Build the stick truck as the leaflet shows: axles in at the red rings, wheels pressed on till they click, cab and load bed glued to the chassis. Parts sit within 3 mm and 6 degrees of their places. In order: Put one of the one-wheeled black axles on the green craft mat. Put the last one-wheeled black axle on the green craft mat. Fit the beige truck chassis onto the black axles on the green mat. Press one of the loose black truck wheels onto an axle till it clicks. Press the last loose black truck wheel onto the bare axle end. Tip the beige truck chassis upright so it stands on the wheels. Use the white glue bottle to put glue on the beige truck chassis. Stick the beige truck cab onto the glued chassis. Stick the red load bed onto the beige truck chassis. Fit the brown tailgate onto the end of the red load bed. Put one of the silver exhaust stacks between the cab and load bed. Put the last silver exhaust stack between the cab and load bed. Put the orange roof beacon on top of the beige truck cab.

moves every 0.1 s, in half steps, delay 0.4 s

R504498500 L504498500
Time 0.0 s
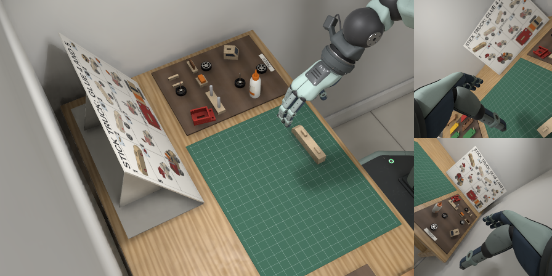C555 R523702521501600499412500453081t513490603i518589604m503590605r489590602e591638496 L537709418500600500588500547081t513510603i518411604m503411605r489410602e617650399

hold
Ri501500500r500491501
Rm501500500r500464495
Ri502500500m502500500r502447473
Rr502457456 L502500498
Rr502481464
Rr501496482
Rr500499494
Ri500499501r500500495
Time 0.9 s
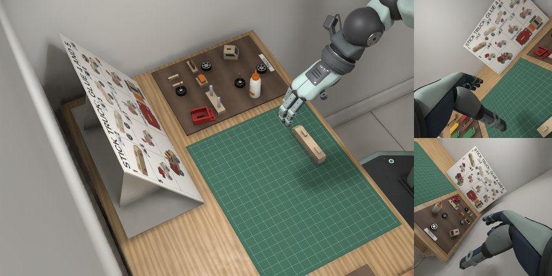C555 R523702521501600499412500453081t513490603i519589604m504590605r489553596e591638496 L537709418500600500588500547081t513510603i518411604m503411605r489410602e617650399

R500502494t500503501i500494501m500496500 L504502498500502502500
R497510484500498500500t500507501i500490501m500493500e483506487 L502506494498504502500
R487524461500492500500t500510501i500489500m500490500e466512470 L499520484498508506500
R475542436500486500500t500511500m500489500e455518459 L496536474497516510500
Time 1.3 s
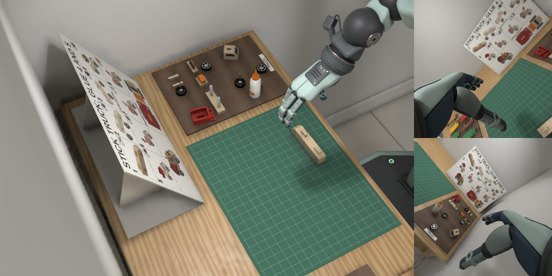C555 R523702521501600499412500453081t513489603i520589604m505590605r492533559e591638496 L536709418500600500588500547081t513510603i518411604m503411605r489410602e617650399

R463556412500484502500t500511500i500494499m500489500 L495552464495522512500
R458568399500482502500t500511500i500493500m500489500 L493562458493526517500
R458572399500480502500t500506500i500495500m500490500 L493566456495530518500
R463574404500480500500t500505500i500495500m500495500 L495568456495530518500
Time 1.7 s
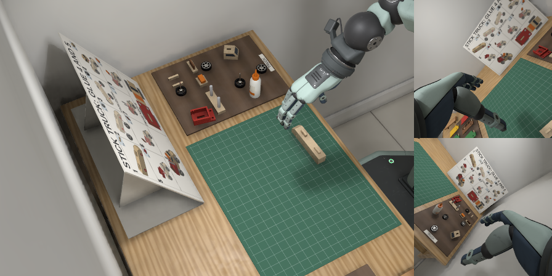C555 R520706515501600499414500449068t513498605i520576606m505581605r491533556e585640490 L536713416497600499590503543081t513510603i518411604m503411605r489410602e617650394

R470572426500486500500t500504500i500495500m500496500 L495568456497530518500
R480574451500490502500t500504500 L495570456497530520500
R492574473t500506500m500496500 L495570458499528520500
R499574488t501519497i499491499m500490498r500500498 L495568462499524516500
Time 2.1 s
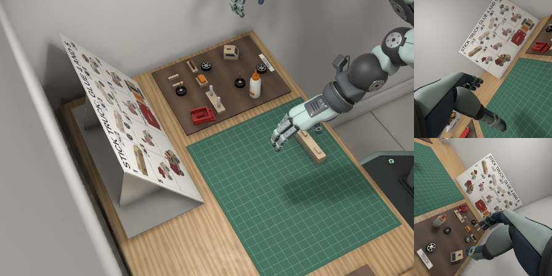C555 R511721494500600499422500438047t513509605i520570605m505568605r491533556e576646480 L533726407484599497596516523081t513510603i518411604m503410605r489410602e617655379

R502572498t500501500i500499500m500499500r500501500 L498562470501518512500e495562438
R502574502t500496500i501502500m500503500 L499556482501512508500e493556454
R502570502i501504500r500500501 L499540490500508506500
R502562502 L500522496
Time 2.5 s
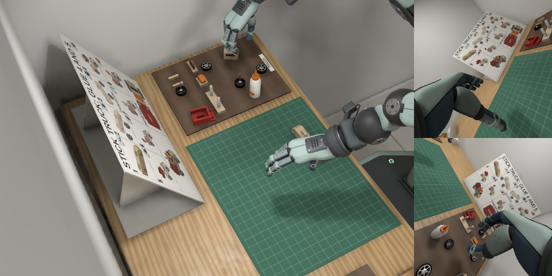C555 R507736485500600500426500433039t513513605i520565605m505565605r491533556e569651477 L531740399472596499596528504081t513510603i518411604m503410605r489410602e617663366

R502544502t500498500 L502510500
R502526500
R502512500
hold
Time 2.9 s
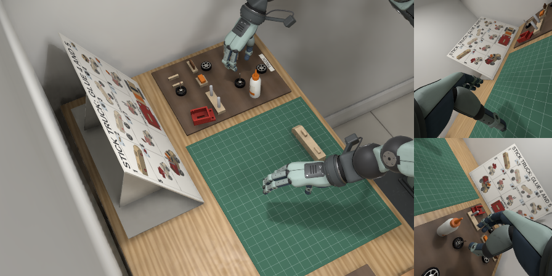C555 R508751485500600500426500433036t513515604i520564605m505564605r491534555e560658477 L530752394465594502594535495081t513510603i518411604m503410605r489410602e616674357

hold
hold
hold
hold
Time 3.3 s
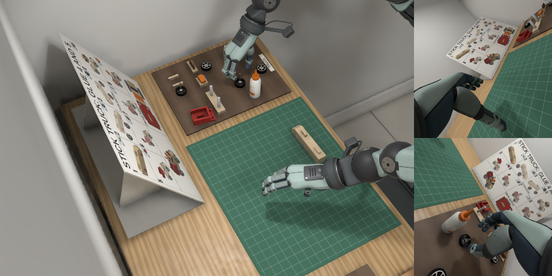C555 R507759485500600500425500433038t513514604i520565605m505565605r491534556e557662478 L530753394465594502593535495081t513510603i518411604m503410605r489410602e615675356

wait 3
R504498500 L504498500
R506498500
hold
L504498500
hold
hold
R502500500
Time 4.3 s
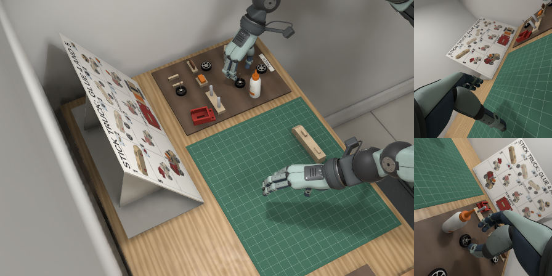C555 R508759485500600500425500433039t513514604i520565605m505565605r491534556e557662478 L530753394465594502593535495081t513510603i518411604m503410605r489410602e616675356

R502504502 L502498500
R502516504498498500500
R502530504
R500540502
R500540500
R502530500t500504500i500497500m500497500
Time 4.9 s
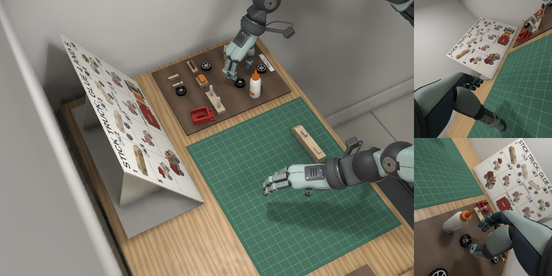C555 R508759485500600500425500433039t513514604i520565605m505565605r491534556e556662478 L530753394465594502593535495081t513510603i518411604m503410605r489410602e616675356

R504518500t500505500i500496500m500495500
R504508500t500505500i500495500
R502502500t500504500i500496500m500495500
Rt500504500i500496500m500495500
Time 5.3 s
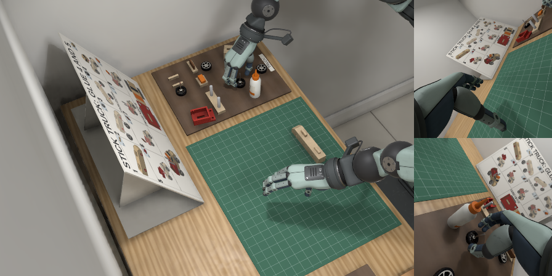C555 R508767486500600499426500433039t513514604i520565605m505565605r491534556e552667480 L530753394465594502593535495081t513510603i518411604m503410605r489410602e616675356

Ri500496500m500495500
Rt500499500i500496500m500501500
Rt500502500i499500500m500499500
Rt500507499i499499500m500497499r500500499
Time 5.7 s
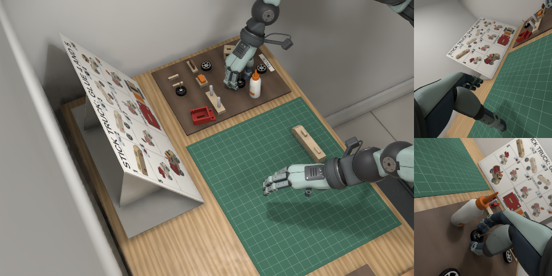C555 R508770486500600499426500433028t513519604i520560605m505560605r491534556e550669480 L530753394465594502593535495081t513510603i518411604m503410605r489410602e616675356

R502494500t501510498i499498499m500495498r500500497
R502490500t500507498m500497498
R504476500t500508499i500496499m500495499
R504458500r500500498
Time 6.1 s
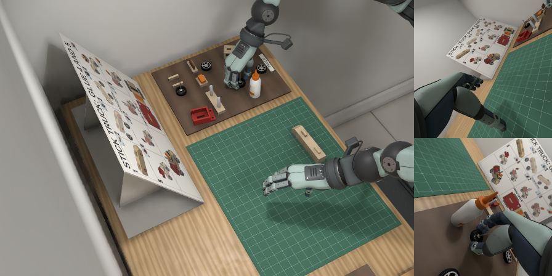C555 R508770486500600499426500433027t513518605i520557605m505558605r491534556e550669480 L530753394465594502593535495081t513510603i518411604m503410605r489410602e616675356

R504442496500498500500r500500498
R503432490500496500500t500508498r500500498
R504428472500486500500t500509498r500500498
R504426446500474500500r500500498
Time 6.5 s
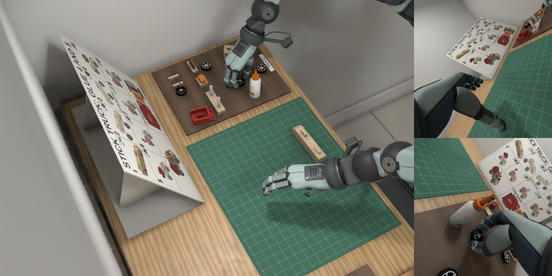C555 R508767486500600499426500433025t513520604i520558605m505558605r491534553e552667480 L530753394465594502593535495081t513510603i518411604m503410605r489410602e616675356

R504432419500464500500r500501498
R505446399500456500500m500495498r500501498
R506474391500452500500e505512466
R506506387500450500500r500501499
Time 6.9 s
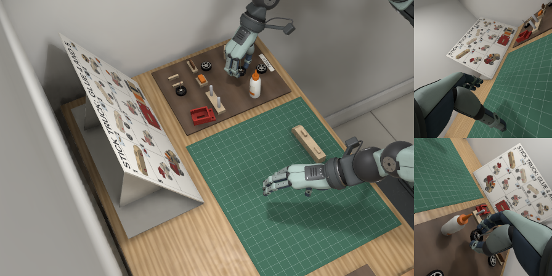C555 R508754483500600499429499429024t513520605i520557605m505557606r491534550e559659478 L530753394465594502593535495081t513510603i518411604m503410605r489410602e616675356

R506538389498450500500t500510497i499496499r500501499e470538480
R504558391498450500500r500501499e459548487
R505566399498454500500m500494498
R504568415498462500500i500495499
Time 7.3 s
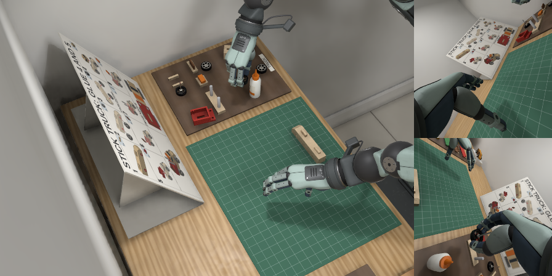C555 R509743463500600499454499411024t513520605i520557605m505557605r491535548e565657472 L530753394465594502593535495081t513510603i518411604m503410605r489410602e616675356

R505566437498472500500
R503556466498484500500
R503542486
R502524496500498502500
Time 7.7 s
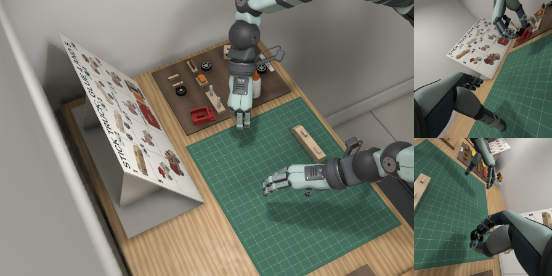C555 R509754439502600499490499401024t513521604i520557605m505557605r491536547e558667467 L530753394465594502593535495081t513510603i518411604m503410605r489410602e616675356

R504510500
hold
hold
hold
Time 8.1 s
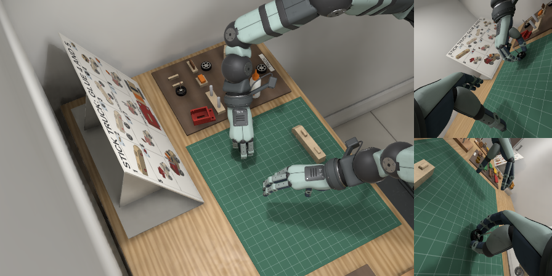C555 R510767430502600498504498400024t513520604i520557605m505557605r491536547e552678464 L530753394465594502593535495081t513510603i518411604m503410605r489410602e616675356

hold
Rt501510498i499496499
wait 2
R502500502
R502504502498502500500
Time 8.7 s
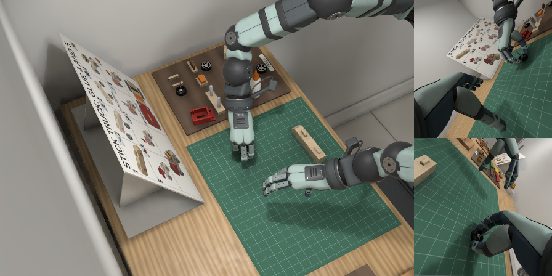C555 R510768430502600499504499400024t513520604i520557605m505557605r491536547e552678463 L530753394465594502593535495081t513510603i518411604m503410605r489410602e616675356

R502508502
R502510502
R502508502
R502504500t501508499i500497500m500496499
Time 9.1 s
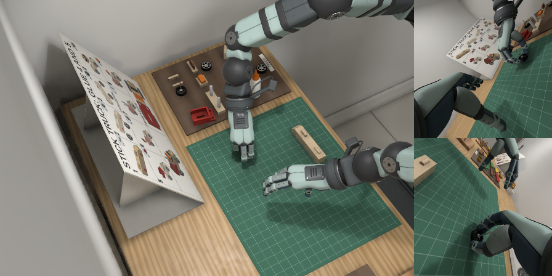C555 R510768430502600499504498400024t513520604i520557605m505557605r491536547e552678463 L530753394465594502593535495081t513510603i518411604m503410605r489410602e616675356

Rt500503500i500499500m500499500
Rt500499500i500501500m500501500
hold
Rt500499500i500501500m500501500
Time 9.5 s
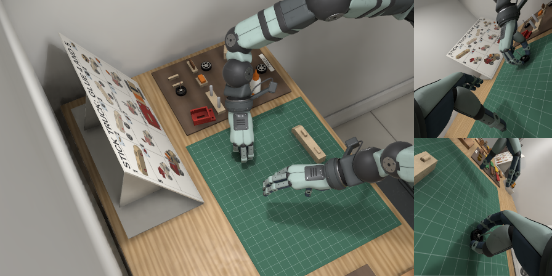C555 R510771430502600498503498400024t513520604i520557605m505557605r491536547e551680464 L530753394465594502593535495081t513510603i518411604m503410605r489410602e616675356

Ri500501500m500501500
Rt500497500i500503500m500503500
Rt500494500i500507500m500507500r500499502
Rr500498505
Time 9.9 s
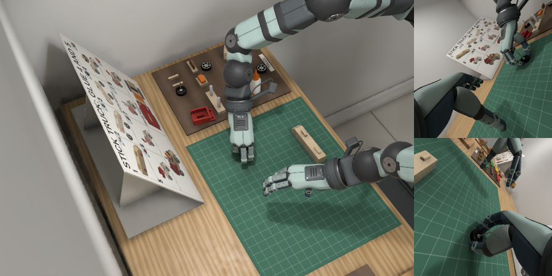C555 R510771430502600498503498400027t513519604i520558605m505558606r491536547e551680464 L530753394465594502593535495081t513510603i518411604m503410605r489410602e616675356

Rr500498506
R502500502t500499500
Rr500500504
hold
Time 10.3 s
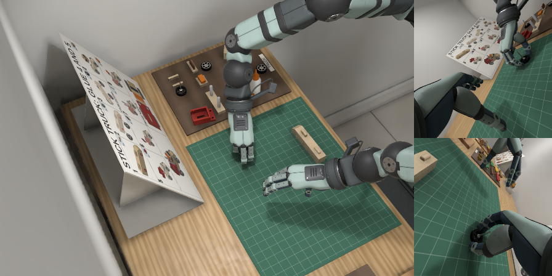C555 R510771430502600498503498400033t513516605i520562605m506562606r491536547e551680464 L530753394465594502593535495081t513510603i518411604m503410605r489410602e616675356

hold
R502498500
R502492500
R502482500
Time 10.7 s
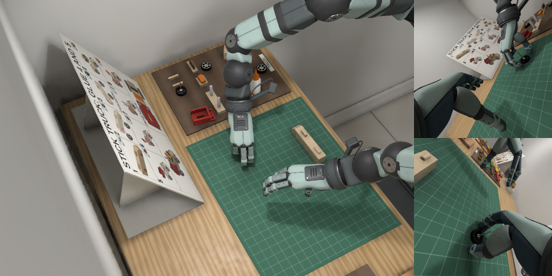C555 R510771430502600498503498400040t513513605i520566605m506566606r491534553e551680464 L530753394465594502593535495081t513510603i518411604m503410605r489410602e616675356

R502464502
R502446504t500501500m500499500
R497438510500506502500
R486440521500514502500
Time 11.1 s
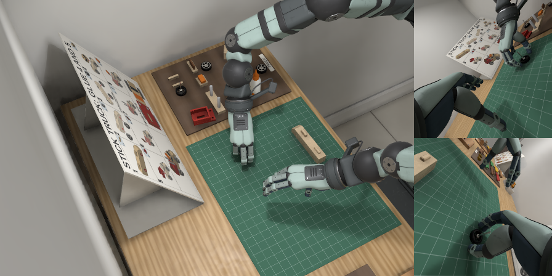C555 R510770430502600498503498400040t513513605i520566605m506566606r491534555e551679464 L530753394465594502593535495081t513510603i518411604m503410605r489410602e616675356

R467456543500528500500
R449476566500542500500
R436490581500552500500
R428496589502558500500
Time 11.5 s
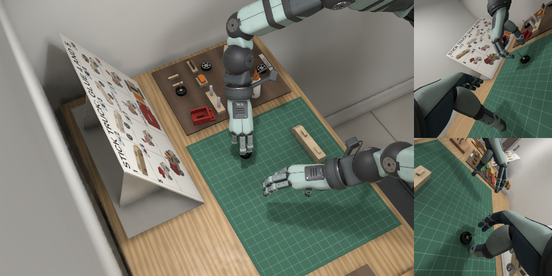C555 R509759432501600498500498400040t513513605i520566605m506565606r491534555e554673465 L530753394465594502593535495081t513510603i518411604m503410605r489410602e616675356

R427500592502560498500
R425500594500560500500e480512532
R427506592500558500500
R428512589502560500500
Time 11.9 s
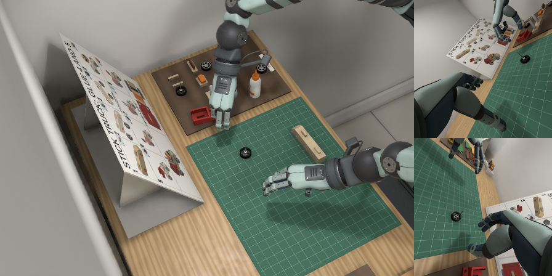C555 R497754446500600498468498405039t513513605i520566605m505565606r491534555e554668472 L530753394465594502593535495081t513510603i518411604m503410605r489410602e616675356

R434514581502554500500
R443514570502546500500
R461512549502532502500
R480506526500518502500
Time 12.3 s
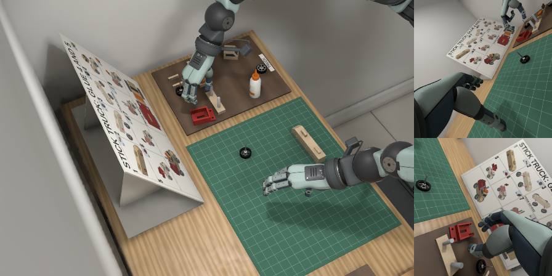C555 R478756469501600499426500433039t513513605i520566605m505565606r491534555e549670481 L530753394465594502593535495081t513510603i518411604m503410605r489410602e616675356

R495502510500508502500
R502498502
hold
hold
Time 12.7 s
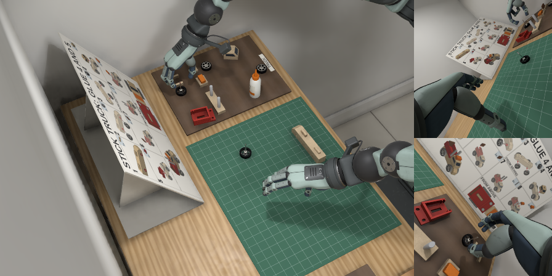C555 R469759479501600500412501452039t513513605i520566605m505565606r491534555e547674484 L530753394465594502593535495081t513510603i518411604m503410605r489410602e616675356

R502498500
hold
hold
hold
R502502498
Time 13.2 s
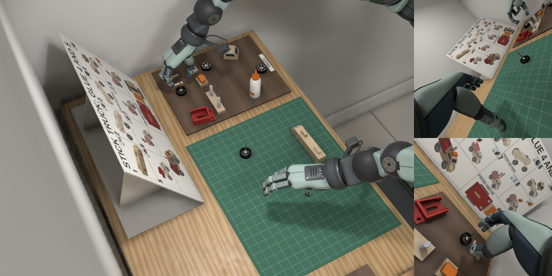C555 R468759480501600500411500454039t513513605i520566605m505565606r491534555e546674484 L530753394465594502593535495081t513510603i518411604m503410605r489410602e616675356

R502508498
R502522498
R502532498
R502536500502502498500
R502534500t500502500i500498500m500498500
R504526500500500500500t500505500i500495500m500494500
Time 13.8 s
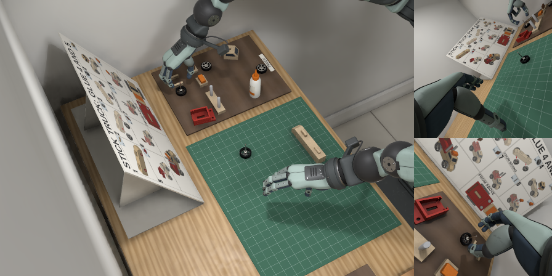C555 R468760480501600500411500454039t513513605i520566605m505565606r491534555e546675484 L530753394465594502593535495081t513510603i518411604m503410605r489410602e616675356

R504514498i500495500
Rt500505500i500495500m500494500
Rt500504500i500495500m500494500
Rt500504500i500495500m500494500
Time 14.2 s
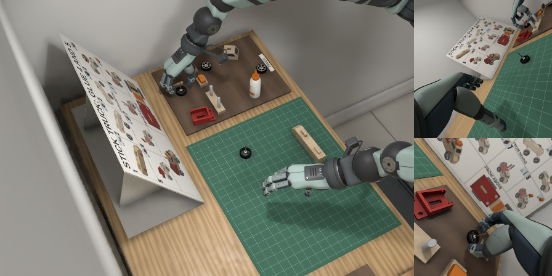C555 R468768480502600501411502455039t513514605i520565605m505565606r491534555e544679484 L530753394465594502593535495081t513510603i518411604m503410605r489410602e616675356

R502498500t500499500i500494500m500499499
Ri500494500
Rt500506499i499499500m500496499
Rt501512498i499499499m500494499r500500498
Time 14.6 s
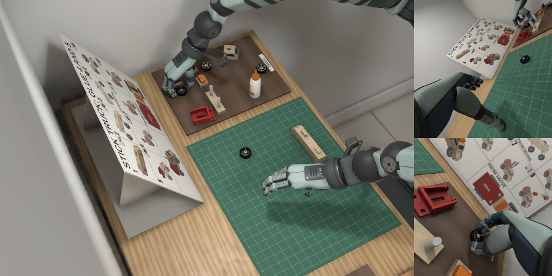C555 R468770480501600500411501454027t513519605i520559605m505558606r491534555e543681484 L530753394465594502593535495081t513510603i518411604m503410605r489410602e616675356

R504492500t501508498i499500499m500496499
R508484497500498500500t500508499i500498499r500500498
R519466489500490500500t500508498i500497499m500495498r500500498
R534450477500482500500r500500498
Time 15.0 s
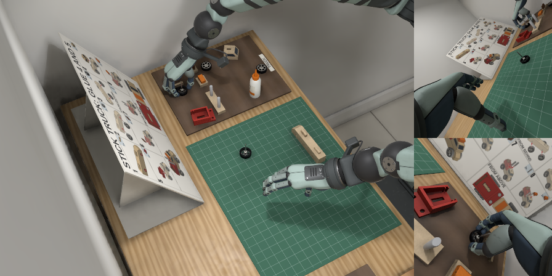C555 R468770480501600500411501454025t513518605i520555606m506556605r491534555e543681484 L530753394465594502593535495081t513510603i518411604m503410605r489410602e616675356

R555440460500472500500t500509498r500500498
R576438444500460500500i499497499r500500498
R589450435500452500500t500510498i499496499m499494498r500500498
R593468435500450500500t500511498r500501498
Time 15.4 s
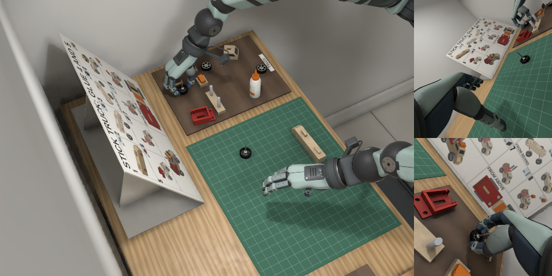C555 R470767479501600500412501452025t513519605i520556605m506556606r491534553e545678484 L530753394465594502593535495081t513510603i518411604m503410605r489410602e616675356

R593492433500448500500m499493498r500501498
R591512433498448498500r500501498
R590534435498450498500i499495499e507514461
R582550442500456498500
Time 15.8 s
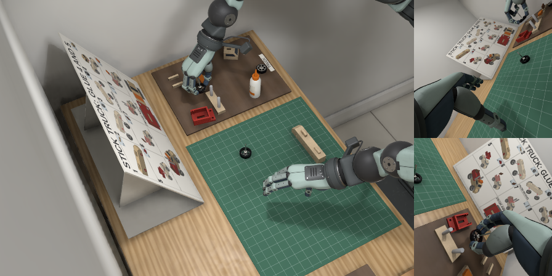C555 R484755468501600500428501430024t513519604i520556605m506556606r491534550e553667479 L530753394465594502593535495081t513510603i518411604m503410605r489410602e616675356

R565556455500466500500
R544550469498476500500
R523536486
R510520495500496498500
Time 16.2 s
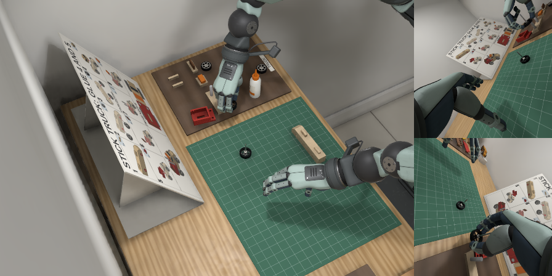C555 R506758452501600500463500407024t513519604i520556605m505556606r491535548e557666469 L530753394465594502593535495081t513510603i518411604m503410605r489410602e616675356

R504508500
hold
hold
hold
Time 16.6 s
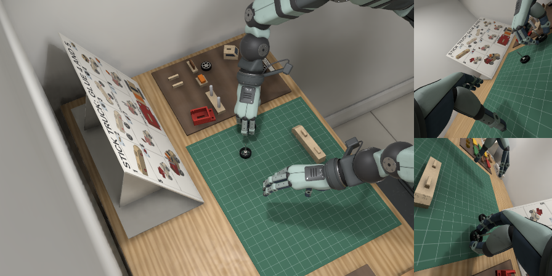C555 R513768447501600499477500403024t513519605i520556605m505555606r491535548e556670466 L530753394465594502593535495081t513510603i518411604m503410605r489410602e616675356

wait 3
R502500502500500502500
R504502502500500504500
R504506502500500506500
R502508500500500506500
R502506500
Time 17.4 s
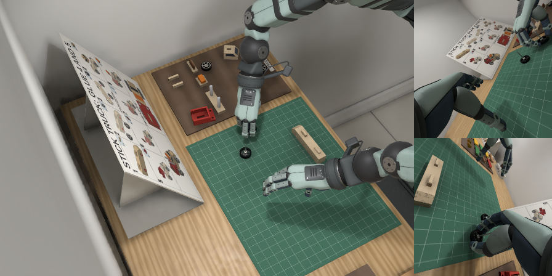C555 R514769447502600500477500403024t513519605i520556605m505555606r491535548e555671466 L530753394465594502593535495081t513510603i518411604m503410605r489410602e616675356

R502504502t499508498i500497499m500495498r500501499
Rt500503500i500499500m500498500r500501500
Rt500499500i500501500m500501500r500499500
R502498500r500499501
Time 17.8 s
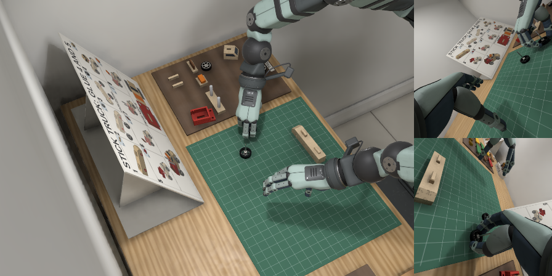C555 R514770447498600500478500403024t513519605i520556605m505555606r491535548e556671465 L530753394465594502593535495081t513510603i518411604m503410605r489410602e616675356

Rt500499500i500501500m500501500
Ri500501500m500501500
Rt500497500i500503500m500503500
Rt500494500i500507500m500508500r500500502
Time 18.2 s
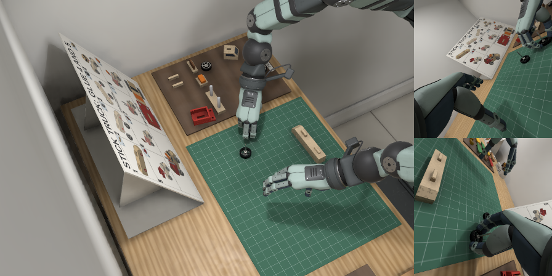C555 R514771447498600500477500403028t513517605i520557605m505557606r491535548e555671465 L530753394465594502593535495081t513510603i518411604m503410605r489410602e616675356

Ri500508500m500508500r500499504
Rt500497500r500499505
Rr500499505
Rt500501500
Rm501500499r500500502
hold
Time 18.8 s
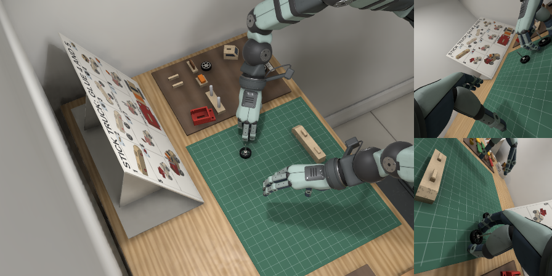C555 R514771447498600500477500403041t512512605i520565605m505565606r491534552e555671465 L530753394465594502593535495081t513510603i518411604m503410605r489410602e616675356

hold
R502496500
R504492500500496500500
R510482499500488500500
R514474497500478500500
R524468494500462500500
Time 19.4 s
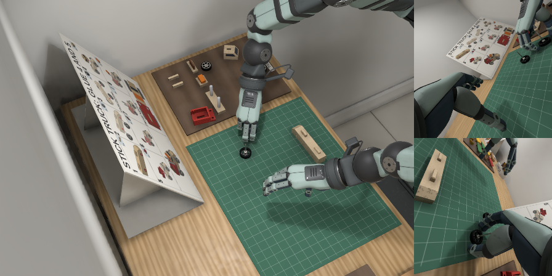C555 R514771447498600500478500403041t513513605i520566605m506566605r491534555e555671465 L530753394465594502593535495081t513510603i518411604m503410605r489410602e616675356

R529466492500450500500
R533466492500444500500e495492518
R535470489500442498500e492488529
R535478489500440498500e490494527
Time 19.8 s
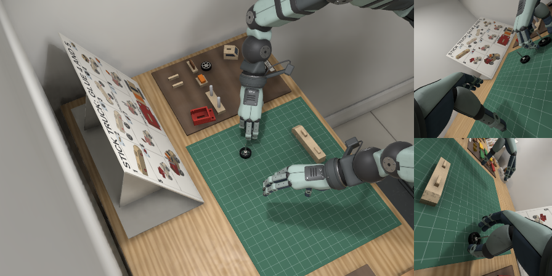C555 R515768446498600500486500401041t513513605i520566605m506566605r491534555e556670466 L530753394465594502593535495081t513510603i518411604m503410605r489410602e616675356

R533486490500442500500e489500521
R535492489500442500500e491508511
R535496489502440500500e490512505
R535500489502442500500e490514497
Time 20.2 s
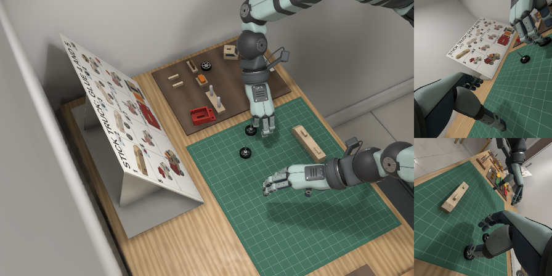C555 R522761444499600499526499403041t513513605i520566605m506566605r491534555e556667469 L530753394465594502593535495081t513510603i518411604m503410605r489410602e616675356

R535500489502442500500e492512495
R535500489502442500500e495514488
R535498489500442500500e497512486
R535498489500442500500e502512478
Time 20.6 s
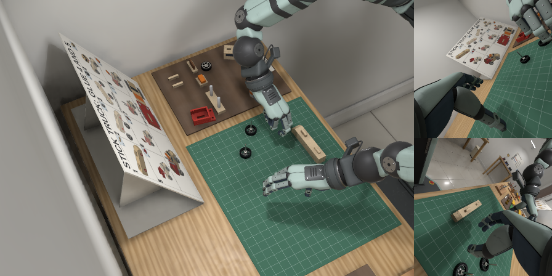C555 R530759442500600498569499428041t513513605i520566605m506566605r491534555e555668471 L530753394465594502593535495081t513510603i518411604m503410605r489410602e616675356

R535498489502442500500e508514467
R535500489502440500500e512510467
R535500489502440500500e515508465
R535498489502442500500e523504462
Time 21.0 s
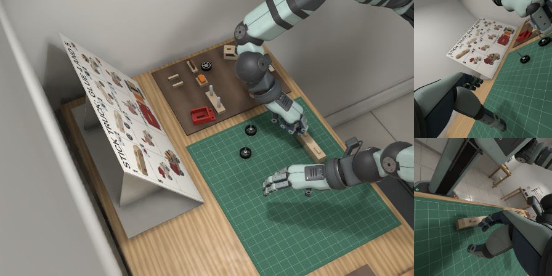C555 R536759439500600498591499460041t513513605i520566605m506566605r491534555e555669469 L530753394465594502593535495081t513510603i518411604m503410605r489410602e616675356

R535498489502442500500e529504458
R533498490500446500500e533500459
R529500492500454500500e534498465
R520500497500470500500e524498478
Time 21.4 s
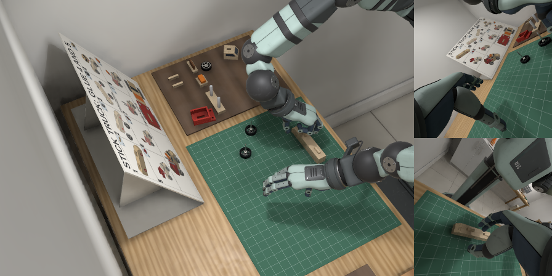C555 R543759437501600499600499503041t513513605i520566605m506566605r491534555e558670462 L530753394465594502593535495081t513510603i518411604m503410605r489410602e616675356

R512500501500484500500
R504500502500494500500
hold
hold
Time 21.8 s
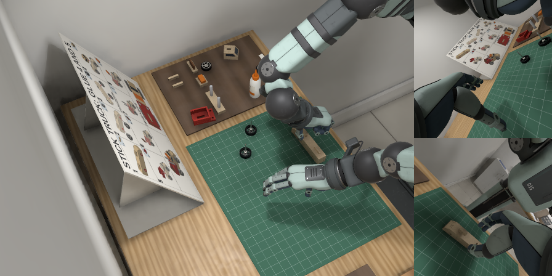C555 R551759435501600500590499544041t513513605i520566605m506566605r491534555e568669452 L530753394465594502593535495081t513510603i518411604m503410605r489410602e616675356

hold
hold
hold
hold
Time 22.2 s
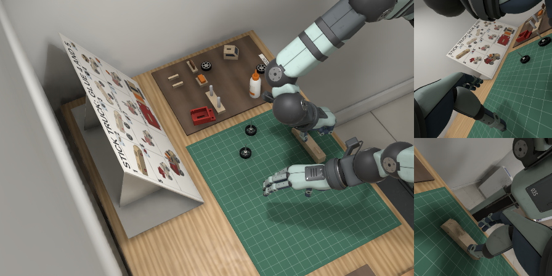C555 R551759435501600500588499548041t513513605i520566605m506566605r491534555e568669451 L530753394465594502593535495081t513510603i518411604m503410605r489410602e616675356

hold
hold
R502500504
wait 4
Re493494513
Re492486523
Re492484525
Re491488521
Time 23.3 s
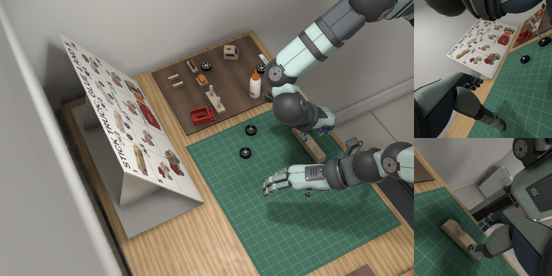C555 R551759435501600500588499548041t513513605i520566605m506566605r491534555e568669451 L530753394465594502593535495081t513510603i518411604m503410605r489410602e616675356

Re489490521
hold
R502500502e493498511
R502504502
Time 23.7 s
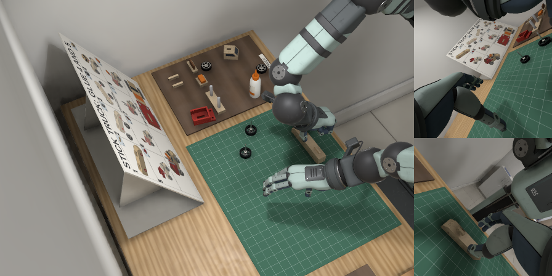C555 R551759435501600500588499548041t513513605i520566605m506566605r491534555e568666455 L530753394465594502593535495081t513510603i518411604m503410605r489410602e616675356

R502516502
R502530502
R504536502
R504536504
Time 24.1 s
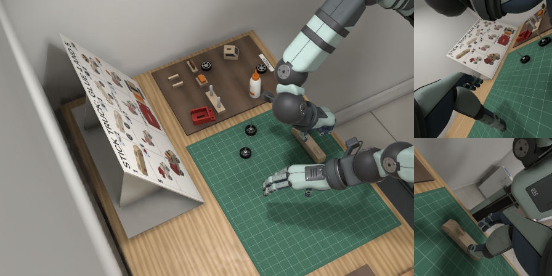C555 R551759435501600500588499548041t513513605i520566605m506566605r491534555e566664458 L530753394465594502593535495081t513510603i518411604m503410605r489410602e616675356

R511518507
R517496511
R521482512
R523482514
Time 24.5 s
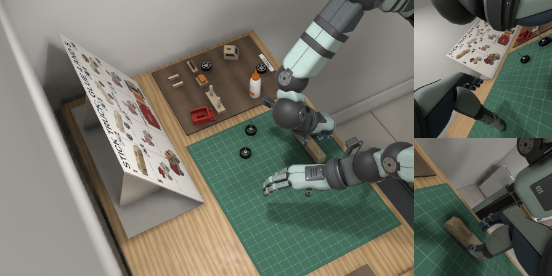C555 R552765435501600500588499548041t513513605i520566605m506566605r491534555e566667456 L530753394465594502593535495081t513510603i518411604m503410605r489410602e616675356

R523486512
R521492511e507488508
R506496504
R490500497
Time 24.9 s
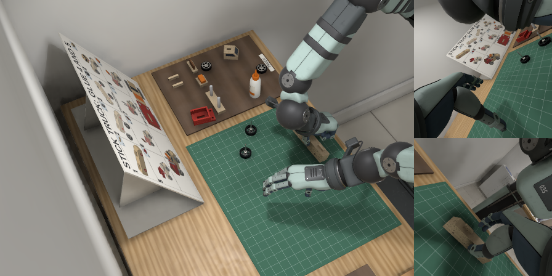C555 R554766437501600500588499548041t512513605i520566605m506566605r491534555e568666455 L530753394465594502593535495081t513510603i518411604m503410605r489410602e616675356

R485502493
R488502495
hold
R500498500
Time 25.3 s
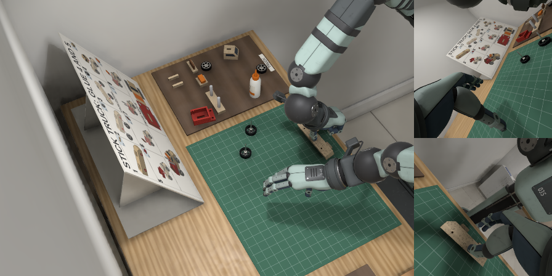C555 R558764439501600500588499548041t512513605i520566605m506566605r491534555e570663456 L530753394465594502593535495081t513510603i518411604m503410605r489410602e616675356

hold
hold
hold
R502502502500498500500
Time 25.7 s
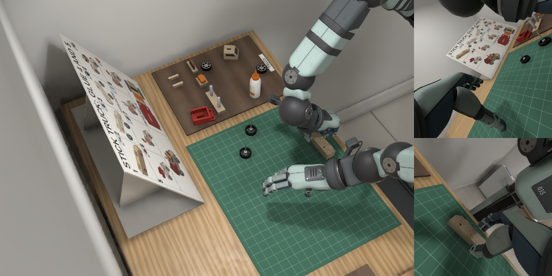C555 R555765438501600500588499548041t512513605i520566605m506566605r491534555e568665456 L530753394465594502593535495081t513510603i518411604m503410605r489410602e616675356

R502508502500496500500
R502514502500496500500
R502516502500496500500t500502500i500498500m500499500
R502514502t500505500i500495500m500495500
R502508502500498500500t500505500i500495500
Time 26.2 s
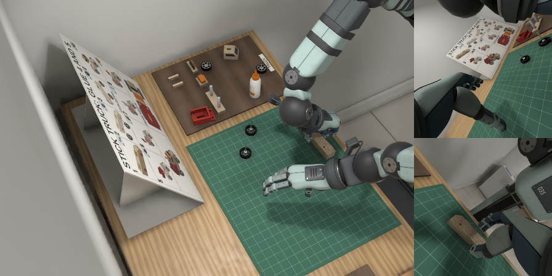C555 R555765438501600500587499550041t512513605i520566605m506566605r491534555e568665455 L530753394465594502593535495081t513510603i518411604m503410605r489410602e616675356

Rt500505500i500495500m500495500
Rt500505500i500495500m500495500
Rt500505500i500495500m500495500
R502500502t500505500i500495500m500495500
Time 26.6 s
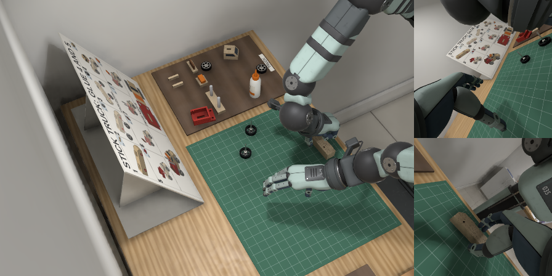C555 R555768438501600500586499551035t513515605i520563605m506563605r491534555e568667454 L530753394465594502593535495081t513510603i518411604m503410605r489410602e616675356

Rt500505500i500495500m500495500
Rt500500499m499500500
R500498500t501508498i499496499m499497499
R492494501500504500500t501517495i499493498m499494497r500500498
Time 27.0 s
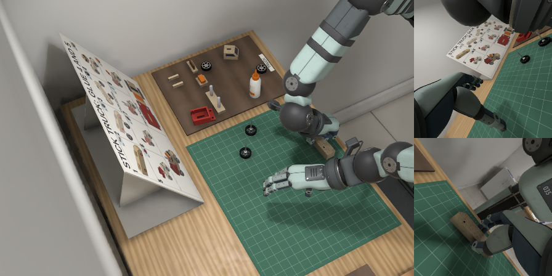C555 R555768438501600500586499552024t513521605i520557605m506557605r491534555e568667454 L530753394465594502593535495081t513510603i518411604m503410605r489410602e616675356

R482486501500510500500t502523492i499491496m500490496
R460470501500522500500t502521493i499490497r500500498
R436456501498534500500t502521493i498489496m500490496r500500498
R416444502498544502500r500500498
R402440501500550502500r500500498
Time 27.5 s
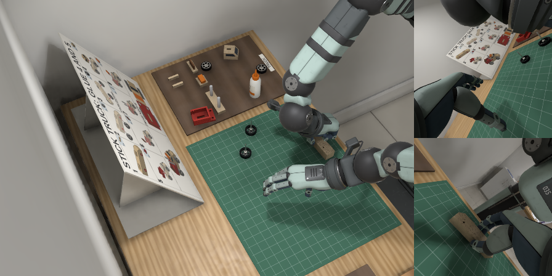C555 R554768438501600501587499550019t513523604i520555606m505555605r491534554e566667455 L530753394465594502593535495081t513510603i518411604m503410605r489410602e616675356

R400454499500552500500
R402472501500552500500i499489497r500500498
R410494503500548500500
R426510499500540502500
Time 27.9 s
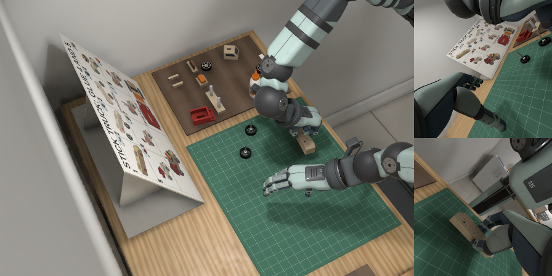C555 R542759437501600500596499529019t513524604i520555605m506555605r491534552e558667466 L530753394465594502593535495081t513510603i518411604m503410605r489410602e616675356

R452514500500528502500r500501498
R476508500500516502500
R492504501
R500500500
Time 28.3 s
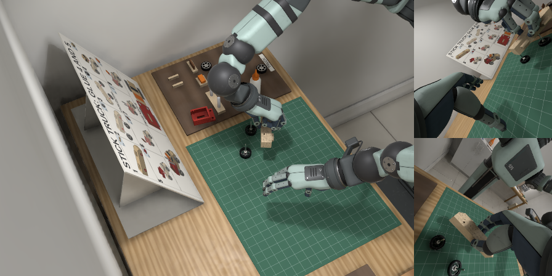C555 R518754436501600500599499489019t513524604i520555605m506555605r491534550e544681480 L530753394465594502593535495081t513510603i518411604m503410605r489410602e616675356

Rr500501499
hold
hold
hold
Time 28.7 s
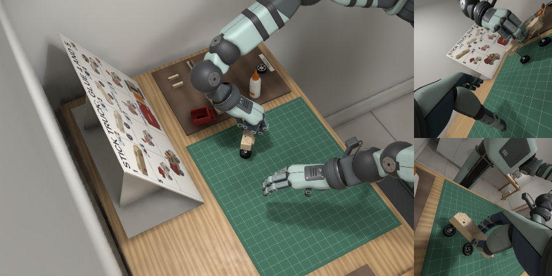C555 R512756436500600500598500478019t513524604i520555605m506555605r491535548e543684480 L530753394465594502593535495081t513510603i518411604m503410605r489410602e616675356

hold
hold
hold
R504498498
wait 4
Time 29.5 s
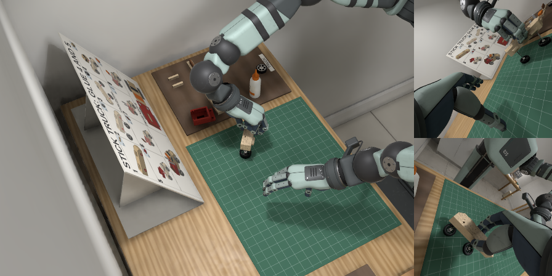C555 R512756436500600500598500479019t513524604i520555605m506555605r491536547e543684480 L530753394465594502593535495081t513510603i518411604m503410605r489410602e616675356

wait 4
R504498502500502498500
R504500504502504496500
R504504504502504494500
R504506502
R502508502
R502508500
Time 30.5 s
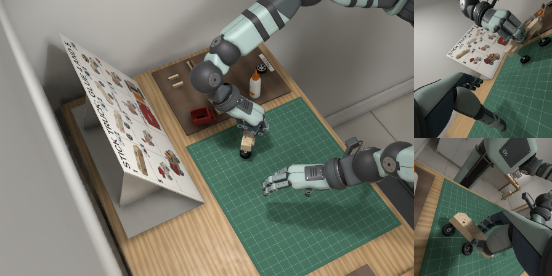C555 R513756436501600500598499478019t513524604i520555605m506555605r491536547e543684480 L530753394465594502593535495081t513510603i518411604m503410605r489410602e616675356

R504508500
R504510500
R504510502
R502508502
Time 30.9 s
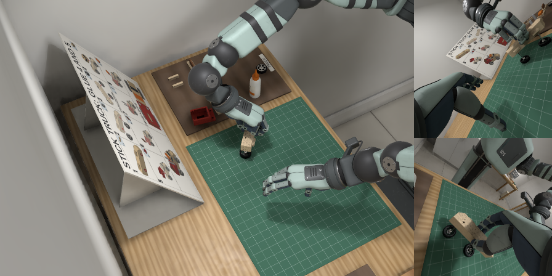C555 R513757436504600501597497476019t513524604i520555605m506555605r491536547e542686481 L530753394465594502593535495081t513510603i518411604m503410605r489410602e616675356

R502508500
R504508500
R504508500
R502508502
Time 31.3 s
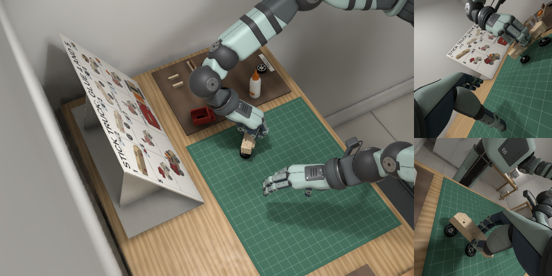C555 R513760436504600501597497476019t513524604i520555605m506555605r491536547e542688480 L530753394465594502593535495081t513510603i518411604m503410605r489410602e616675356

R502508502
R502508500
R504508500
R504508500
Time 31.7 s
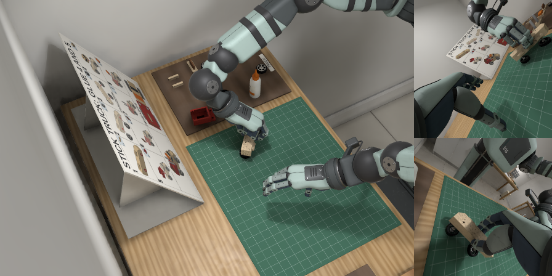C555 R513762436504600501597497476019t513524604i520555605m506555605r491536547e541689480 L530753394465594502593535495081t513510603i518411604m503410605r489410602e616675356

R504508502
R502508502
R502506502
hold
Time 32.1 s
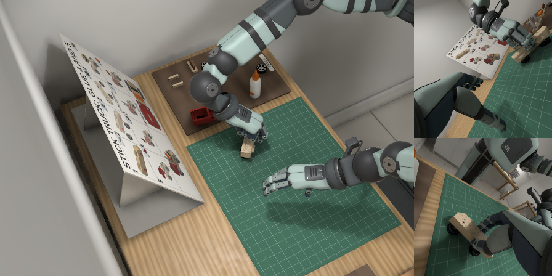C555 R513764436504600501597497476019t513524604i520555605m506555605r491536547e541690479 L530753394465594502593535495081t513510603i518411604m503410605r489410602e616675356

hold
hold
hold
hold
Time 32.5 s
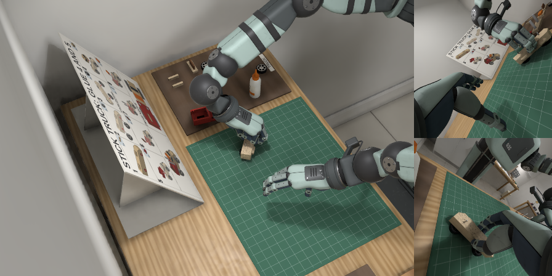C555 R513766436504600501597497476019t513524604i520555605m506555605r491536547e541691479 L530753394465594502593535495081t513510603i518411604m503410605r489410602e616675356

Rt501512497i499494498m500494498
Rt500501500i500499500m500499500
Rt500499500i500501500m500501500
hold
R502500500t500500499i500501500m500501500
Rt500499500i500501500m500501500
Rt500496500i500505500m500505500
Rt500493500i500507500m500508500r500499504
Rm500506500
Rt500497500m500502500r500499505
Rr500499504
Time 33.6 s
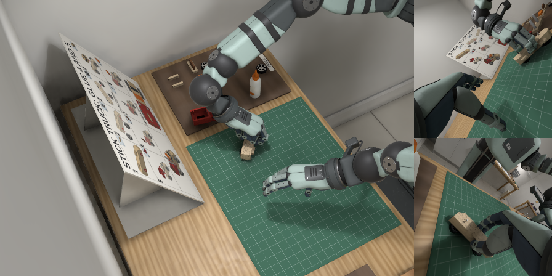C555 R513766436504600501597497476023t512521604i520557606m506557605r491536547e541691479 L530753394465594502593535495081t513510603i518411604m503410605r489410602e616675356

Rr500499504
hold
hold
R504496502r500500501
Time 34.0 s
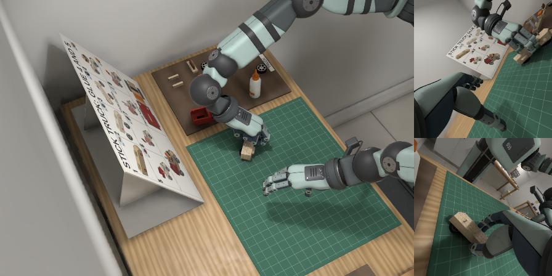C555 R513766436504600501597497476036t512515604i520564606m506564605r491535551e541691479 L530753394465594502593535495081t513510603i518411604m503410605r489410602e616675356

R504490504
R505478512
R508458527
R512442551t500498500i500501500m500502500
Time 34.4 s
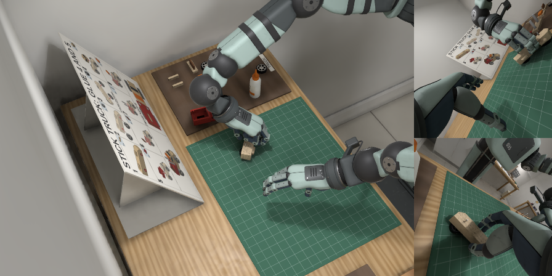C555 R513766436504600501597497476036t512515604i520564606m506563605r492534555e541691479 L530753394465594502593535495081t513510603i518411604m503410605r489410602e616675356

R516432579500502502500
R519430601500504502500t500499500
R522432611
R522444613500504500500
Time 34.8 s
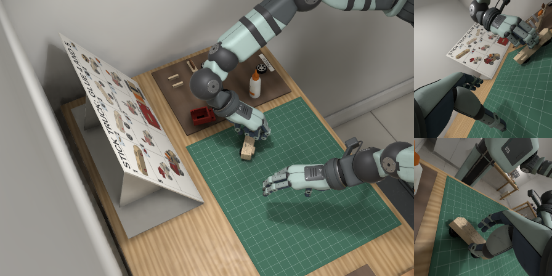C555 R513761439503600501597497476036t512515604i520564606m506563605r492534556e542686482 L530753394465594502593535495081t513510603i518411604m503410605r489410602e616675356

R520466615500504500500
R520496615500502500500
R520526613500502500500
R520548603e505494512
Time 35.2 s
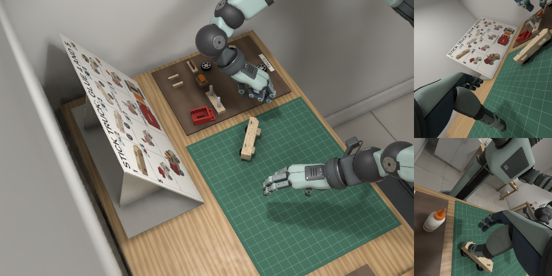C555 R517747459502600500597498474039t512514604i520565606m506565605r492534556e548670495 L530753394465594502593535495081t513510603i518411604m503410605r489410602e616675356

R516562583502502502500e492508503
R515566561502502502500e482522495
R508560533
R505546514
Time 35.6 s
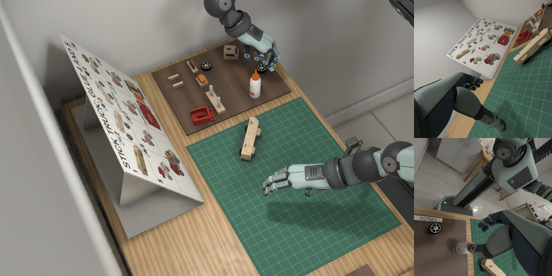C555 R521745483502600499596498472039t512514604i520565606m506565605r492534556e554662504 L530753394465594502593535495081t513510603i518411604m503410605r489410602e616675356

R504528502
R504514500
hold
hold
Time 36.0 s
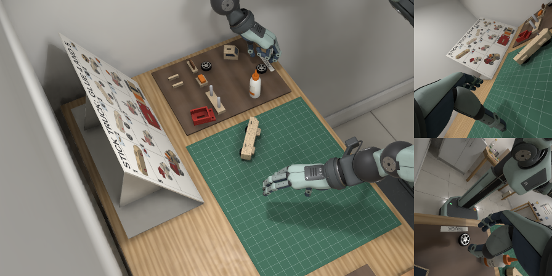C555 R523759497501600499595499470039t512514604i520565606m506565605r492534556e552665504 L530753394465594502593535495081t513510603i518411604m503410605r489410602e616675356

R502498498
hold
hold
hold
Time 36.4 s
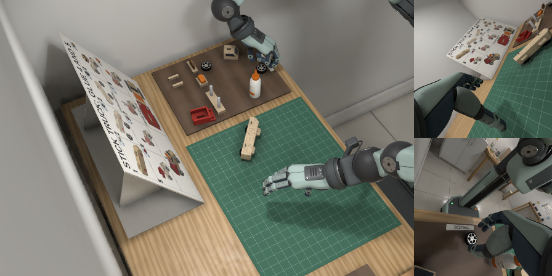C555 R523763498501600500595499470039t512514604i520565606m506565605r492534556e550667503 L530753394465594502593535495081t513510603i518411604m503410605r489410602e616675356

hold
R502502500500502500500
R502510500
R502520498
R502526498498500500500t500502500i500498500m500498500
R502520498t500505500i500494500m500495500
R504512498t500505500
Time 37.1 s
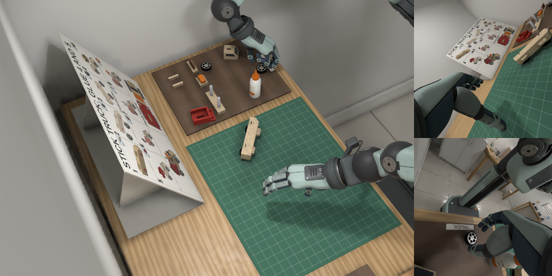C555 R523765498501600500595499469039t512514604i520565606m506565605r492534556e549668504 L530753394465594502593535495081t513510603i518411604m503410605r489410602e616675356

R504506500t500505500i500494500m500495500
R504500500t500504500i500494500m500495500
Rt500504500i500494500m500495500
Rt500499500i500499500m500495500
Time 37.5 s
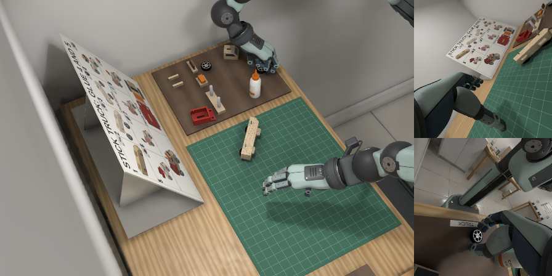C555 R523769497501600499595499469033t512516604i520561606m506562605r492534556e548671503 L530753394465594502593535495081t513510603i518411604m503410605r489410602e616675356

Rt501504499i499497499m500499499
Rt501511497i499494498m499497498r500500498
Rt501515497i499493498m499496498
R502492500i499493498r500500497
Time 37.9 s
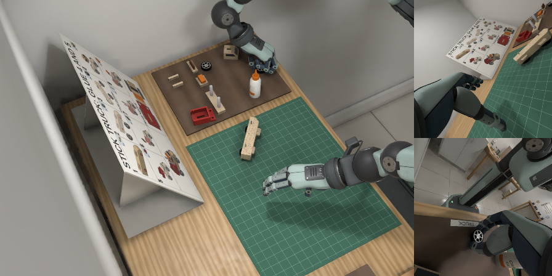C555 R523769497501600499595499469026t512518605i520556606m506557606r492534556e547671503 L530753394465594502593535495081t513510603i518411604m503410605r489410602e616675356

R502484500i499492498
R504468500m500495498r500500498
R504450498t502513497r500500498
R501436492500504500500r500500498
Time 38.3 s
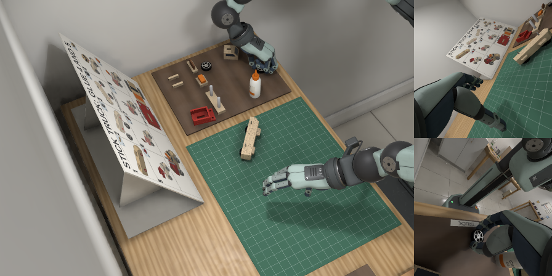C555 R523769497501600499595499469024t512520604i520556606m505557605r492534554e547671503 L530753394465594502593535495081t513510603i518411604m503410605r489410602e616675356

R499428482502510500500t502514497r500500498
R495426458502522500500m500494499r500500498
R489424433500534500500t501515496r500501498
R485426411500546500500i498491497m500494498r500501498
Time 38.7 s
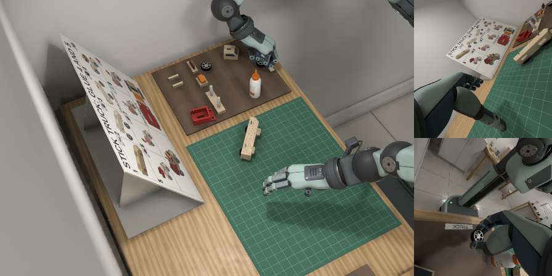C555 R523759496501600499595499468024t512520604i520556606m505556605r492534551e551665505 L530753394465594502593535495081t513510603i518411604m503410605r489410602e616675356

R483434399502554502500
R482452395502556502500t502516495m500493497r500501499
R482474391500558500500t502517495i499490497
R482510391500558500500r500501499
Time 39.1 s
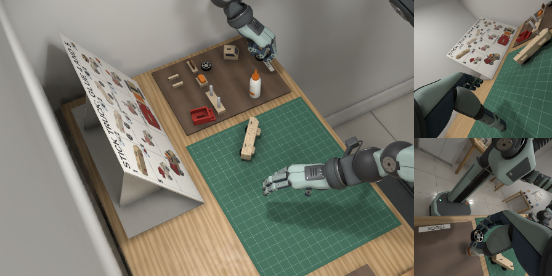C555 R521746486501600500587499451023t512520604i520556606m505557605r492534549e556661510 L530753394465594502593535495081t513510603i518411604m503410605r489410602e616675356

R482540391500558500500
R482560391500556500500
R482568393502554500500
R485566405502550500500
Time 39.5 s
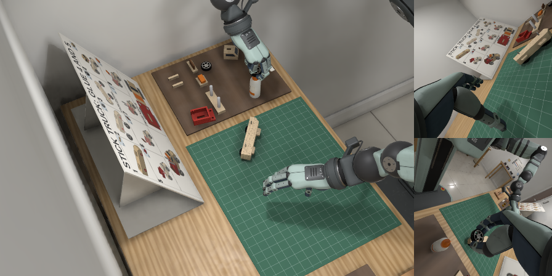C555 R516738463501600502560501420023t512520604i520556605m505556605r492535547e557660514 L530753394465594502593535495081t513510603i518411604m503410605r489410602e616675356

R488558419500544502500
R492540444498530502500
R496524470498516502500
R501510488500506502500
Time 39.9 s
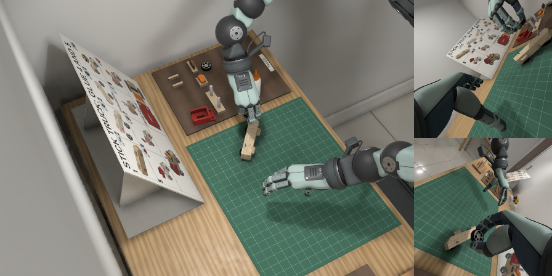C555 R512752438503600503519503402023t512520604i520556605m505556605r491536547e550667503 L530753394465594502593535495081t513510603i518411604m503410605r489410602e616675356

hold
hold
hold
hold
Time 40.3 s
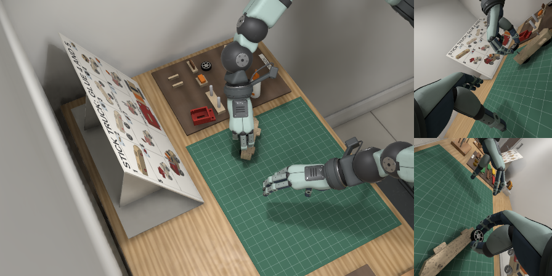C555 R510758430502600503504503400023t512520604i520556605m505556605r491536547e547670498 L530753394465594502593535495081t513510603i518411604m503410605r489410602e616675356

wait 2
R502500502498500498500
R502502502496500496500
R502504502496500496500
R502506502
R502508500
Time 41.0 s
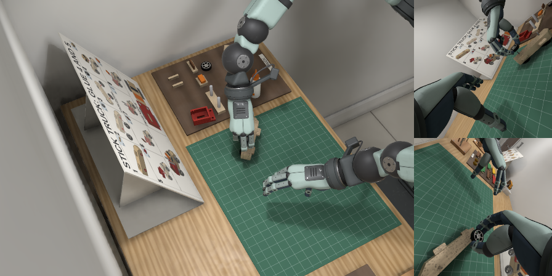C555 R510758430502600503504503400023t512520604i520556605m505556605r491536547e548670497 L530753394465594502593535495081t513510603i518411604m503410605r489410602e616675356

R502508500
R502508500
R502508500
R502508500
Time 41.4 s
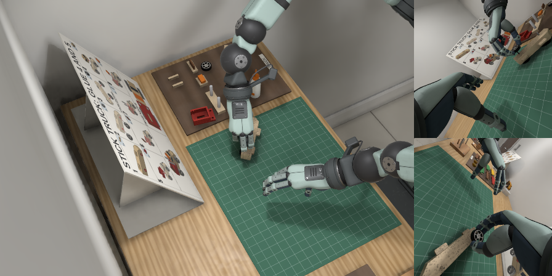C555 R510759430504600500504500400023t512520604i520556605m505556605r491536547e546672499 L530753394465594502593535495081t513510603i518411604m503410605r489410602e616675356

R504508500
R504508500
R504508500
R502510502
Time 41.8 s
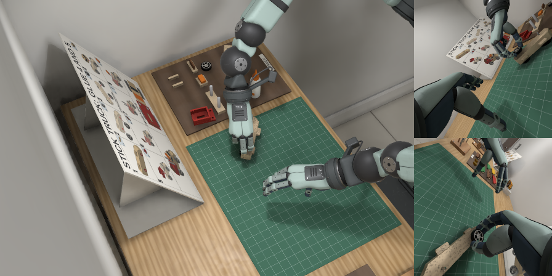C555 R510761430504600500504500400023t512520604i520556605m505556605r491536547e546673498 L530753394465594502593535495081t513510603i518411604m503410605r489410602e616675356

R502508502
hold
hold
R502504502
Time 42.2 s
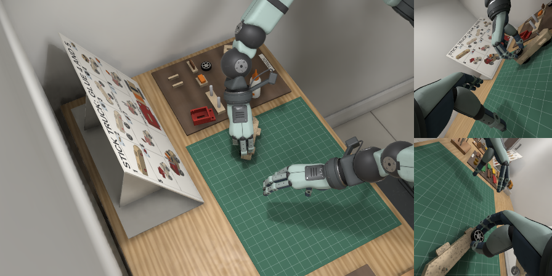C555 R510762430504600500504500400023t512520604i520555605m505556605r491536547e545674498 L530753394465594502593535495081t513510603i518411604m503410605r489410602e616675356

R502500502t502513497i499493498m500495498
Rt501504499i499498499m500498499
Rt500499500i500501500m500501500
R504500502
Rt500499500m500501500
Ri500501500m500501500
Rt500497500i500503500m500503500
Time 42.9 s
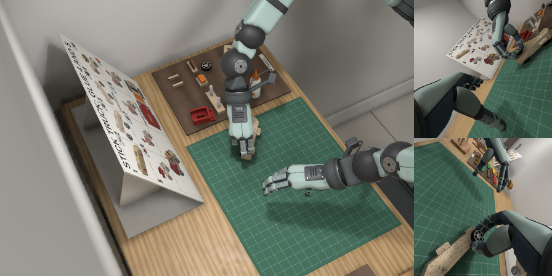C555 R510762430504600500504500400025t512519604i520556605m506557604r491536547e545674498 L530753394465594502593535495081t513510603i518411604m503410605r489410602e616675356

Rt500494500i500509500m500507500r500499502
Rt501494500m500507500r500498505
Rt501497500r500498505
Ri499502500r500499505
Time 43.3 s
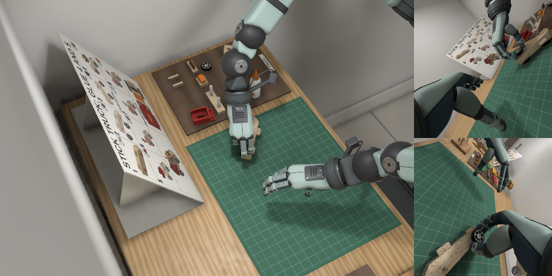C555 R511763430504600500504500400028t512518604i521558605m505559605r491536547e545674498 L530753394465594502593535495081t513510603i518411604m503410605r489410602e616675356

Rr500500504
Rr500500503
Rm500500501
hold
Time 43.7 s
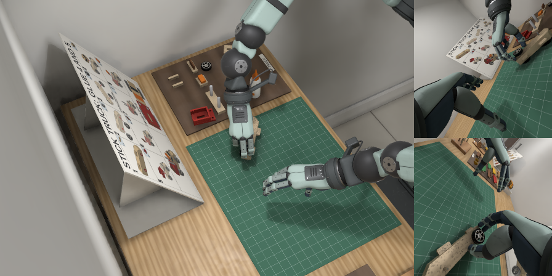C555 R511763430504600500504500400041t512512604i521566605m506566605r492534552e545674498 L530753394465594502593535495081t513510603i518411604m503410605r489410602e616675356

R502492500
R500484504500502500500
R499468512500510500500
R495456520500522500500t500501501i500499500m500499500e514478531
R491454535500536500500
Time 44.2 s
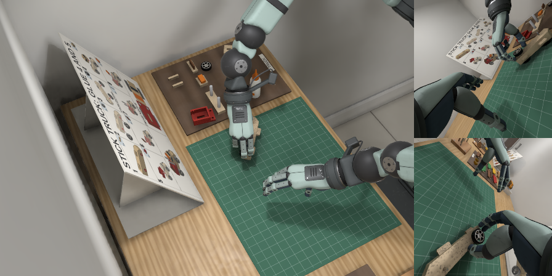C555 R510762430504600500504500400041t512512604i520566605m506566606r492534555e546673498 L530753394465594502593535495081t513510603i518411604m503410605r489410602e616675356

R487462547500546500500t500501500
R484476555500554502500
R482490557502556502500
R480496560502558500500
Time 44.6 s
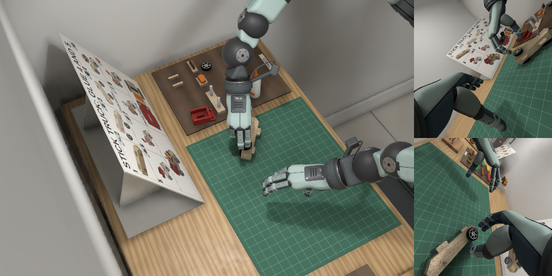C555 R509756433504600500492500400040t512513605i520566605m506566606r492534555e548670502 L530753394465594502593535495081t513510603i518411604m503410605r489410602e616675356

R480498558500556500500
R482500557500556502500
R482498557502558502500
R482498557502558502500
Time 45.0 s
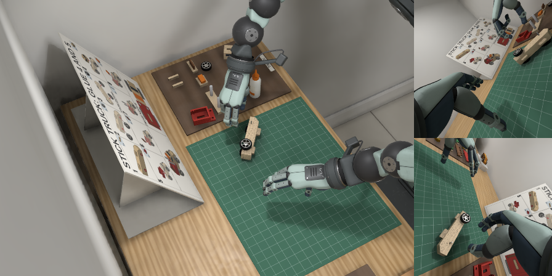C555 R505751445503600499454501411039t513514604i520566605m506565606r492534555e553664512 L530753394465594502593535495081t513510603i518411604m503410605r489410602e616675356

R482498557502556500500
R482498557502556500500
R482498557502558502500
R482498557502558502500
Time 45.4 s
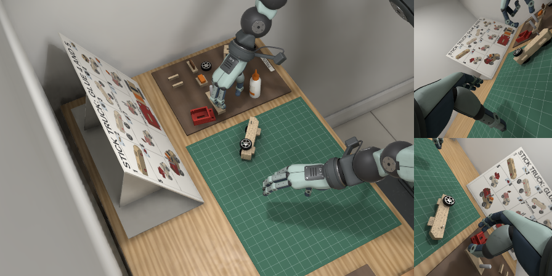C555 R500751458502600499421501439039t513514604i520566605m506565606r492534555e557662517 L530753394465594502593535495081t513510603i518411604m503410605r489410602e616675356

R482498557502558500500
R482498557502558500500
R482498557502558500500
R482500557502558500500
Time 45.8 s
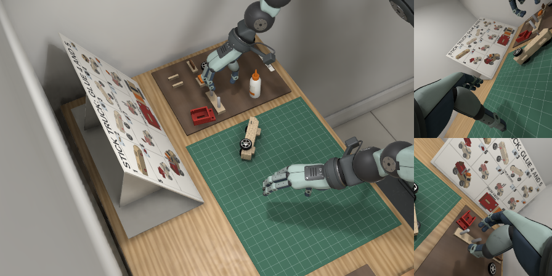C555 R496752470501600499403501477039t513514604i520566605m506565606r492534555e559659516 L530753394465594502593535495081t513510603i518411604m503410605r489410602e616675356

R482506557502558500500
R482520557500558500500
R482534555500556500500e464538475
R484544551502552500500e460546475
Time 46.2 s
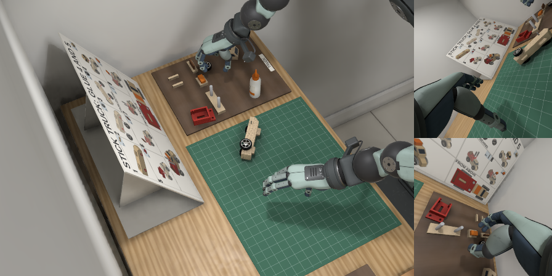C555 R491751483501600500402501520039t513514604i520566605m506565606r492534555e559658511 L530753394465594502593535495081t513510603i518411604m503410605r489410602e616675356

R487546543502544500500
R492534531502530500500
R497518516502516502500
R502506506
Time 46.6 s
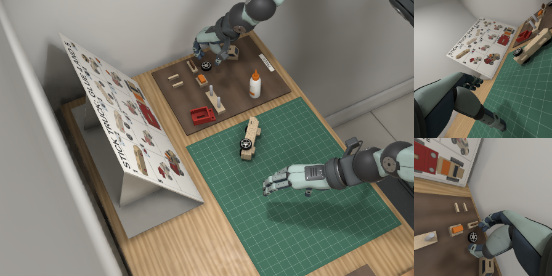C555 R487757495501600500419501558039t513514604i520566605m506565606r492534555e554663506 L530753394465594502593535495081t513510603i518411604m503410605r489410602e616675356

R502500502500502500500
hold
hold
hold
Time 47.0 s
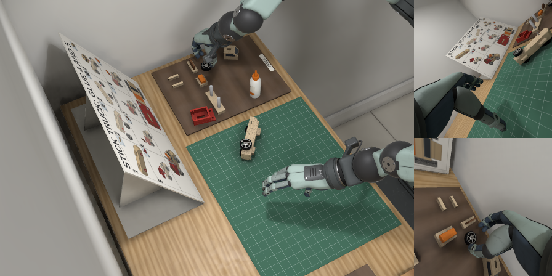C555 R485764501501600501432500573039t513514604i520566605m506565606r492534555e548670502 L530753394465594502593535495081t513510603i518411604m503410605r489410602e616675356

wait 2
R504502498
R504510498500498502500
R504520498
R502524500t500501500i500498500m500498500
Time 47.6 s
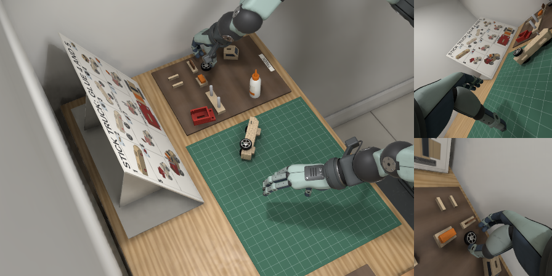C555 R485764501501600501432500573039t513514604i520566605m506565606r492534555e548670502 L530753394465594502593535495081t513510603i518411604m503410605r489410602e616675356

R502520500t500505500i500495500m500494500
R502514500
Rt500504500i500495500m500494500
Rt500504500i500495500m500494500
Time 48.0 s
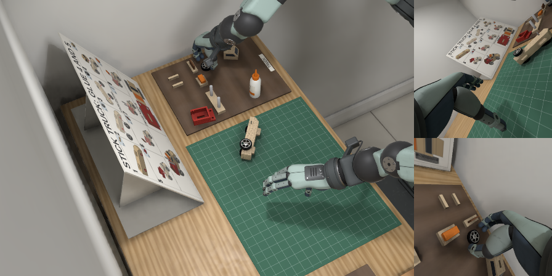C555 R485767501501600501431500573039t513514604i520565605m506565606r492534555e547671502 L530753394465594502593535495081t513510603i518411604m503410605r489410602e616675356

Rt500504500i500495500m500494500
Rt500499500i500495500m500499499
Rt500501500i500499500m500498499
Rt500508498i500498499m500495498
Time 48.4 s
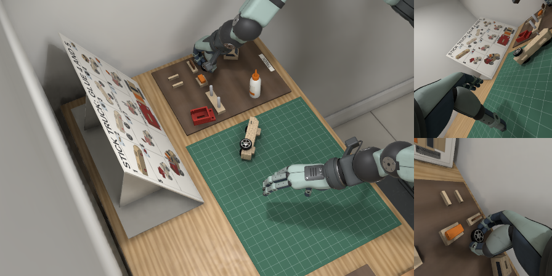C555 R485770501501600501431500573028t513518604i520560605m506558606r492534555e546673501 L530753394465594502593535495081t513510603i518411604m503410605r489410602e616675356

Rt501516497i499495499m499493498r500500498
R504492500t502520495i499492498m499491497
R506484496500498500500r500500497
R511468483500496500500i499491497m500490496
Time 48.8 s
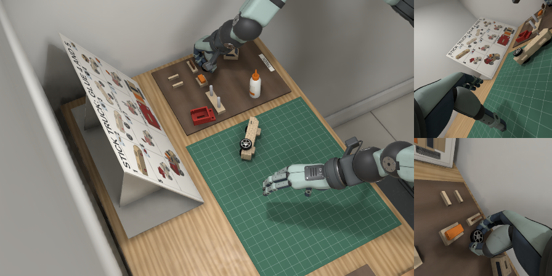C555 R485770501501600501431500573026t513518605i520556605m506556605r492534555e546673502 L530753394465594502593535495081t513510603i518411604m503410605r489410602e616675356

R518452469500494500500t501517495r500500498
R532444446500490500500r500500498
R544442423500486500500
R552454410500484500500m500490497r500500498
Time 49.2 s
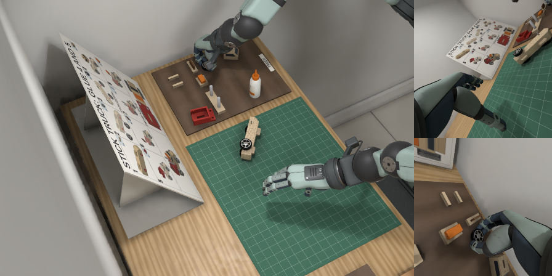C555 R485768500501600501431500572023t513520604i520556606m505556605r492534552e546672502 L530753394465594502593535495081t513510603i518411604m503410605r489410602e616675356

R555470406500484500500
R555484404500482500500i499492498r500501498
R555494402498482500500
R553502404498482500500
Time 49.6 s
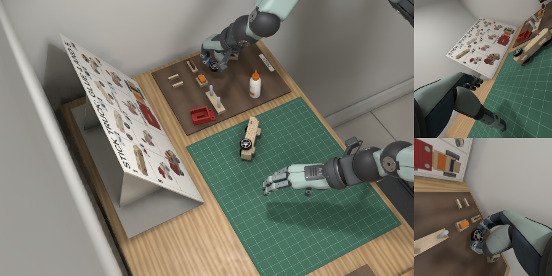C555 R492756487500600501425500566023t513520604i520556605m505556605r492534550e552664499 L530753394465594502593535495081t513510603i518411604m503410605r489410602e616675356

R553506406498482500500
R548514416500484500500r500501499
R541518429500488500500
R527516454498492500500
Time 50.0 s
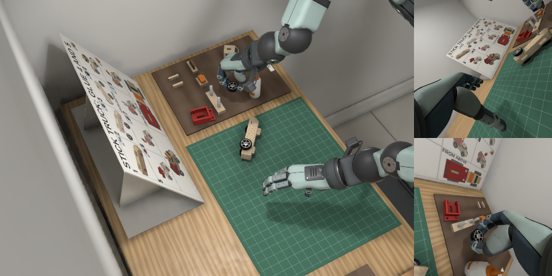C555 R504754466500600501417500555023t513520604i520556605m505556606r492535548e557659489 L530753394465594502593535495081t513510603i518411604m503410605r489410602e616675356

R514510475498494500500
R507506491
Re492508501
hold
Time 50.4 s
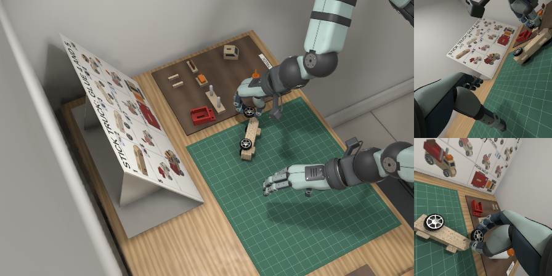C555 R514757449500600500411500546023t513520604i520556605m505556606r492536547e560660475 L530753394465594502593535495081t513510603i518411604m503410605r489410602e616675356

hold
hold
hold
hold
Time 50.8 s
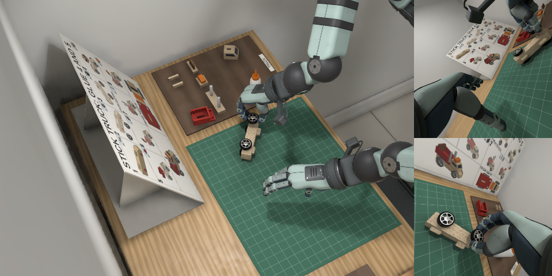C555 R514758447500600500410500544023t513520604i520556605m505556606r492536547e559661475 L530753394465594502593535495081t513510603i518411604m503410605r489410602e616675356

hold
hold
hold
R500498502
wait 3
R502500502500502500500
R500502502500504500500
R500504502
R500506502
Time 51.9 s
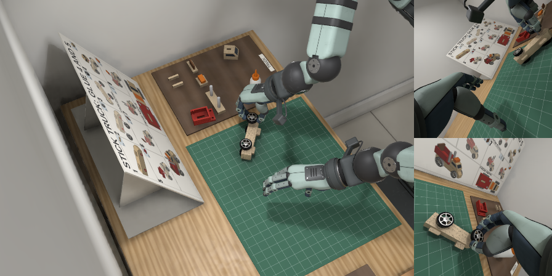C555 R514758448500600500410500544023t513520604i520556605m505556606r492536547e559661475 L530753394465594502593535495081t513510603i518411604m503410605r489410602e616675356

R500508502
R502508500
R502508500
R502508502
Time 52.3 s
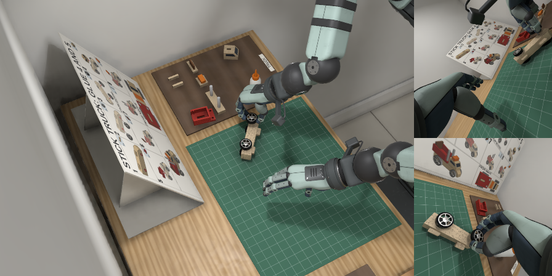C555 R514759448500600500411500546023t513520604i520556605m505556606r492536547e559661474 L530753394465594502593535495081t513510603i518411604m503410605r489410602e616675356

R502506502
R502506502
R502508500
R502508500
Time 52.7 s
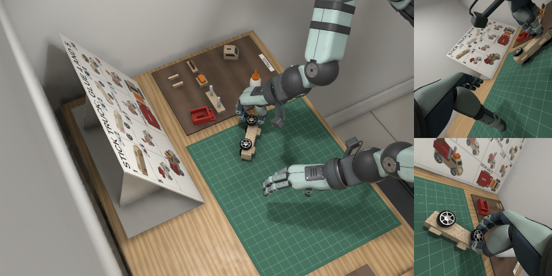C555 R514761448500600500411500546023t513520604i520556605m505556606r492536547e558663474 L530753394465594502593535495081t513510603i518411604m503410605r489410602e616675356

R502508502
hold
hold
R502502502
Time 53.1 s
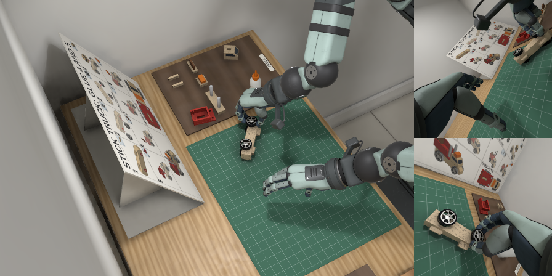C555 R514762448500600500411500546023t513520604i520556605m505556606r492536547e558663473 L530753394465594502593535495081t513510603i518411604m503410605r489410602e616675356

R502500502t500513497i499494499m500493498
R502500502t500505499i500498499m500497499
Rt500499500i500501500m500501500
hold
R502500500i500501500m500501500
Rt500499500i500501500m500501500
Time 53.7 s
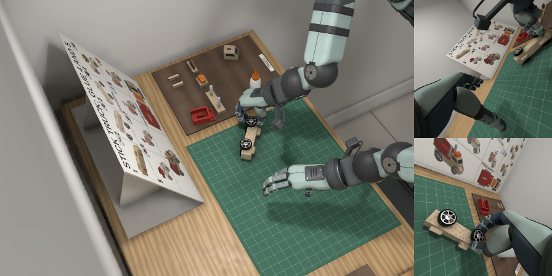C555 R514762448500600500411500546024t513519604i520556605m506556606r492536547e558663473 L530753394465594502593535495081t513510603i518411604m503410605r489410602e616675356

Rt500497500i500503500m500503500
Rt500493500i500507500m500509499r500499502
R502498502i500508500r500499504
Rt500497500r500498505
Rr500499505
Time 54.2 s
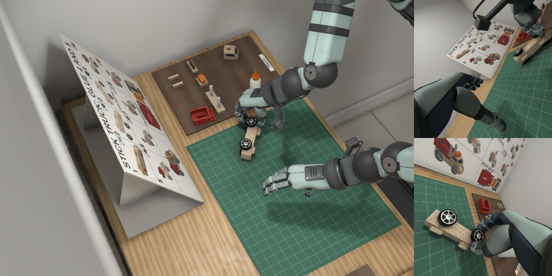C555 R514762448500600500411500546027t513518604i520558605m506557606r492536547e558663473 L530753394465594502593535495081t513510603i518411604m503410605r489410602e616675356

Rt500501500r500500504
Rr500500503
hold
Rt500502500i500499500m500499500
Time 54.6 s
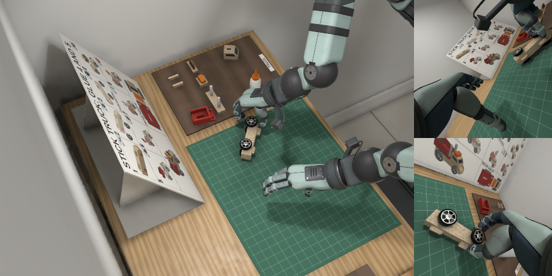C555 R514762448500600500411500546041t513512604i520565605m506566605r492534551e558663473 L530753394465594502593535495081t513510603i518411604m503410605r489410602e616675356

R502492500t500504500i499498500
R502484496500498502500t500509499i499495500m500496500r500500498
R505476486505490510500t500501500i500499500m500499500r500500501
R508474475509480517500t500498500r500500501
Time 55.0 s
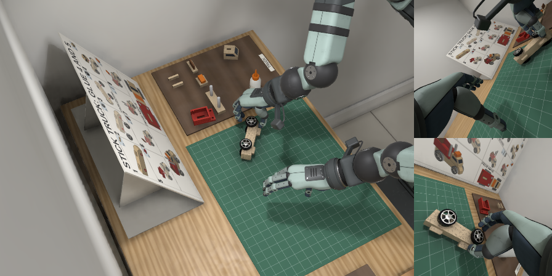C555 R514762448500600500411500546041t513513604i520566605m506566605r492534555e558663473 L530753394465594502593535495081t513510603i518411604m503410605r489410602e616675356

R509490463512474525500r500500501
R509510459514470529500
R508518467510476523500
R505516482505486514500
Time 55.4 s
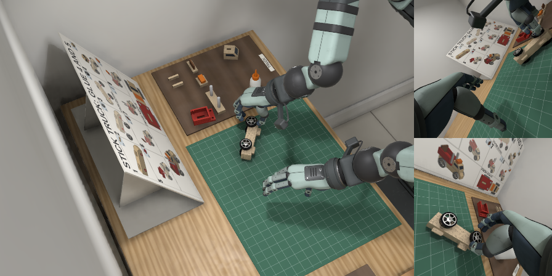C555 R514758445493600503408493539035t513516604i520564605m506564605r492534556e561661470 L530753394465594502593535495081t513510603i518411604m503410605r489410602e616675356

R504508496502494506500
hold
hold
hold
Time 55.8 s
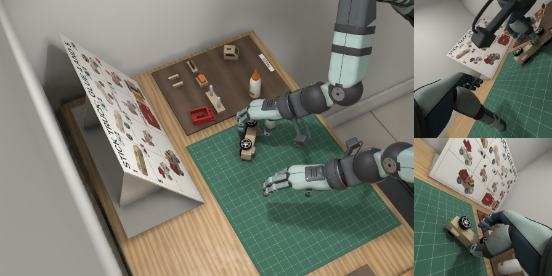C555 R515760438477597507406476523037t513514604i520564605m506565605r492534556e565664461 L530753394465594502593535495081t513510603i518411604m503410605r489410602e616675356

hold
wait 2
R500504502
R498510500
R496518500
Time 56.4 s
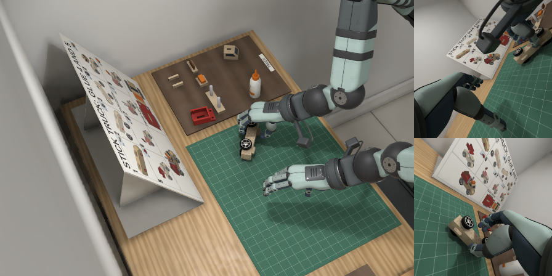C555 R515761438476597507406475521037t513514604i520564605m506565605r492534556e565665459 L530753394465594502593535495081t513510603i518411604m503410605r489410602e616675356

R494524502t500502500i500498500m500499500
R496520502t500505500i500495500m500496500
R498514502i500495500
Rt500504500i500495500m500495500
Rt500504500i500495500m500496500
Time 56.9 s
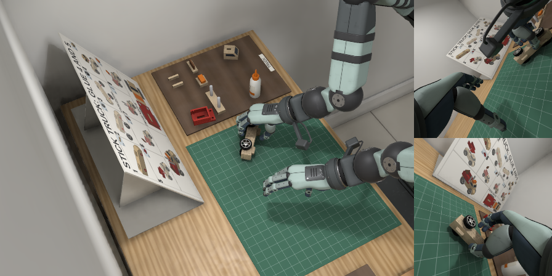C555 R514764438476597508406475521037t513514604i520564605m506565605r492534556e564668457 L530753394465594502593535495081t513510603i518411604m503410605r489410602e616675356

Ri500495500m500496500
Rt500504500i500495500m500496500
Rt500501500i499500500m500496500
Rt500499500m500495500
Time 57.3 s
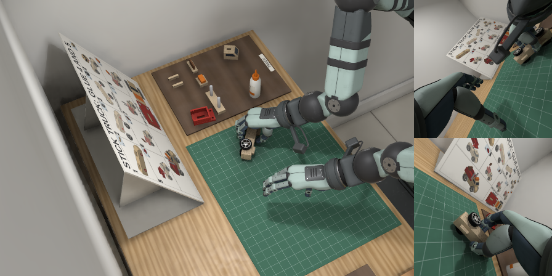C555 R513767438476597507406475521027t513519604i520558605m506560605r492534556e563669457 L530753394465594502593535495081t513510603i518411604m503410605r489410602e616675356

Rt500504499i499496499m500499499
R502498502498500500500t501511498i500493499m499497499r500500498
R502494502t501516496i500491498m499496498
R500486502498502494500m500495498r500500497
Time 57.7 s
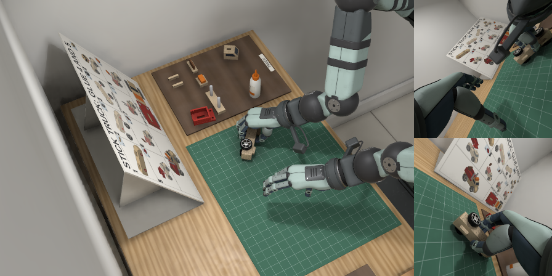C555 R513767438476597507406475521022t513521605i520556606m506556605r492534556e563669457 L530753394465594502593535495081t513510603i518411604m503410605r489410602e616675356

R500480500497506486500t501515496i499491498m500493498
R500480500492510473500r500500498
R500484500489512461500r500500498
R500490500485514455500
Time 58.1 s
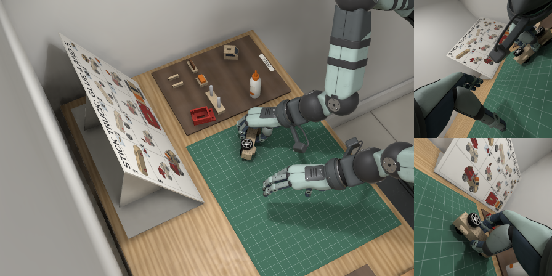C555 R513766438476597507406475521020t513522604i520554606m505555605r492534554e563669457 L530753394465594502593535495081t513510603i518411604m503410605r489410602e616675356

R500496502483516453500t502515496i498492497r500500498
R498498502482516451500
R500500502480516449500r500500498
R500504502478518451500
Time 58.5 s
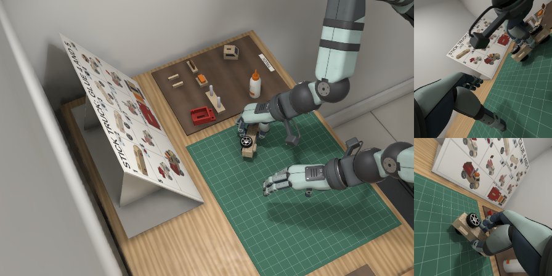C555 R514763438499600502405499530020t512522604i520554606m506555605r492534551e559664470 L530753394465594502593535495081t513510603i518411604m503410605r489410602e616675356

R500506502477518456500
R500510502477516460500r500501499
R502510502479512465500
R502508502486508477500
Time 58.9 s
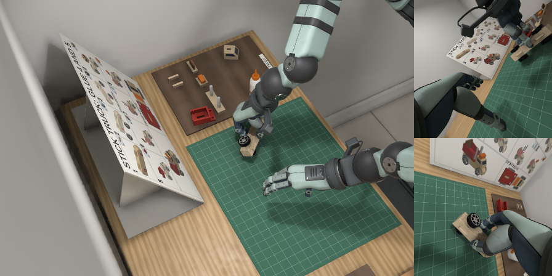C555 R515763437530595489414532538020t513522605i520554605m505555605r492534549e553666478 L530753394465594502593535495081t513510603i518411604m503410605r489410602e616675356

R502504502493504486500
R504500500r500501499
hold
hold
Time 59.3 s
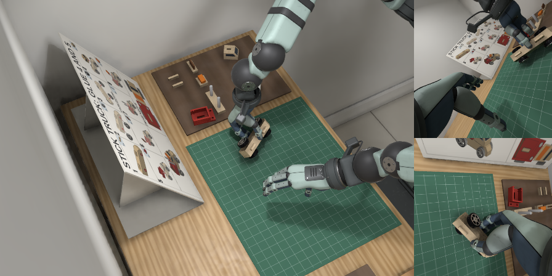C555 R515765437556576468435565540020t513522605i520554605m505555605r492535548e546674487 L530753394465594502593535495081t513510603i518411604m503410605r489410602e616675356

hold
hold
hold
hold
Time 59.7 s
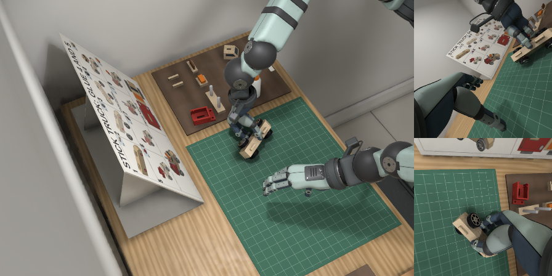C555 R516765437559573466438568539020t513522605i520554605m505555605r492536547e545675487 L530753394465594502593535495081t513510603i518411604m503410605r489410602e616675356

hold
hold
hold
R500500500498500496500
R500502502497500492500
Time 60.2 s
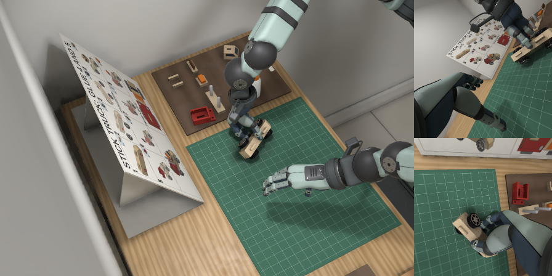C555 R515765437559574466438568539020t513522605i520554605m505555605r492536547e545675487 L530753394465594502593535495081t513510603i518411604m503410605r489410602e616675356

R498504502497500492500
R498504502497500492500t502512497i499494498m500496498
Rt501504499i500498499m500498499
Rt500499500i500501500m500501500
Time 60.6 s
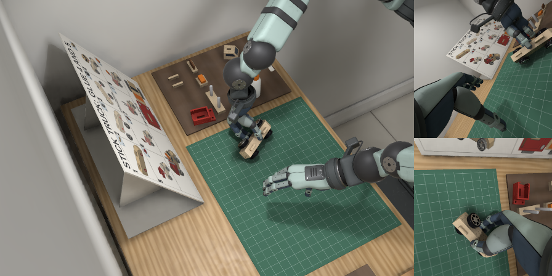C555 R515765437561571466440570538020t513522605i520554605m505555605r492536547e545676487 L530753394465594502593535495081t513510603i518411604m503410605r489410602e616675356

hold
Rt500499500i500501500m500501500
Ri500501500m500501500
Rt500497500i500503500m500503500
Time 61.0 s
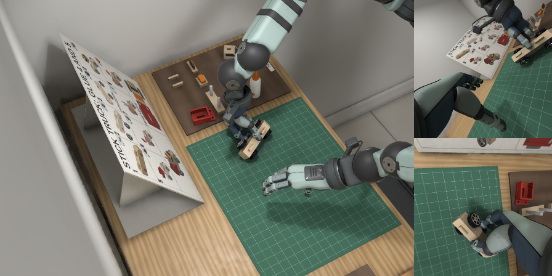C555 R515766437563569465442573538021t513521605i520555605m506555605r492536547e544677487 L530753394465594502593535495081t513510603i518411604m503410605r489410602e616675356

Rt500494500i500507500m500506500r500499502
Ri500507500m500506500r500499504
Rt500497500r500499506
hold
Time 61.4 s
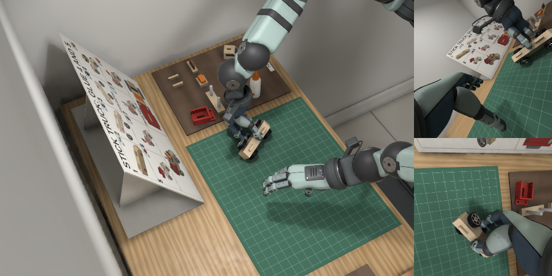C555 R515766437563569465442572538024t513520605i520556606m506557605r492536547e544677487 L530753394465594502593535495081t513510603i518411604m503410605r489410602e616675356

Rr500499504
hold
Rr500500502
hold
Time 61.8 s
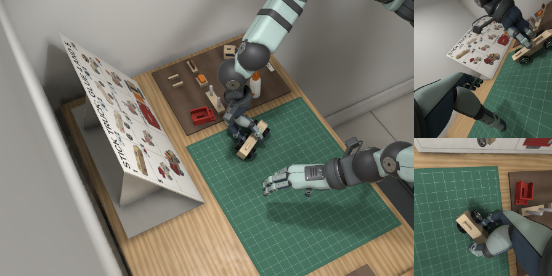C555 R515766437563569465442572538036t513515605i520563606m506563605r492534552e544677487 L530753394465594502593535495081t513510603i518411604m503410605r489410602e616675356

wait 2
R500498502
R496498504
R489496509
R481492513
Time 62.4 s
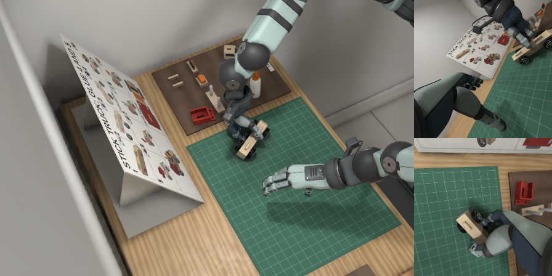C555 R515766437563569465442572538037t513515605i520564606m506564605r492534555e544677487 L530753394465594502593535495081t513510603i518411604m503410605r489410602e616675356

R481482515502498502500
R487470517506492502500t500499500i500501500m500502500
R495450516514480505500t500495500i500505500m500505500
R505440518521470509500
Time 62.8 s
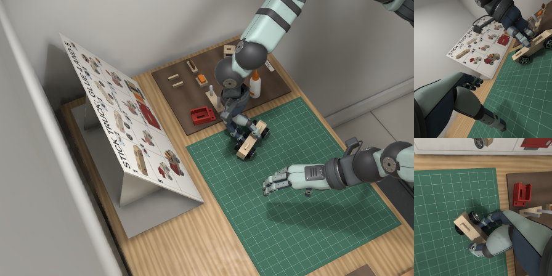C555 R512765439563569465442572538037t513515605i520564606m506564605r492534555e544678487 L530753394465594502593535495081t513510603i518411604m503410605r489410602e616675356

R511440519527460512500
R516448525533456514500
R516464527535454515500
R518482527535456515500
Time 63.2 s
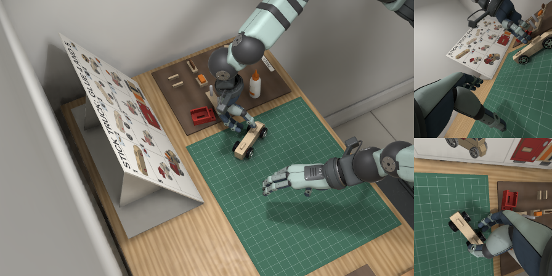C555 R510758442565573476437568537042t513512605i520567606m506567605r492534556e547674483 L530753394465594502593535495081t513510603i518411604m503410605r489410602e616675356

R518492527535456517500
R518498527536458519500e539488457
R518500527534460522500
R518504527534462524500
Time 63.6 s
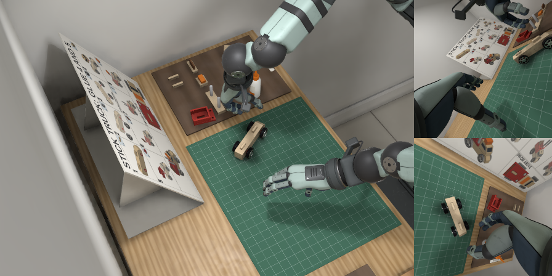C555 R512749449558580515420553528046t512510605i520569606m506568605r492534556e557665472 L530753394465594502593535495081t513510603i518411604m503410605r489410602e616675356

R518510529532464526500
R520516529532464526500e528502468
R520522531530466528500e510514473
R518526533528470528500e496524474
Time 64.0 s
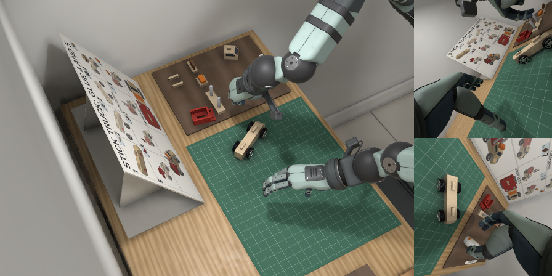C555 R515749456536579550407535512046t512510605i520569606m506568605r492534556e567660463 L530753394465594502593535495081t513510603i518411604m503410605r489410602e616675356

R516526529524474526500e490532473
R514522523520478525500e488536473
R511514517513484517500e492530478
R507506510509492509500
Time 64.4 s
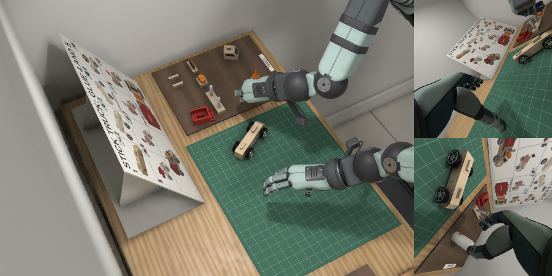C555 R518752463504568573401515492046t512510605i520569606m506568605r492534556e573660456 L530753394465594502593535495081t513510603i518411604m503410605r489410602e616675356

hold
R502500504
hold
hold
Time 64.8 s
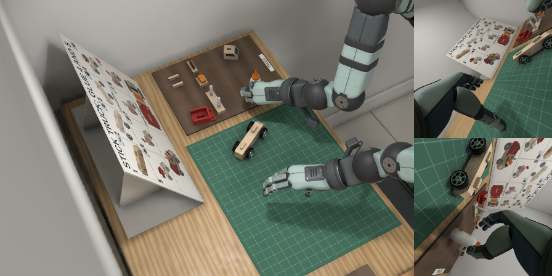C555 R519756467482557580403502477046t512510605i520569606m506568605r492534556e572667451 L530753394465594502593535495081t513510603i518411604m503410605r489410602e616675356

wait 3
R500502504
R501506510
R497512520500498500500
R496518528
R494520533
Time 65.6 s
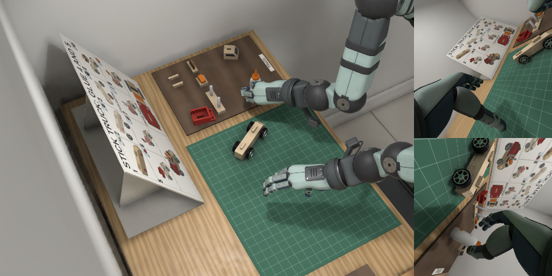C555 R519756468482556581403501478046t512510605i520569606m506568605r492534556e571667450 L530753394465594502593535495081t513510603i518411604m503410605r489410602e616675356

R494520531t500503500i500498500m500498500
R498514522t500506500i500495500m500495500
R499508514t500506500m500495500
Rt500505500i500495500m500495500
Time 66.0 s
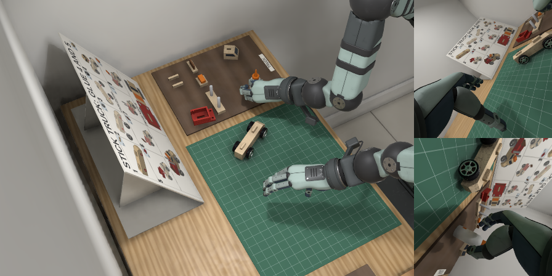C555 R518759472482556581403502477046t512510605i520569606m506568605r492534556e570669451 L530753394465594502593535495081t513510603i518411604m503410605r489410602e616675356

Rt500504500i500494500m500495500
Rt500504500i500494500m500495500
Rt500504500i500494500m500495500
Rt500505500i500494500m500495500
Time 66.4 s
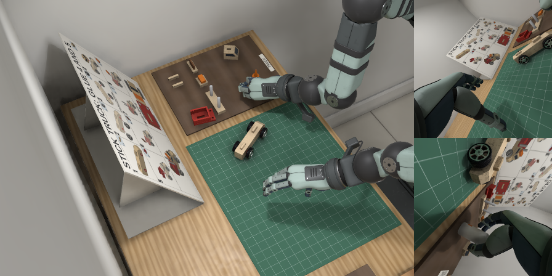C555 R517762476482556581403502477036t513515605i520564606m506564605r492534556e567671452 L530753394465594502593535495081t513510603i518411604m503410605r489410602e616675356

Rt500505500i500494500m500495500
R502498502498500500500t500500499i500499500m500497500
R502496498494498498500t500506499i500497499m500498499r500500499
R504492494488496497500t501510497i499496498m500497498r500500497
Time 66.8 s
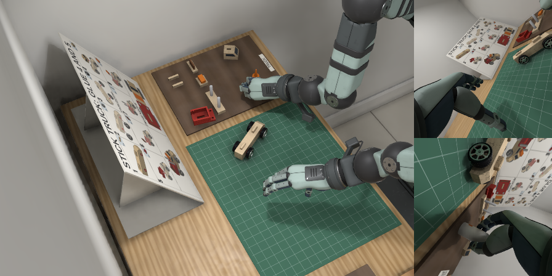C555 R517762476482556581403502477025t513519605i520557606m506557606r492534556e566671452 L530753394465594502593535495081t513510603i518411604m503410605r489410602e616675356

R503484490478494496500t501510498
R503476484463492491500i499495499
R502468476453488487500m499496499r500500498
R504464472447486484500r500500498
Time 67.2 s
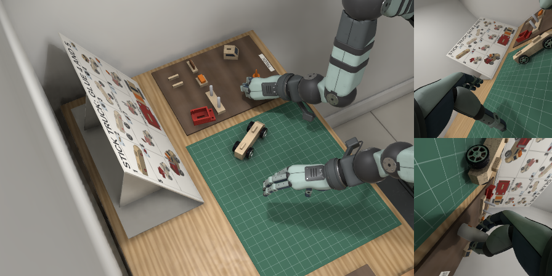C555 R518762475482559579403502476024t513519605i520555606m506556606r492534555e566670453 L530753394465594502593535495081t513510603i518411604m503410605r489410602e616675356

R504466474447486482500r500500498
R502468472446484480500e490474661
R502474472446484480500r500501498
R502482472446486478500
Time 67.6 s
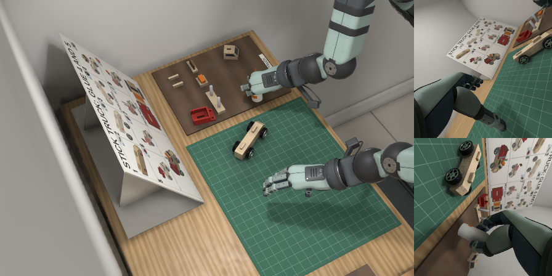C555 R518757470482580557405501469023t513520604i520556606m505556605r492534552e567658467 L530753394465594502593535495081t513510603i518411604m503410605r489410602e616675356

R500490472448486476500
R500496472448486474500
R500500472448486472500
R500500470448486472500
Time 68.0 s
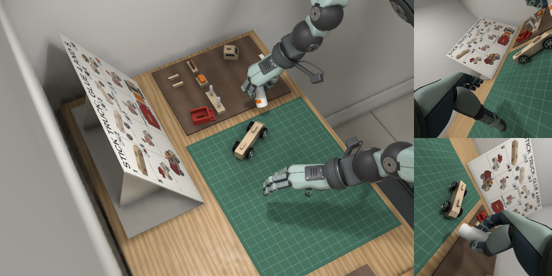C555 R519752462492598520409501458023t513520604i520556606m505556605r492535550e565651500 L530753394465594502593535495081t513510603i518411604m503410605r489410602e616675356

R500500470450486472500
R502502468452486469500
R502504468451486467500
R502504468453486467500
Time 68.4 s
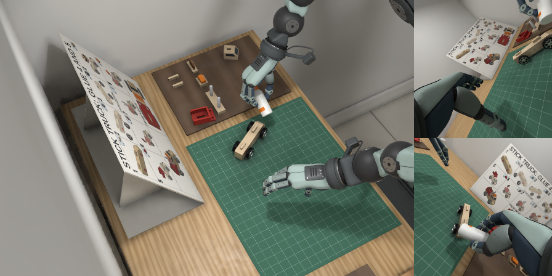C555 R519751453515596477415501448023t513520604i520556606m505556605r492535549e561666531 L530753394465594502593535495081t513510603i518411604m503410605r489410602e616675356

R500504468453486465500
R500504468455486463500
R502504468457486463500
R503504466457486463500
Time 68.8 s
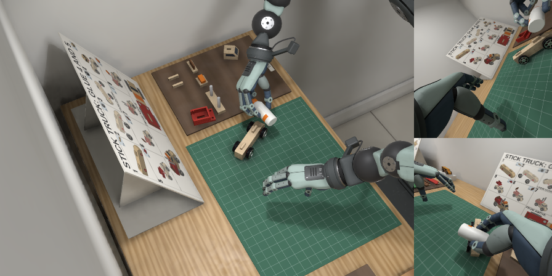C555 R520751445540576448421501439023t513520604i520556606m505556605r492535549e555682538 L530753394465594502593535495081t513510603i518411604m503410605r489410602e616675356

R504504468461486465500
R504506472468490468500
R505504480478494478500
R505500490487496487500
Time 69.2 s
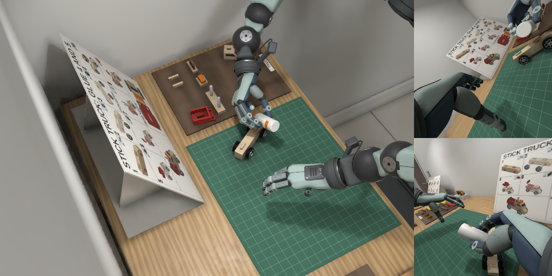C555 R520751437563541435428501431023t513520604i520555606m505556605r492535549e547697534 L530753394465594502593535495081t513510603i518411604m503410605r489410602e616675356

R504498496t500508499r500501499
R504498498
hold
hold
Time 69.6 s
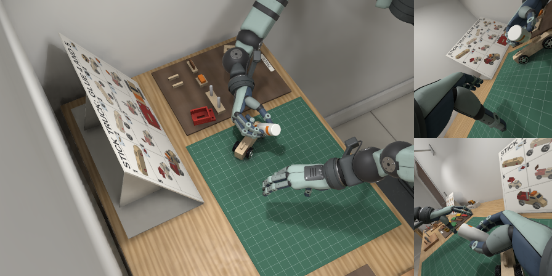C555 R521751433572518433432501427023t513520604i520555606m505556605r492535549e544706529 L530753394465594502593535495081t513510603i518411604m503410605r489410602e616675356

hold
hold
hold
hold
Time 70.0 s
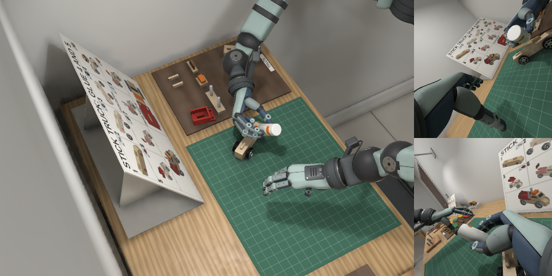C555 R521751433573516433432501426023t512520605i520555606m505556605r492536548e543708528 L530753394465594502593535495081t513510603i518411604m503410605r489410602e616675356

hold
R504498498
R504498496
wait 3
R502504500
R502508500
R502512500
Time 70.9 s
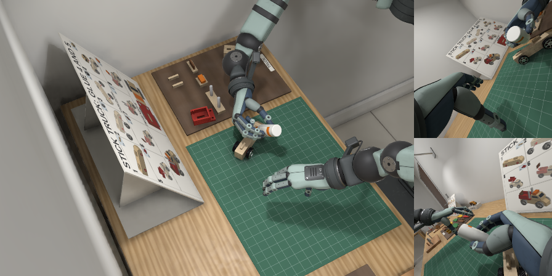C555 R521751432573517433432501426023t512520605i520555606m505556605r492536548e543708528 L530753394465594502593535495081t513510603i518411604m503410605r489410602e616675356

R504512500
R504510500
R502506500
hold
hold
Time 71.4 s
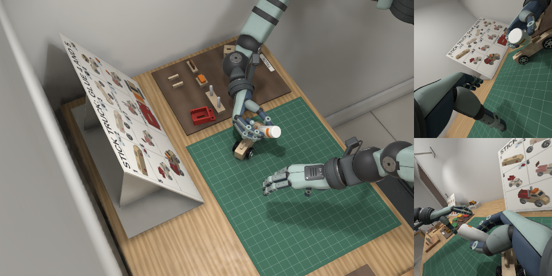C555 R521753433573517433432501426023t512520605i520555606m505556605r492536548e543709527 L530753394465594502593535495081t513510603i518411604m503410605r489410602e616675356

R500492494
R495488486
R490492479
R490500477
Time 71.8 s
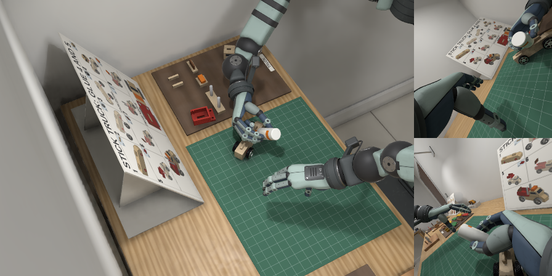C555 R521755433573516433432501426023t512520605i520555606m505556605r492536548e542710527 L530753394465594502593535495081t513510603i518411604m503410605r489410602e616675356

R495504484t502509498m500497499
R500504494
R502504500
R504500500
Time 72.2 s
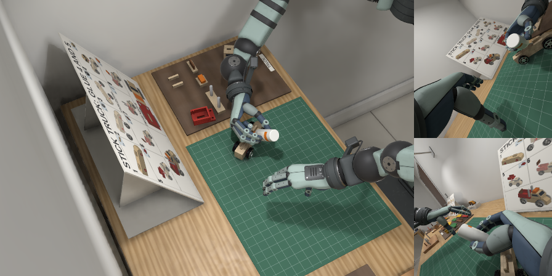C555 R519754430573516433432501426023t512520605i520555606m505556605r492536548e542710525 L530753394465594502593535495081t513510603i518411604m503410605r489410602e616675356

R504492500
R502486500
R502478500
R504474500
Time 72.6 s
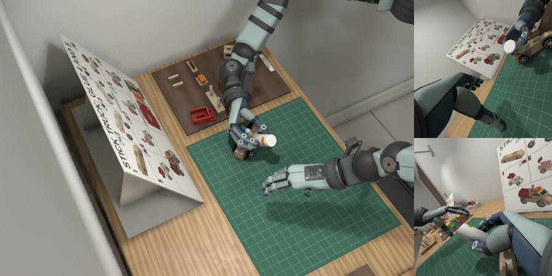C555 R518755428573516433432501426023t512520605i520555606m505556605r492536548e541712522 L530753394465594502593535495081t513510603i518411604m503410605r489410602e616675356

R504474500
R502480500
R502488500
hold
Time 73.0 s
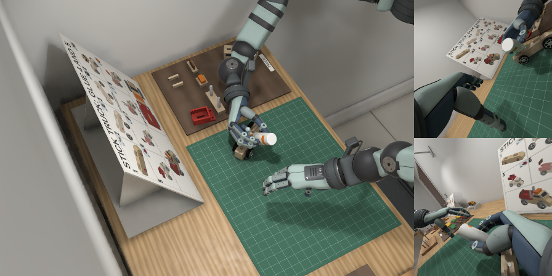C555 R518753428573516433432501426023t512520605i520555606m505556605r492536548e541710523 L530753394465594502593535495081t513510603i518411604m503410605r489410602e616675356

hold
hold
hold
R504498502502502504500
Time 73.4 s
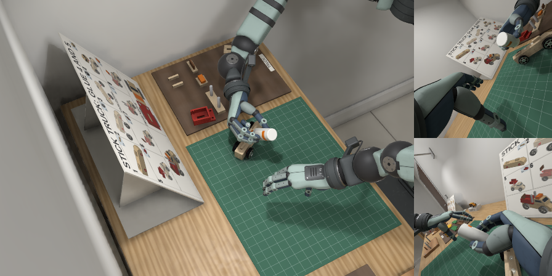C555 R518749428573516433432501426023t512520605i520555606m505556605r492536548e541708524 L530753394465594502593535495081t513510603i518411604m503410605r489410602e616675356

R503496508507504510500
R503494518517506519500
R504492526526508526500
R504492532535512534500
R507492536539514537500e535428536
R507490538543514537500
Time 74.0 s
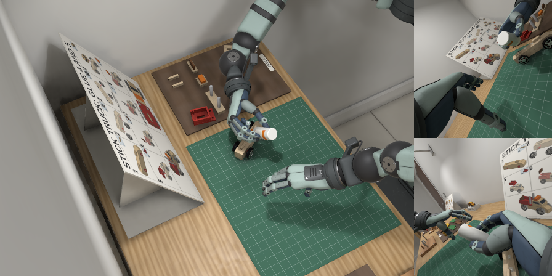C555 R518749429570523433431500428023t512520605i520555606m505556605r492536548e542706526 L530753394465594502593535495081t513510603i518411604m503410605r489410602e616675356

R507492538545514537500
R507492536545514537500
R507492536547514535500
R506496534547514533500
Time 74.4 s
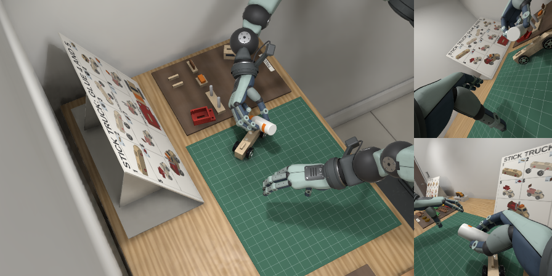C555 R518749437555556437425500434023t513520605i520555606m505556605r492536548e548691533 L530753394465594502593535495081t513510603i518411604m503410605r489410602e616675356

R506500534548516531500
R504504534550516530500
R506506532548514529500
R506510532550514528500
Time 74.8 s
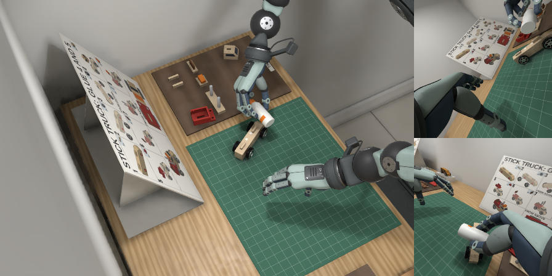C555 R518749446530585457418500442023t513520605i520555606m505556605r492536548e556676535 L530753394465594502593535495081t513510603i518411604m503410605r489410602e616675356

R506514532552516526500
R506516530552516524500
R504518530552516524500
R504518532552516522500e507498353
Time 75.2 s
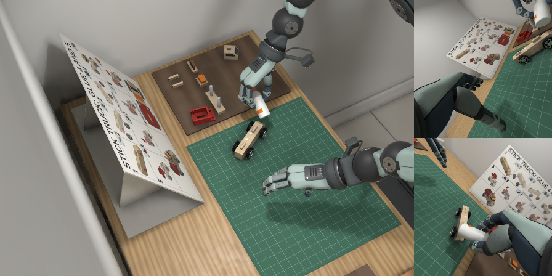C555 R518752456502600494412499453023t513520605i520555606m505556605r492536548e562657519 L530753394465594502593535495081t513510603i518411604m503410605r489410602e616675356

R504520534554516520500e507520355
R502520534554516520500
R502520534553516518500t500509498
R502516530549514514500
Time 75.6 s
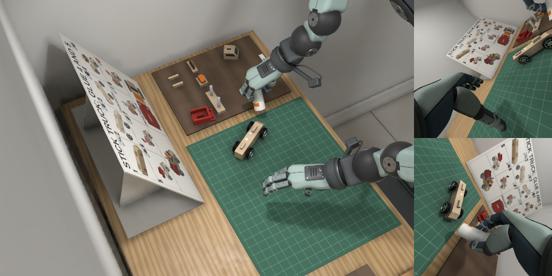C555 R518755464486593533407499463023t513520605i520555606m505556605r492536548e565651489 L530753394465594502593535495081t513510603i518411604m503410605r489410602e616675356

R502514526543512511500
R501510520531508508500
R503506512516504505500
R503502508
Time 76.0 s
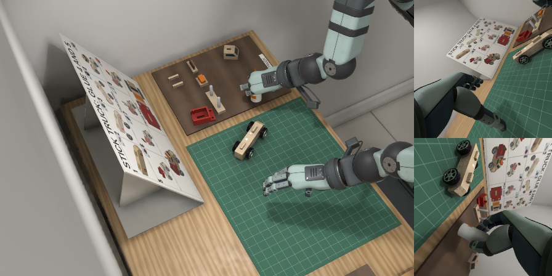C555 R517759472481574564404499472023t512520605i520555606m505556605r492536548e566658467 L530753394465594502593535495081t513510603i518411604m503410605r489410602e616675356

R502500504502500500500
hold
hold
hold
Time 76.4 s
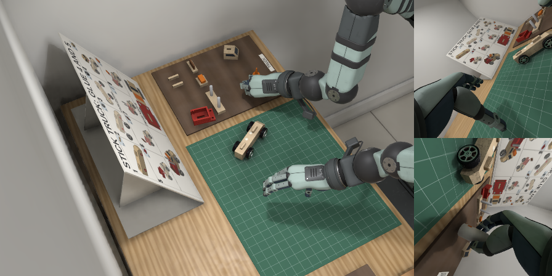C555 R517760476481560578403499477023t512520605i520555606m505556605r492536548e567668453 L530753394465594502593535495081t513510603i518411604m503410605r489410602e616675356

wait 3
R500498502
R500500504
R500500504
hold
hold
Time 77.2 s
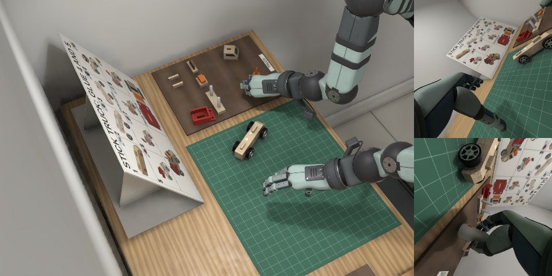C555 R517760476481560578403499476023t512520605i520555606m505556605r492536548e567668453 L530753394465594502593535495081t513510603i518411604m503410605r489410602e616675356

hold
R502500502500502502500
hold
R500502502502500502500
R500504500
R502508500500500504500
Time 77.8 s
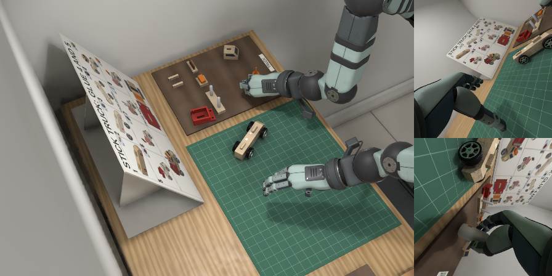C555 R517760476481560578403499476023t512520605i520555606m505556605r492536548e567668453 L530753394465594502593535495081t513510603i518411604m503410605r489410602e616675356

R502508502
R502506502
R500504502t501506499i499496499m500498500
Rt501502500i500499500m500499500
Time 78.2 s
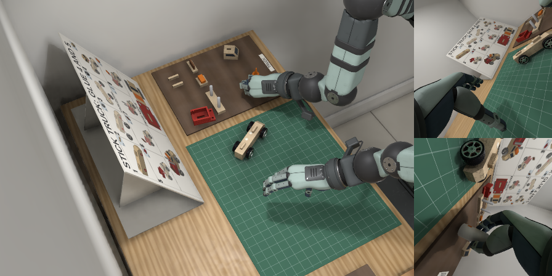C555 R517761476480559579403498477023t512520605i520555606m505556605r492536548e567670452 L530753394465594502593535495081t513510603i518411604m503410605r489410602e616675356

R502502502t501500500i500501500m500500499
Rt501499500
Rt501499500i500501500m500501500
Rt501499500i500501500m500501500
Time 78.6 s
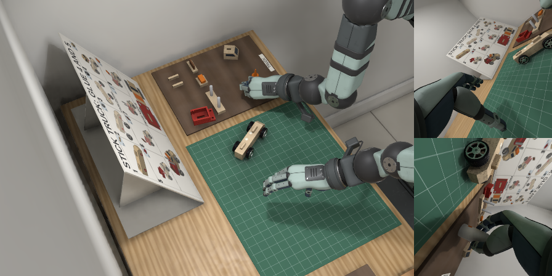C555 R517762476479558579403497477023t511520605i519555606m505556606r492536548e566671451 L530753394465594502593535495081t513510603i518411604m503410605r489410602e616675356

Rt501497500i500503500m500503500
Rt501494500i500508500m500506500r500499502
Rt500493499i500510499m500508500r500499504
Rt500496499i500507499r500498505
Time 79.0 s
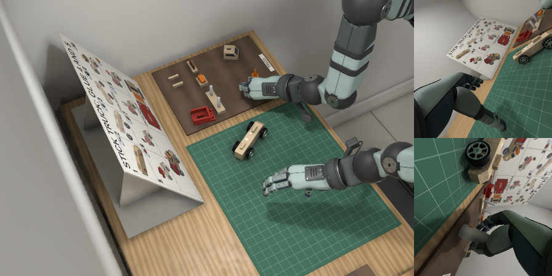C555 R517763476480558579403497477026t512518605i520557606m505558605r492536548e566672451 L530753394465594502593535495081t513510603i518411604m503410605r489410602e616675356

Rt500498500r500499504
Rr500499503
Rr500500502
hold
R502498500r500500501
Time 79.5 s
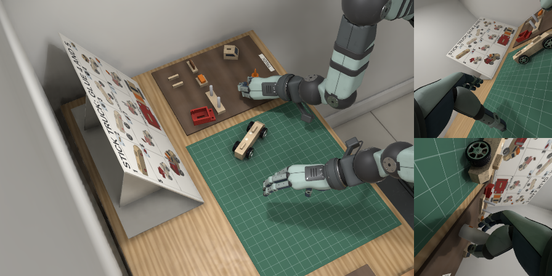C555 R517763476480558579403497477041t512512604i520566605m505566605r492534552e566672451 L530753394465594502593535495081t513510603i518411604m503410605r489410602e616675356

R502496498
R504494496
R505490490
R507482481
R508470477
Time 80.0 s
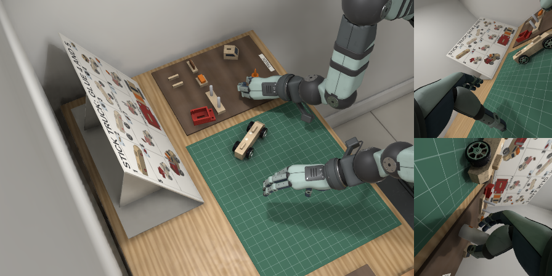C555 R517762476480558579403497477043t512511605i520567605m505566605r492534555e566672451 L530753394465594502593535495081t513510603i518411604m503410605r489410602e616675356

R507460481t500499500i500502500m500502500
R502446496496500498500t500496500i500505500m500505500
R493438517490504497500m500505500
R483442545477508494500
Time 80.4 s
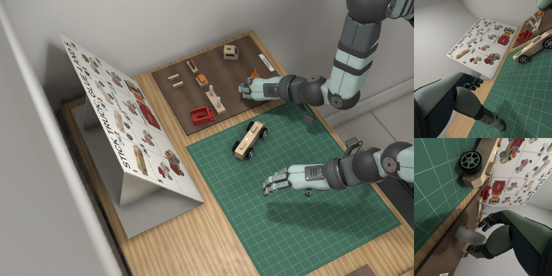C555 R518759472480558579403497477043t512511605i520567605m505566605r492534555e570669451 L530753394465594502593535495081t513510603i518411604m503410605r489410602e616675356

R473456570467512492500
R464488589457516491500
R459520601451518492500e452484668
R458546607447518494500
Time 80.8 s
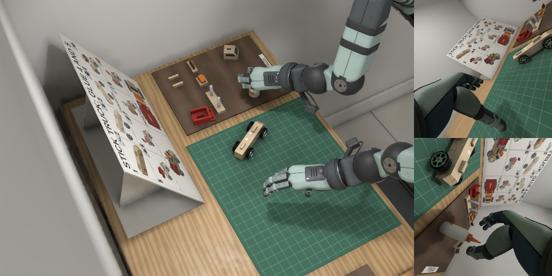C555 R517748473482563576402497479050t512508605i520571605m505571605r492534555e573660457 L530753394465594502593535495081t513510603i518411604m503410605r489410602e616675356

R462560605448518496500
R469560595454516497500
R476552578462514501500
R484536553474510502500
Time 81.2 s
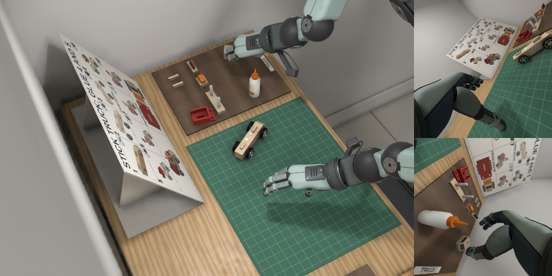C555 R509749492495585552400499492051t512508605i520572605m505571605r492534555e567650488 L530753394465594502593535495081t513510603i518411604m503410605r489410602e616675356

R494518527484506501500
R499506508
R502500502
hold
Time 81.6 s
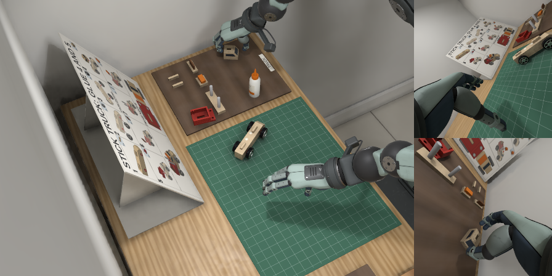C555 R503762509501597523400500504051t512508605i520572605m505571605r492534555e562659522 L530753394465594502593535494081t513510603i518411604m503410605r489410602e616675356

hold
hold
hold
hold
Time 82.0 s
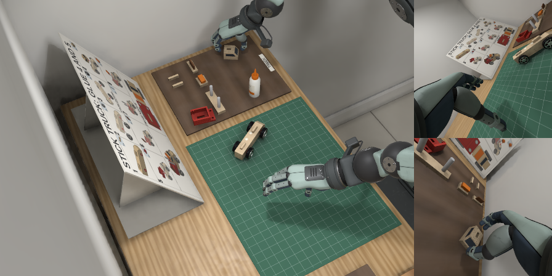C555 R502763511501598518400500506051t512508605i520572605m505571605r492534555e562662528 L530753394465594502593535495081t513510603i518411604m503410605r489410602e616675356

hold
hold
R502496498
hold
R502496498
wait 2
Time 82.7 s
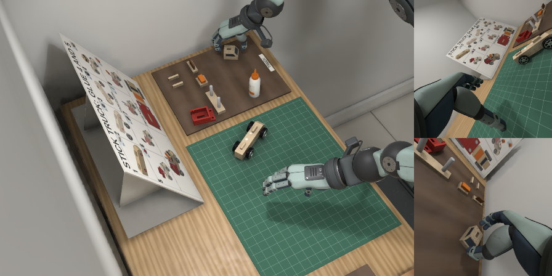C555 R502763511501598518400500506051t512508605i520572605m505571605r492534555e563662528 L530753394465594502593535495081t513510603i518411604m503410605r489410602e616675356

R504502500
R504508502
R502518504500502500500
R502526504t500502500i500498500m500498500
R504522502t500505500i500494500m500495500
R504512502
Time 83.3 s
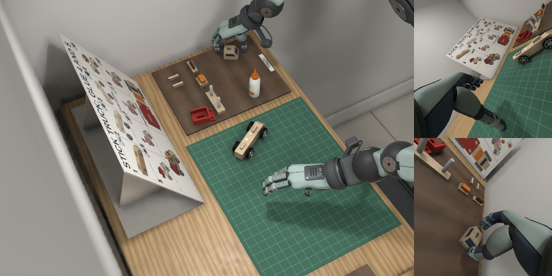C555 R502763511501598518400500506051t512508605i520572605m505571605r492534555e562662528 L530753394465594502593535495081t513510603i518411604m503410605r489410602e616675356

Rt500504500i500495500m500495500
R502500500t500504500i500495500m500495500
Rt500504500i500495500m500495500
Rt500504500m500495500
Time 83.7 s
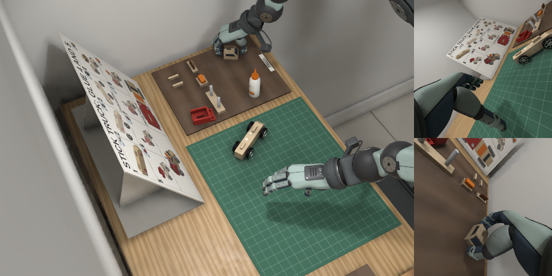C555 R502768512502598518400500507048t512509605i520569605m505570605r492534555e560665528 L530753394465594502593535495081t513510603i518411604m503410605r489410602e616675356

R504498500500500498500t500503499i500500501m500499499
Rt501509499i500498500m500497499r500500499
Rt501514497i499495499m500495498r500500497
Ri499493498m500494498
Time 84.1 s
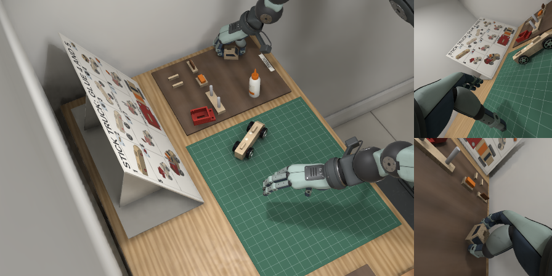C555 R502769512501598518400500507038t512513605i520563605m505563605r492534555e559665528 L530753394465594502593535495081t513510603i518411604m503410605r489410602e616675356

R502492500t501515497i499492498m500492498
R502484500t501514498r500500498
R502468496500498502500i500492499r500500498
R505452488500496502500r500500498e524478504
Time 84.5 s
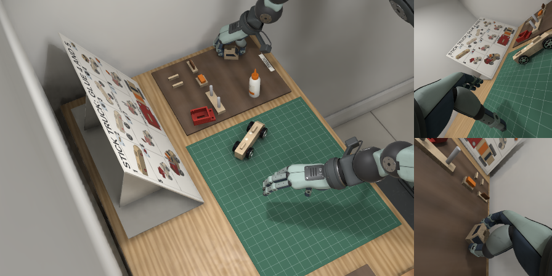C555 R502769512502598518400501507036t513515604i520564605m505563605r492534553e560665528 L530753394465594502593535495081t513510603i518411604m503410605r489410602e616675356

R510436469500486500500
R512428447500476500500t501515497i499493499r500500498
R518426420500466500500
R523426400502458500500
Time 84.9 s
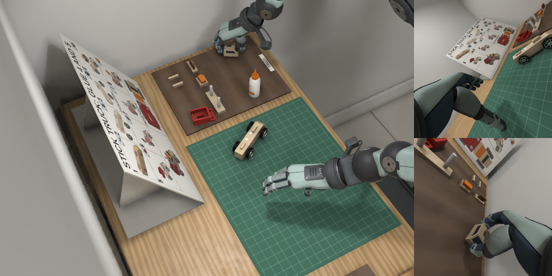C555 R502764511502598518400501506035t513515605i520563605m505563605r492534551e561663528 L530753394465594502593535495081t513510603i518411604m503410605r489410602e616675356

R526430392502452500500r500501498
R526436390500450500500e521476480
R526456390500452498500e504486478
R524480390500452500500e488494469
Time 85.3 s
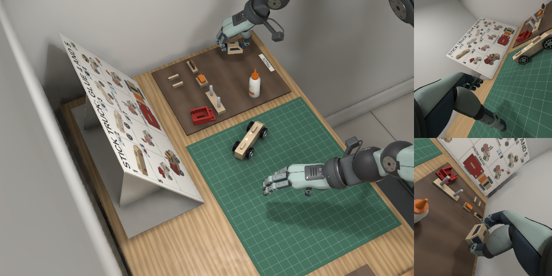C555 R505750498498598518401501486035t513515604i520563605m505563605r492534549e569655527 L530753394465594502593535495081t513510603i518411604m503410605r489410602e616675356

R524514390500452500500r500501499e467506460
R524540392500452500500e450518454
R523558398500454500500
R521564406500456502500
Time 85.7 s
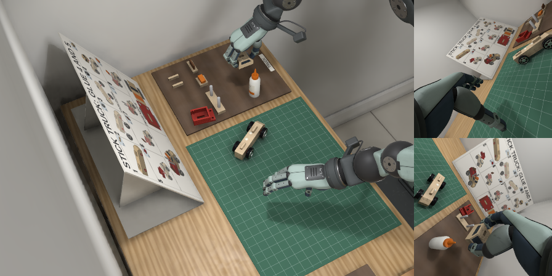C555 R510739474492598517413501451035t513515604i520563605m505563605r492535547e574650522 L530753394465594502593535495081t513510603i518411604m503410605r489410602e616675356

R517562427500466502500
R512554451500478500500
R508536475498488500500
R504518494
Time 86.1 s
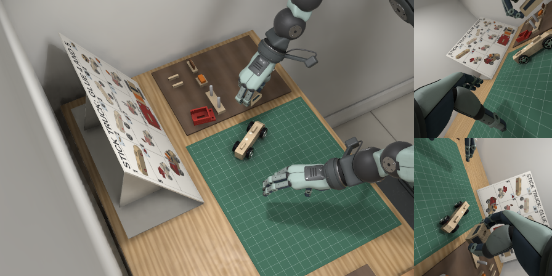C555 R515750449486598514438502421035t513515604i520563605m505563605r492536546e563654509 L530753394465594502593535495081t513510603i518411604m503410605r489410602e616675356

R502506500
hold
hold
hold
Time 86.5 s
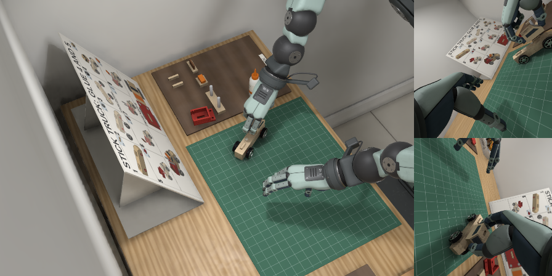C555 R517758442484598512447502415035t513515604i520563605m505563605r492536546e557658503 L530753394465594502593535495081t513510603i518411604m503410605r489410602e616675356

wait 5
R502500502
hold
hold
hold
hold
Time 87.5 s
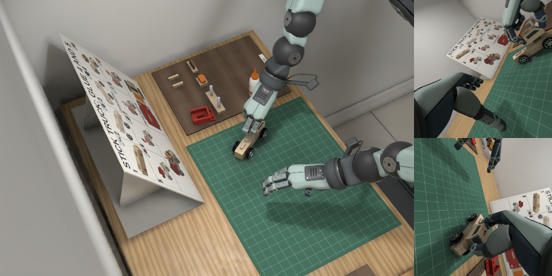C555 R517759442484598511447501415035t513515604i520563605m505563605r492536546e556659503 L530753394465594502593535495081t513510603i518411604m503410605r489410602e616675356

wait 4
R502498500502500502500
R502500500502498504500
R502504500502498504500
R500508502
R500508502
R502508500
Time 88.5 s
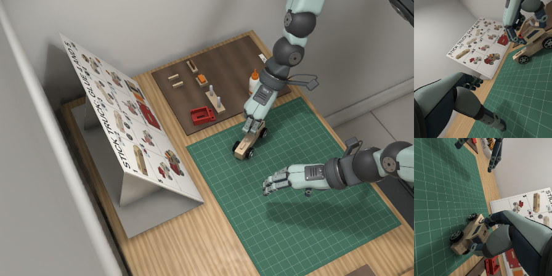C555 R517759442483598512447502415035t513515604i520563605m505563605r492536546e557659502 L530753394465594502593535495081t513510603i518411604m503410605r489410602e616675356

R502506500
R502506500
R502506500
hold
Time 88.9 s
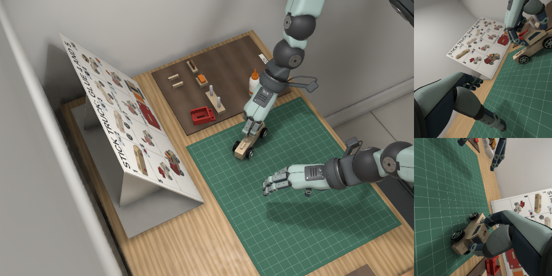C555 R516761443482598513448502415035t513515604i520563605m505563605r492536546e556659502 L530753394465594502593535495081t513510603i518411604m503410605r489410602e616675356

hold
hold
hold
hold
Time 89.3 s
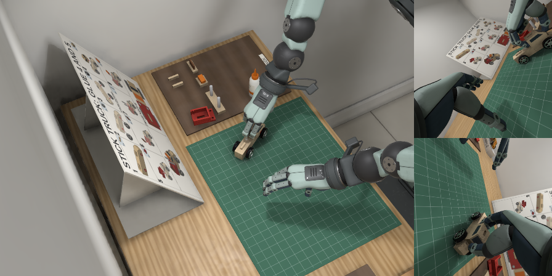C555 R516762443482598513448502415035t513515604i520563605m505563605r492536546e555660501 L530753394465594502593535495081t513510603i518411604m503410605r489410602e616675356

hold
hold
hold
hold
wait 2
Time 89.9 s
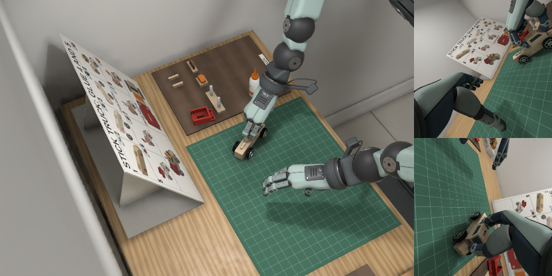C555 R516762442482598513448502415035t513515604i520563605m505563605r492536546e555661501 L530753394465594502593535495081t513510603i518411604m503410605r489410602e616675356

Rt500510498i500495499m500496499
Rt500502500i500499500m500499500
Rt500499500i500501500m500501500
hold
Ri500501500m500501500
Rt500499500i500501500m500501500
Rt500496500i500504500m500504500
Rt500493500i500506500m500506500r500499503
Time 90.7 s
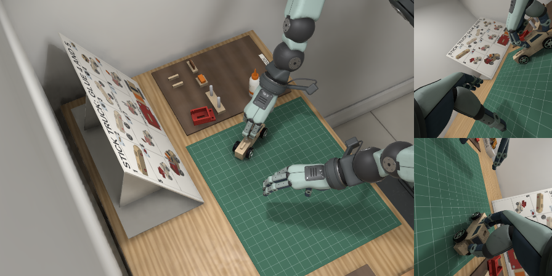C555 R516762442482598513448502415039t512513605i520564605m505564605r492536546e555661501 L530753394465594502593535495081t513510603i518411604m503410605r489410602e616675356

Rt500495500r500498505
Rt500498500r500498507
hold
Rr500500504
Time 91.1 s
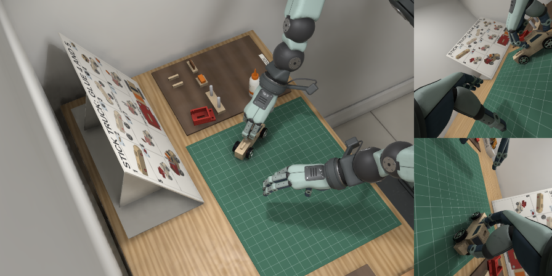C555 R516762442482598513448502415043t512511605i520567605m505567605r492536547e555661501 L530753394465594502593535495081t513510603i518411604m503410605r489410602e616675356

hold
R502492502
R500482502500504500500
R494468504498514498500
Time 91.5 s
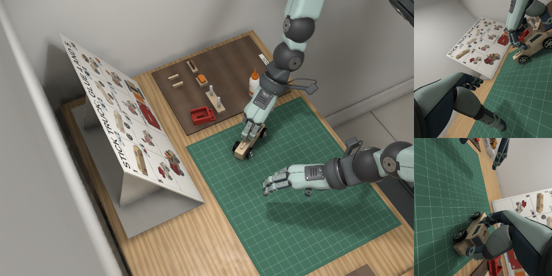C555 R516762442482598513448502415050t512507605i520570605m505570605r492533554e555661501 L530753394465594502593535495081t513510603i518411604m503410605r489410602e616675356

R488462505496526496500
R482468507496540494500
R475480512494552494500
R473490514492558495500
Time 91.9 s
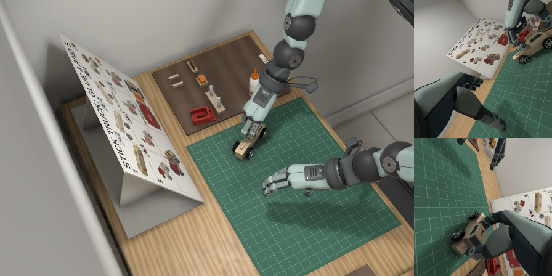C555 R516759443484598513444502417050t512508605i520570605m505570605r492534555e557658502 L530753394465594502593535495081t513510603i518411604m503410605r489410602e616675356

R471496514492560495500
R471498516492560495500
R473498516490558497500
R473498516488560499500
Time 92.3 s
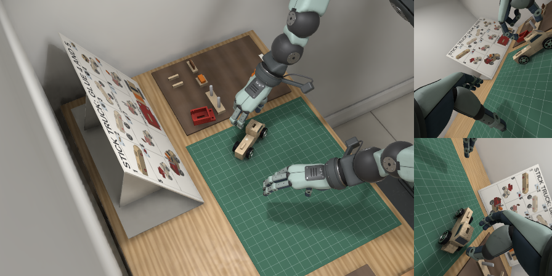C555 R511755445491599513422501437050t512508605i520570605m505571605r492534555e559656499 L530753394465594502593535495081t513510603i518411604m503410605r489410602e616675356

R473498514490560501500
R473500514490558501500
R473498516488558501500
R475498516488558503500e484524473
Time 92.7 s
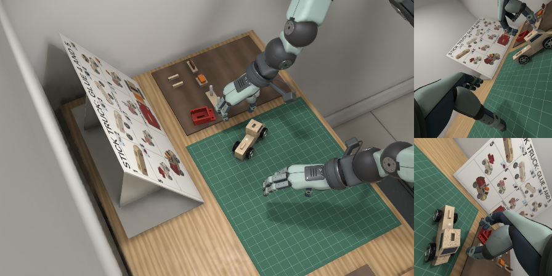C555 R505754448499600508403501477050t512508605i520570605m505571605r492534555e559657492 L530753394465594502593535495081t513510603i518411604m503410605r489410602e616675356

R475498516490558505500
R475500516490560505500
R475498516490560507500
R475498514492560507500
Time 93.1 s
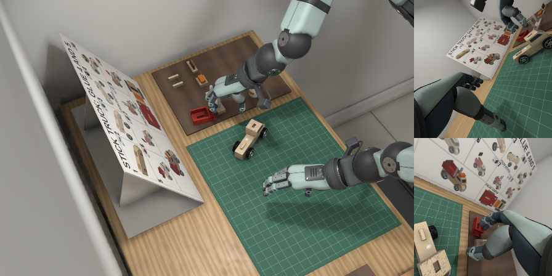C555 R498754451501600500402501521050t512508605i520570605m505571605r492534555e557659485 L530753394465594502593535495081t513510603i518411604m503410605r489410602e616675356

R475500514492558507500
R475506514493558509500
R475514516495558510500
R479526514497552510500
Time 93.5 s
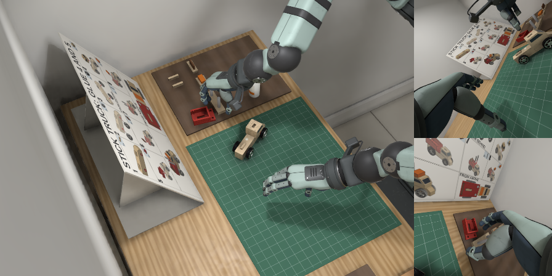C555 R492754454495600494421500561050t512508605i520570605m505571605r492534555e554665479 L530753394465594502593535495081t513510603i518411604m503410605r489410602e616675356

R483532511497544508500e490562451
R488528507498528504500
R496516504500514502500
R500506504500506502500
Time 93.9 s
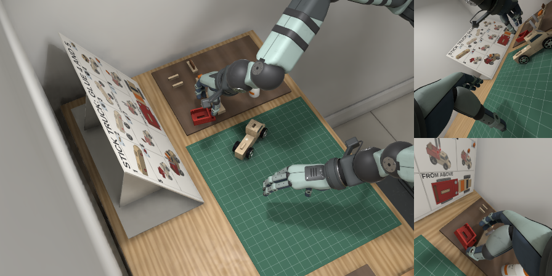C555 R486757457485599493454499589050t512508605i520570605m505571605r492534555e551674470 L530753394465594502593535495081t513510603i518411604m503410605r489410602e616675356

hold
R502498502
hold
hold
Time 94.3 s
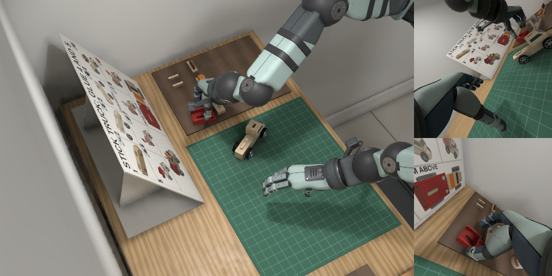C555 R483762458481598496472499596050t512508605i520570605m505571605r492534555e550684463 L530753394465594502593535495081t513510603i518411604m503410605r489410602e616675356

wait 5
R502498504
hold
hold
hold
R502504500
R500510500
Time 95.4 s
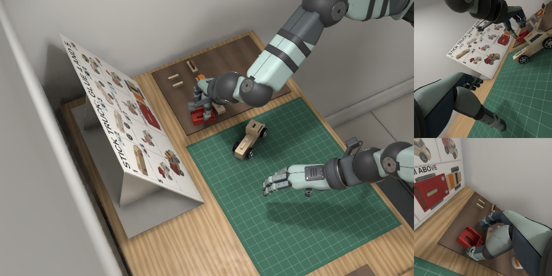C555 R483762458481598496472499596050t512508605i520570605m505571605r492534555e550684463 L530753394465594502593535495081t513510603i518411604m503410605r489410602e616675356

R498522500
R496528500t500502500i500498500m500498500
R498524500t500505500i500495500m500495500
R500514502i500495500
Rt500505500i500495500m500495500
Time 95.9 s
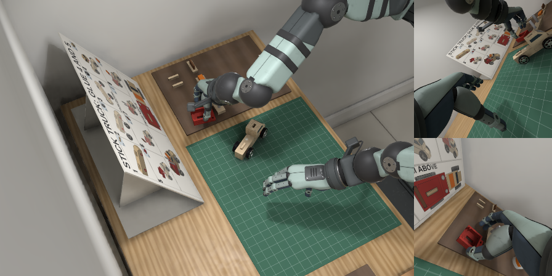C555 R483763458481598496472499596050t512508605i520570605m505571605r492534555e549684463 L530753394465594502593535495081t513510603i518411604m503410605r489410602e616675356

R502500502t500504500i500495500m500495500
Rt500504500i500495500m500495500
Rt500504500i500495500m500495500
Rt500501500i500499500m499500500
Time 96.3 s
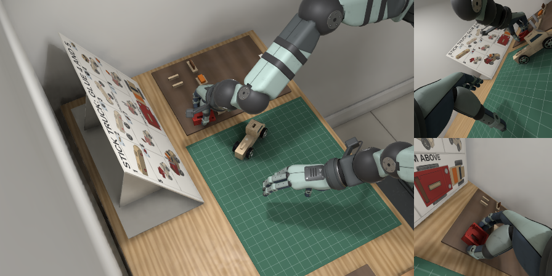C555 R482768458481598496472499596043t512511605i520566605m505567605r492534555e548688462 L530753394465594502593535495081t513510603i518411604m503410605r489410602e616675356

Rt501507499i500498499m500498499r500500499
Rt501513498i499496499m500496499r500500498
R502492502t501515497i499493499m500494498r500500497
R502484502
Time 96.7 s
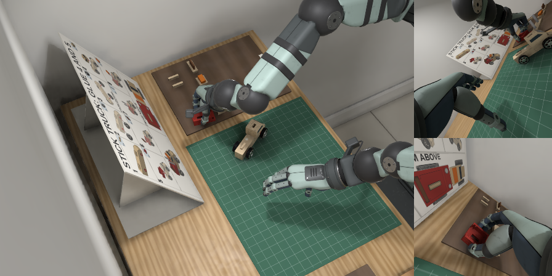C555 R482768458481598496472499596036t512513605i520562606m505562605r492534555e548689462 L530753394465594502593535495081t513510603i518411604m503410605r489410602e616675356

R504466502t501514497i499491498m500492498r500500498
R504450500r500500498
R508438495500496500500r500500498
R515440489500490500500
R530452472500478500500t501515497i500493499r500500498
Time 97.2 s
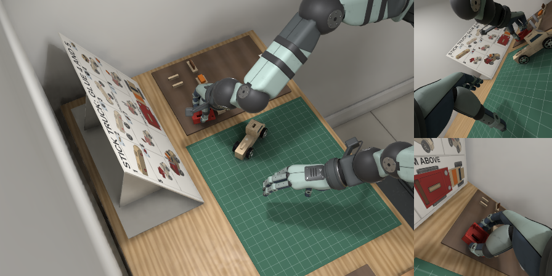C555 R482765458481598496472499596033t513516604i520562605m505562605r492534552e549686463 L530753394465594502593535495081t513510603i518411604m503410605r489410602e616675356

R543468457500464500500
R556484444500454500500
R563494433498446500500r500501498
R565498429498444500500
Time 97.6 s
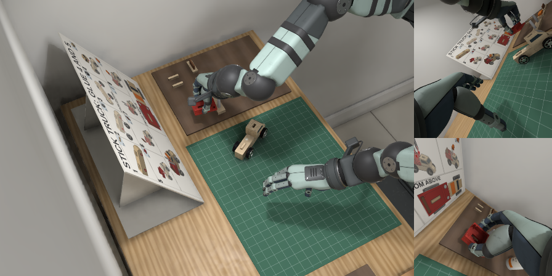C555 R484754456481598495467499594033t513515604i520561605m506561605r492534550e551680464 L530753394465594502593535495081t513510603i518411604m503410605r489410602e616675356

R563500431500446498500
R556506440500452498500
R543512455498462500500r500501500
R526524472498478500500
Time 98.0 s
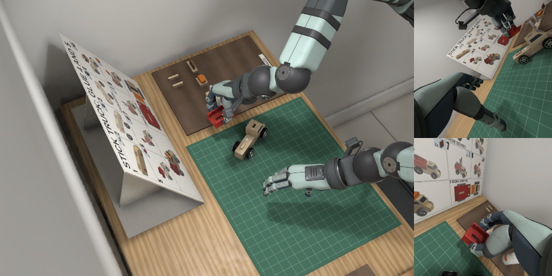C555 R498751441485598487432499573033t513515604i520561605m506561605r492535548e559665468 L530753394465594502593535495081t513510603i518411604m503410605r489410602e616675356

R513532487500490500500
R506528496500496500500
R502518500
hold
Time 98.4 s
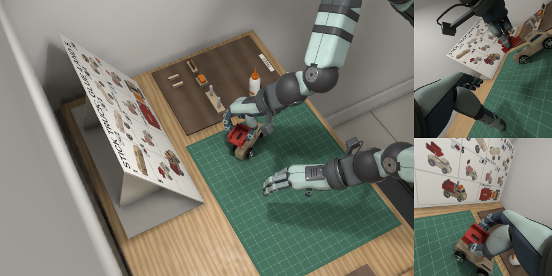C555 R507753431490598483415500552033t513515604i520561605m506561605r492535547e561662468 L530753394465594502593535495081t513510603i518411604m503410605r489410602e616675356

hold
hold
hold
hold
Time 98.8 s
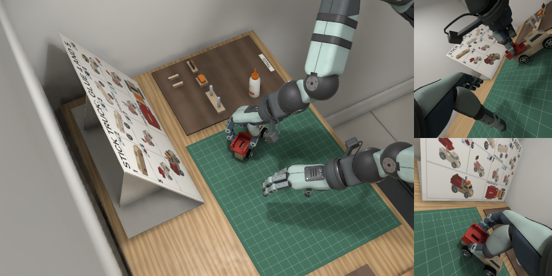C555 R507759430490598483413500550033t513515604i520561605m506561605r492536547e560665466 L530753394465594502593535495081t513510603i518411604m503410605r489410602e616675356

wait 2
R502500504
R505502508500502500500
R507502512502504500500
R507504508502504500500
R504504504
R502506502
R500506502
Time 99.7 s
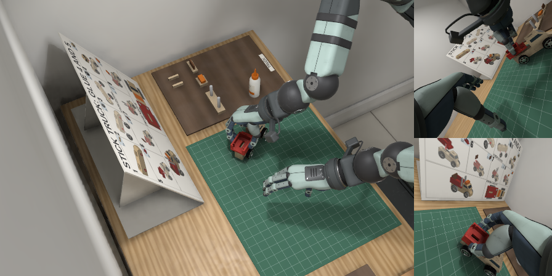C555 R508759431490598483414500551033t513515604i520561605m506561605r492536547e560665466 L530753394465594502593535495081t513510603i518411604m503410605r489410602e616675356

R502506502
R502506500
R502504500
hold
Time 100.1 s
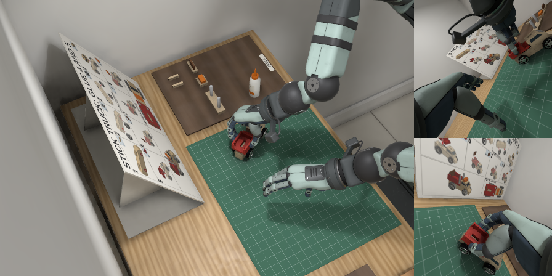C555 R508760431490598484415500552033t513515604i520561605m506561605r492536547e559666466 L530753394465594502593535495081t513510603i518411604m503410605r489410602e616675356

R502500502
hold
hold
hold
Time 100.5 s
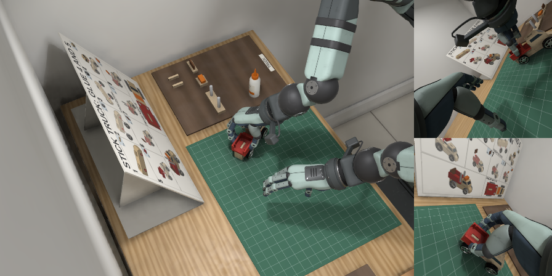C555 R508762431490598484415500552033t513515604i520561605m506561605r492536547e559666465 L530753394465594502593535495081t513510603i518411604m503410605r489410602e616675356

Rt501509499i499495499m500496499
Rt500502500i500499500m500499500
Rt500499500i500501500m500501500
hold
Rt500499500i500501500m500501500
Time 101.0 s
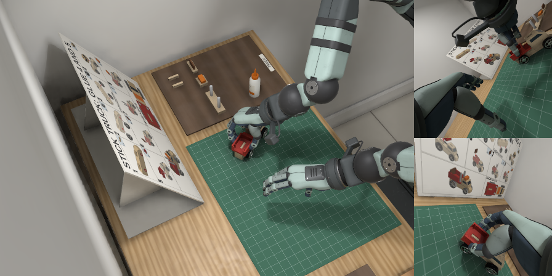C555 R508762431490598484415500552033t513515604i520561605m506561605r492536547e559667465 L530753394465594502593535495081t513510603i518411604m503410605r489410602e616675356

Ri500501500m500501500
Rt500496500i500504500m500504500
Rt500495500i500507500m500506500r500499503
Rt500496500r500498505
Rt500499500r500498505
Rr500499505
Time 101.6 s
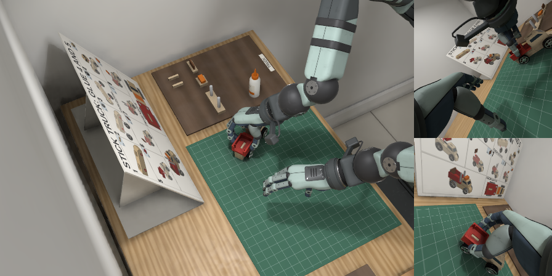C555 R508762431490598484415500552039t512512605i521564605m506564605r492536547e559667465 L530753394465594502593535495081t513510603i518411604m503410605r489410602e616675356

Ri499500500
Rm499501500
hold
R502496502
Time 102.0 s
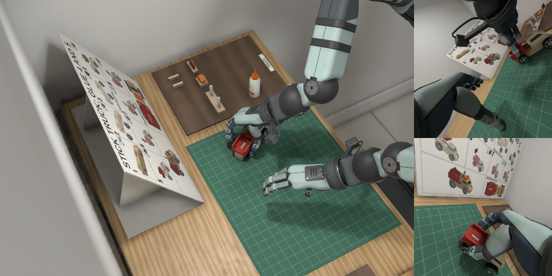C555 R508762431490598484415500552048t512509605i521569605m506569605r492533552e559667465 L530753394465594502593535495081t513510603i518411604m503410605r489410602e616675356

R502488502r500500501
R500478504
R499464510500502500500
R492458523502506498500
R481466544502510498500
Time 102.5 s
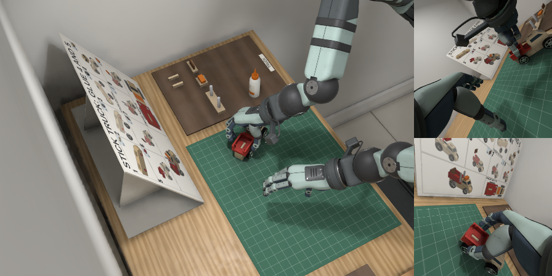C555 R508761431490598484415500552048t512509605i520569605m505570605r492533555e559666465 L530753394465594502593535495081t513510603i518411604m503410605r489410602e616675356

R476480552502512498500
R481492545504510498500
R490498527
R497500512
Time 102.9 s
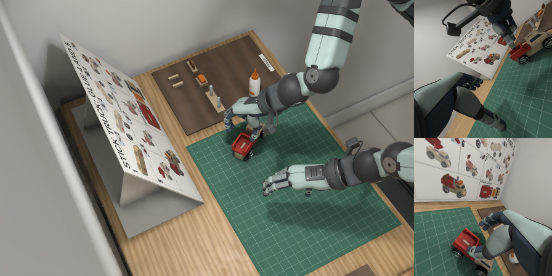C555 R506754436490598485417500555048t512509605i520569605m505570605r492533556e561662470 L531753394465594502593535495081t513510603i518411604m503410605r489410602e616675356

hold
R502498502500502500500
hold
R502498500500500500500
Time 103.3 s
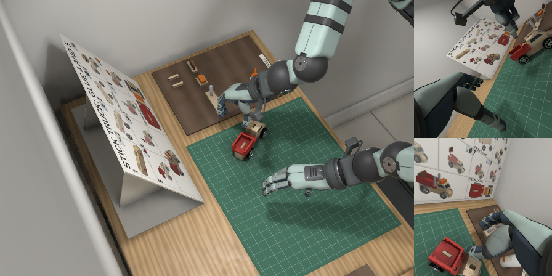C555 R503753443491599487419500559048t512509605i520569605m505570605r492533556e560661473 L530753394465594502593535495081t513510603i518411604m503410605r489410602e616675356

Ri500501500
Rt500496501i499505501m500493498
Rt500490501i497512501m499481488
Rt500484499i495516499m500469469
Rt500485498i494513498m501476464
Rm501488475
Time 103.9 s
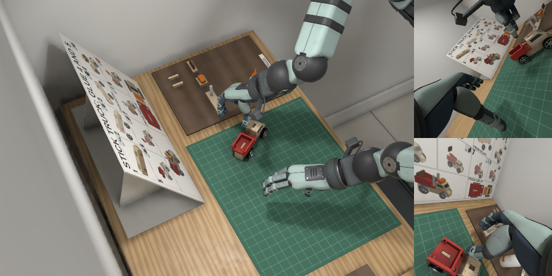C555 R503753443491599487420500560048t512509605i520570605m505570605r492533556e559661473 L530753394465594502593535495081t513510603i518411604m503410605r489410602e616675356

hold
Rm500499495
Ri500502499m500500496
hold
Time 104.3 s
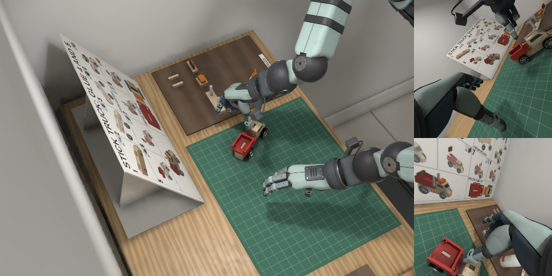C555 R503753443491599487420500560058t512492604i514587605m505538571r492533556e560661473 L530753394465594502593535495081t513510603i518411604m503410605r489410602e616675356

R500498504t501502501i500497501
R497498514500502500500t501505501i500494500m500500499
R488496533502508498500t500509501i500492500
R474492558504514498500t500511501i500491500
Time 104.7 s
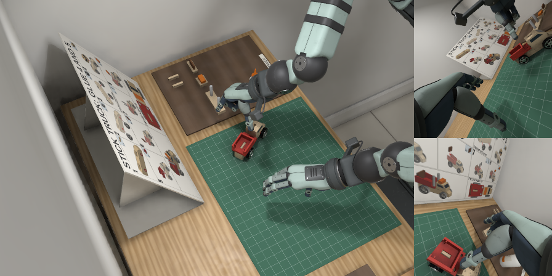C555 R503753443491599487420500560059t512490603i513587605m505537564r492533556e560661473 L530753394465594502593535495081t513510603i518411604m503410605r489410602e616675356

R462490583506518496500i500491500
R455490602506522496500t500506499i500490500
R452494608506526494500t500505499i500491500
R450498612506526494500t500507499i500496500
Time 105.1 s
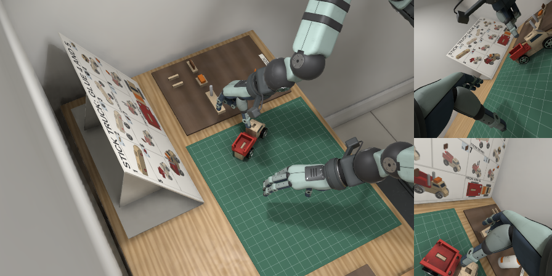C555 R501752447491599489422500563049t513496604i513578605m505537562r492533556e558661476 L530753394465594502593535495081t513510603i518411604m503410605r489410602e616675356

R450508612506526494500t500509500i500498500
R450520610506526494500t500502500i500495499r500500499
R452530606506524494500t500499500i500499500r500501500
R457538597506522494500t500501500
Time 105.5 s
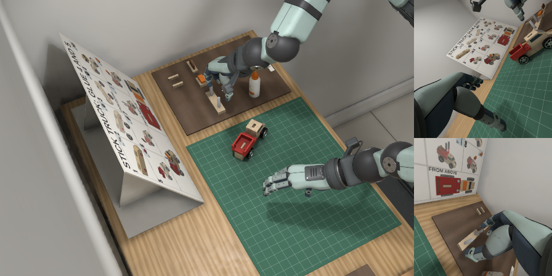C555 R492751466493600494432500574035t513505605i513568606m505537562r492533556e555662482 L530753394465594502593535495081t513510603i518411604m503410605r489410602e616675356

R466536581506518496500i500499500
R478524552504512498500t500508499i500493499m500500499r500500499
R492510525t500502500i500501500m500499500r500499500
R499502508500502500500t500501500m500500501
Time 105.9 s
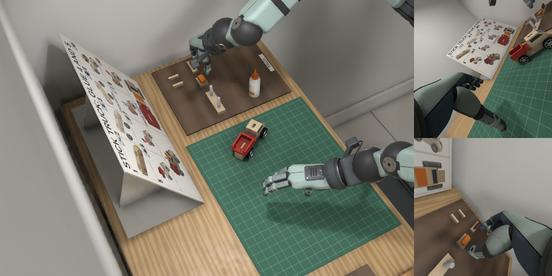C555 R481755490498600499447500585028t513510605i513563605m505537562r492534555e549670488 L530753394465594502593535495081t513510603i518411604m503410605r489410602e616675356

R502498502m500500501
hold
hold
hold
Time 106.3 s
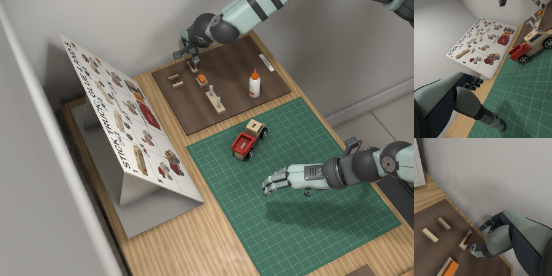C555 R475761502501600501456499590022t513515604i513561605m505536562r492534555e544678489 L530753394465594502593535495081t513510603i518411604m503410605r489410602e616675356

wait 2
R504498500
hold
R504502498
R504508498
R502518498500498500500
R502524498t500502500i500499500
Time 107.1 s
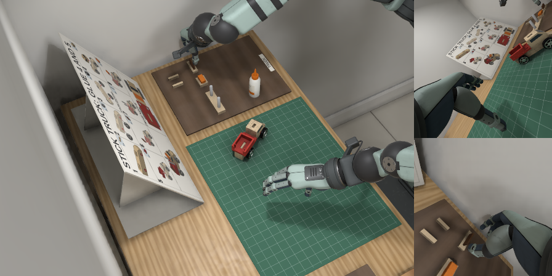C555 R475761503501600501456500590025t513514605i513565605m505536563r492533556e544678489 L530753394465594502593535495081t513510603i518411604m503410605r489410602e616675356

R502522498500498502500t500505500i500495500
R504514498t500506500
R504506500t500505500i500495500
Rt500505500i500495500
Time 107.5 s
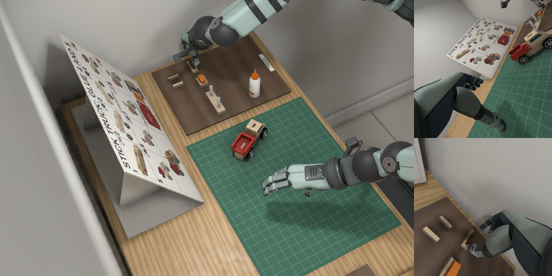C555 R475764502502600501455500590025t513514605i513565605m505536563r492533556e543679489 L530753394465594502593535495081t513510603i518411604m503410605r489410602e616675356

Rt500504500i500495500
Rt500501500i500498500
Rt500506498i500494498m500500499r500500499
Rt501511497i501490497m500500497r500500498
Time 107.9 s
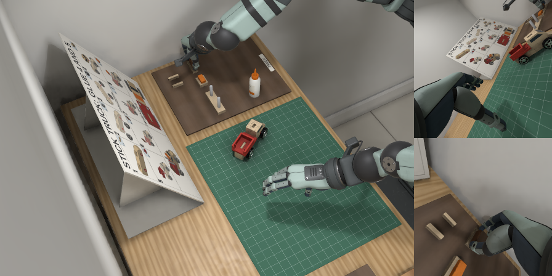C555 R475767502501600501455499589016t513520605i513560606m505536563r492533556e542681489 L530753394465594502593535495081t513510603i518411604m503410605r489410602e616675356

Rt501514496i502487496r500500497
Ri502488497m500500497
Rm500500497r500500498
R504498498r500500498
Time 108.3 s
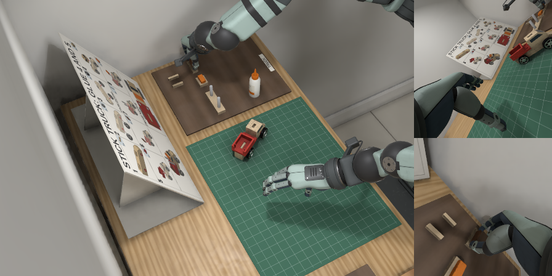C555 R475767502501600501455499589015t513520605i513558605m505536562r492533555e542681489 L530753394465594502593535495081t513510603i518411604m503410605r489410602e616675356

Rm500500497r500500498
hold
Rt501512497m500500497r500500498
hold
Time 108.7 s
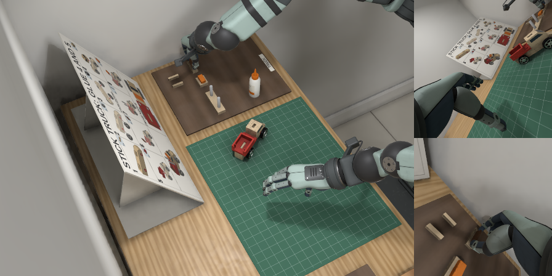C555 R475767502501600501455499589013t513521604i513558605m505537558r492533552e542681489 L530753394465594502593535495081t513510603i518411604m503410605r489410602e616675356

R502494500
R504488498m500501498r500501498
R507478491500498502500
R516460475498494506500
R527442452497490514500
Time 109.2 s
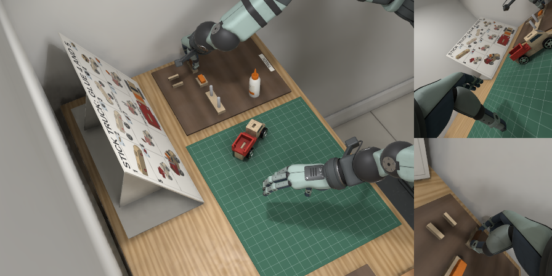C555 R475767502501600501455499589013t513521604i513558605m505537555r492533550e542681489 L530753394465594502593535495081t513510603i518411604m503410605r489410602e616675356

R539432425493484521500r500501499
R547432408492478525500
R553442400490476527500
R555458396488476527500e536458493
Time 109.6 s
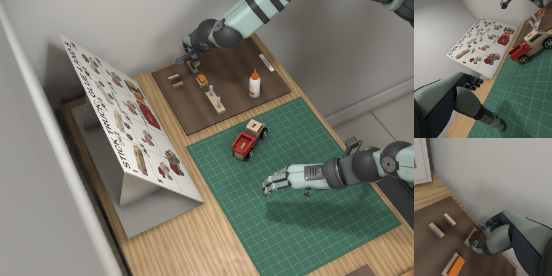C555 R476763499499600501453499588014t513521604i513558605m505538553r492534548e544677489 L530753394465594502593535495081t513510603i518411604m503410605r489410602e616675356

R554476394488474527500e525474484
R553492396486474525500
R553502396484474525500
R551510398484474525500
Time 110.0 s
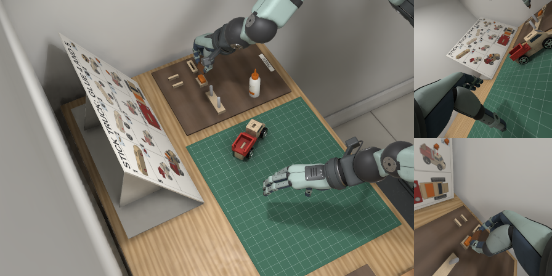C555 R485749481482598493441494580014t513521604i513558605m505538553r492535547e554662490 L530753394465594502593535495081t513510603i518411604m503410605r489410602e616675356

R553520396482472523500
R549526402482474521500
R544530413483476519500
R537526427485480517500
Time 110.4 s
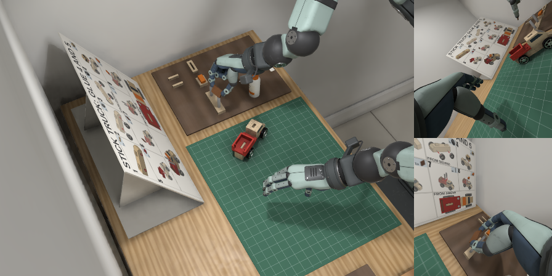C555 R497746454464590475426489567014t513521604i513558605m505538553r492535547e560658482 L530753394465594502593535495081t513510603i518411604m503410605r489410602e616675356

R525516454489486511500
R512506477494492504500
R505502492
R502500500
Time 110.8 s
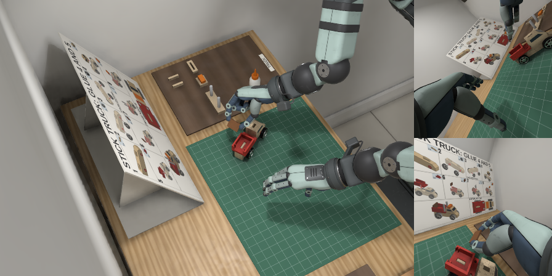C555 R505751436458581459418485555014t513521604i513558605m505538553r492535547e561661471 L530753394465594502593535495081t513510603i518411604m503410605r489410602e616675356

hold
hold
hold
hold
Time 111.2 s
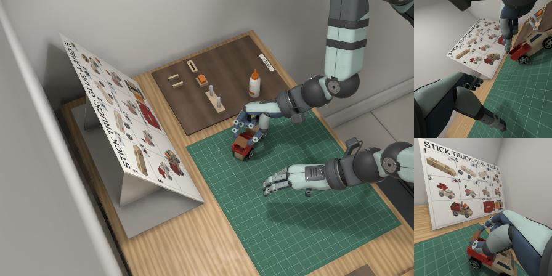C555 R509754429457576452415484550014t513521604i513558605m505538553r492535547e561664465 L530753394465594502593535495081t513510603i518411604m503410605r489410602e616675356

hold
hold
hold
R500498502
R498498502
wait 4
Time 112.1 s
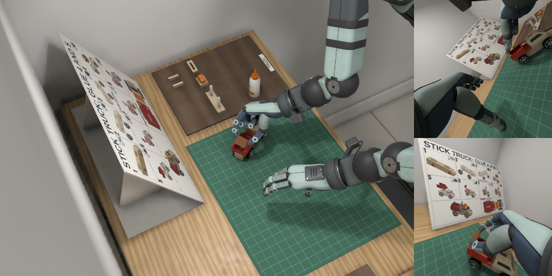C555 R509754429457577452415484550014t513521604i513558605m505538553r492535547e561664465 L530753394465594502593535495081t513510603i518411604m503410605r489410602e616675356

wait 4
R504504504500504500500
R504510504500506498500
R504508502500506498500
hold
R502502502
R502504502
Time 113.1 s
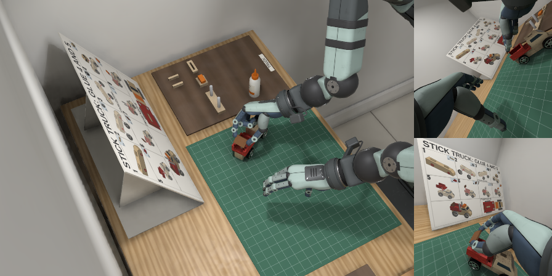C555 R508754429457577452415484551014t513521604i513558605m505538553r492535547e561665465 L530753394465594502593535495081t513510603i518411604m503410605r489410602e616675356

R502504502
R500502502
R500502502
R502502502
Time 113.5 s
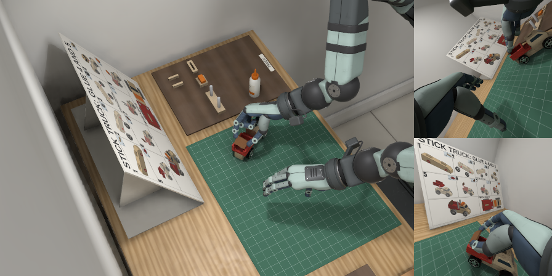C555 R509755429456577453417485553014t513521604i513558605m505538553r492535547e561666464 L530753394465594502593535495081t513510603i518411604m503410605r489410602e616675356

R504502500
R504500500
R504498500
R504498502500500498500t502512497r499501500
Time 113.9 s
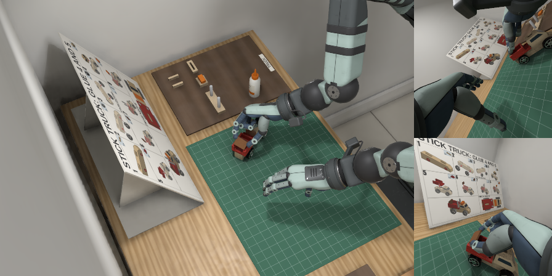C555 R509756429456577453416485553014t513521604i513558605m505538553r492535547e560666463 L530753394465594502593535495081t513510603i518411604m503410605r489410602e616675356

R500500504493500488500
R496502504488500479500
R496500504490500479500
R498498504499498482500
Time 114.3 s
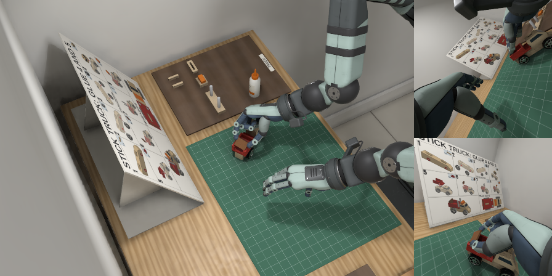C555 R509757429456577453417485553014t513521604i513558605m505538553r492535547e561667463 L530753394465594502593535495081t513510603i518411604m503410605r489410602e616675356

R498496498513498483500
R498494494525500482500
R499494492531500482500
R497492492533500482500
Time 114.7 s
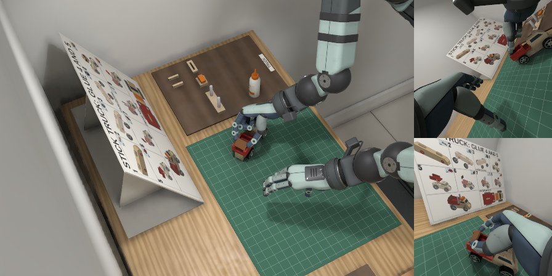C555 R509757430465579449416498554014t514521604i513558605m505538553r491536547e558664471 L530753394465594502593535495081t513510603i518411604m503410605r489410602e616675356

R498494494533500482500
R498496494533500482500
R496498494533500480500
R495500492533500480500
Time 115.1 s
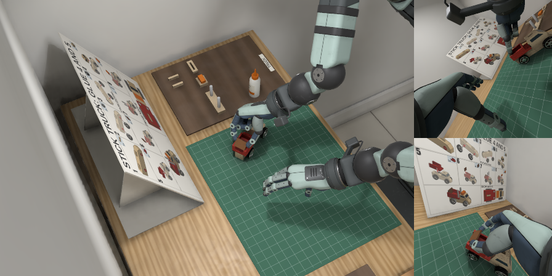C555 R508757429476589462415500553014t514521604i513558605m505538553r491536547e559663471 L530753394465594502593535495081t513510603i518411604m503410605r489410602e616675356

R498502494529500484500
R498504494525500486500
R500502498513500491500
R502500500504500498500
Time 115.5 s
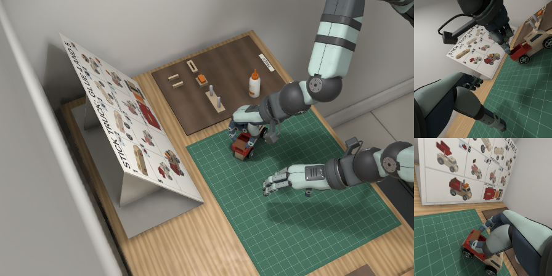C555 R507756428490598486415499553014t514521604i513558605m505538553r491536547e562665463 L530753394465594502593535495081t513510603i518411604m503410605r489410602e616675356

hold
hold
hold
hold
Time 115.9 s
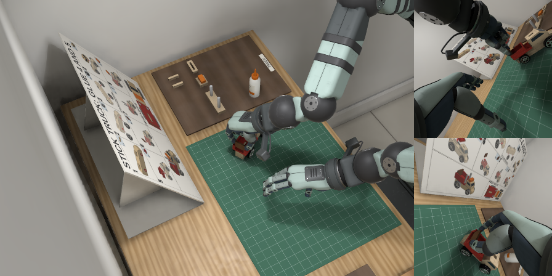C555 R507757427501600504415499553014t514521604i513558605m505538553r491536547e564670454 L530753394465594502593535495081t513510603i518411604m503410605r489410602e616675356

R500502502
R500504502
R502504502
R502504502t500509498i501491498
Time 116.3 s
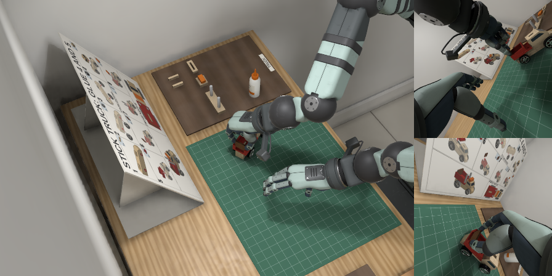C555 R507757428500600504415498553014t514521604i513558605m505538553r491536547e564670454 L530753394465594502593535495081t513510603i518411604m503410605r489410602e616675356

Rt500503499i500497499
Rt500499500i500501500
hold
Rt500499500
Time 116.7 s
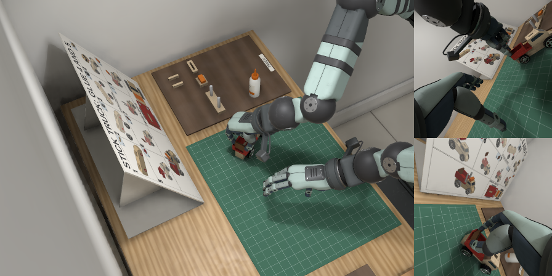C555 R506758428500600504415498553014t514521604i513558605m505538553r491536547e564671454 L530753394465594502593535495081t513510603i518411604m503410605r489410602e616675356

Rt500499500i500501500
Rt500497500i500503500
Rt500496500i500504500
Rm500499502r500499502
Rm500500505r500499504
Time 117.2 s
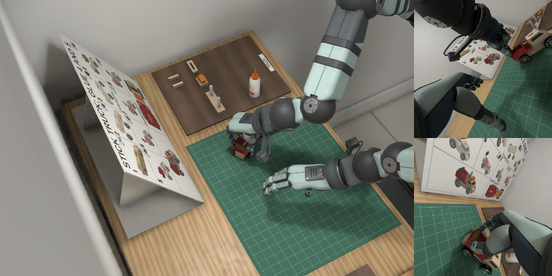C555 R507759428500600504415498553017t514519604i513560605m505538553r491536547e564671454 L530753394465594502593535495081t513510603i518411604m503410605r489410602e616675356

Rm500500505r500499504
Rt499499500m500500505r501499505
Rm500500505r501499504
R502494502m500499504r500499504
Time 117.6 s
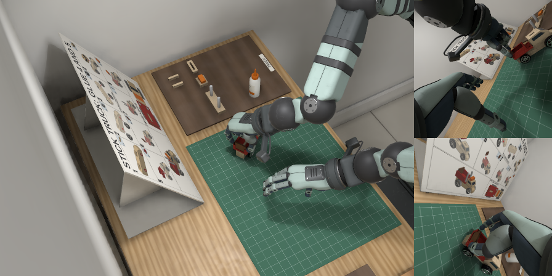C555 R507759428500600504415498553022t514516604i513564605m505537554r491536548e564671454 L530753394465594502593535495081t513510603i518411604m503410605r489410602e616675356

R500486506
R497472518m500500501r500500501
R492462531
R487460545
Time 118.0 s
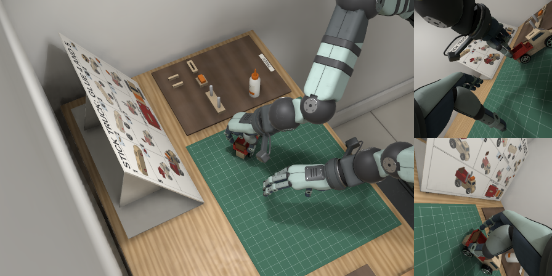C555 R507759428500600504415498553023t513515604i513564605m505537561r492534554e564671454 L530753394465594502593535495081t513510603i518411604m503410605r489410602e616675356

R484466551
R489478541498502498500
R494488527
R497496512500500500500
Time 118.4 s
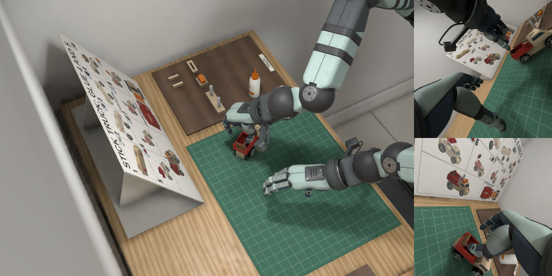C555 R505752432500600504415498553023t513515604i513564605m505537562r492534555e564667457 L530753394465594502593535495081t513510603i518411604m503410605r489410602e616675356

R500498504
hold
hold
hold
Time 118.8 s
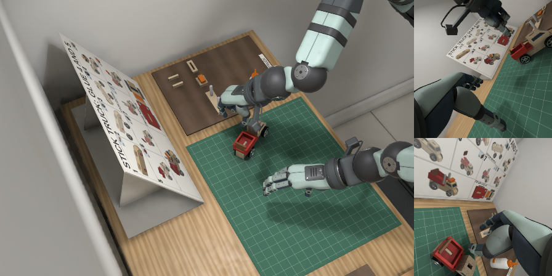C555 R502748439501600503416499554023t513515604i513564605m505537562r492534555e563663464 L530753394465594502593535495081t513510603i518411604m503410605r489410602e616675356

Rt500497501i500504501m500500504
Rt500490501i502512501m499503518
Rt500481500i504517500m499522536
Rt500479498i505520498m500544537
Rt500484498i505514498m501547523
Rm501531506
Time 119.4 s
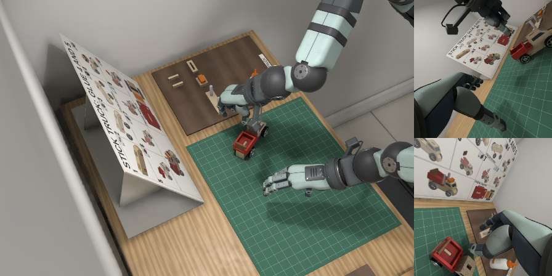C555 R502748439501600503416499554024t513514604i513565606m505537563r492534555e563662464 L530753394465594502593535495081t513510603i518411604m503410605r489410602e616675356

Rm501515500
hold
Rt500501500i500498500m500497500
R499498512t500505501i500495501m500492500
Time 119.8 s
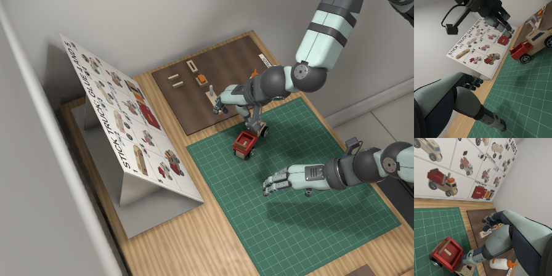C555 R502748439501600503416499554076t513492604i518587605m505574605r492534555e563662464 L530753394465594502593535495081t513510603i518411604m503410605r489410602e616675356

R494500527t500508501i500493501m500489500
R484506555t500510501i500491501m500489500
R474514582498500500500t500511500i500490500m500489500
R469524595t500511500i500489500m500489500
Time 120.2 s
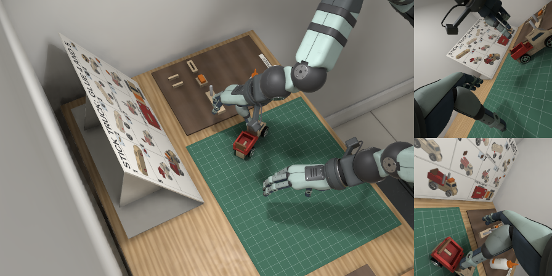C555 R502748439501600503416499554081t513490603i520588605m505588605r492534555e563662464 L530753394465594502593535495081t513510603i518411604m503410605r489410602e616675356

R471530592t500511500i500490500m500489500
R481526566t500511500i500490500m500489500e473512544
R491516539t500511500i500489500m500490500
R499506516t500510500i500489500m500495500
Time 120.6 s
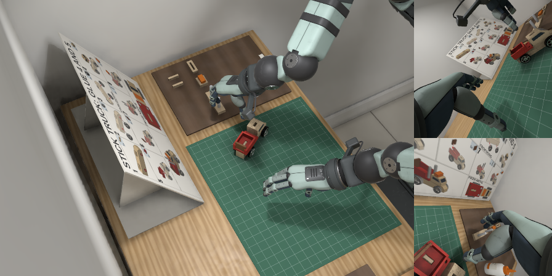C555 R499750450501600503416499554062t513501605i520578606m505574605r492534555e560661472 L530753394465594502593535495081t513510603i518411604m503410605r489410602e616675356

Rt500505500i500495500m500496500
Rt500503500i500496500
Rt500500499m500499500
Rt500505499i500495499m500497499r500500499
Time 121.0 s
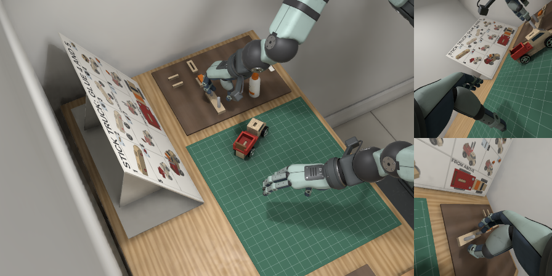C555 R494755464501600502416500554036t513514605i520565606m505560605r492534555e555662482 L530753394465594502593535495081t513510603i518411604m503410605r489410602e616675356

Rt500501500i500499500m500500499r500500501
Ri500499500m500499500
Rt500504499i500498499m500498499r500500499
Rt500501501i500501500m500501501r500500499
Rr500499500
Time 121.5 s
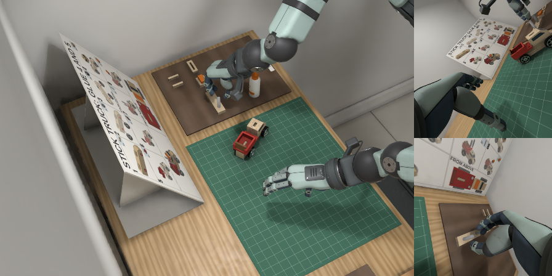C555 R494756465501600502416500554022t513521604i520555605m505556605r492534555e555662482 L530753394465594502593535495081t513510603i518411604m503410605r489410602e616675356

Rt500499501m500502501r500500501
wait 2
R502504500
R502510500498500500500
R500518498
R502524498t500503500i500498500m500498500
R502522500t500507500i500495500m500494500
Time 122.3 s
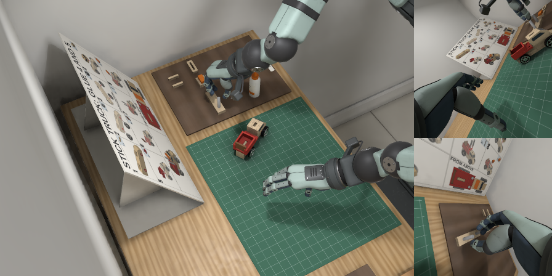C555 R494756465501600502416500554022t513522605i520557605m505557606r492534556e555662482 L530753394465594502593535495081t513510603i518411604m503410605r489410602e616675356

R502514500i500495500
R502506500t500506500i500495500m500494500
Ri500494500m500495500
Rt500505498i500497499m500497499r500500499
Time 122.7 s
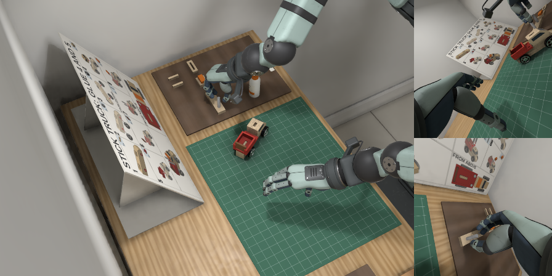C555 R494759464501600501416500554021t513523605i520556605m505556606r492534556e553664482 L530753394465594502593535495081t513510603i518411604m503410605r489410602e616675356

Rt500501500i500498500r500500499
Ri500499500m500499500r500499500
Rt500499500i500501500
Rt500505498i500498499m500497499r500500499
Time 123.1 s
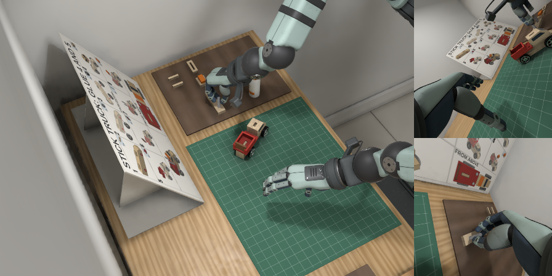C555 R494762464501600501416500554007t513530605i520550606m505549606r492534556e553666481 L530753394465594502593535495081t513510603i518411604m503410605r489410602e616675356

Rm500498499
Rt500504499m500498499r500500498
Ri499498500r500500498
hold
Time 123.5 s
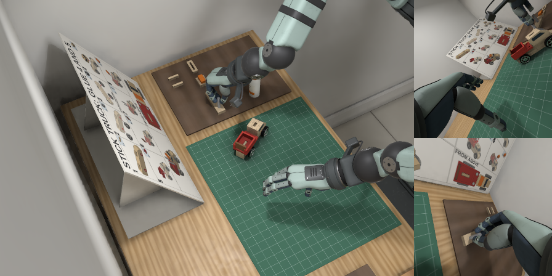C555 R494762464501600501416500554004t513531605i520548605m505547605r492533555e553666481 L530753394465594502593535495081t513510603i518411604m503410605r489410602e616675356

R502492500i499497499r500501498
R506480496498498500500
R515460483494490496500i500498499
R528444468487478493500
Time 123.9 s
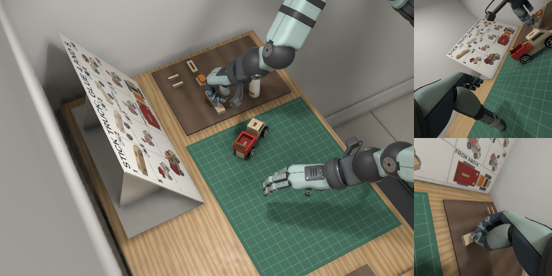C555 R494762464501600501416500554001t513533604i520548605m505546605r492533553e553666481 L530753394465594502593535495081t513510603i518411604m503410605r489410602e616675356

R542438447481466489500
R553444430479456484500
R554464422478452480500
R552484422478454480500
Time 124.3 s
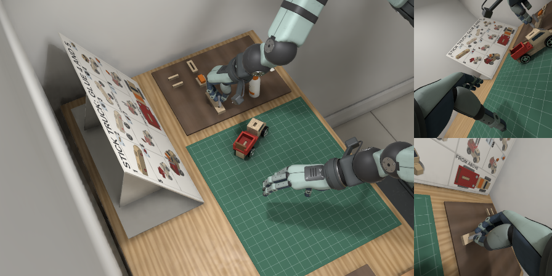C555 R495758463502600499414502551001t513533604i520547605m505546605r492534551e555663483 L530753394465594502593535495081t513510603i518411604m503410605r489410602e616675356

R543504437485462481500
R533516455489472485500
R518518477493486490500
R509514491
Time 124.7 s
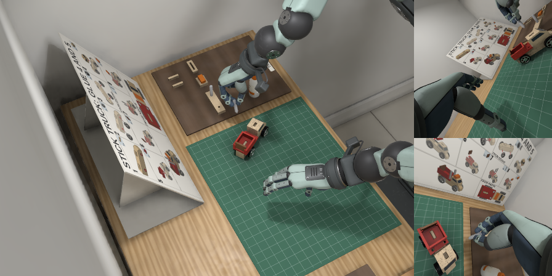C555 R506747448515598487404518522001t513533604i520547605m505546605r492534551e560655492 L531753394465594502593535495081t513510603i518411604m503410605r489410602e616675356

R504506498498498500500
hold
hold
hold
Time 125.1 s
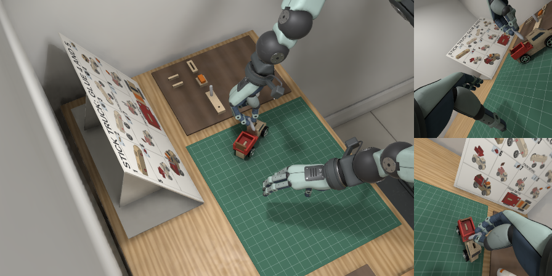C555 R513749438530594483405530500001t513533604i520547605m505546605r492534551e558657494 L530753394465594502593535495081t513510603i518411604m503410605r489410602e616675356

hold
hold
hold
R504514502498502502500
R504528504498504504500
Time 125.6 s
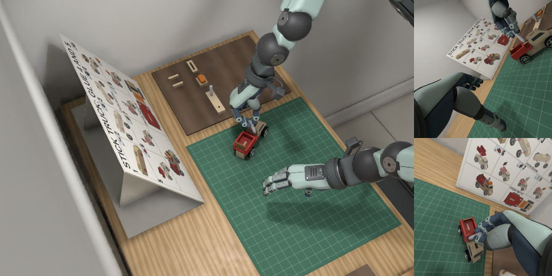C555 R513750438530594483405530499001t513533604i520547605m505546605r492534551e557657494 L530753394465594502593535495081t513510603i518411604m503410605r489410602e616675356

R504524504498502504500
R502510500
hold
R502500500
R502502500
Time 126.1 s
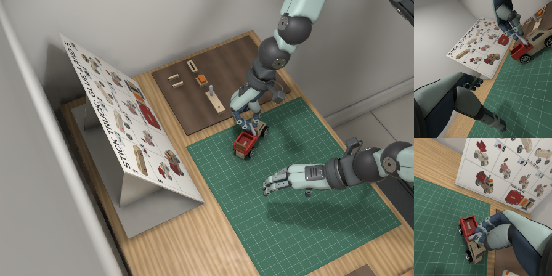C555 R514754438528594481404528500001t513533604i520547605m505546605r492534551e556659494 L530753394465594502593535495081t513510603i518411604m503410605r489410602e616675356

hold
R500500502
R500500502
R500500502
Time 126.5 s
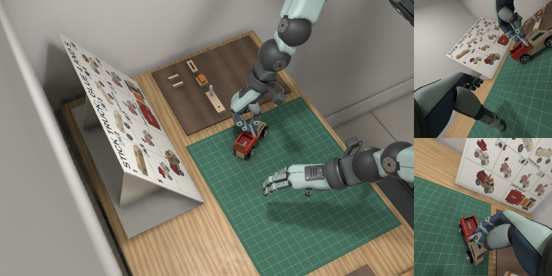C555 R514755438527594481404528500001t513533604i520547605m505546605r492534551e556659494 L530753394465594502593535495081t513510603i518411604m503410605r489410602e616675356

R500498502502500502500
R506498500507500512500
R512498495512500521500t502503499i499497499
R515498491516500525500
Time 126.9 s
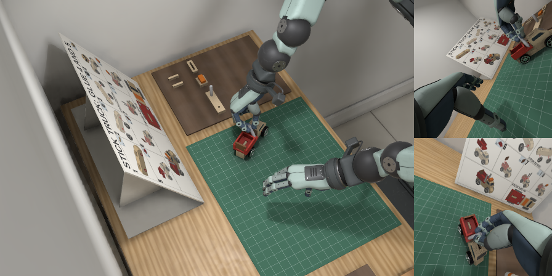C555 R513755438527594481404528500001t513533604i520547605m505546605r492534551e555660494 L530753394465594502593535495081t513510603i518411604m503410605r489410602e616675356

R515498491516500527500
R516500493516500527500
R514500493516500525500
R510500495509500515500
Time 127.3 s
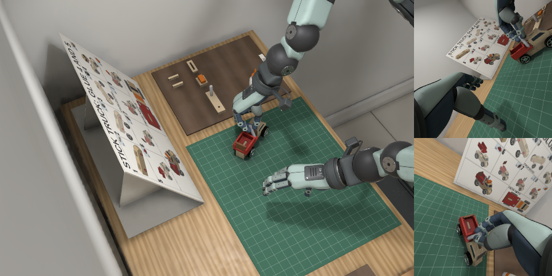C555 R514756438518598487402518501001t513533604i520547605m505546605r492534551e557658490 L530753394465594502593535495081t513510603i518411604m503410605r489410602e616675356

Rt500503499m500500501
hold
hold
hold
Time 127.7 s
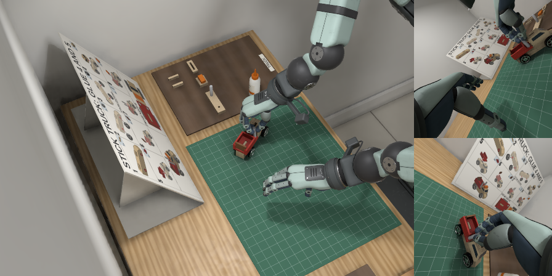C555 R516756436499600499400499501001t514533604i520547605m505546605r492534551e563656476 L530753394465594502593535495081t513510603i518411604m503410605r489410602e616675356

Rt501502500i500498500
Rt501501500
Ri500499500r500500501
Rt500501500
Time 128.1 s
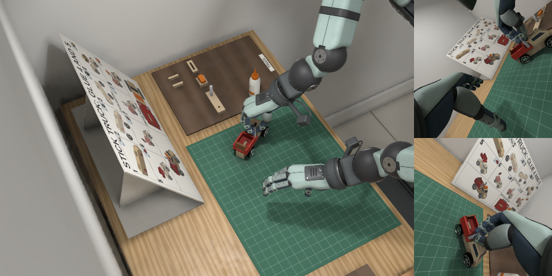C555 R516756437498600498400499501001t513533604i520547605m505546606r492534551e563656476 L530753394465594502593535495081t513510603i518411604m503410605r489410602e616675356

Rr500500502
Rt500501500
hold
Rt500500499i500499500r500500499
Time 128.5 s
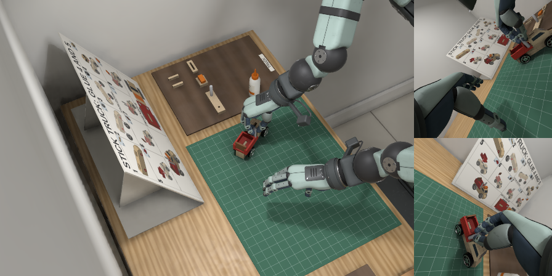C555 R516756437499600498400499501001t513533604i520548606m505546606r492534552e563656476 L530753394465594502593535495081t513510603i518411604m503410605r489410602e616675356

Rt500499500i500501500m500501500
hold
Rt500499500i500502500m500502500
Rt500499500i500502500m500502500
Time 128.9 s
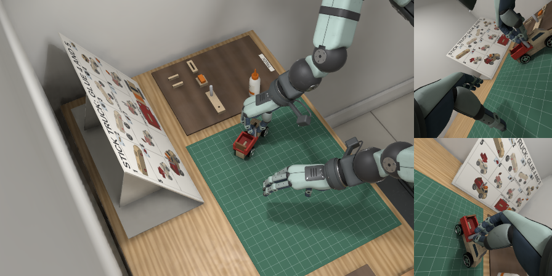C555 R516756437499600498400499501002t513532605i520548606m505546606r492534553e563656476 L530753394465594502593535495081t513510603i518411604m503410605r489410602e616675356

Rt500498500i500502500m500502500
Ri500501500m500503500r500500501
Rm500502500r500500502
Ri500499500r500499503
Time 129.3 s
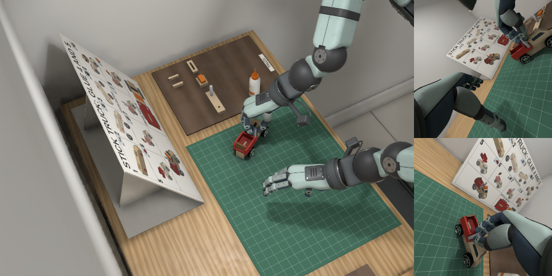C555 R516756437499600498400499501004t513531604i520549606m505547606r492534552e563656476 L530753394465594502593535495081t513510603i518411604m503410605r489410602e616675356

Rt500498500i500501500m500502500
Rt500494500i500505500m500505500r500500501
Rt500494500m500505500
hold
hold
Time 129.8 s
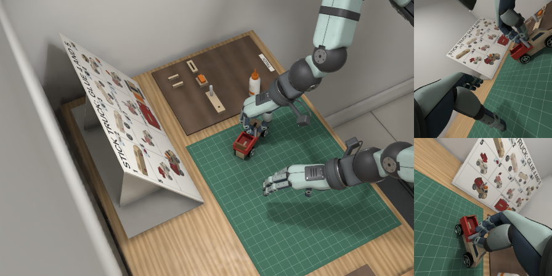C555 R516756437499600498400499501008t513529605i520550606m505550606r492534555e563656476 L530753394465594502593535495081t513510603i518411604m503410605r489410602e616675356

hold
hold
hold
hold
R502492502
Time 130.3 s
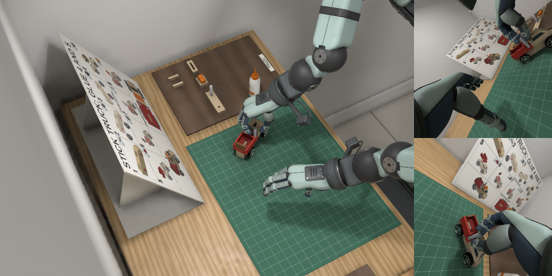C555 R516756437499600498400499501019t513523604i520555606m505555606r492534555e563656476 L530753394465594502593535495081t513510603i518411604m503410605r489410602e616675356

R500484502
R498472506
R493466515502498500500t500499500i500501500m500501500
R479470536502494500500e495492546
R462478559502490500500
R446488580502486498500
R437498593502484498500
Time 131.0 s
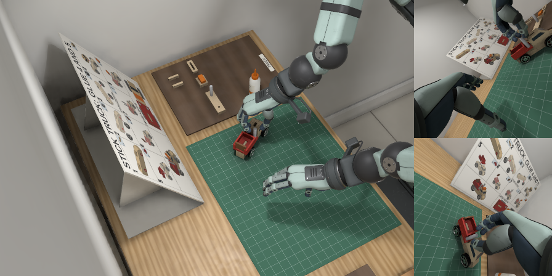C555 R515752437498600499400498501019t513523604i520555606m505555606r492534555e565653480 L530753394465594502593535495081t513510603i518411604m503410605r489410602e616675356

R433508597502484500500
R439518595502484500500
R442526586502484500500
R453530572502488500500
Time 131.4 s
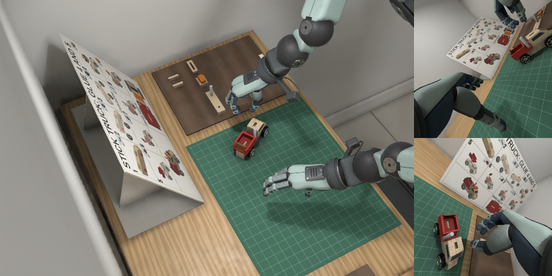C555 R508748448499600500400499494021t513523604i520556606m505556606r492534555e563653492 L530753394465594502593535495081t513510603i518411604m503410605r489410602e616675356

R471522548502492500500
R488512523
R497502508500498502500
hold
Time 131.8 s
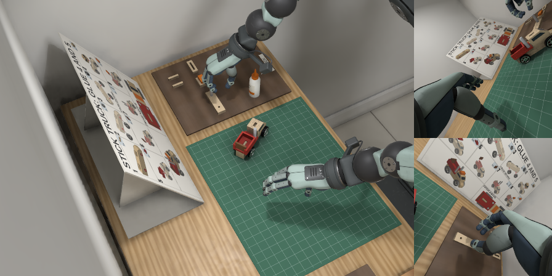C555 R492753470500600501402501482021t513523604i520556606m505556606r492534555e557660512 L530753394465594502593535495081t513510603i518411604m503410605r489410602e616675356

hold
hold
hold
hold
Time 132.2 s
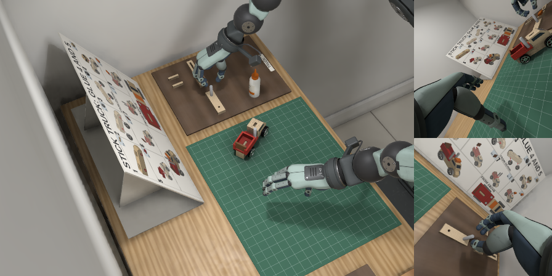C555 R489755475500600502402500479021t513523604i520556606m505556606r492534555e556662514 L530753394465594502593535495081t513510603i518411604m503410605r489410602e616675356

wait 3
R504498498
hold
R504498498
hold
hold
R502504500
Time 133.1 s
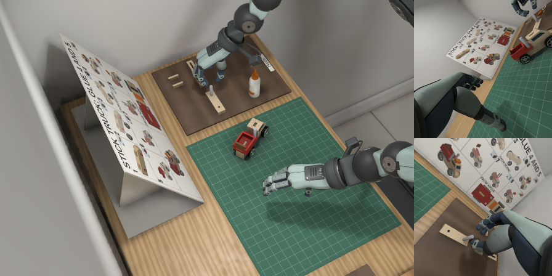C555 R489755474500600502402500479021t513523604i520556606m505556606r492534555e556661514 L530753394465594502593535495081t513510603i518411604m503410605r489410602e616675356

R502510500500500498500
R502520500
R502528500t500502500i500497500m500497500
R502524502t500505500i500494500m500494500
R502514500t500505500i500494500
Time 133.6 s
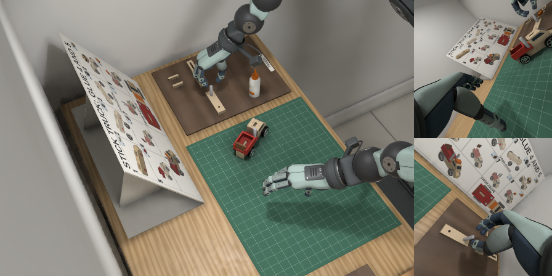C555 R489756474500600502402500479021t513523604i520556606m505556606r492534555e556662514 L530753394465594502593535495081t513510603i518411604m503410605r489410602e616675356

R502506500t500505500i500494500m500494500
Rt500504500
Rt500501499i499498499m500498499
Rt500504499i499496499m500497499r500500499
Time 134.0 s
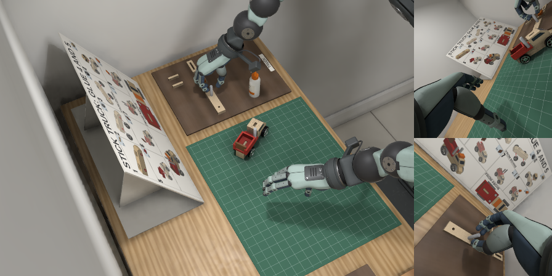C555 R489761474501600502402501479014t513525605i520552606m505552606r492534555e554665513 L530753394465594502593535495081t513510603i518411604m503410605r489410602e616675356

Rt500501500i500499500m500499500r500500501
Rm500499500r500500501
Rt500502499i500499499m500499499r500500499
Rt500503499m500498499r500500497
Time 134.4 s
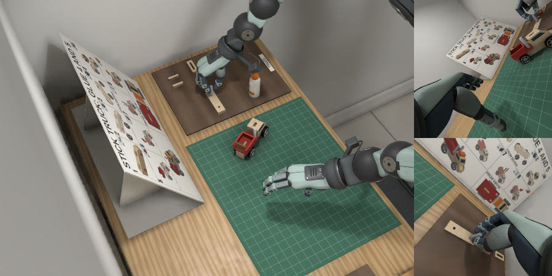C555 R489762474501600501402501479006t513529604i520548606m505548606r492534555e553665513 L530753394465594502593535495081t513510603i518411604m503410605r489410602e616675356

Rt500503499i499498499m500497499
Rr500500498
Rr500501498
R504490498m500499500
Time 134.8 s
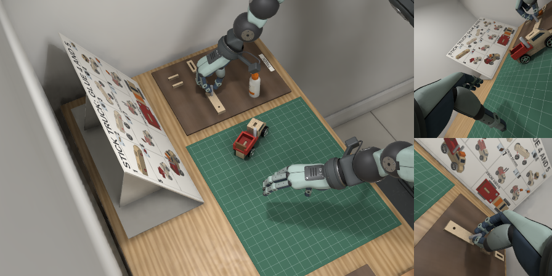C555 R489762474501600501402501479003t513531604i520546605m505547605r492534555e553665513 L530753394465594502593535495081t513510603i518411604m503410605r489410602e616675356

R506480494498498498500
R514460477494492496500i500499500e511488509
R525444456489488493500e519482511
R541438431485482485500e518480503
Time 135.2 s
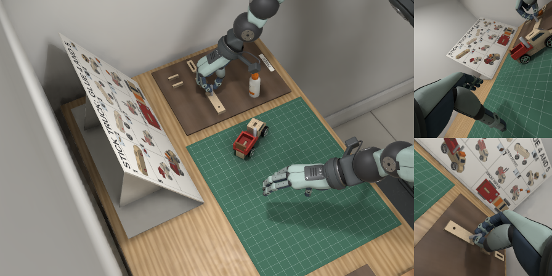C555 R489762474501600501402501479002t513531604i519545605m506546605r492534552e553665513 L530753394465594502593535495081t513510603i518411604m503410605r489410602e616675356

R554444410482478479500e512486493
R557462400482476477500
R555484404482476477500
R544504421484480479500
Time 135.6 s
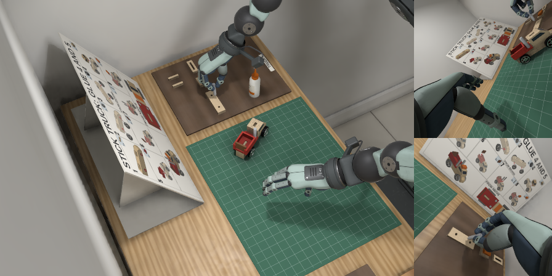C555 R492754469504600497404503474002t513531604i519546605m506546605r492535551e556662515 L530753394465594502593535495081t513510603i518411604m503410605r489410602e616675356

R532518446489488485500
R520518470493494492500
R509512487
R504506498
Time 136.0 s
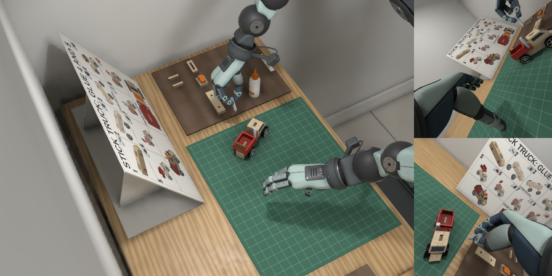C555 R504746449522597487411514457002t513531604i520546605m506546605r492535551e557660512 L530753394465594502593535495081t513510603i518411604m503410605r489410602e616675356

R502502500500500500500
hold
Rm499498499
hold
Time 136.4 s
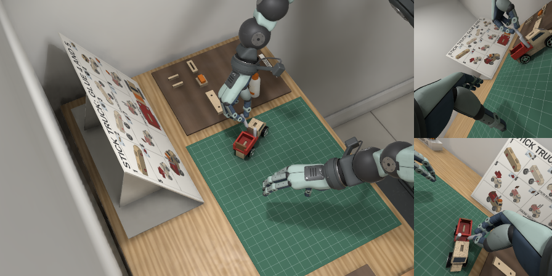C555 R508750441529594483415518451002t513531604i520546605m506546605r492535551e554663510 L530753394465594502593535495081t513510603i518411604m503410605r489410602e616675356

hold
hold
R504512498502498506500
R504522496505498510500
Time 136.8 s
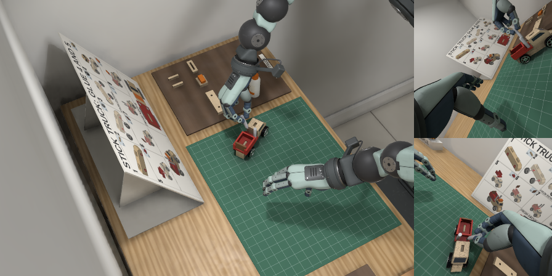C555 R508750441530594483415518451002t513531604i520546605m505546605r492535551e554663509 L530753394465594502593535495081t513510603i518411604m503410605r489410602e616675356

R504520496
R504510498
R502504500
R502502502
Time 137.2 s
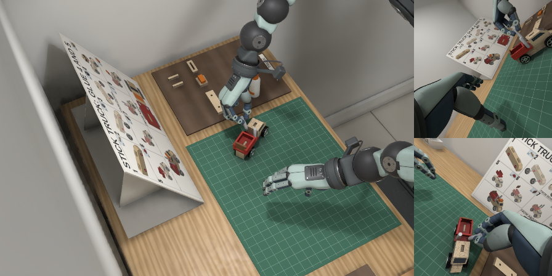C555 R509752441527595485415516450001t513531604i520546605m505545605r492535551e554663509 L530753394465594502593535495081t513510603i518411604m503410605r489410602e616675356

hold
R502502500
R500502500t499502500
R500500502
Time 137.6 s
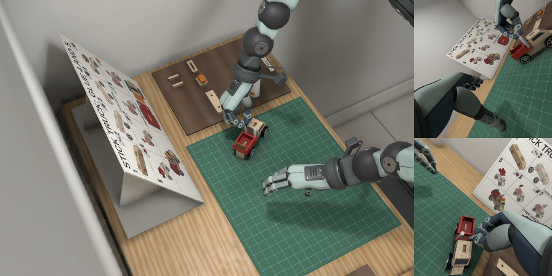C555 R509755440526596485415515450001t513531604i520546605m505545605r492535551e553664507 L530753394465594502593535495081t513510603i518411604m503410605r489410602e616675356

hold
R502498502502500502500i500498499
R506498498507500512500i500498500
R512498493514500523500i500499500
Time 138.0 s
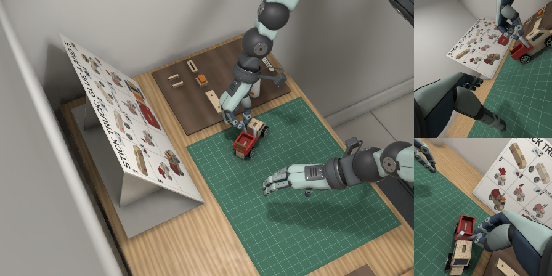C555 R508755441526596485415516450001t512531604i520546605m505545605r492535551e553664507 L530753394465594502593535495081t513510603i518411604m503410605r489410602e616675356

R515498491516500527500t500501500
R515498491516500527500r500499501
R516500493516500527500m501500500
R514500493516500525500t501500500r500499502
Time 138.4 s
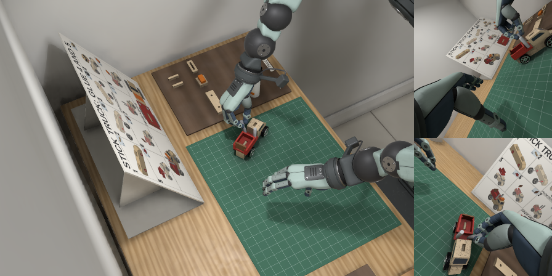C555 R508755441520597489414512451001t512531604i520545605m505545605r492535551e553663506 L530753394465594502593535495081t513510603i518411604m503410605r489410602e616675356

R508498495509500515500
R504498498
Rr500500501
hold
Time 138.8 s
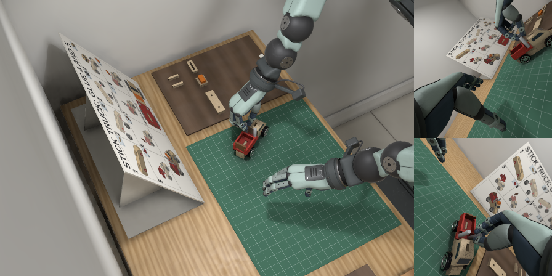C555 R511756440500600501413501451002t512531605i520545605m505545605r492534552e557658497 L530753394465594502593535495081t513510603i518411604m503410605r489410602e616675356

hold
hold
hold
hold
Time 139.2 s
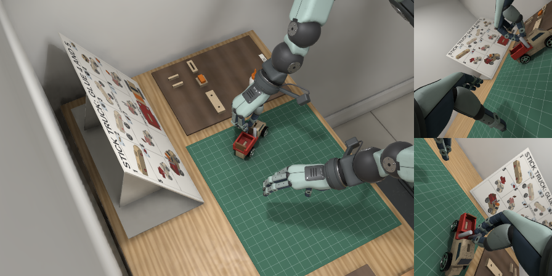C555 R511756439496600503413498451002t513530605i520545605m506545605r492534554e558657493 L530753394465594502593535495081t513510603i518411604m503410605r489410602e616675356

R502500502i500501500
hold
hold
Ri500499500
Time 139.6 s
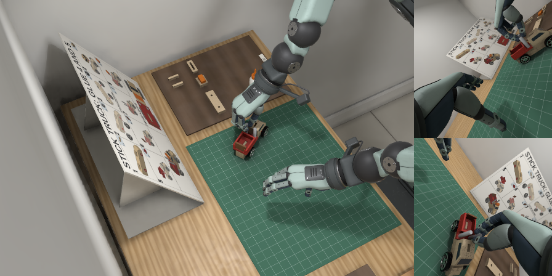C555 R511756439496600503413498451002t513530605i520545605m506545605r492534554e558657493 L530753394465594502593535495081t513510603i518411604m503410605r489410602e616675356

hold
hold
hold
hold
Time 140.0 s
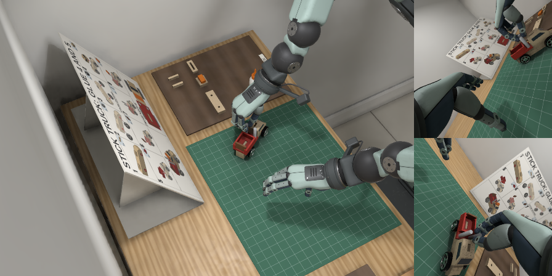C555 R511756439496600503413498451003t513530605i520546605m506545605r492534554e558657493 L530753394465594502593535495081t513510603i518411604m503410605r489410602e616675356

R502496500
R502494500
R502490500
R502484500
R500480502498500494500
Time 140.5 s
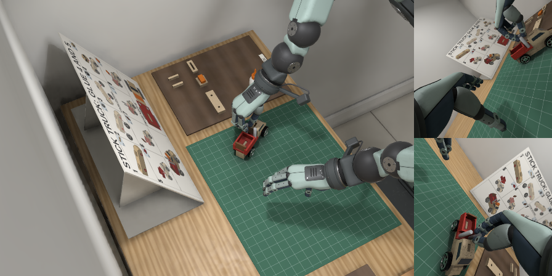C555 R511756439496600503413498451003t513530605i520546605m506545605r492534554e558657493 L530753394465594502593535495081t513510603i518411604m503410605r489410602e616675356

R496480504493500484500
R490484507488498473500
R489488509483496463500
R487494509481498459500
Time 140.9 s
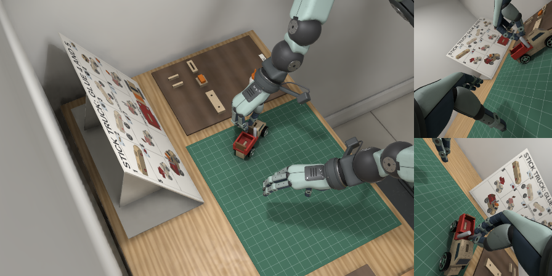C555 R511754439496600503413498451003t513530605i520546605m506545605r492534554e559656493 L530753394465594502593535495081t513510603i518411604m503410605r489410602e616675356

R489498509481500463500
R494498506488502475500
R498498502493502484500
hold
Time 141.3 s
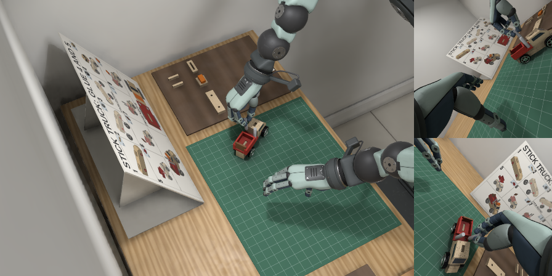C555 R510751440515599495414511450003t513530605i520546605m506545605r492534554e557658502 L530753394465594502593535495081t513510603i518411604m503410605r489410602e616675356

R502498500
hold
hold
hold
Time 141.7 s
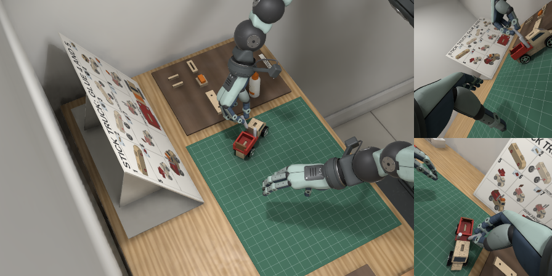C555 R508750441535593486417523449003t513530605i520546605m506545605r492534554e553663507 L530753394465594502593535495081t513510603i518411604m503410605r489410602e616675356

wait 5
R504510500496502506500
R506522500495504512500
R506520502497502510500
R504508500
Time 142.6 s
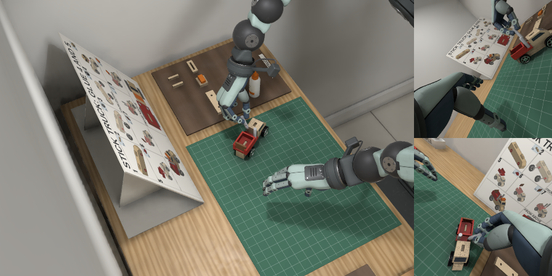C555 R508750441535592485417524449003t513530605i520546605m506545605r492534554e553664508 L530753394465594502593535495081t513510603i518411604m503410605r489410602e616675356

R502504500
hold
R502502500
R502502500
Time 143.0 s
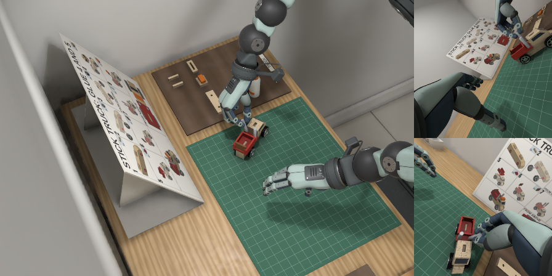C555 R509754441529594483415517450003t513530605i520546605m506545605r492534554e553665509 L530753394465594502593535495081t513510603i518411604m503410605r489410602e616675356

R500500502
R500500502
R500500502
R500498502502500502500
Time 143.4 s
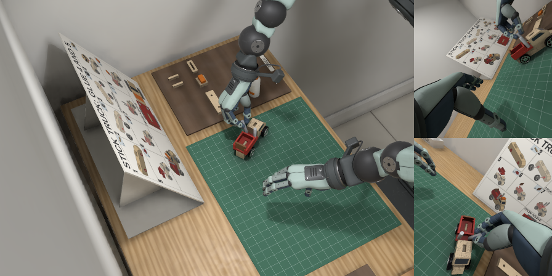C555 R508755440529594483415517450003t513530605i520546605m506545605r492534554e552665509 L530753394465594502593535495081t513510603i518411604m503410605r489410602e616675356

R506498498507500512500
R512496493512500521500
R515496491516500527500
R515498491518500527500
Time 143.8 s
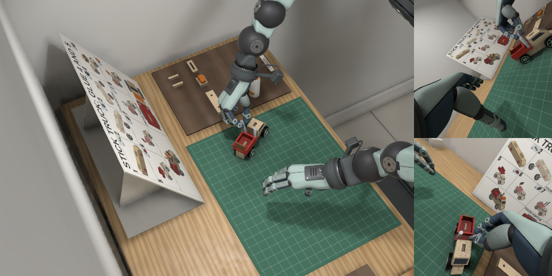C555 R508755441529594483415517450003t513530605i520546605m506545605r492534554e552665509 L530753394465594502593535495081t513510603i518411604m503410605r489410602e616675356

R515500491516500527500e511484457
R516500493514500525500
R510500495509500515500
hold
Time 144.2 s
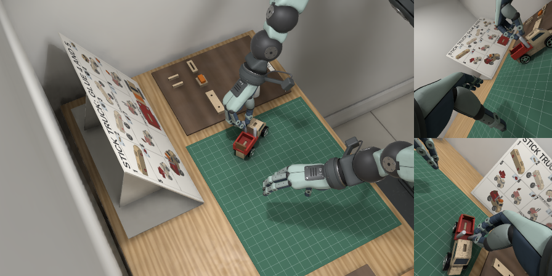C555 R509755440514599492413508451003t513530605i520546605m506545605r492534554e555661504 L530753394465594502593535495081t513510603i518411604m503410605r489410602e616675356

hold
R502498502
hold
hold
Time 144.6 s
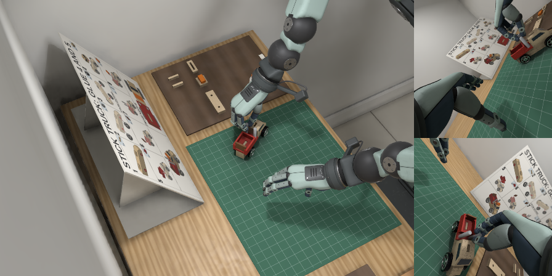C555 R511755439500600500413500451003t513530605i520546605m506545605r492534554e557658496 L530753394465594502593535495081t513510603i518411604m503410605r489410602e616675356

hold
hold
hold
Rt500499500i500501500
Rm500501500
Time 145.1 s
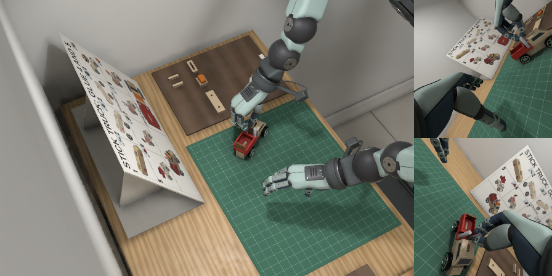C555 R511755439500600500413500451003t513530605i520546605m506545605r492534554e557658496 L530753394465594502593535495081t513510603i518411604m503410605r489410602e616675356

Rt500499500i500502500m500502500
Rt500498500
Ri500503500m500503500
Rt500499500r500500501
Rt500501500
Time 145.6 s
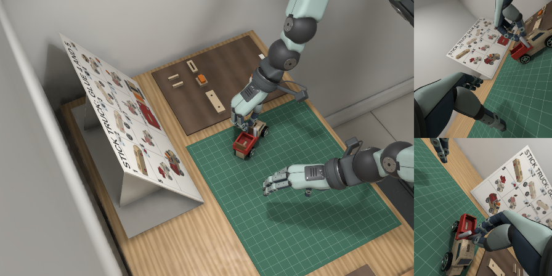C555 R511755439500600500413500451004t513529605i520546605m506546605r492534554e557658496 L530753394465594502593535495081t513510603i518411604m503410605r489410602e616675356

Rr500500501
Rt500499500i500501500m500502500
Rt500496500i500505500m500505500
Rt500494500i500506500m500506500
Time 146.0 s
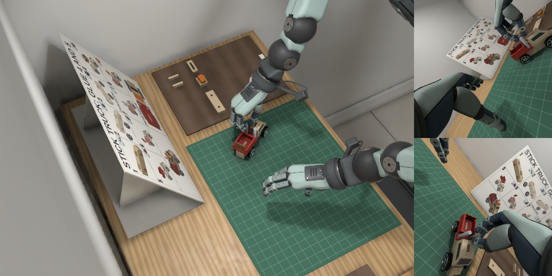C555 R511755439500600500413500451008t512528605i520549605m506549605r492534555e557658496 L530753394465594502593535495081t513510603i518411604m503410605r489410602e616675356

Rt500496500
hold
hold
hold
hold
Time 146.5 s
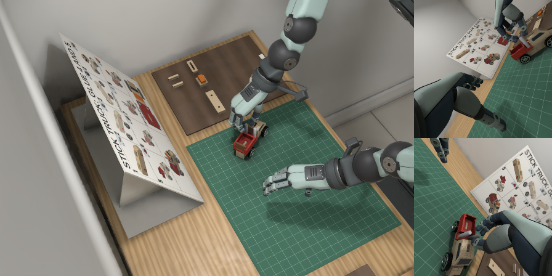C555 R511755439500600500413500451017t512524605i520554605m506554605r492534555e557658496 L530753394465594502593535495081t513510603i518411604m503410605r489410602e616675356

hold
R502494500500502500500
R502490502
R497482510500510500500
R490478523500520500500t500499500m500501500
R481482538500534500500t500495500i500504500m500504500
R474488550500546500500t500492500i500508500m500508500
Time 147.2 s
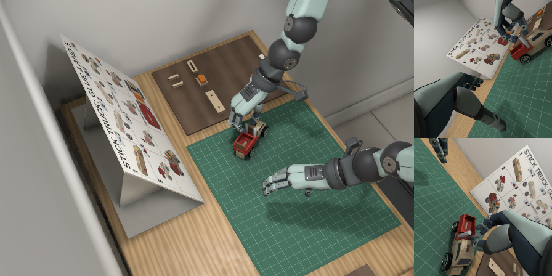C555 R511755439500600500412500452019t512523605i520556605m506555605r492534555e558657496 L530753394465594502593535495081t513510603i518411604m503410605r489410602e616675356

R468494558500552500500t500492500
R467498563502556500500i500505500
R467500563502558500500
R466498561500558500500
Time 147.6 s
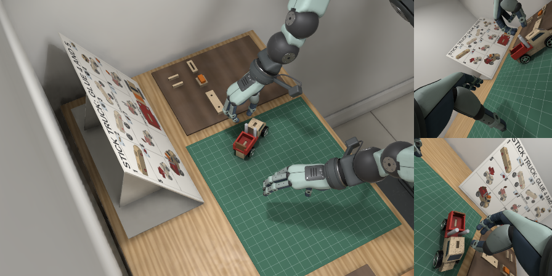C555 R508751445500600500405500469024t512521605i520558605m506558605r492534555e560655497 L530753394465594502593535495081t513510603i518411604m503410605r489410602e616675356

R467498563500558500500
R467500563502558500500
R467500563502558502500
R467502563500558502500
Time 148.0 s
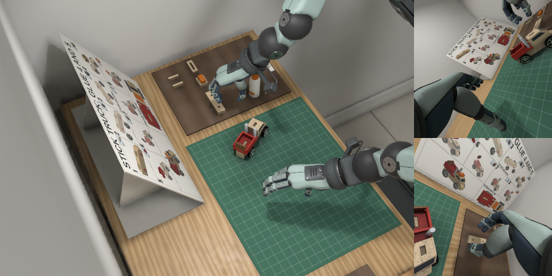C555 R500751458501600501401500511037t512515605i520564605m506564605r492534555e560656494 L530753394465594502593535495081t513510603i518411604m503410605r489410602e616675356

R467510563500556500500
R466522561500556500500
R470536556502552500500
R475544548502544500500
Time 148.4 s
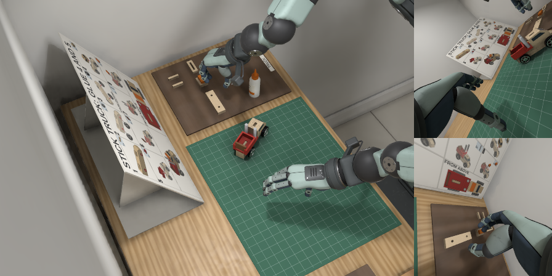C555 R491751473501600501417500556037t512514605i520564605m506564605r492534555e555660489 L530753394465594502593535495081t513510603i518411604m503410605r489410602e616675356

R483534535500530500500
R491520521500518500500
hold
R502500502500502502500
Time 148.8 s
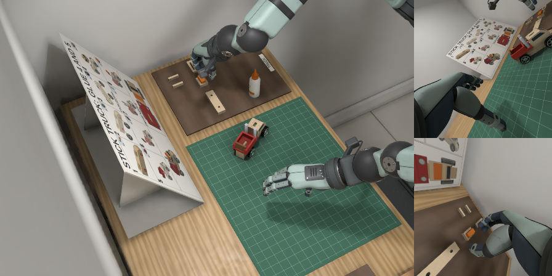C555 R484757484501600501442500581037t512514605i520564605m506564605r492534555e550668486 L530753394465594502593535495081t513510603i518411604m503410605r489410602e616675356

hold
hold
hold
hold
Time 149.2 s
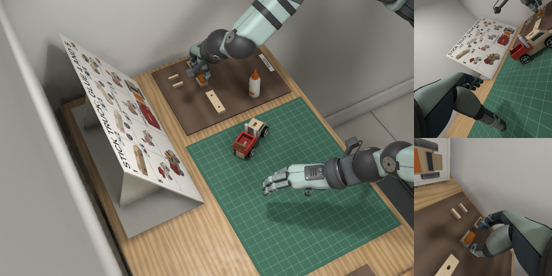C555 R482761488502600501452500588037t512514605i520564605m506564605r492534555e546675484 L530753394465594502593535495081t513510603i518411604m503410605r489410602e616675356

hold
R502504500
R502510500500502500500
R502520500
R502526498502502500500t500503500i500498500m500499500
R502522500t500506500i500495500m500495500
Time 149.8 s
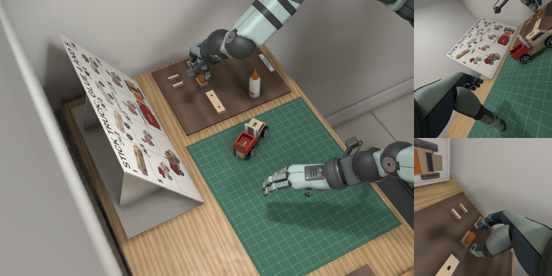C555 R482762488501600501452500588037t512514605i520564605m506564605r492534555e546675484 L530753394465594502593535495081t513510603i518411604m503410605r489410602e616675356

R502514500i500495500
Rt500505500i500495500m500495500
Rt500505500i500495500m500495500
Rt500505500i500495500m500495500
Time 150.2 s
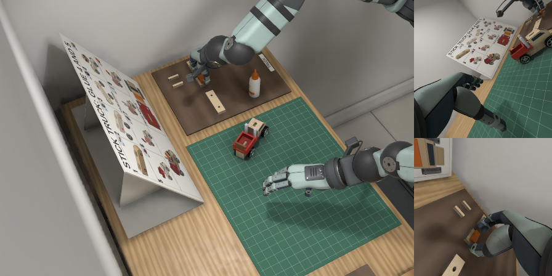C555 R482766488502600502453499588035t512516605i520563605m506563605r492534555e545678483 L530753394465594502593535495081t513510603i518411604m503410605r489410602e616675356

Rt500501500i500499500m499500500
Rt501505498i499498499m499499499
Rt501508498i499497499m500497499r500500498
hold
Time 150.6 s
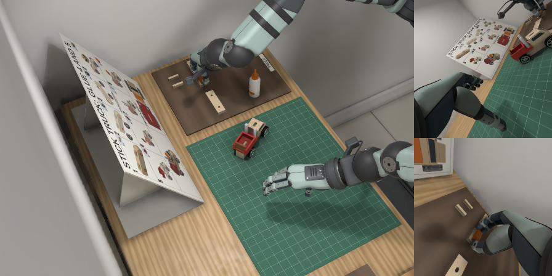C555 R482768488501600502453499588024t512521605i520557606m506557605r492534555e544679483 L530753394465594502593535495081t513510603i518411604m503410605r489410602e616675356

R502494500i500495499m500496499r500500497
R504484500
R506466498498500500500r500500498
R509450491498498500500i499496499r500500498
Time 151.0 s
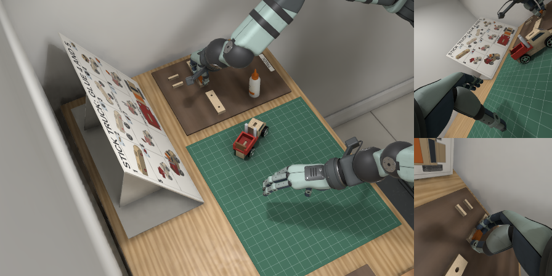C555 R482768488501600502453499588022t513522604i520557605m505557605r492534554e544679483 L530753394465594502593535495081t513510603i518411604m503410605r489410602e616675356

R522436474496490498500
R537432453494484496500r500501498
R551442432492478495500
R562456417491472493500
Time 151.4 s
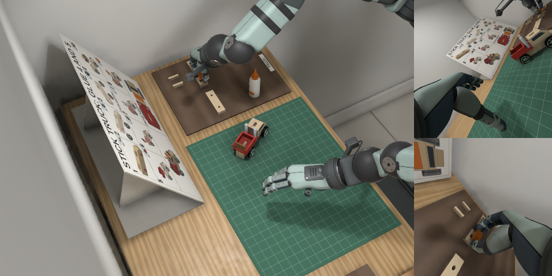C555 R482763487501600501453500588022t512522605i520557605m505557605r492534551e545677483 L530753394465594502593535495081t513510603i518411604m503410605r489410602e616675356

R568474411491468491500
R568490409489468489500r500501499
R569502409489468489500e514488493
R566508411491468489500
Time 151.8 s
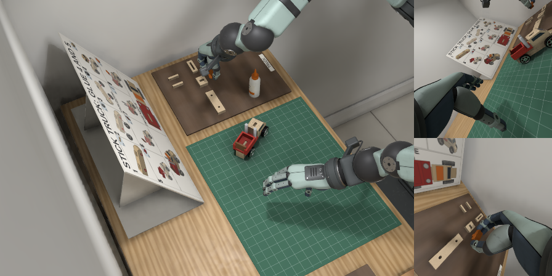C555 R492750473505600496439506579022t512522605i520557605m505557605r492535549e554663484 L530753394465594502593535495081t513510603i518411604m503410605r489410602e616675356

R560514421491472491500
R551518432493476490500
R535516453496484494500
R520510474498492496500
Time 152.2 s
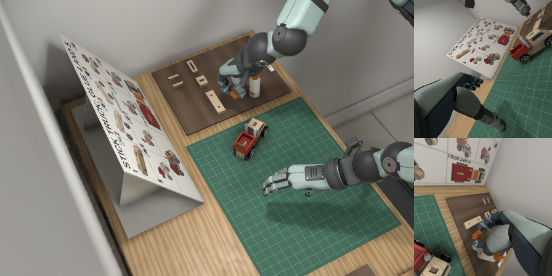C555 R505749456514599492425516564022t512522605i520557605m505557605r492536548e558659483 L530753394465594502593535495081t513510603i518411604m503410605r489410602e616675356

R509504489498496498500
hold
R502498502
Rt500508498
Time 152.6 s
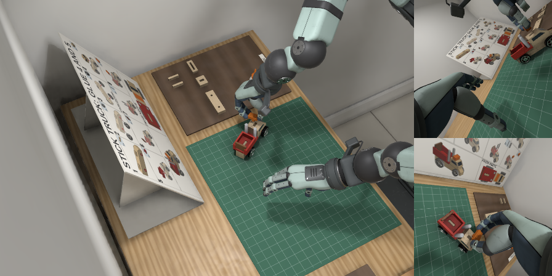C555 R515752444520597491417522551022t512522605i520557605m505557605r492536548e559659480 L530753394465594502593535495081t513510603i518411604m503410605r489410602e616675356

hold
hold
hold
R500502502502492500500
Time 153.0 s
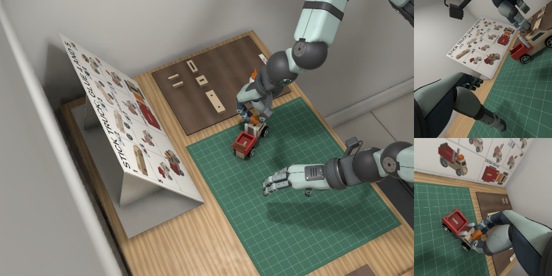C555 R516753443521597490417523550022t512522605i520557605m505557605r492536548e559659479 L530753394465594502593535495081t513510603i518411604m503410605r489410602e616675356

R498506502502486500500
R500508502502490502500
R502506502500496502500
R502504502
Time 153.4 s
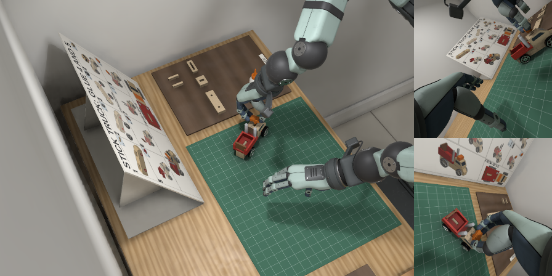C555 R515753443521597490416523550022t512522604i520557605m505557605r492536548e559659479 L530753394465594502593535495081t513510603i518411604m503410605r489410602e616675356

R502502502
R502502502
R502502502
R500502502
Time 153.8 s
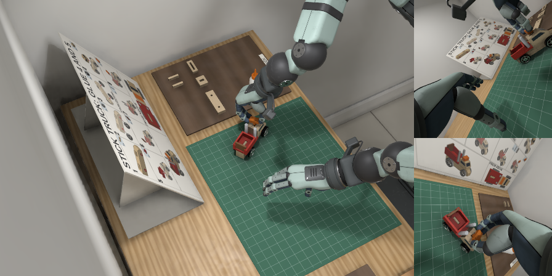C555 R515754443521597493413522544022t512522604i520557605m505557605r492536548e559660479 L530753394465594502593535495081t513510603i518411604m503410605r489410602e616675356

R498500502
R498500502
R500500502502500500500
R502500502505500508500
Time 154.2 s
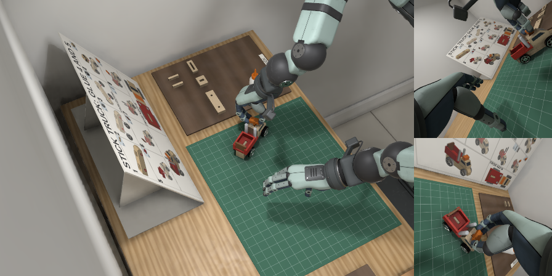C555 R515755443521597493413522544022t512522604i520557605m505557605r492536548e558660479 L530753394465594502593535495081t513510603i518411604m503410605r489410602e616675356

R506500500509500515500
R508502497511500517500
R508502497511500519500
R508502497511500519500
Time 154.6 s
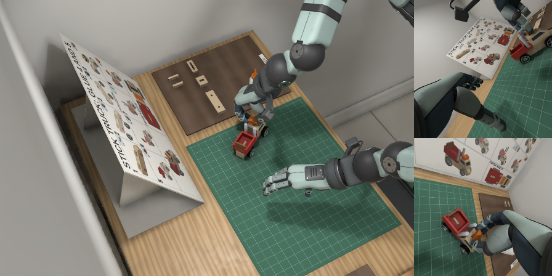C555 R514755443521598493413521544022t512522604i520557605m505557605r492536548e558660479 L530753394465594502593535495081t513510603i518411604m503410605r489410602e616675356

R508502497511500517500
R506502500507500512500
R502500500
hold
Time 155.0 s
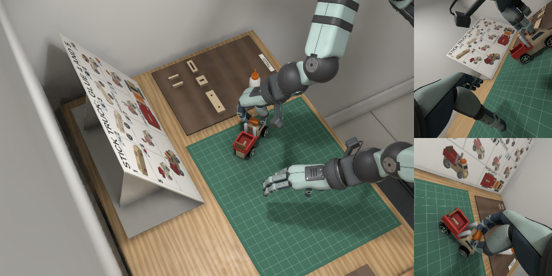C555 R515756443507600501411506545022t512522604i520557605m505556605r492536548e561660473 L530753394465594502593535495081t513510603i518411604m503410605r489410602e616675356

hold
hold
hold
R502500502
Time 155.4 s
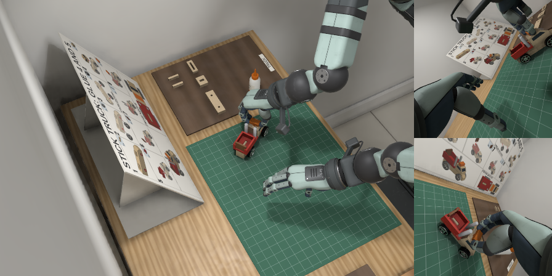C555 R515756443501600505411498545022t512522604i520557605m505557605r492536548e563661468 L530753394465594502593535495081t513510603i518411604m503410605r489410602e616675356

R502502502t500505499i500497499m500497499
R502502502t500502500i500499500m500499500
Rt500499500i500501500m500501500
hold
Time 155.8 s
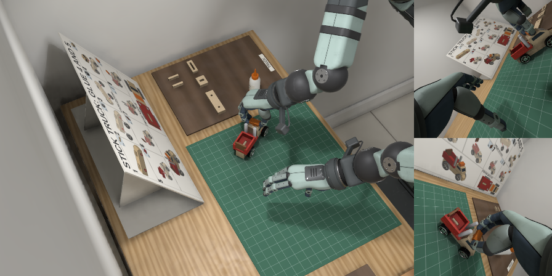C555 R515756443501600505411498545022t512522604i520557605m505557605r492536548e563661468 L530753394465594502593535495081t513510603i518411604m503410605r489410602e616675356

Rt500499500i500501500m500501500
Ri500501500m500501500
Rt500497500i500503500m500503500
Rt500496500i500505500m500505500r500499502
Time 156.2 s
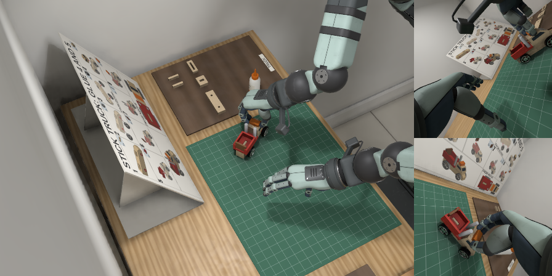C555 R515757443501600505411498545025t512520605i520557605m505557605r492536548e563661468 L530753394465594502593535495081t513510603i518411604m503410605r489410602e616675356

Rr500499504
Rt501498500r500499505
Rr500499504
Rr500499503
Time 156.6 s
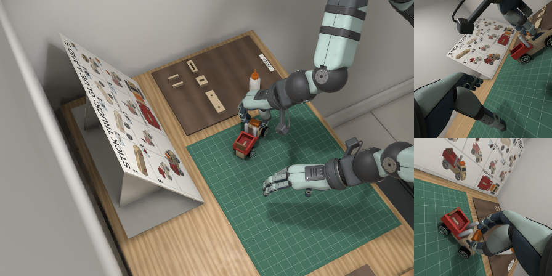C555 R515757443501600505411498545028t512519605i520560605m505560605r492536548e563661468 L530753394465594502593535495081t513510603i518411604m503410605r489410602e616675356

hold
hold
Rr500500501
R502492504
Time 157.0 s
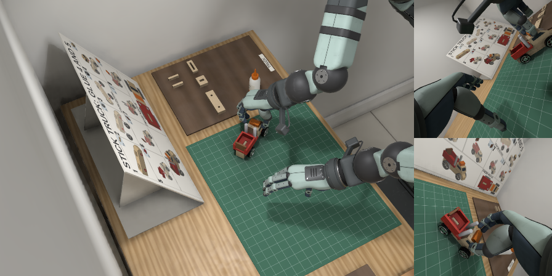C555 R515757443501600505411498545034t513516605i520563605m505563605r492534555e563661468 L530753394465594502593535495081t513510603i518411604m503410605r489410602e616675356

R503484508t500498500i500501500m500501500
R508464525t500495500i500505500m500505500
R511444547t500492500i500508500m500508500
R515428567t500490500i500510500m500510500
R518424575t500491500i500508500m500508500 L504496500
R514428557 L506494494
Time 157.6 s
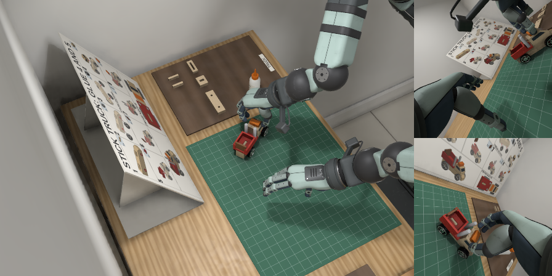C555 R516754444501600505411498545036t513515605i520564605m505564605r492534555e564658471 L530753394465594502593535495081t513510603i518411604m503410605r489410602e616675356

R508436531 L505492488
R505456512 L507492481
R502476504 L509490479
R502488500 L509490479
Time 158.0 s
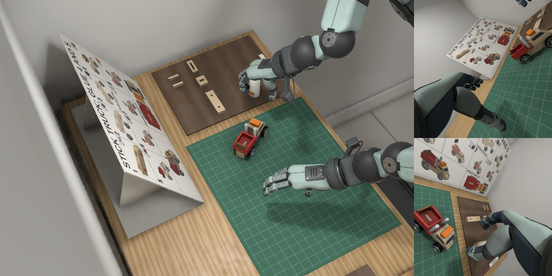C555 R518741456500600505411498545055t512506605i520573605m505573605r492534555e570649483 L531753394465594502593535495081t513510603i518411604m503410605r489410602e616675356

L511490481
L511488481
L511488481
R500500502 L509490481
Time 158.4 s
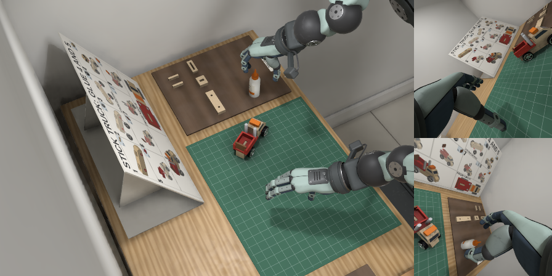C555 R519731460501600505411498545060t512503605i520575605m505575605r492534555e575645489 L532751390465594502593535495081t513510603i518411604m503410605r489410602e620674353

L507492485
L505494490
L504496496
hold
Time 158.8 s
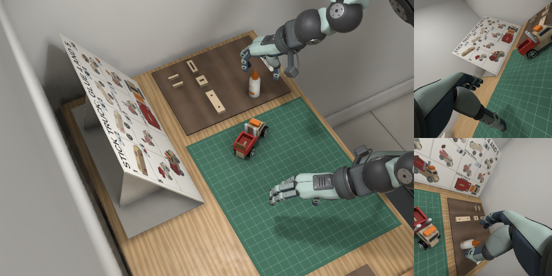C555 R519731460501600505411498545060t512503605i520575605m505575605r492534555e575645489 L534749386465593502593535495081t513510603i518411604m503410605r489410602e623673351

L502498500
hold
hold
hold
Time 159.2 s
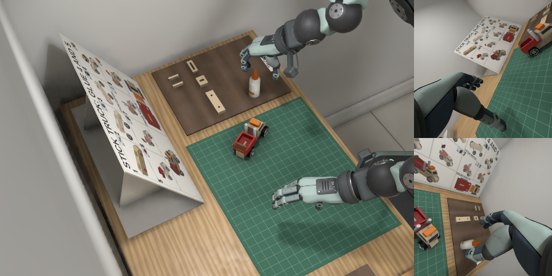C555 R519731460501600506411498545060t512503605i520575605m505575605r492534555e575645489 L535748384465594502593535494081t513510603i518411604m503410605r489410602e625673350

hold
hold
hold
hold
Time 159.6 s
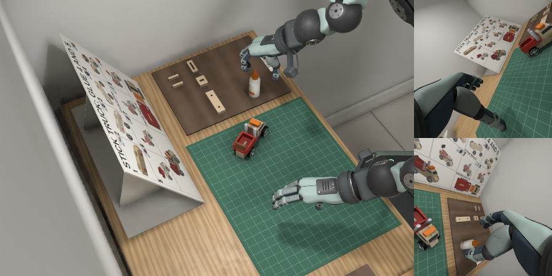C555 R519731460501600505411498545060t512503605i520575605m505575605r492534555e575645489 L535748383465594502593535495081t513510603i518411604m503410605r489410602e625673350

hold
hold
hold
hold
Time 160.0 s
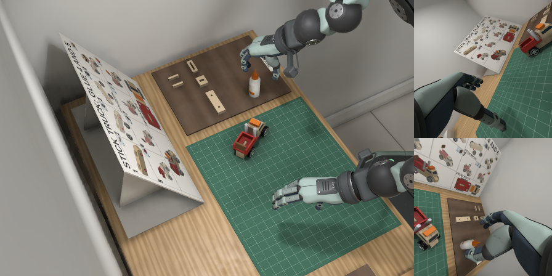C555 R519731460501600505411498545060t512503605i520575605m505575605r492534555e575645489 L535748383465594502593535495081t513510603i518411604m503410605r489410602e625673350

done
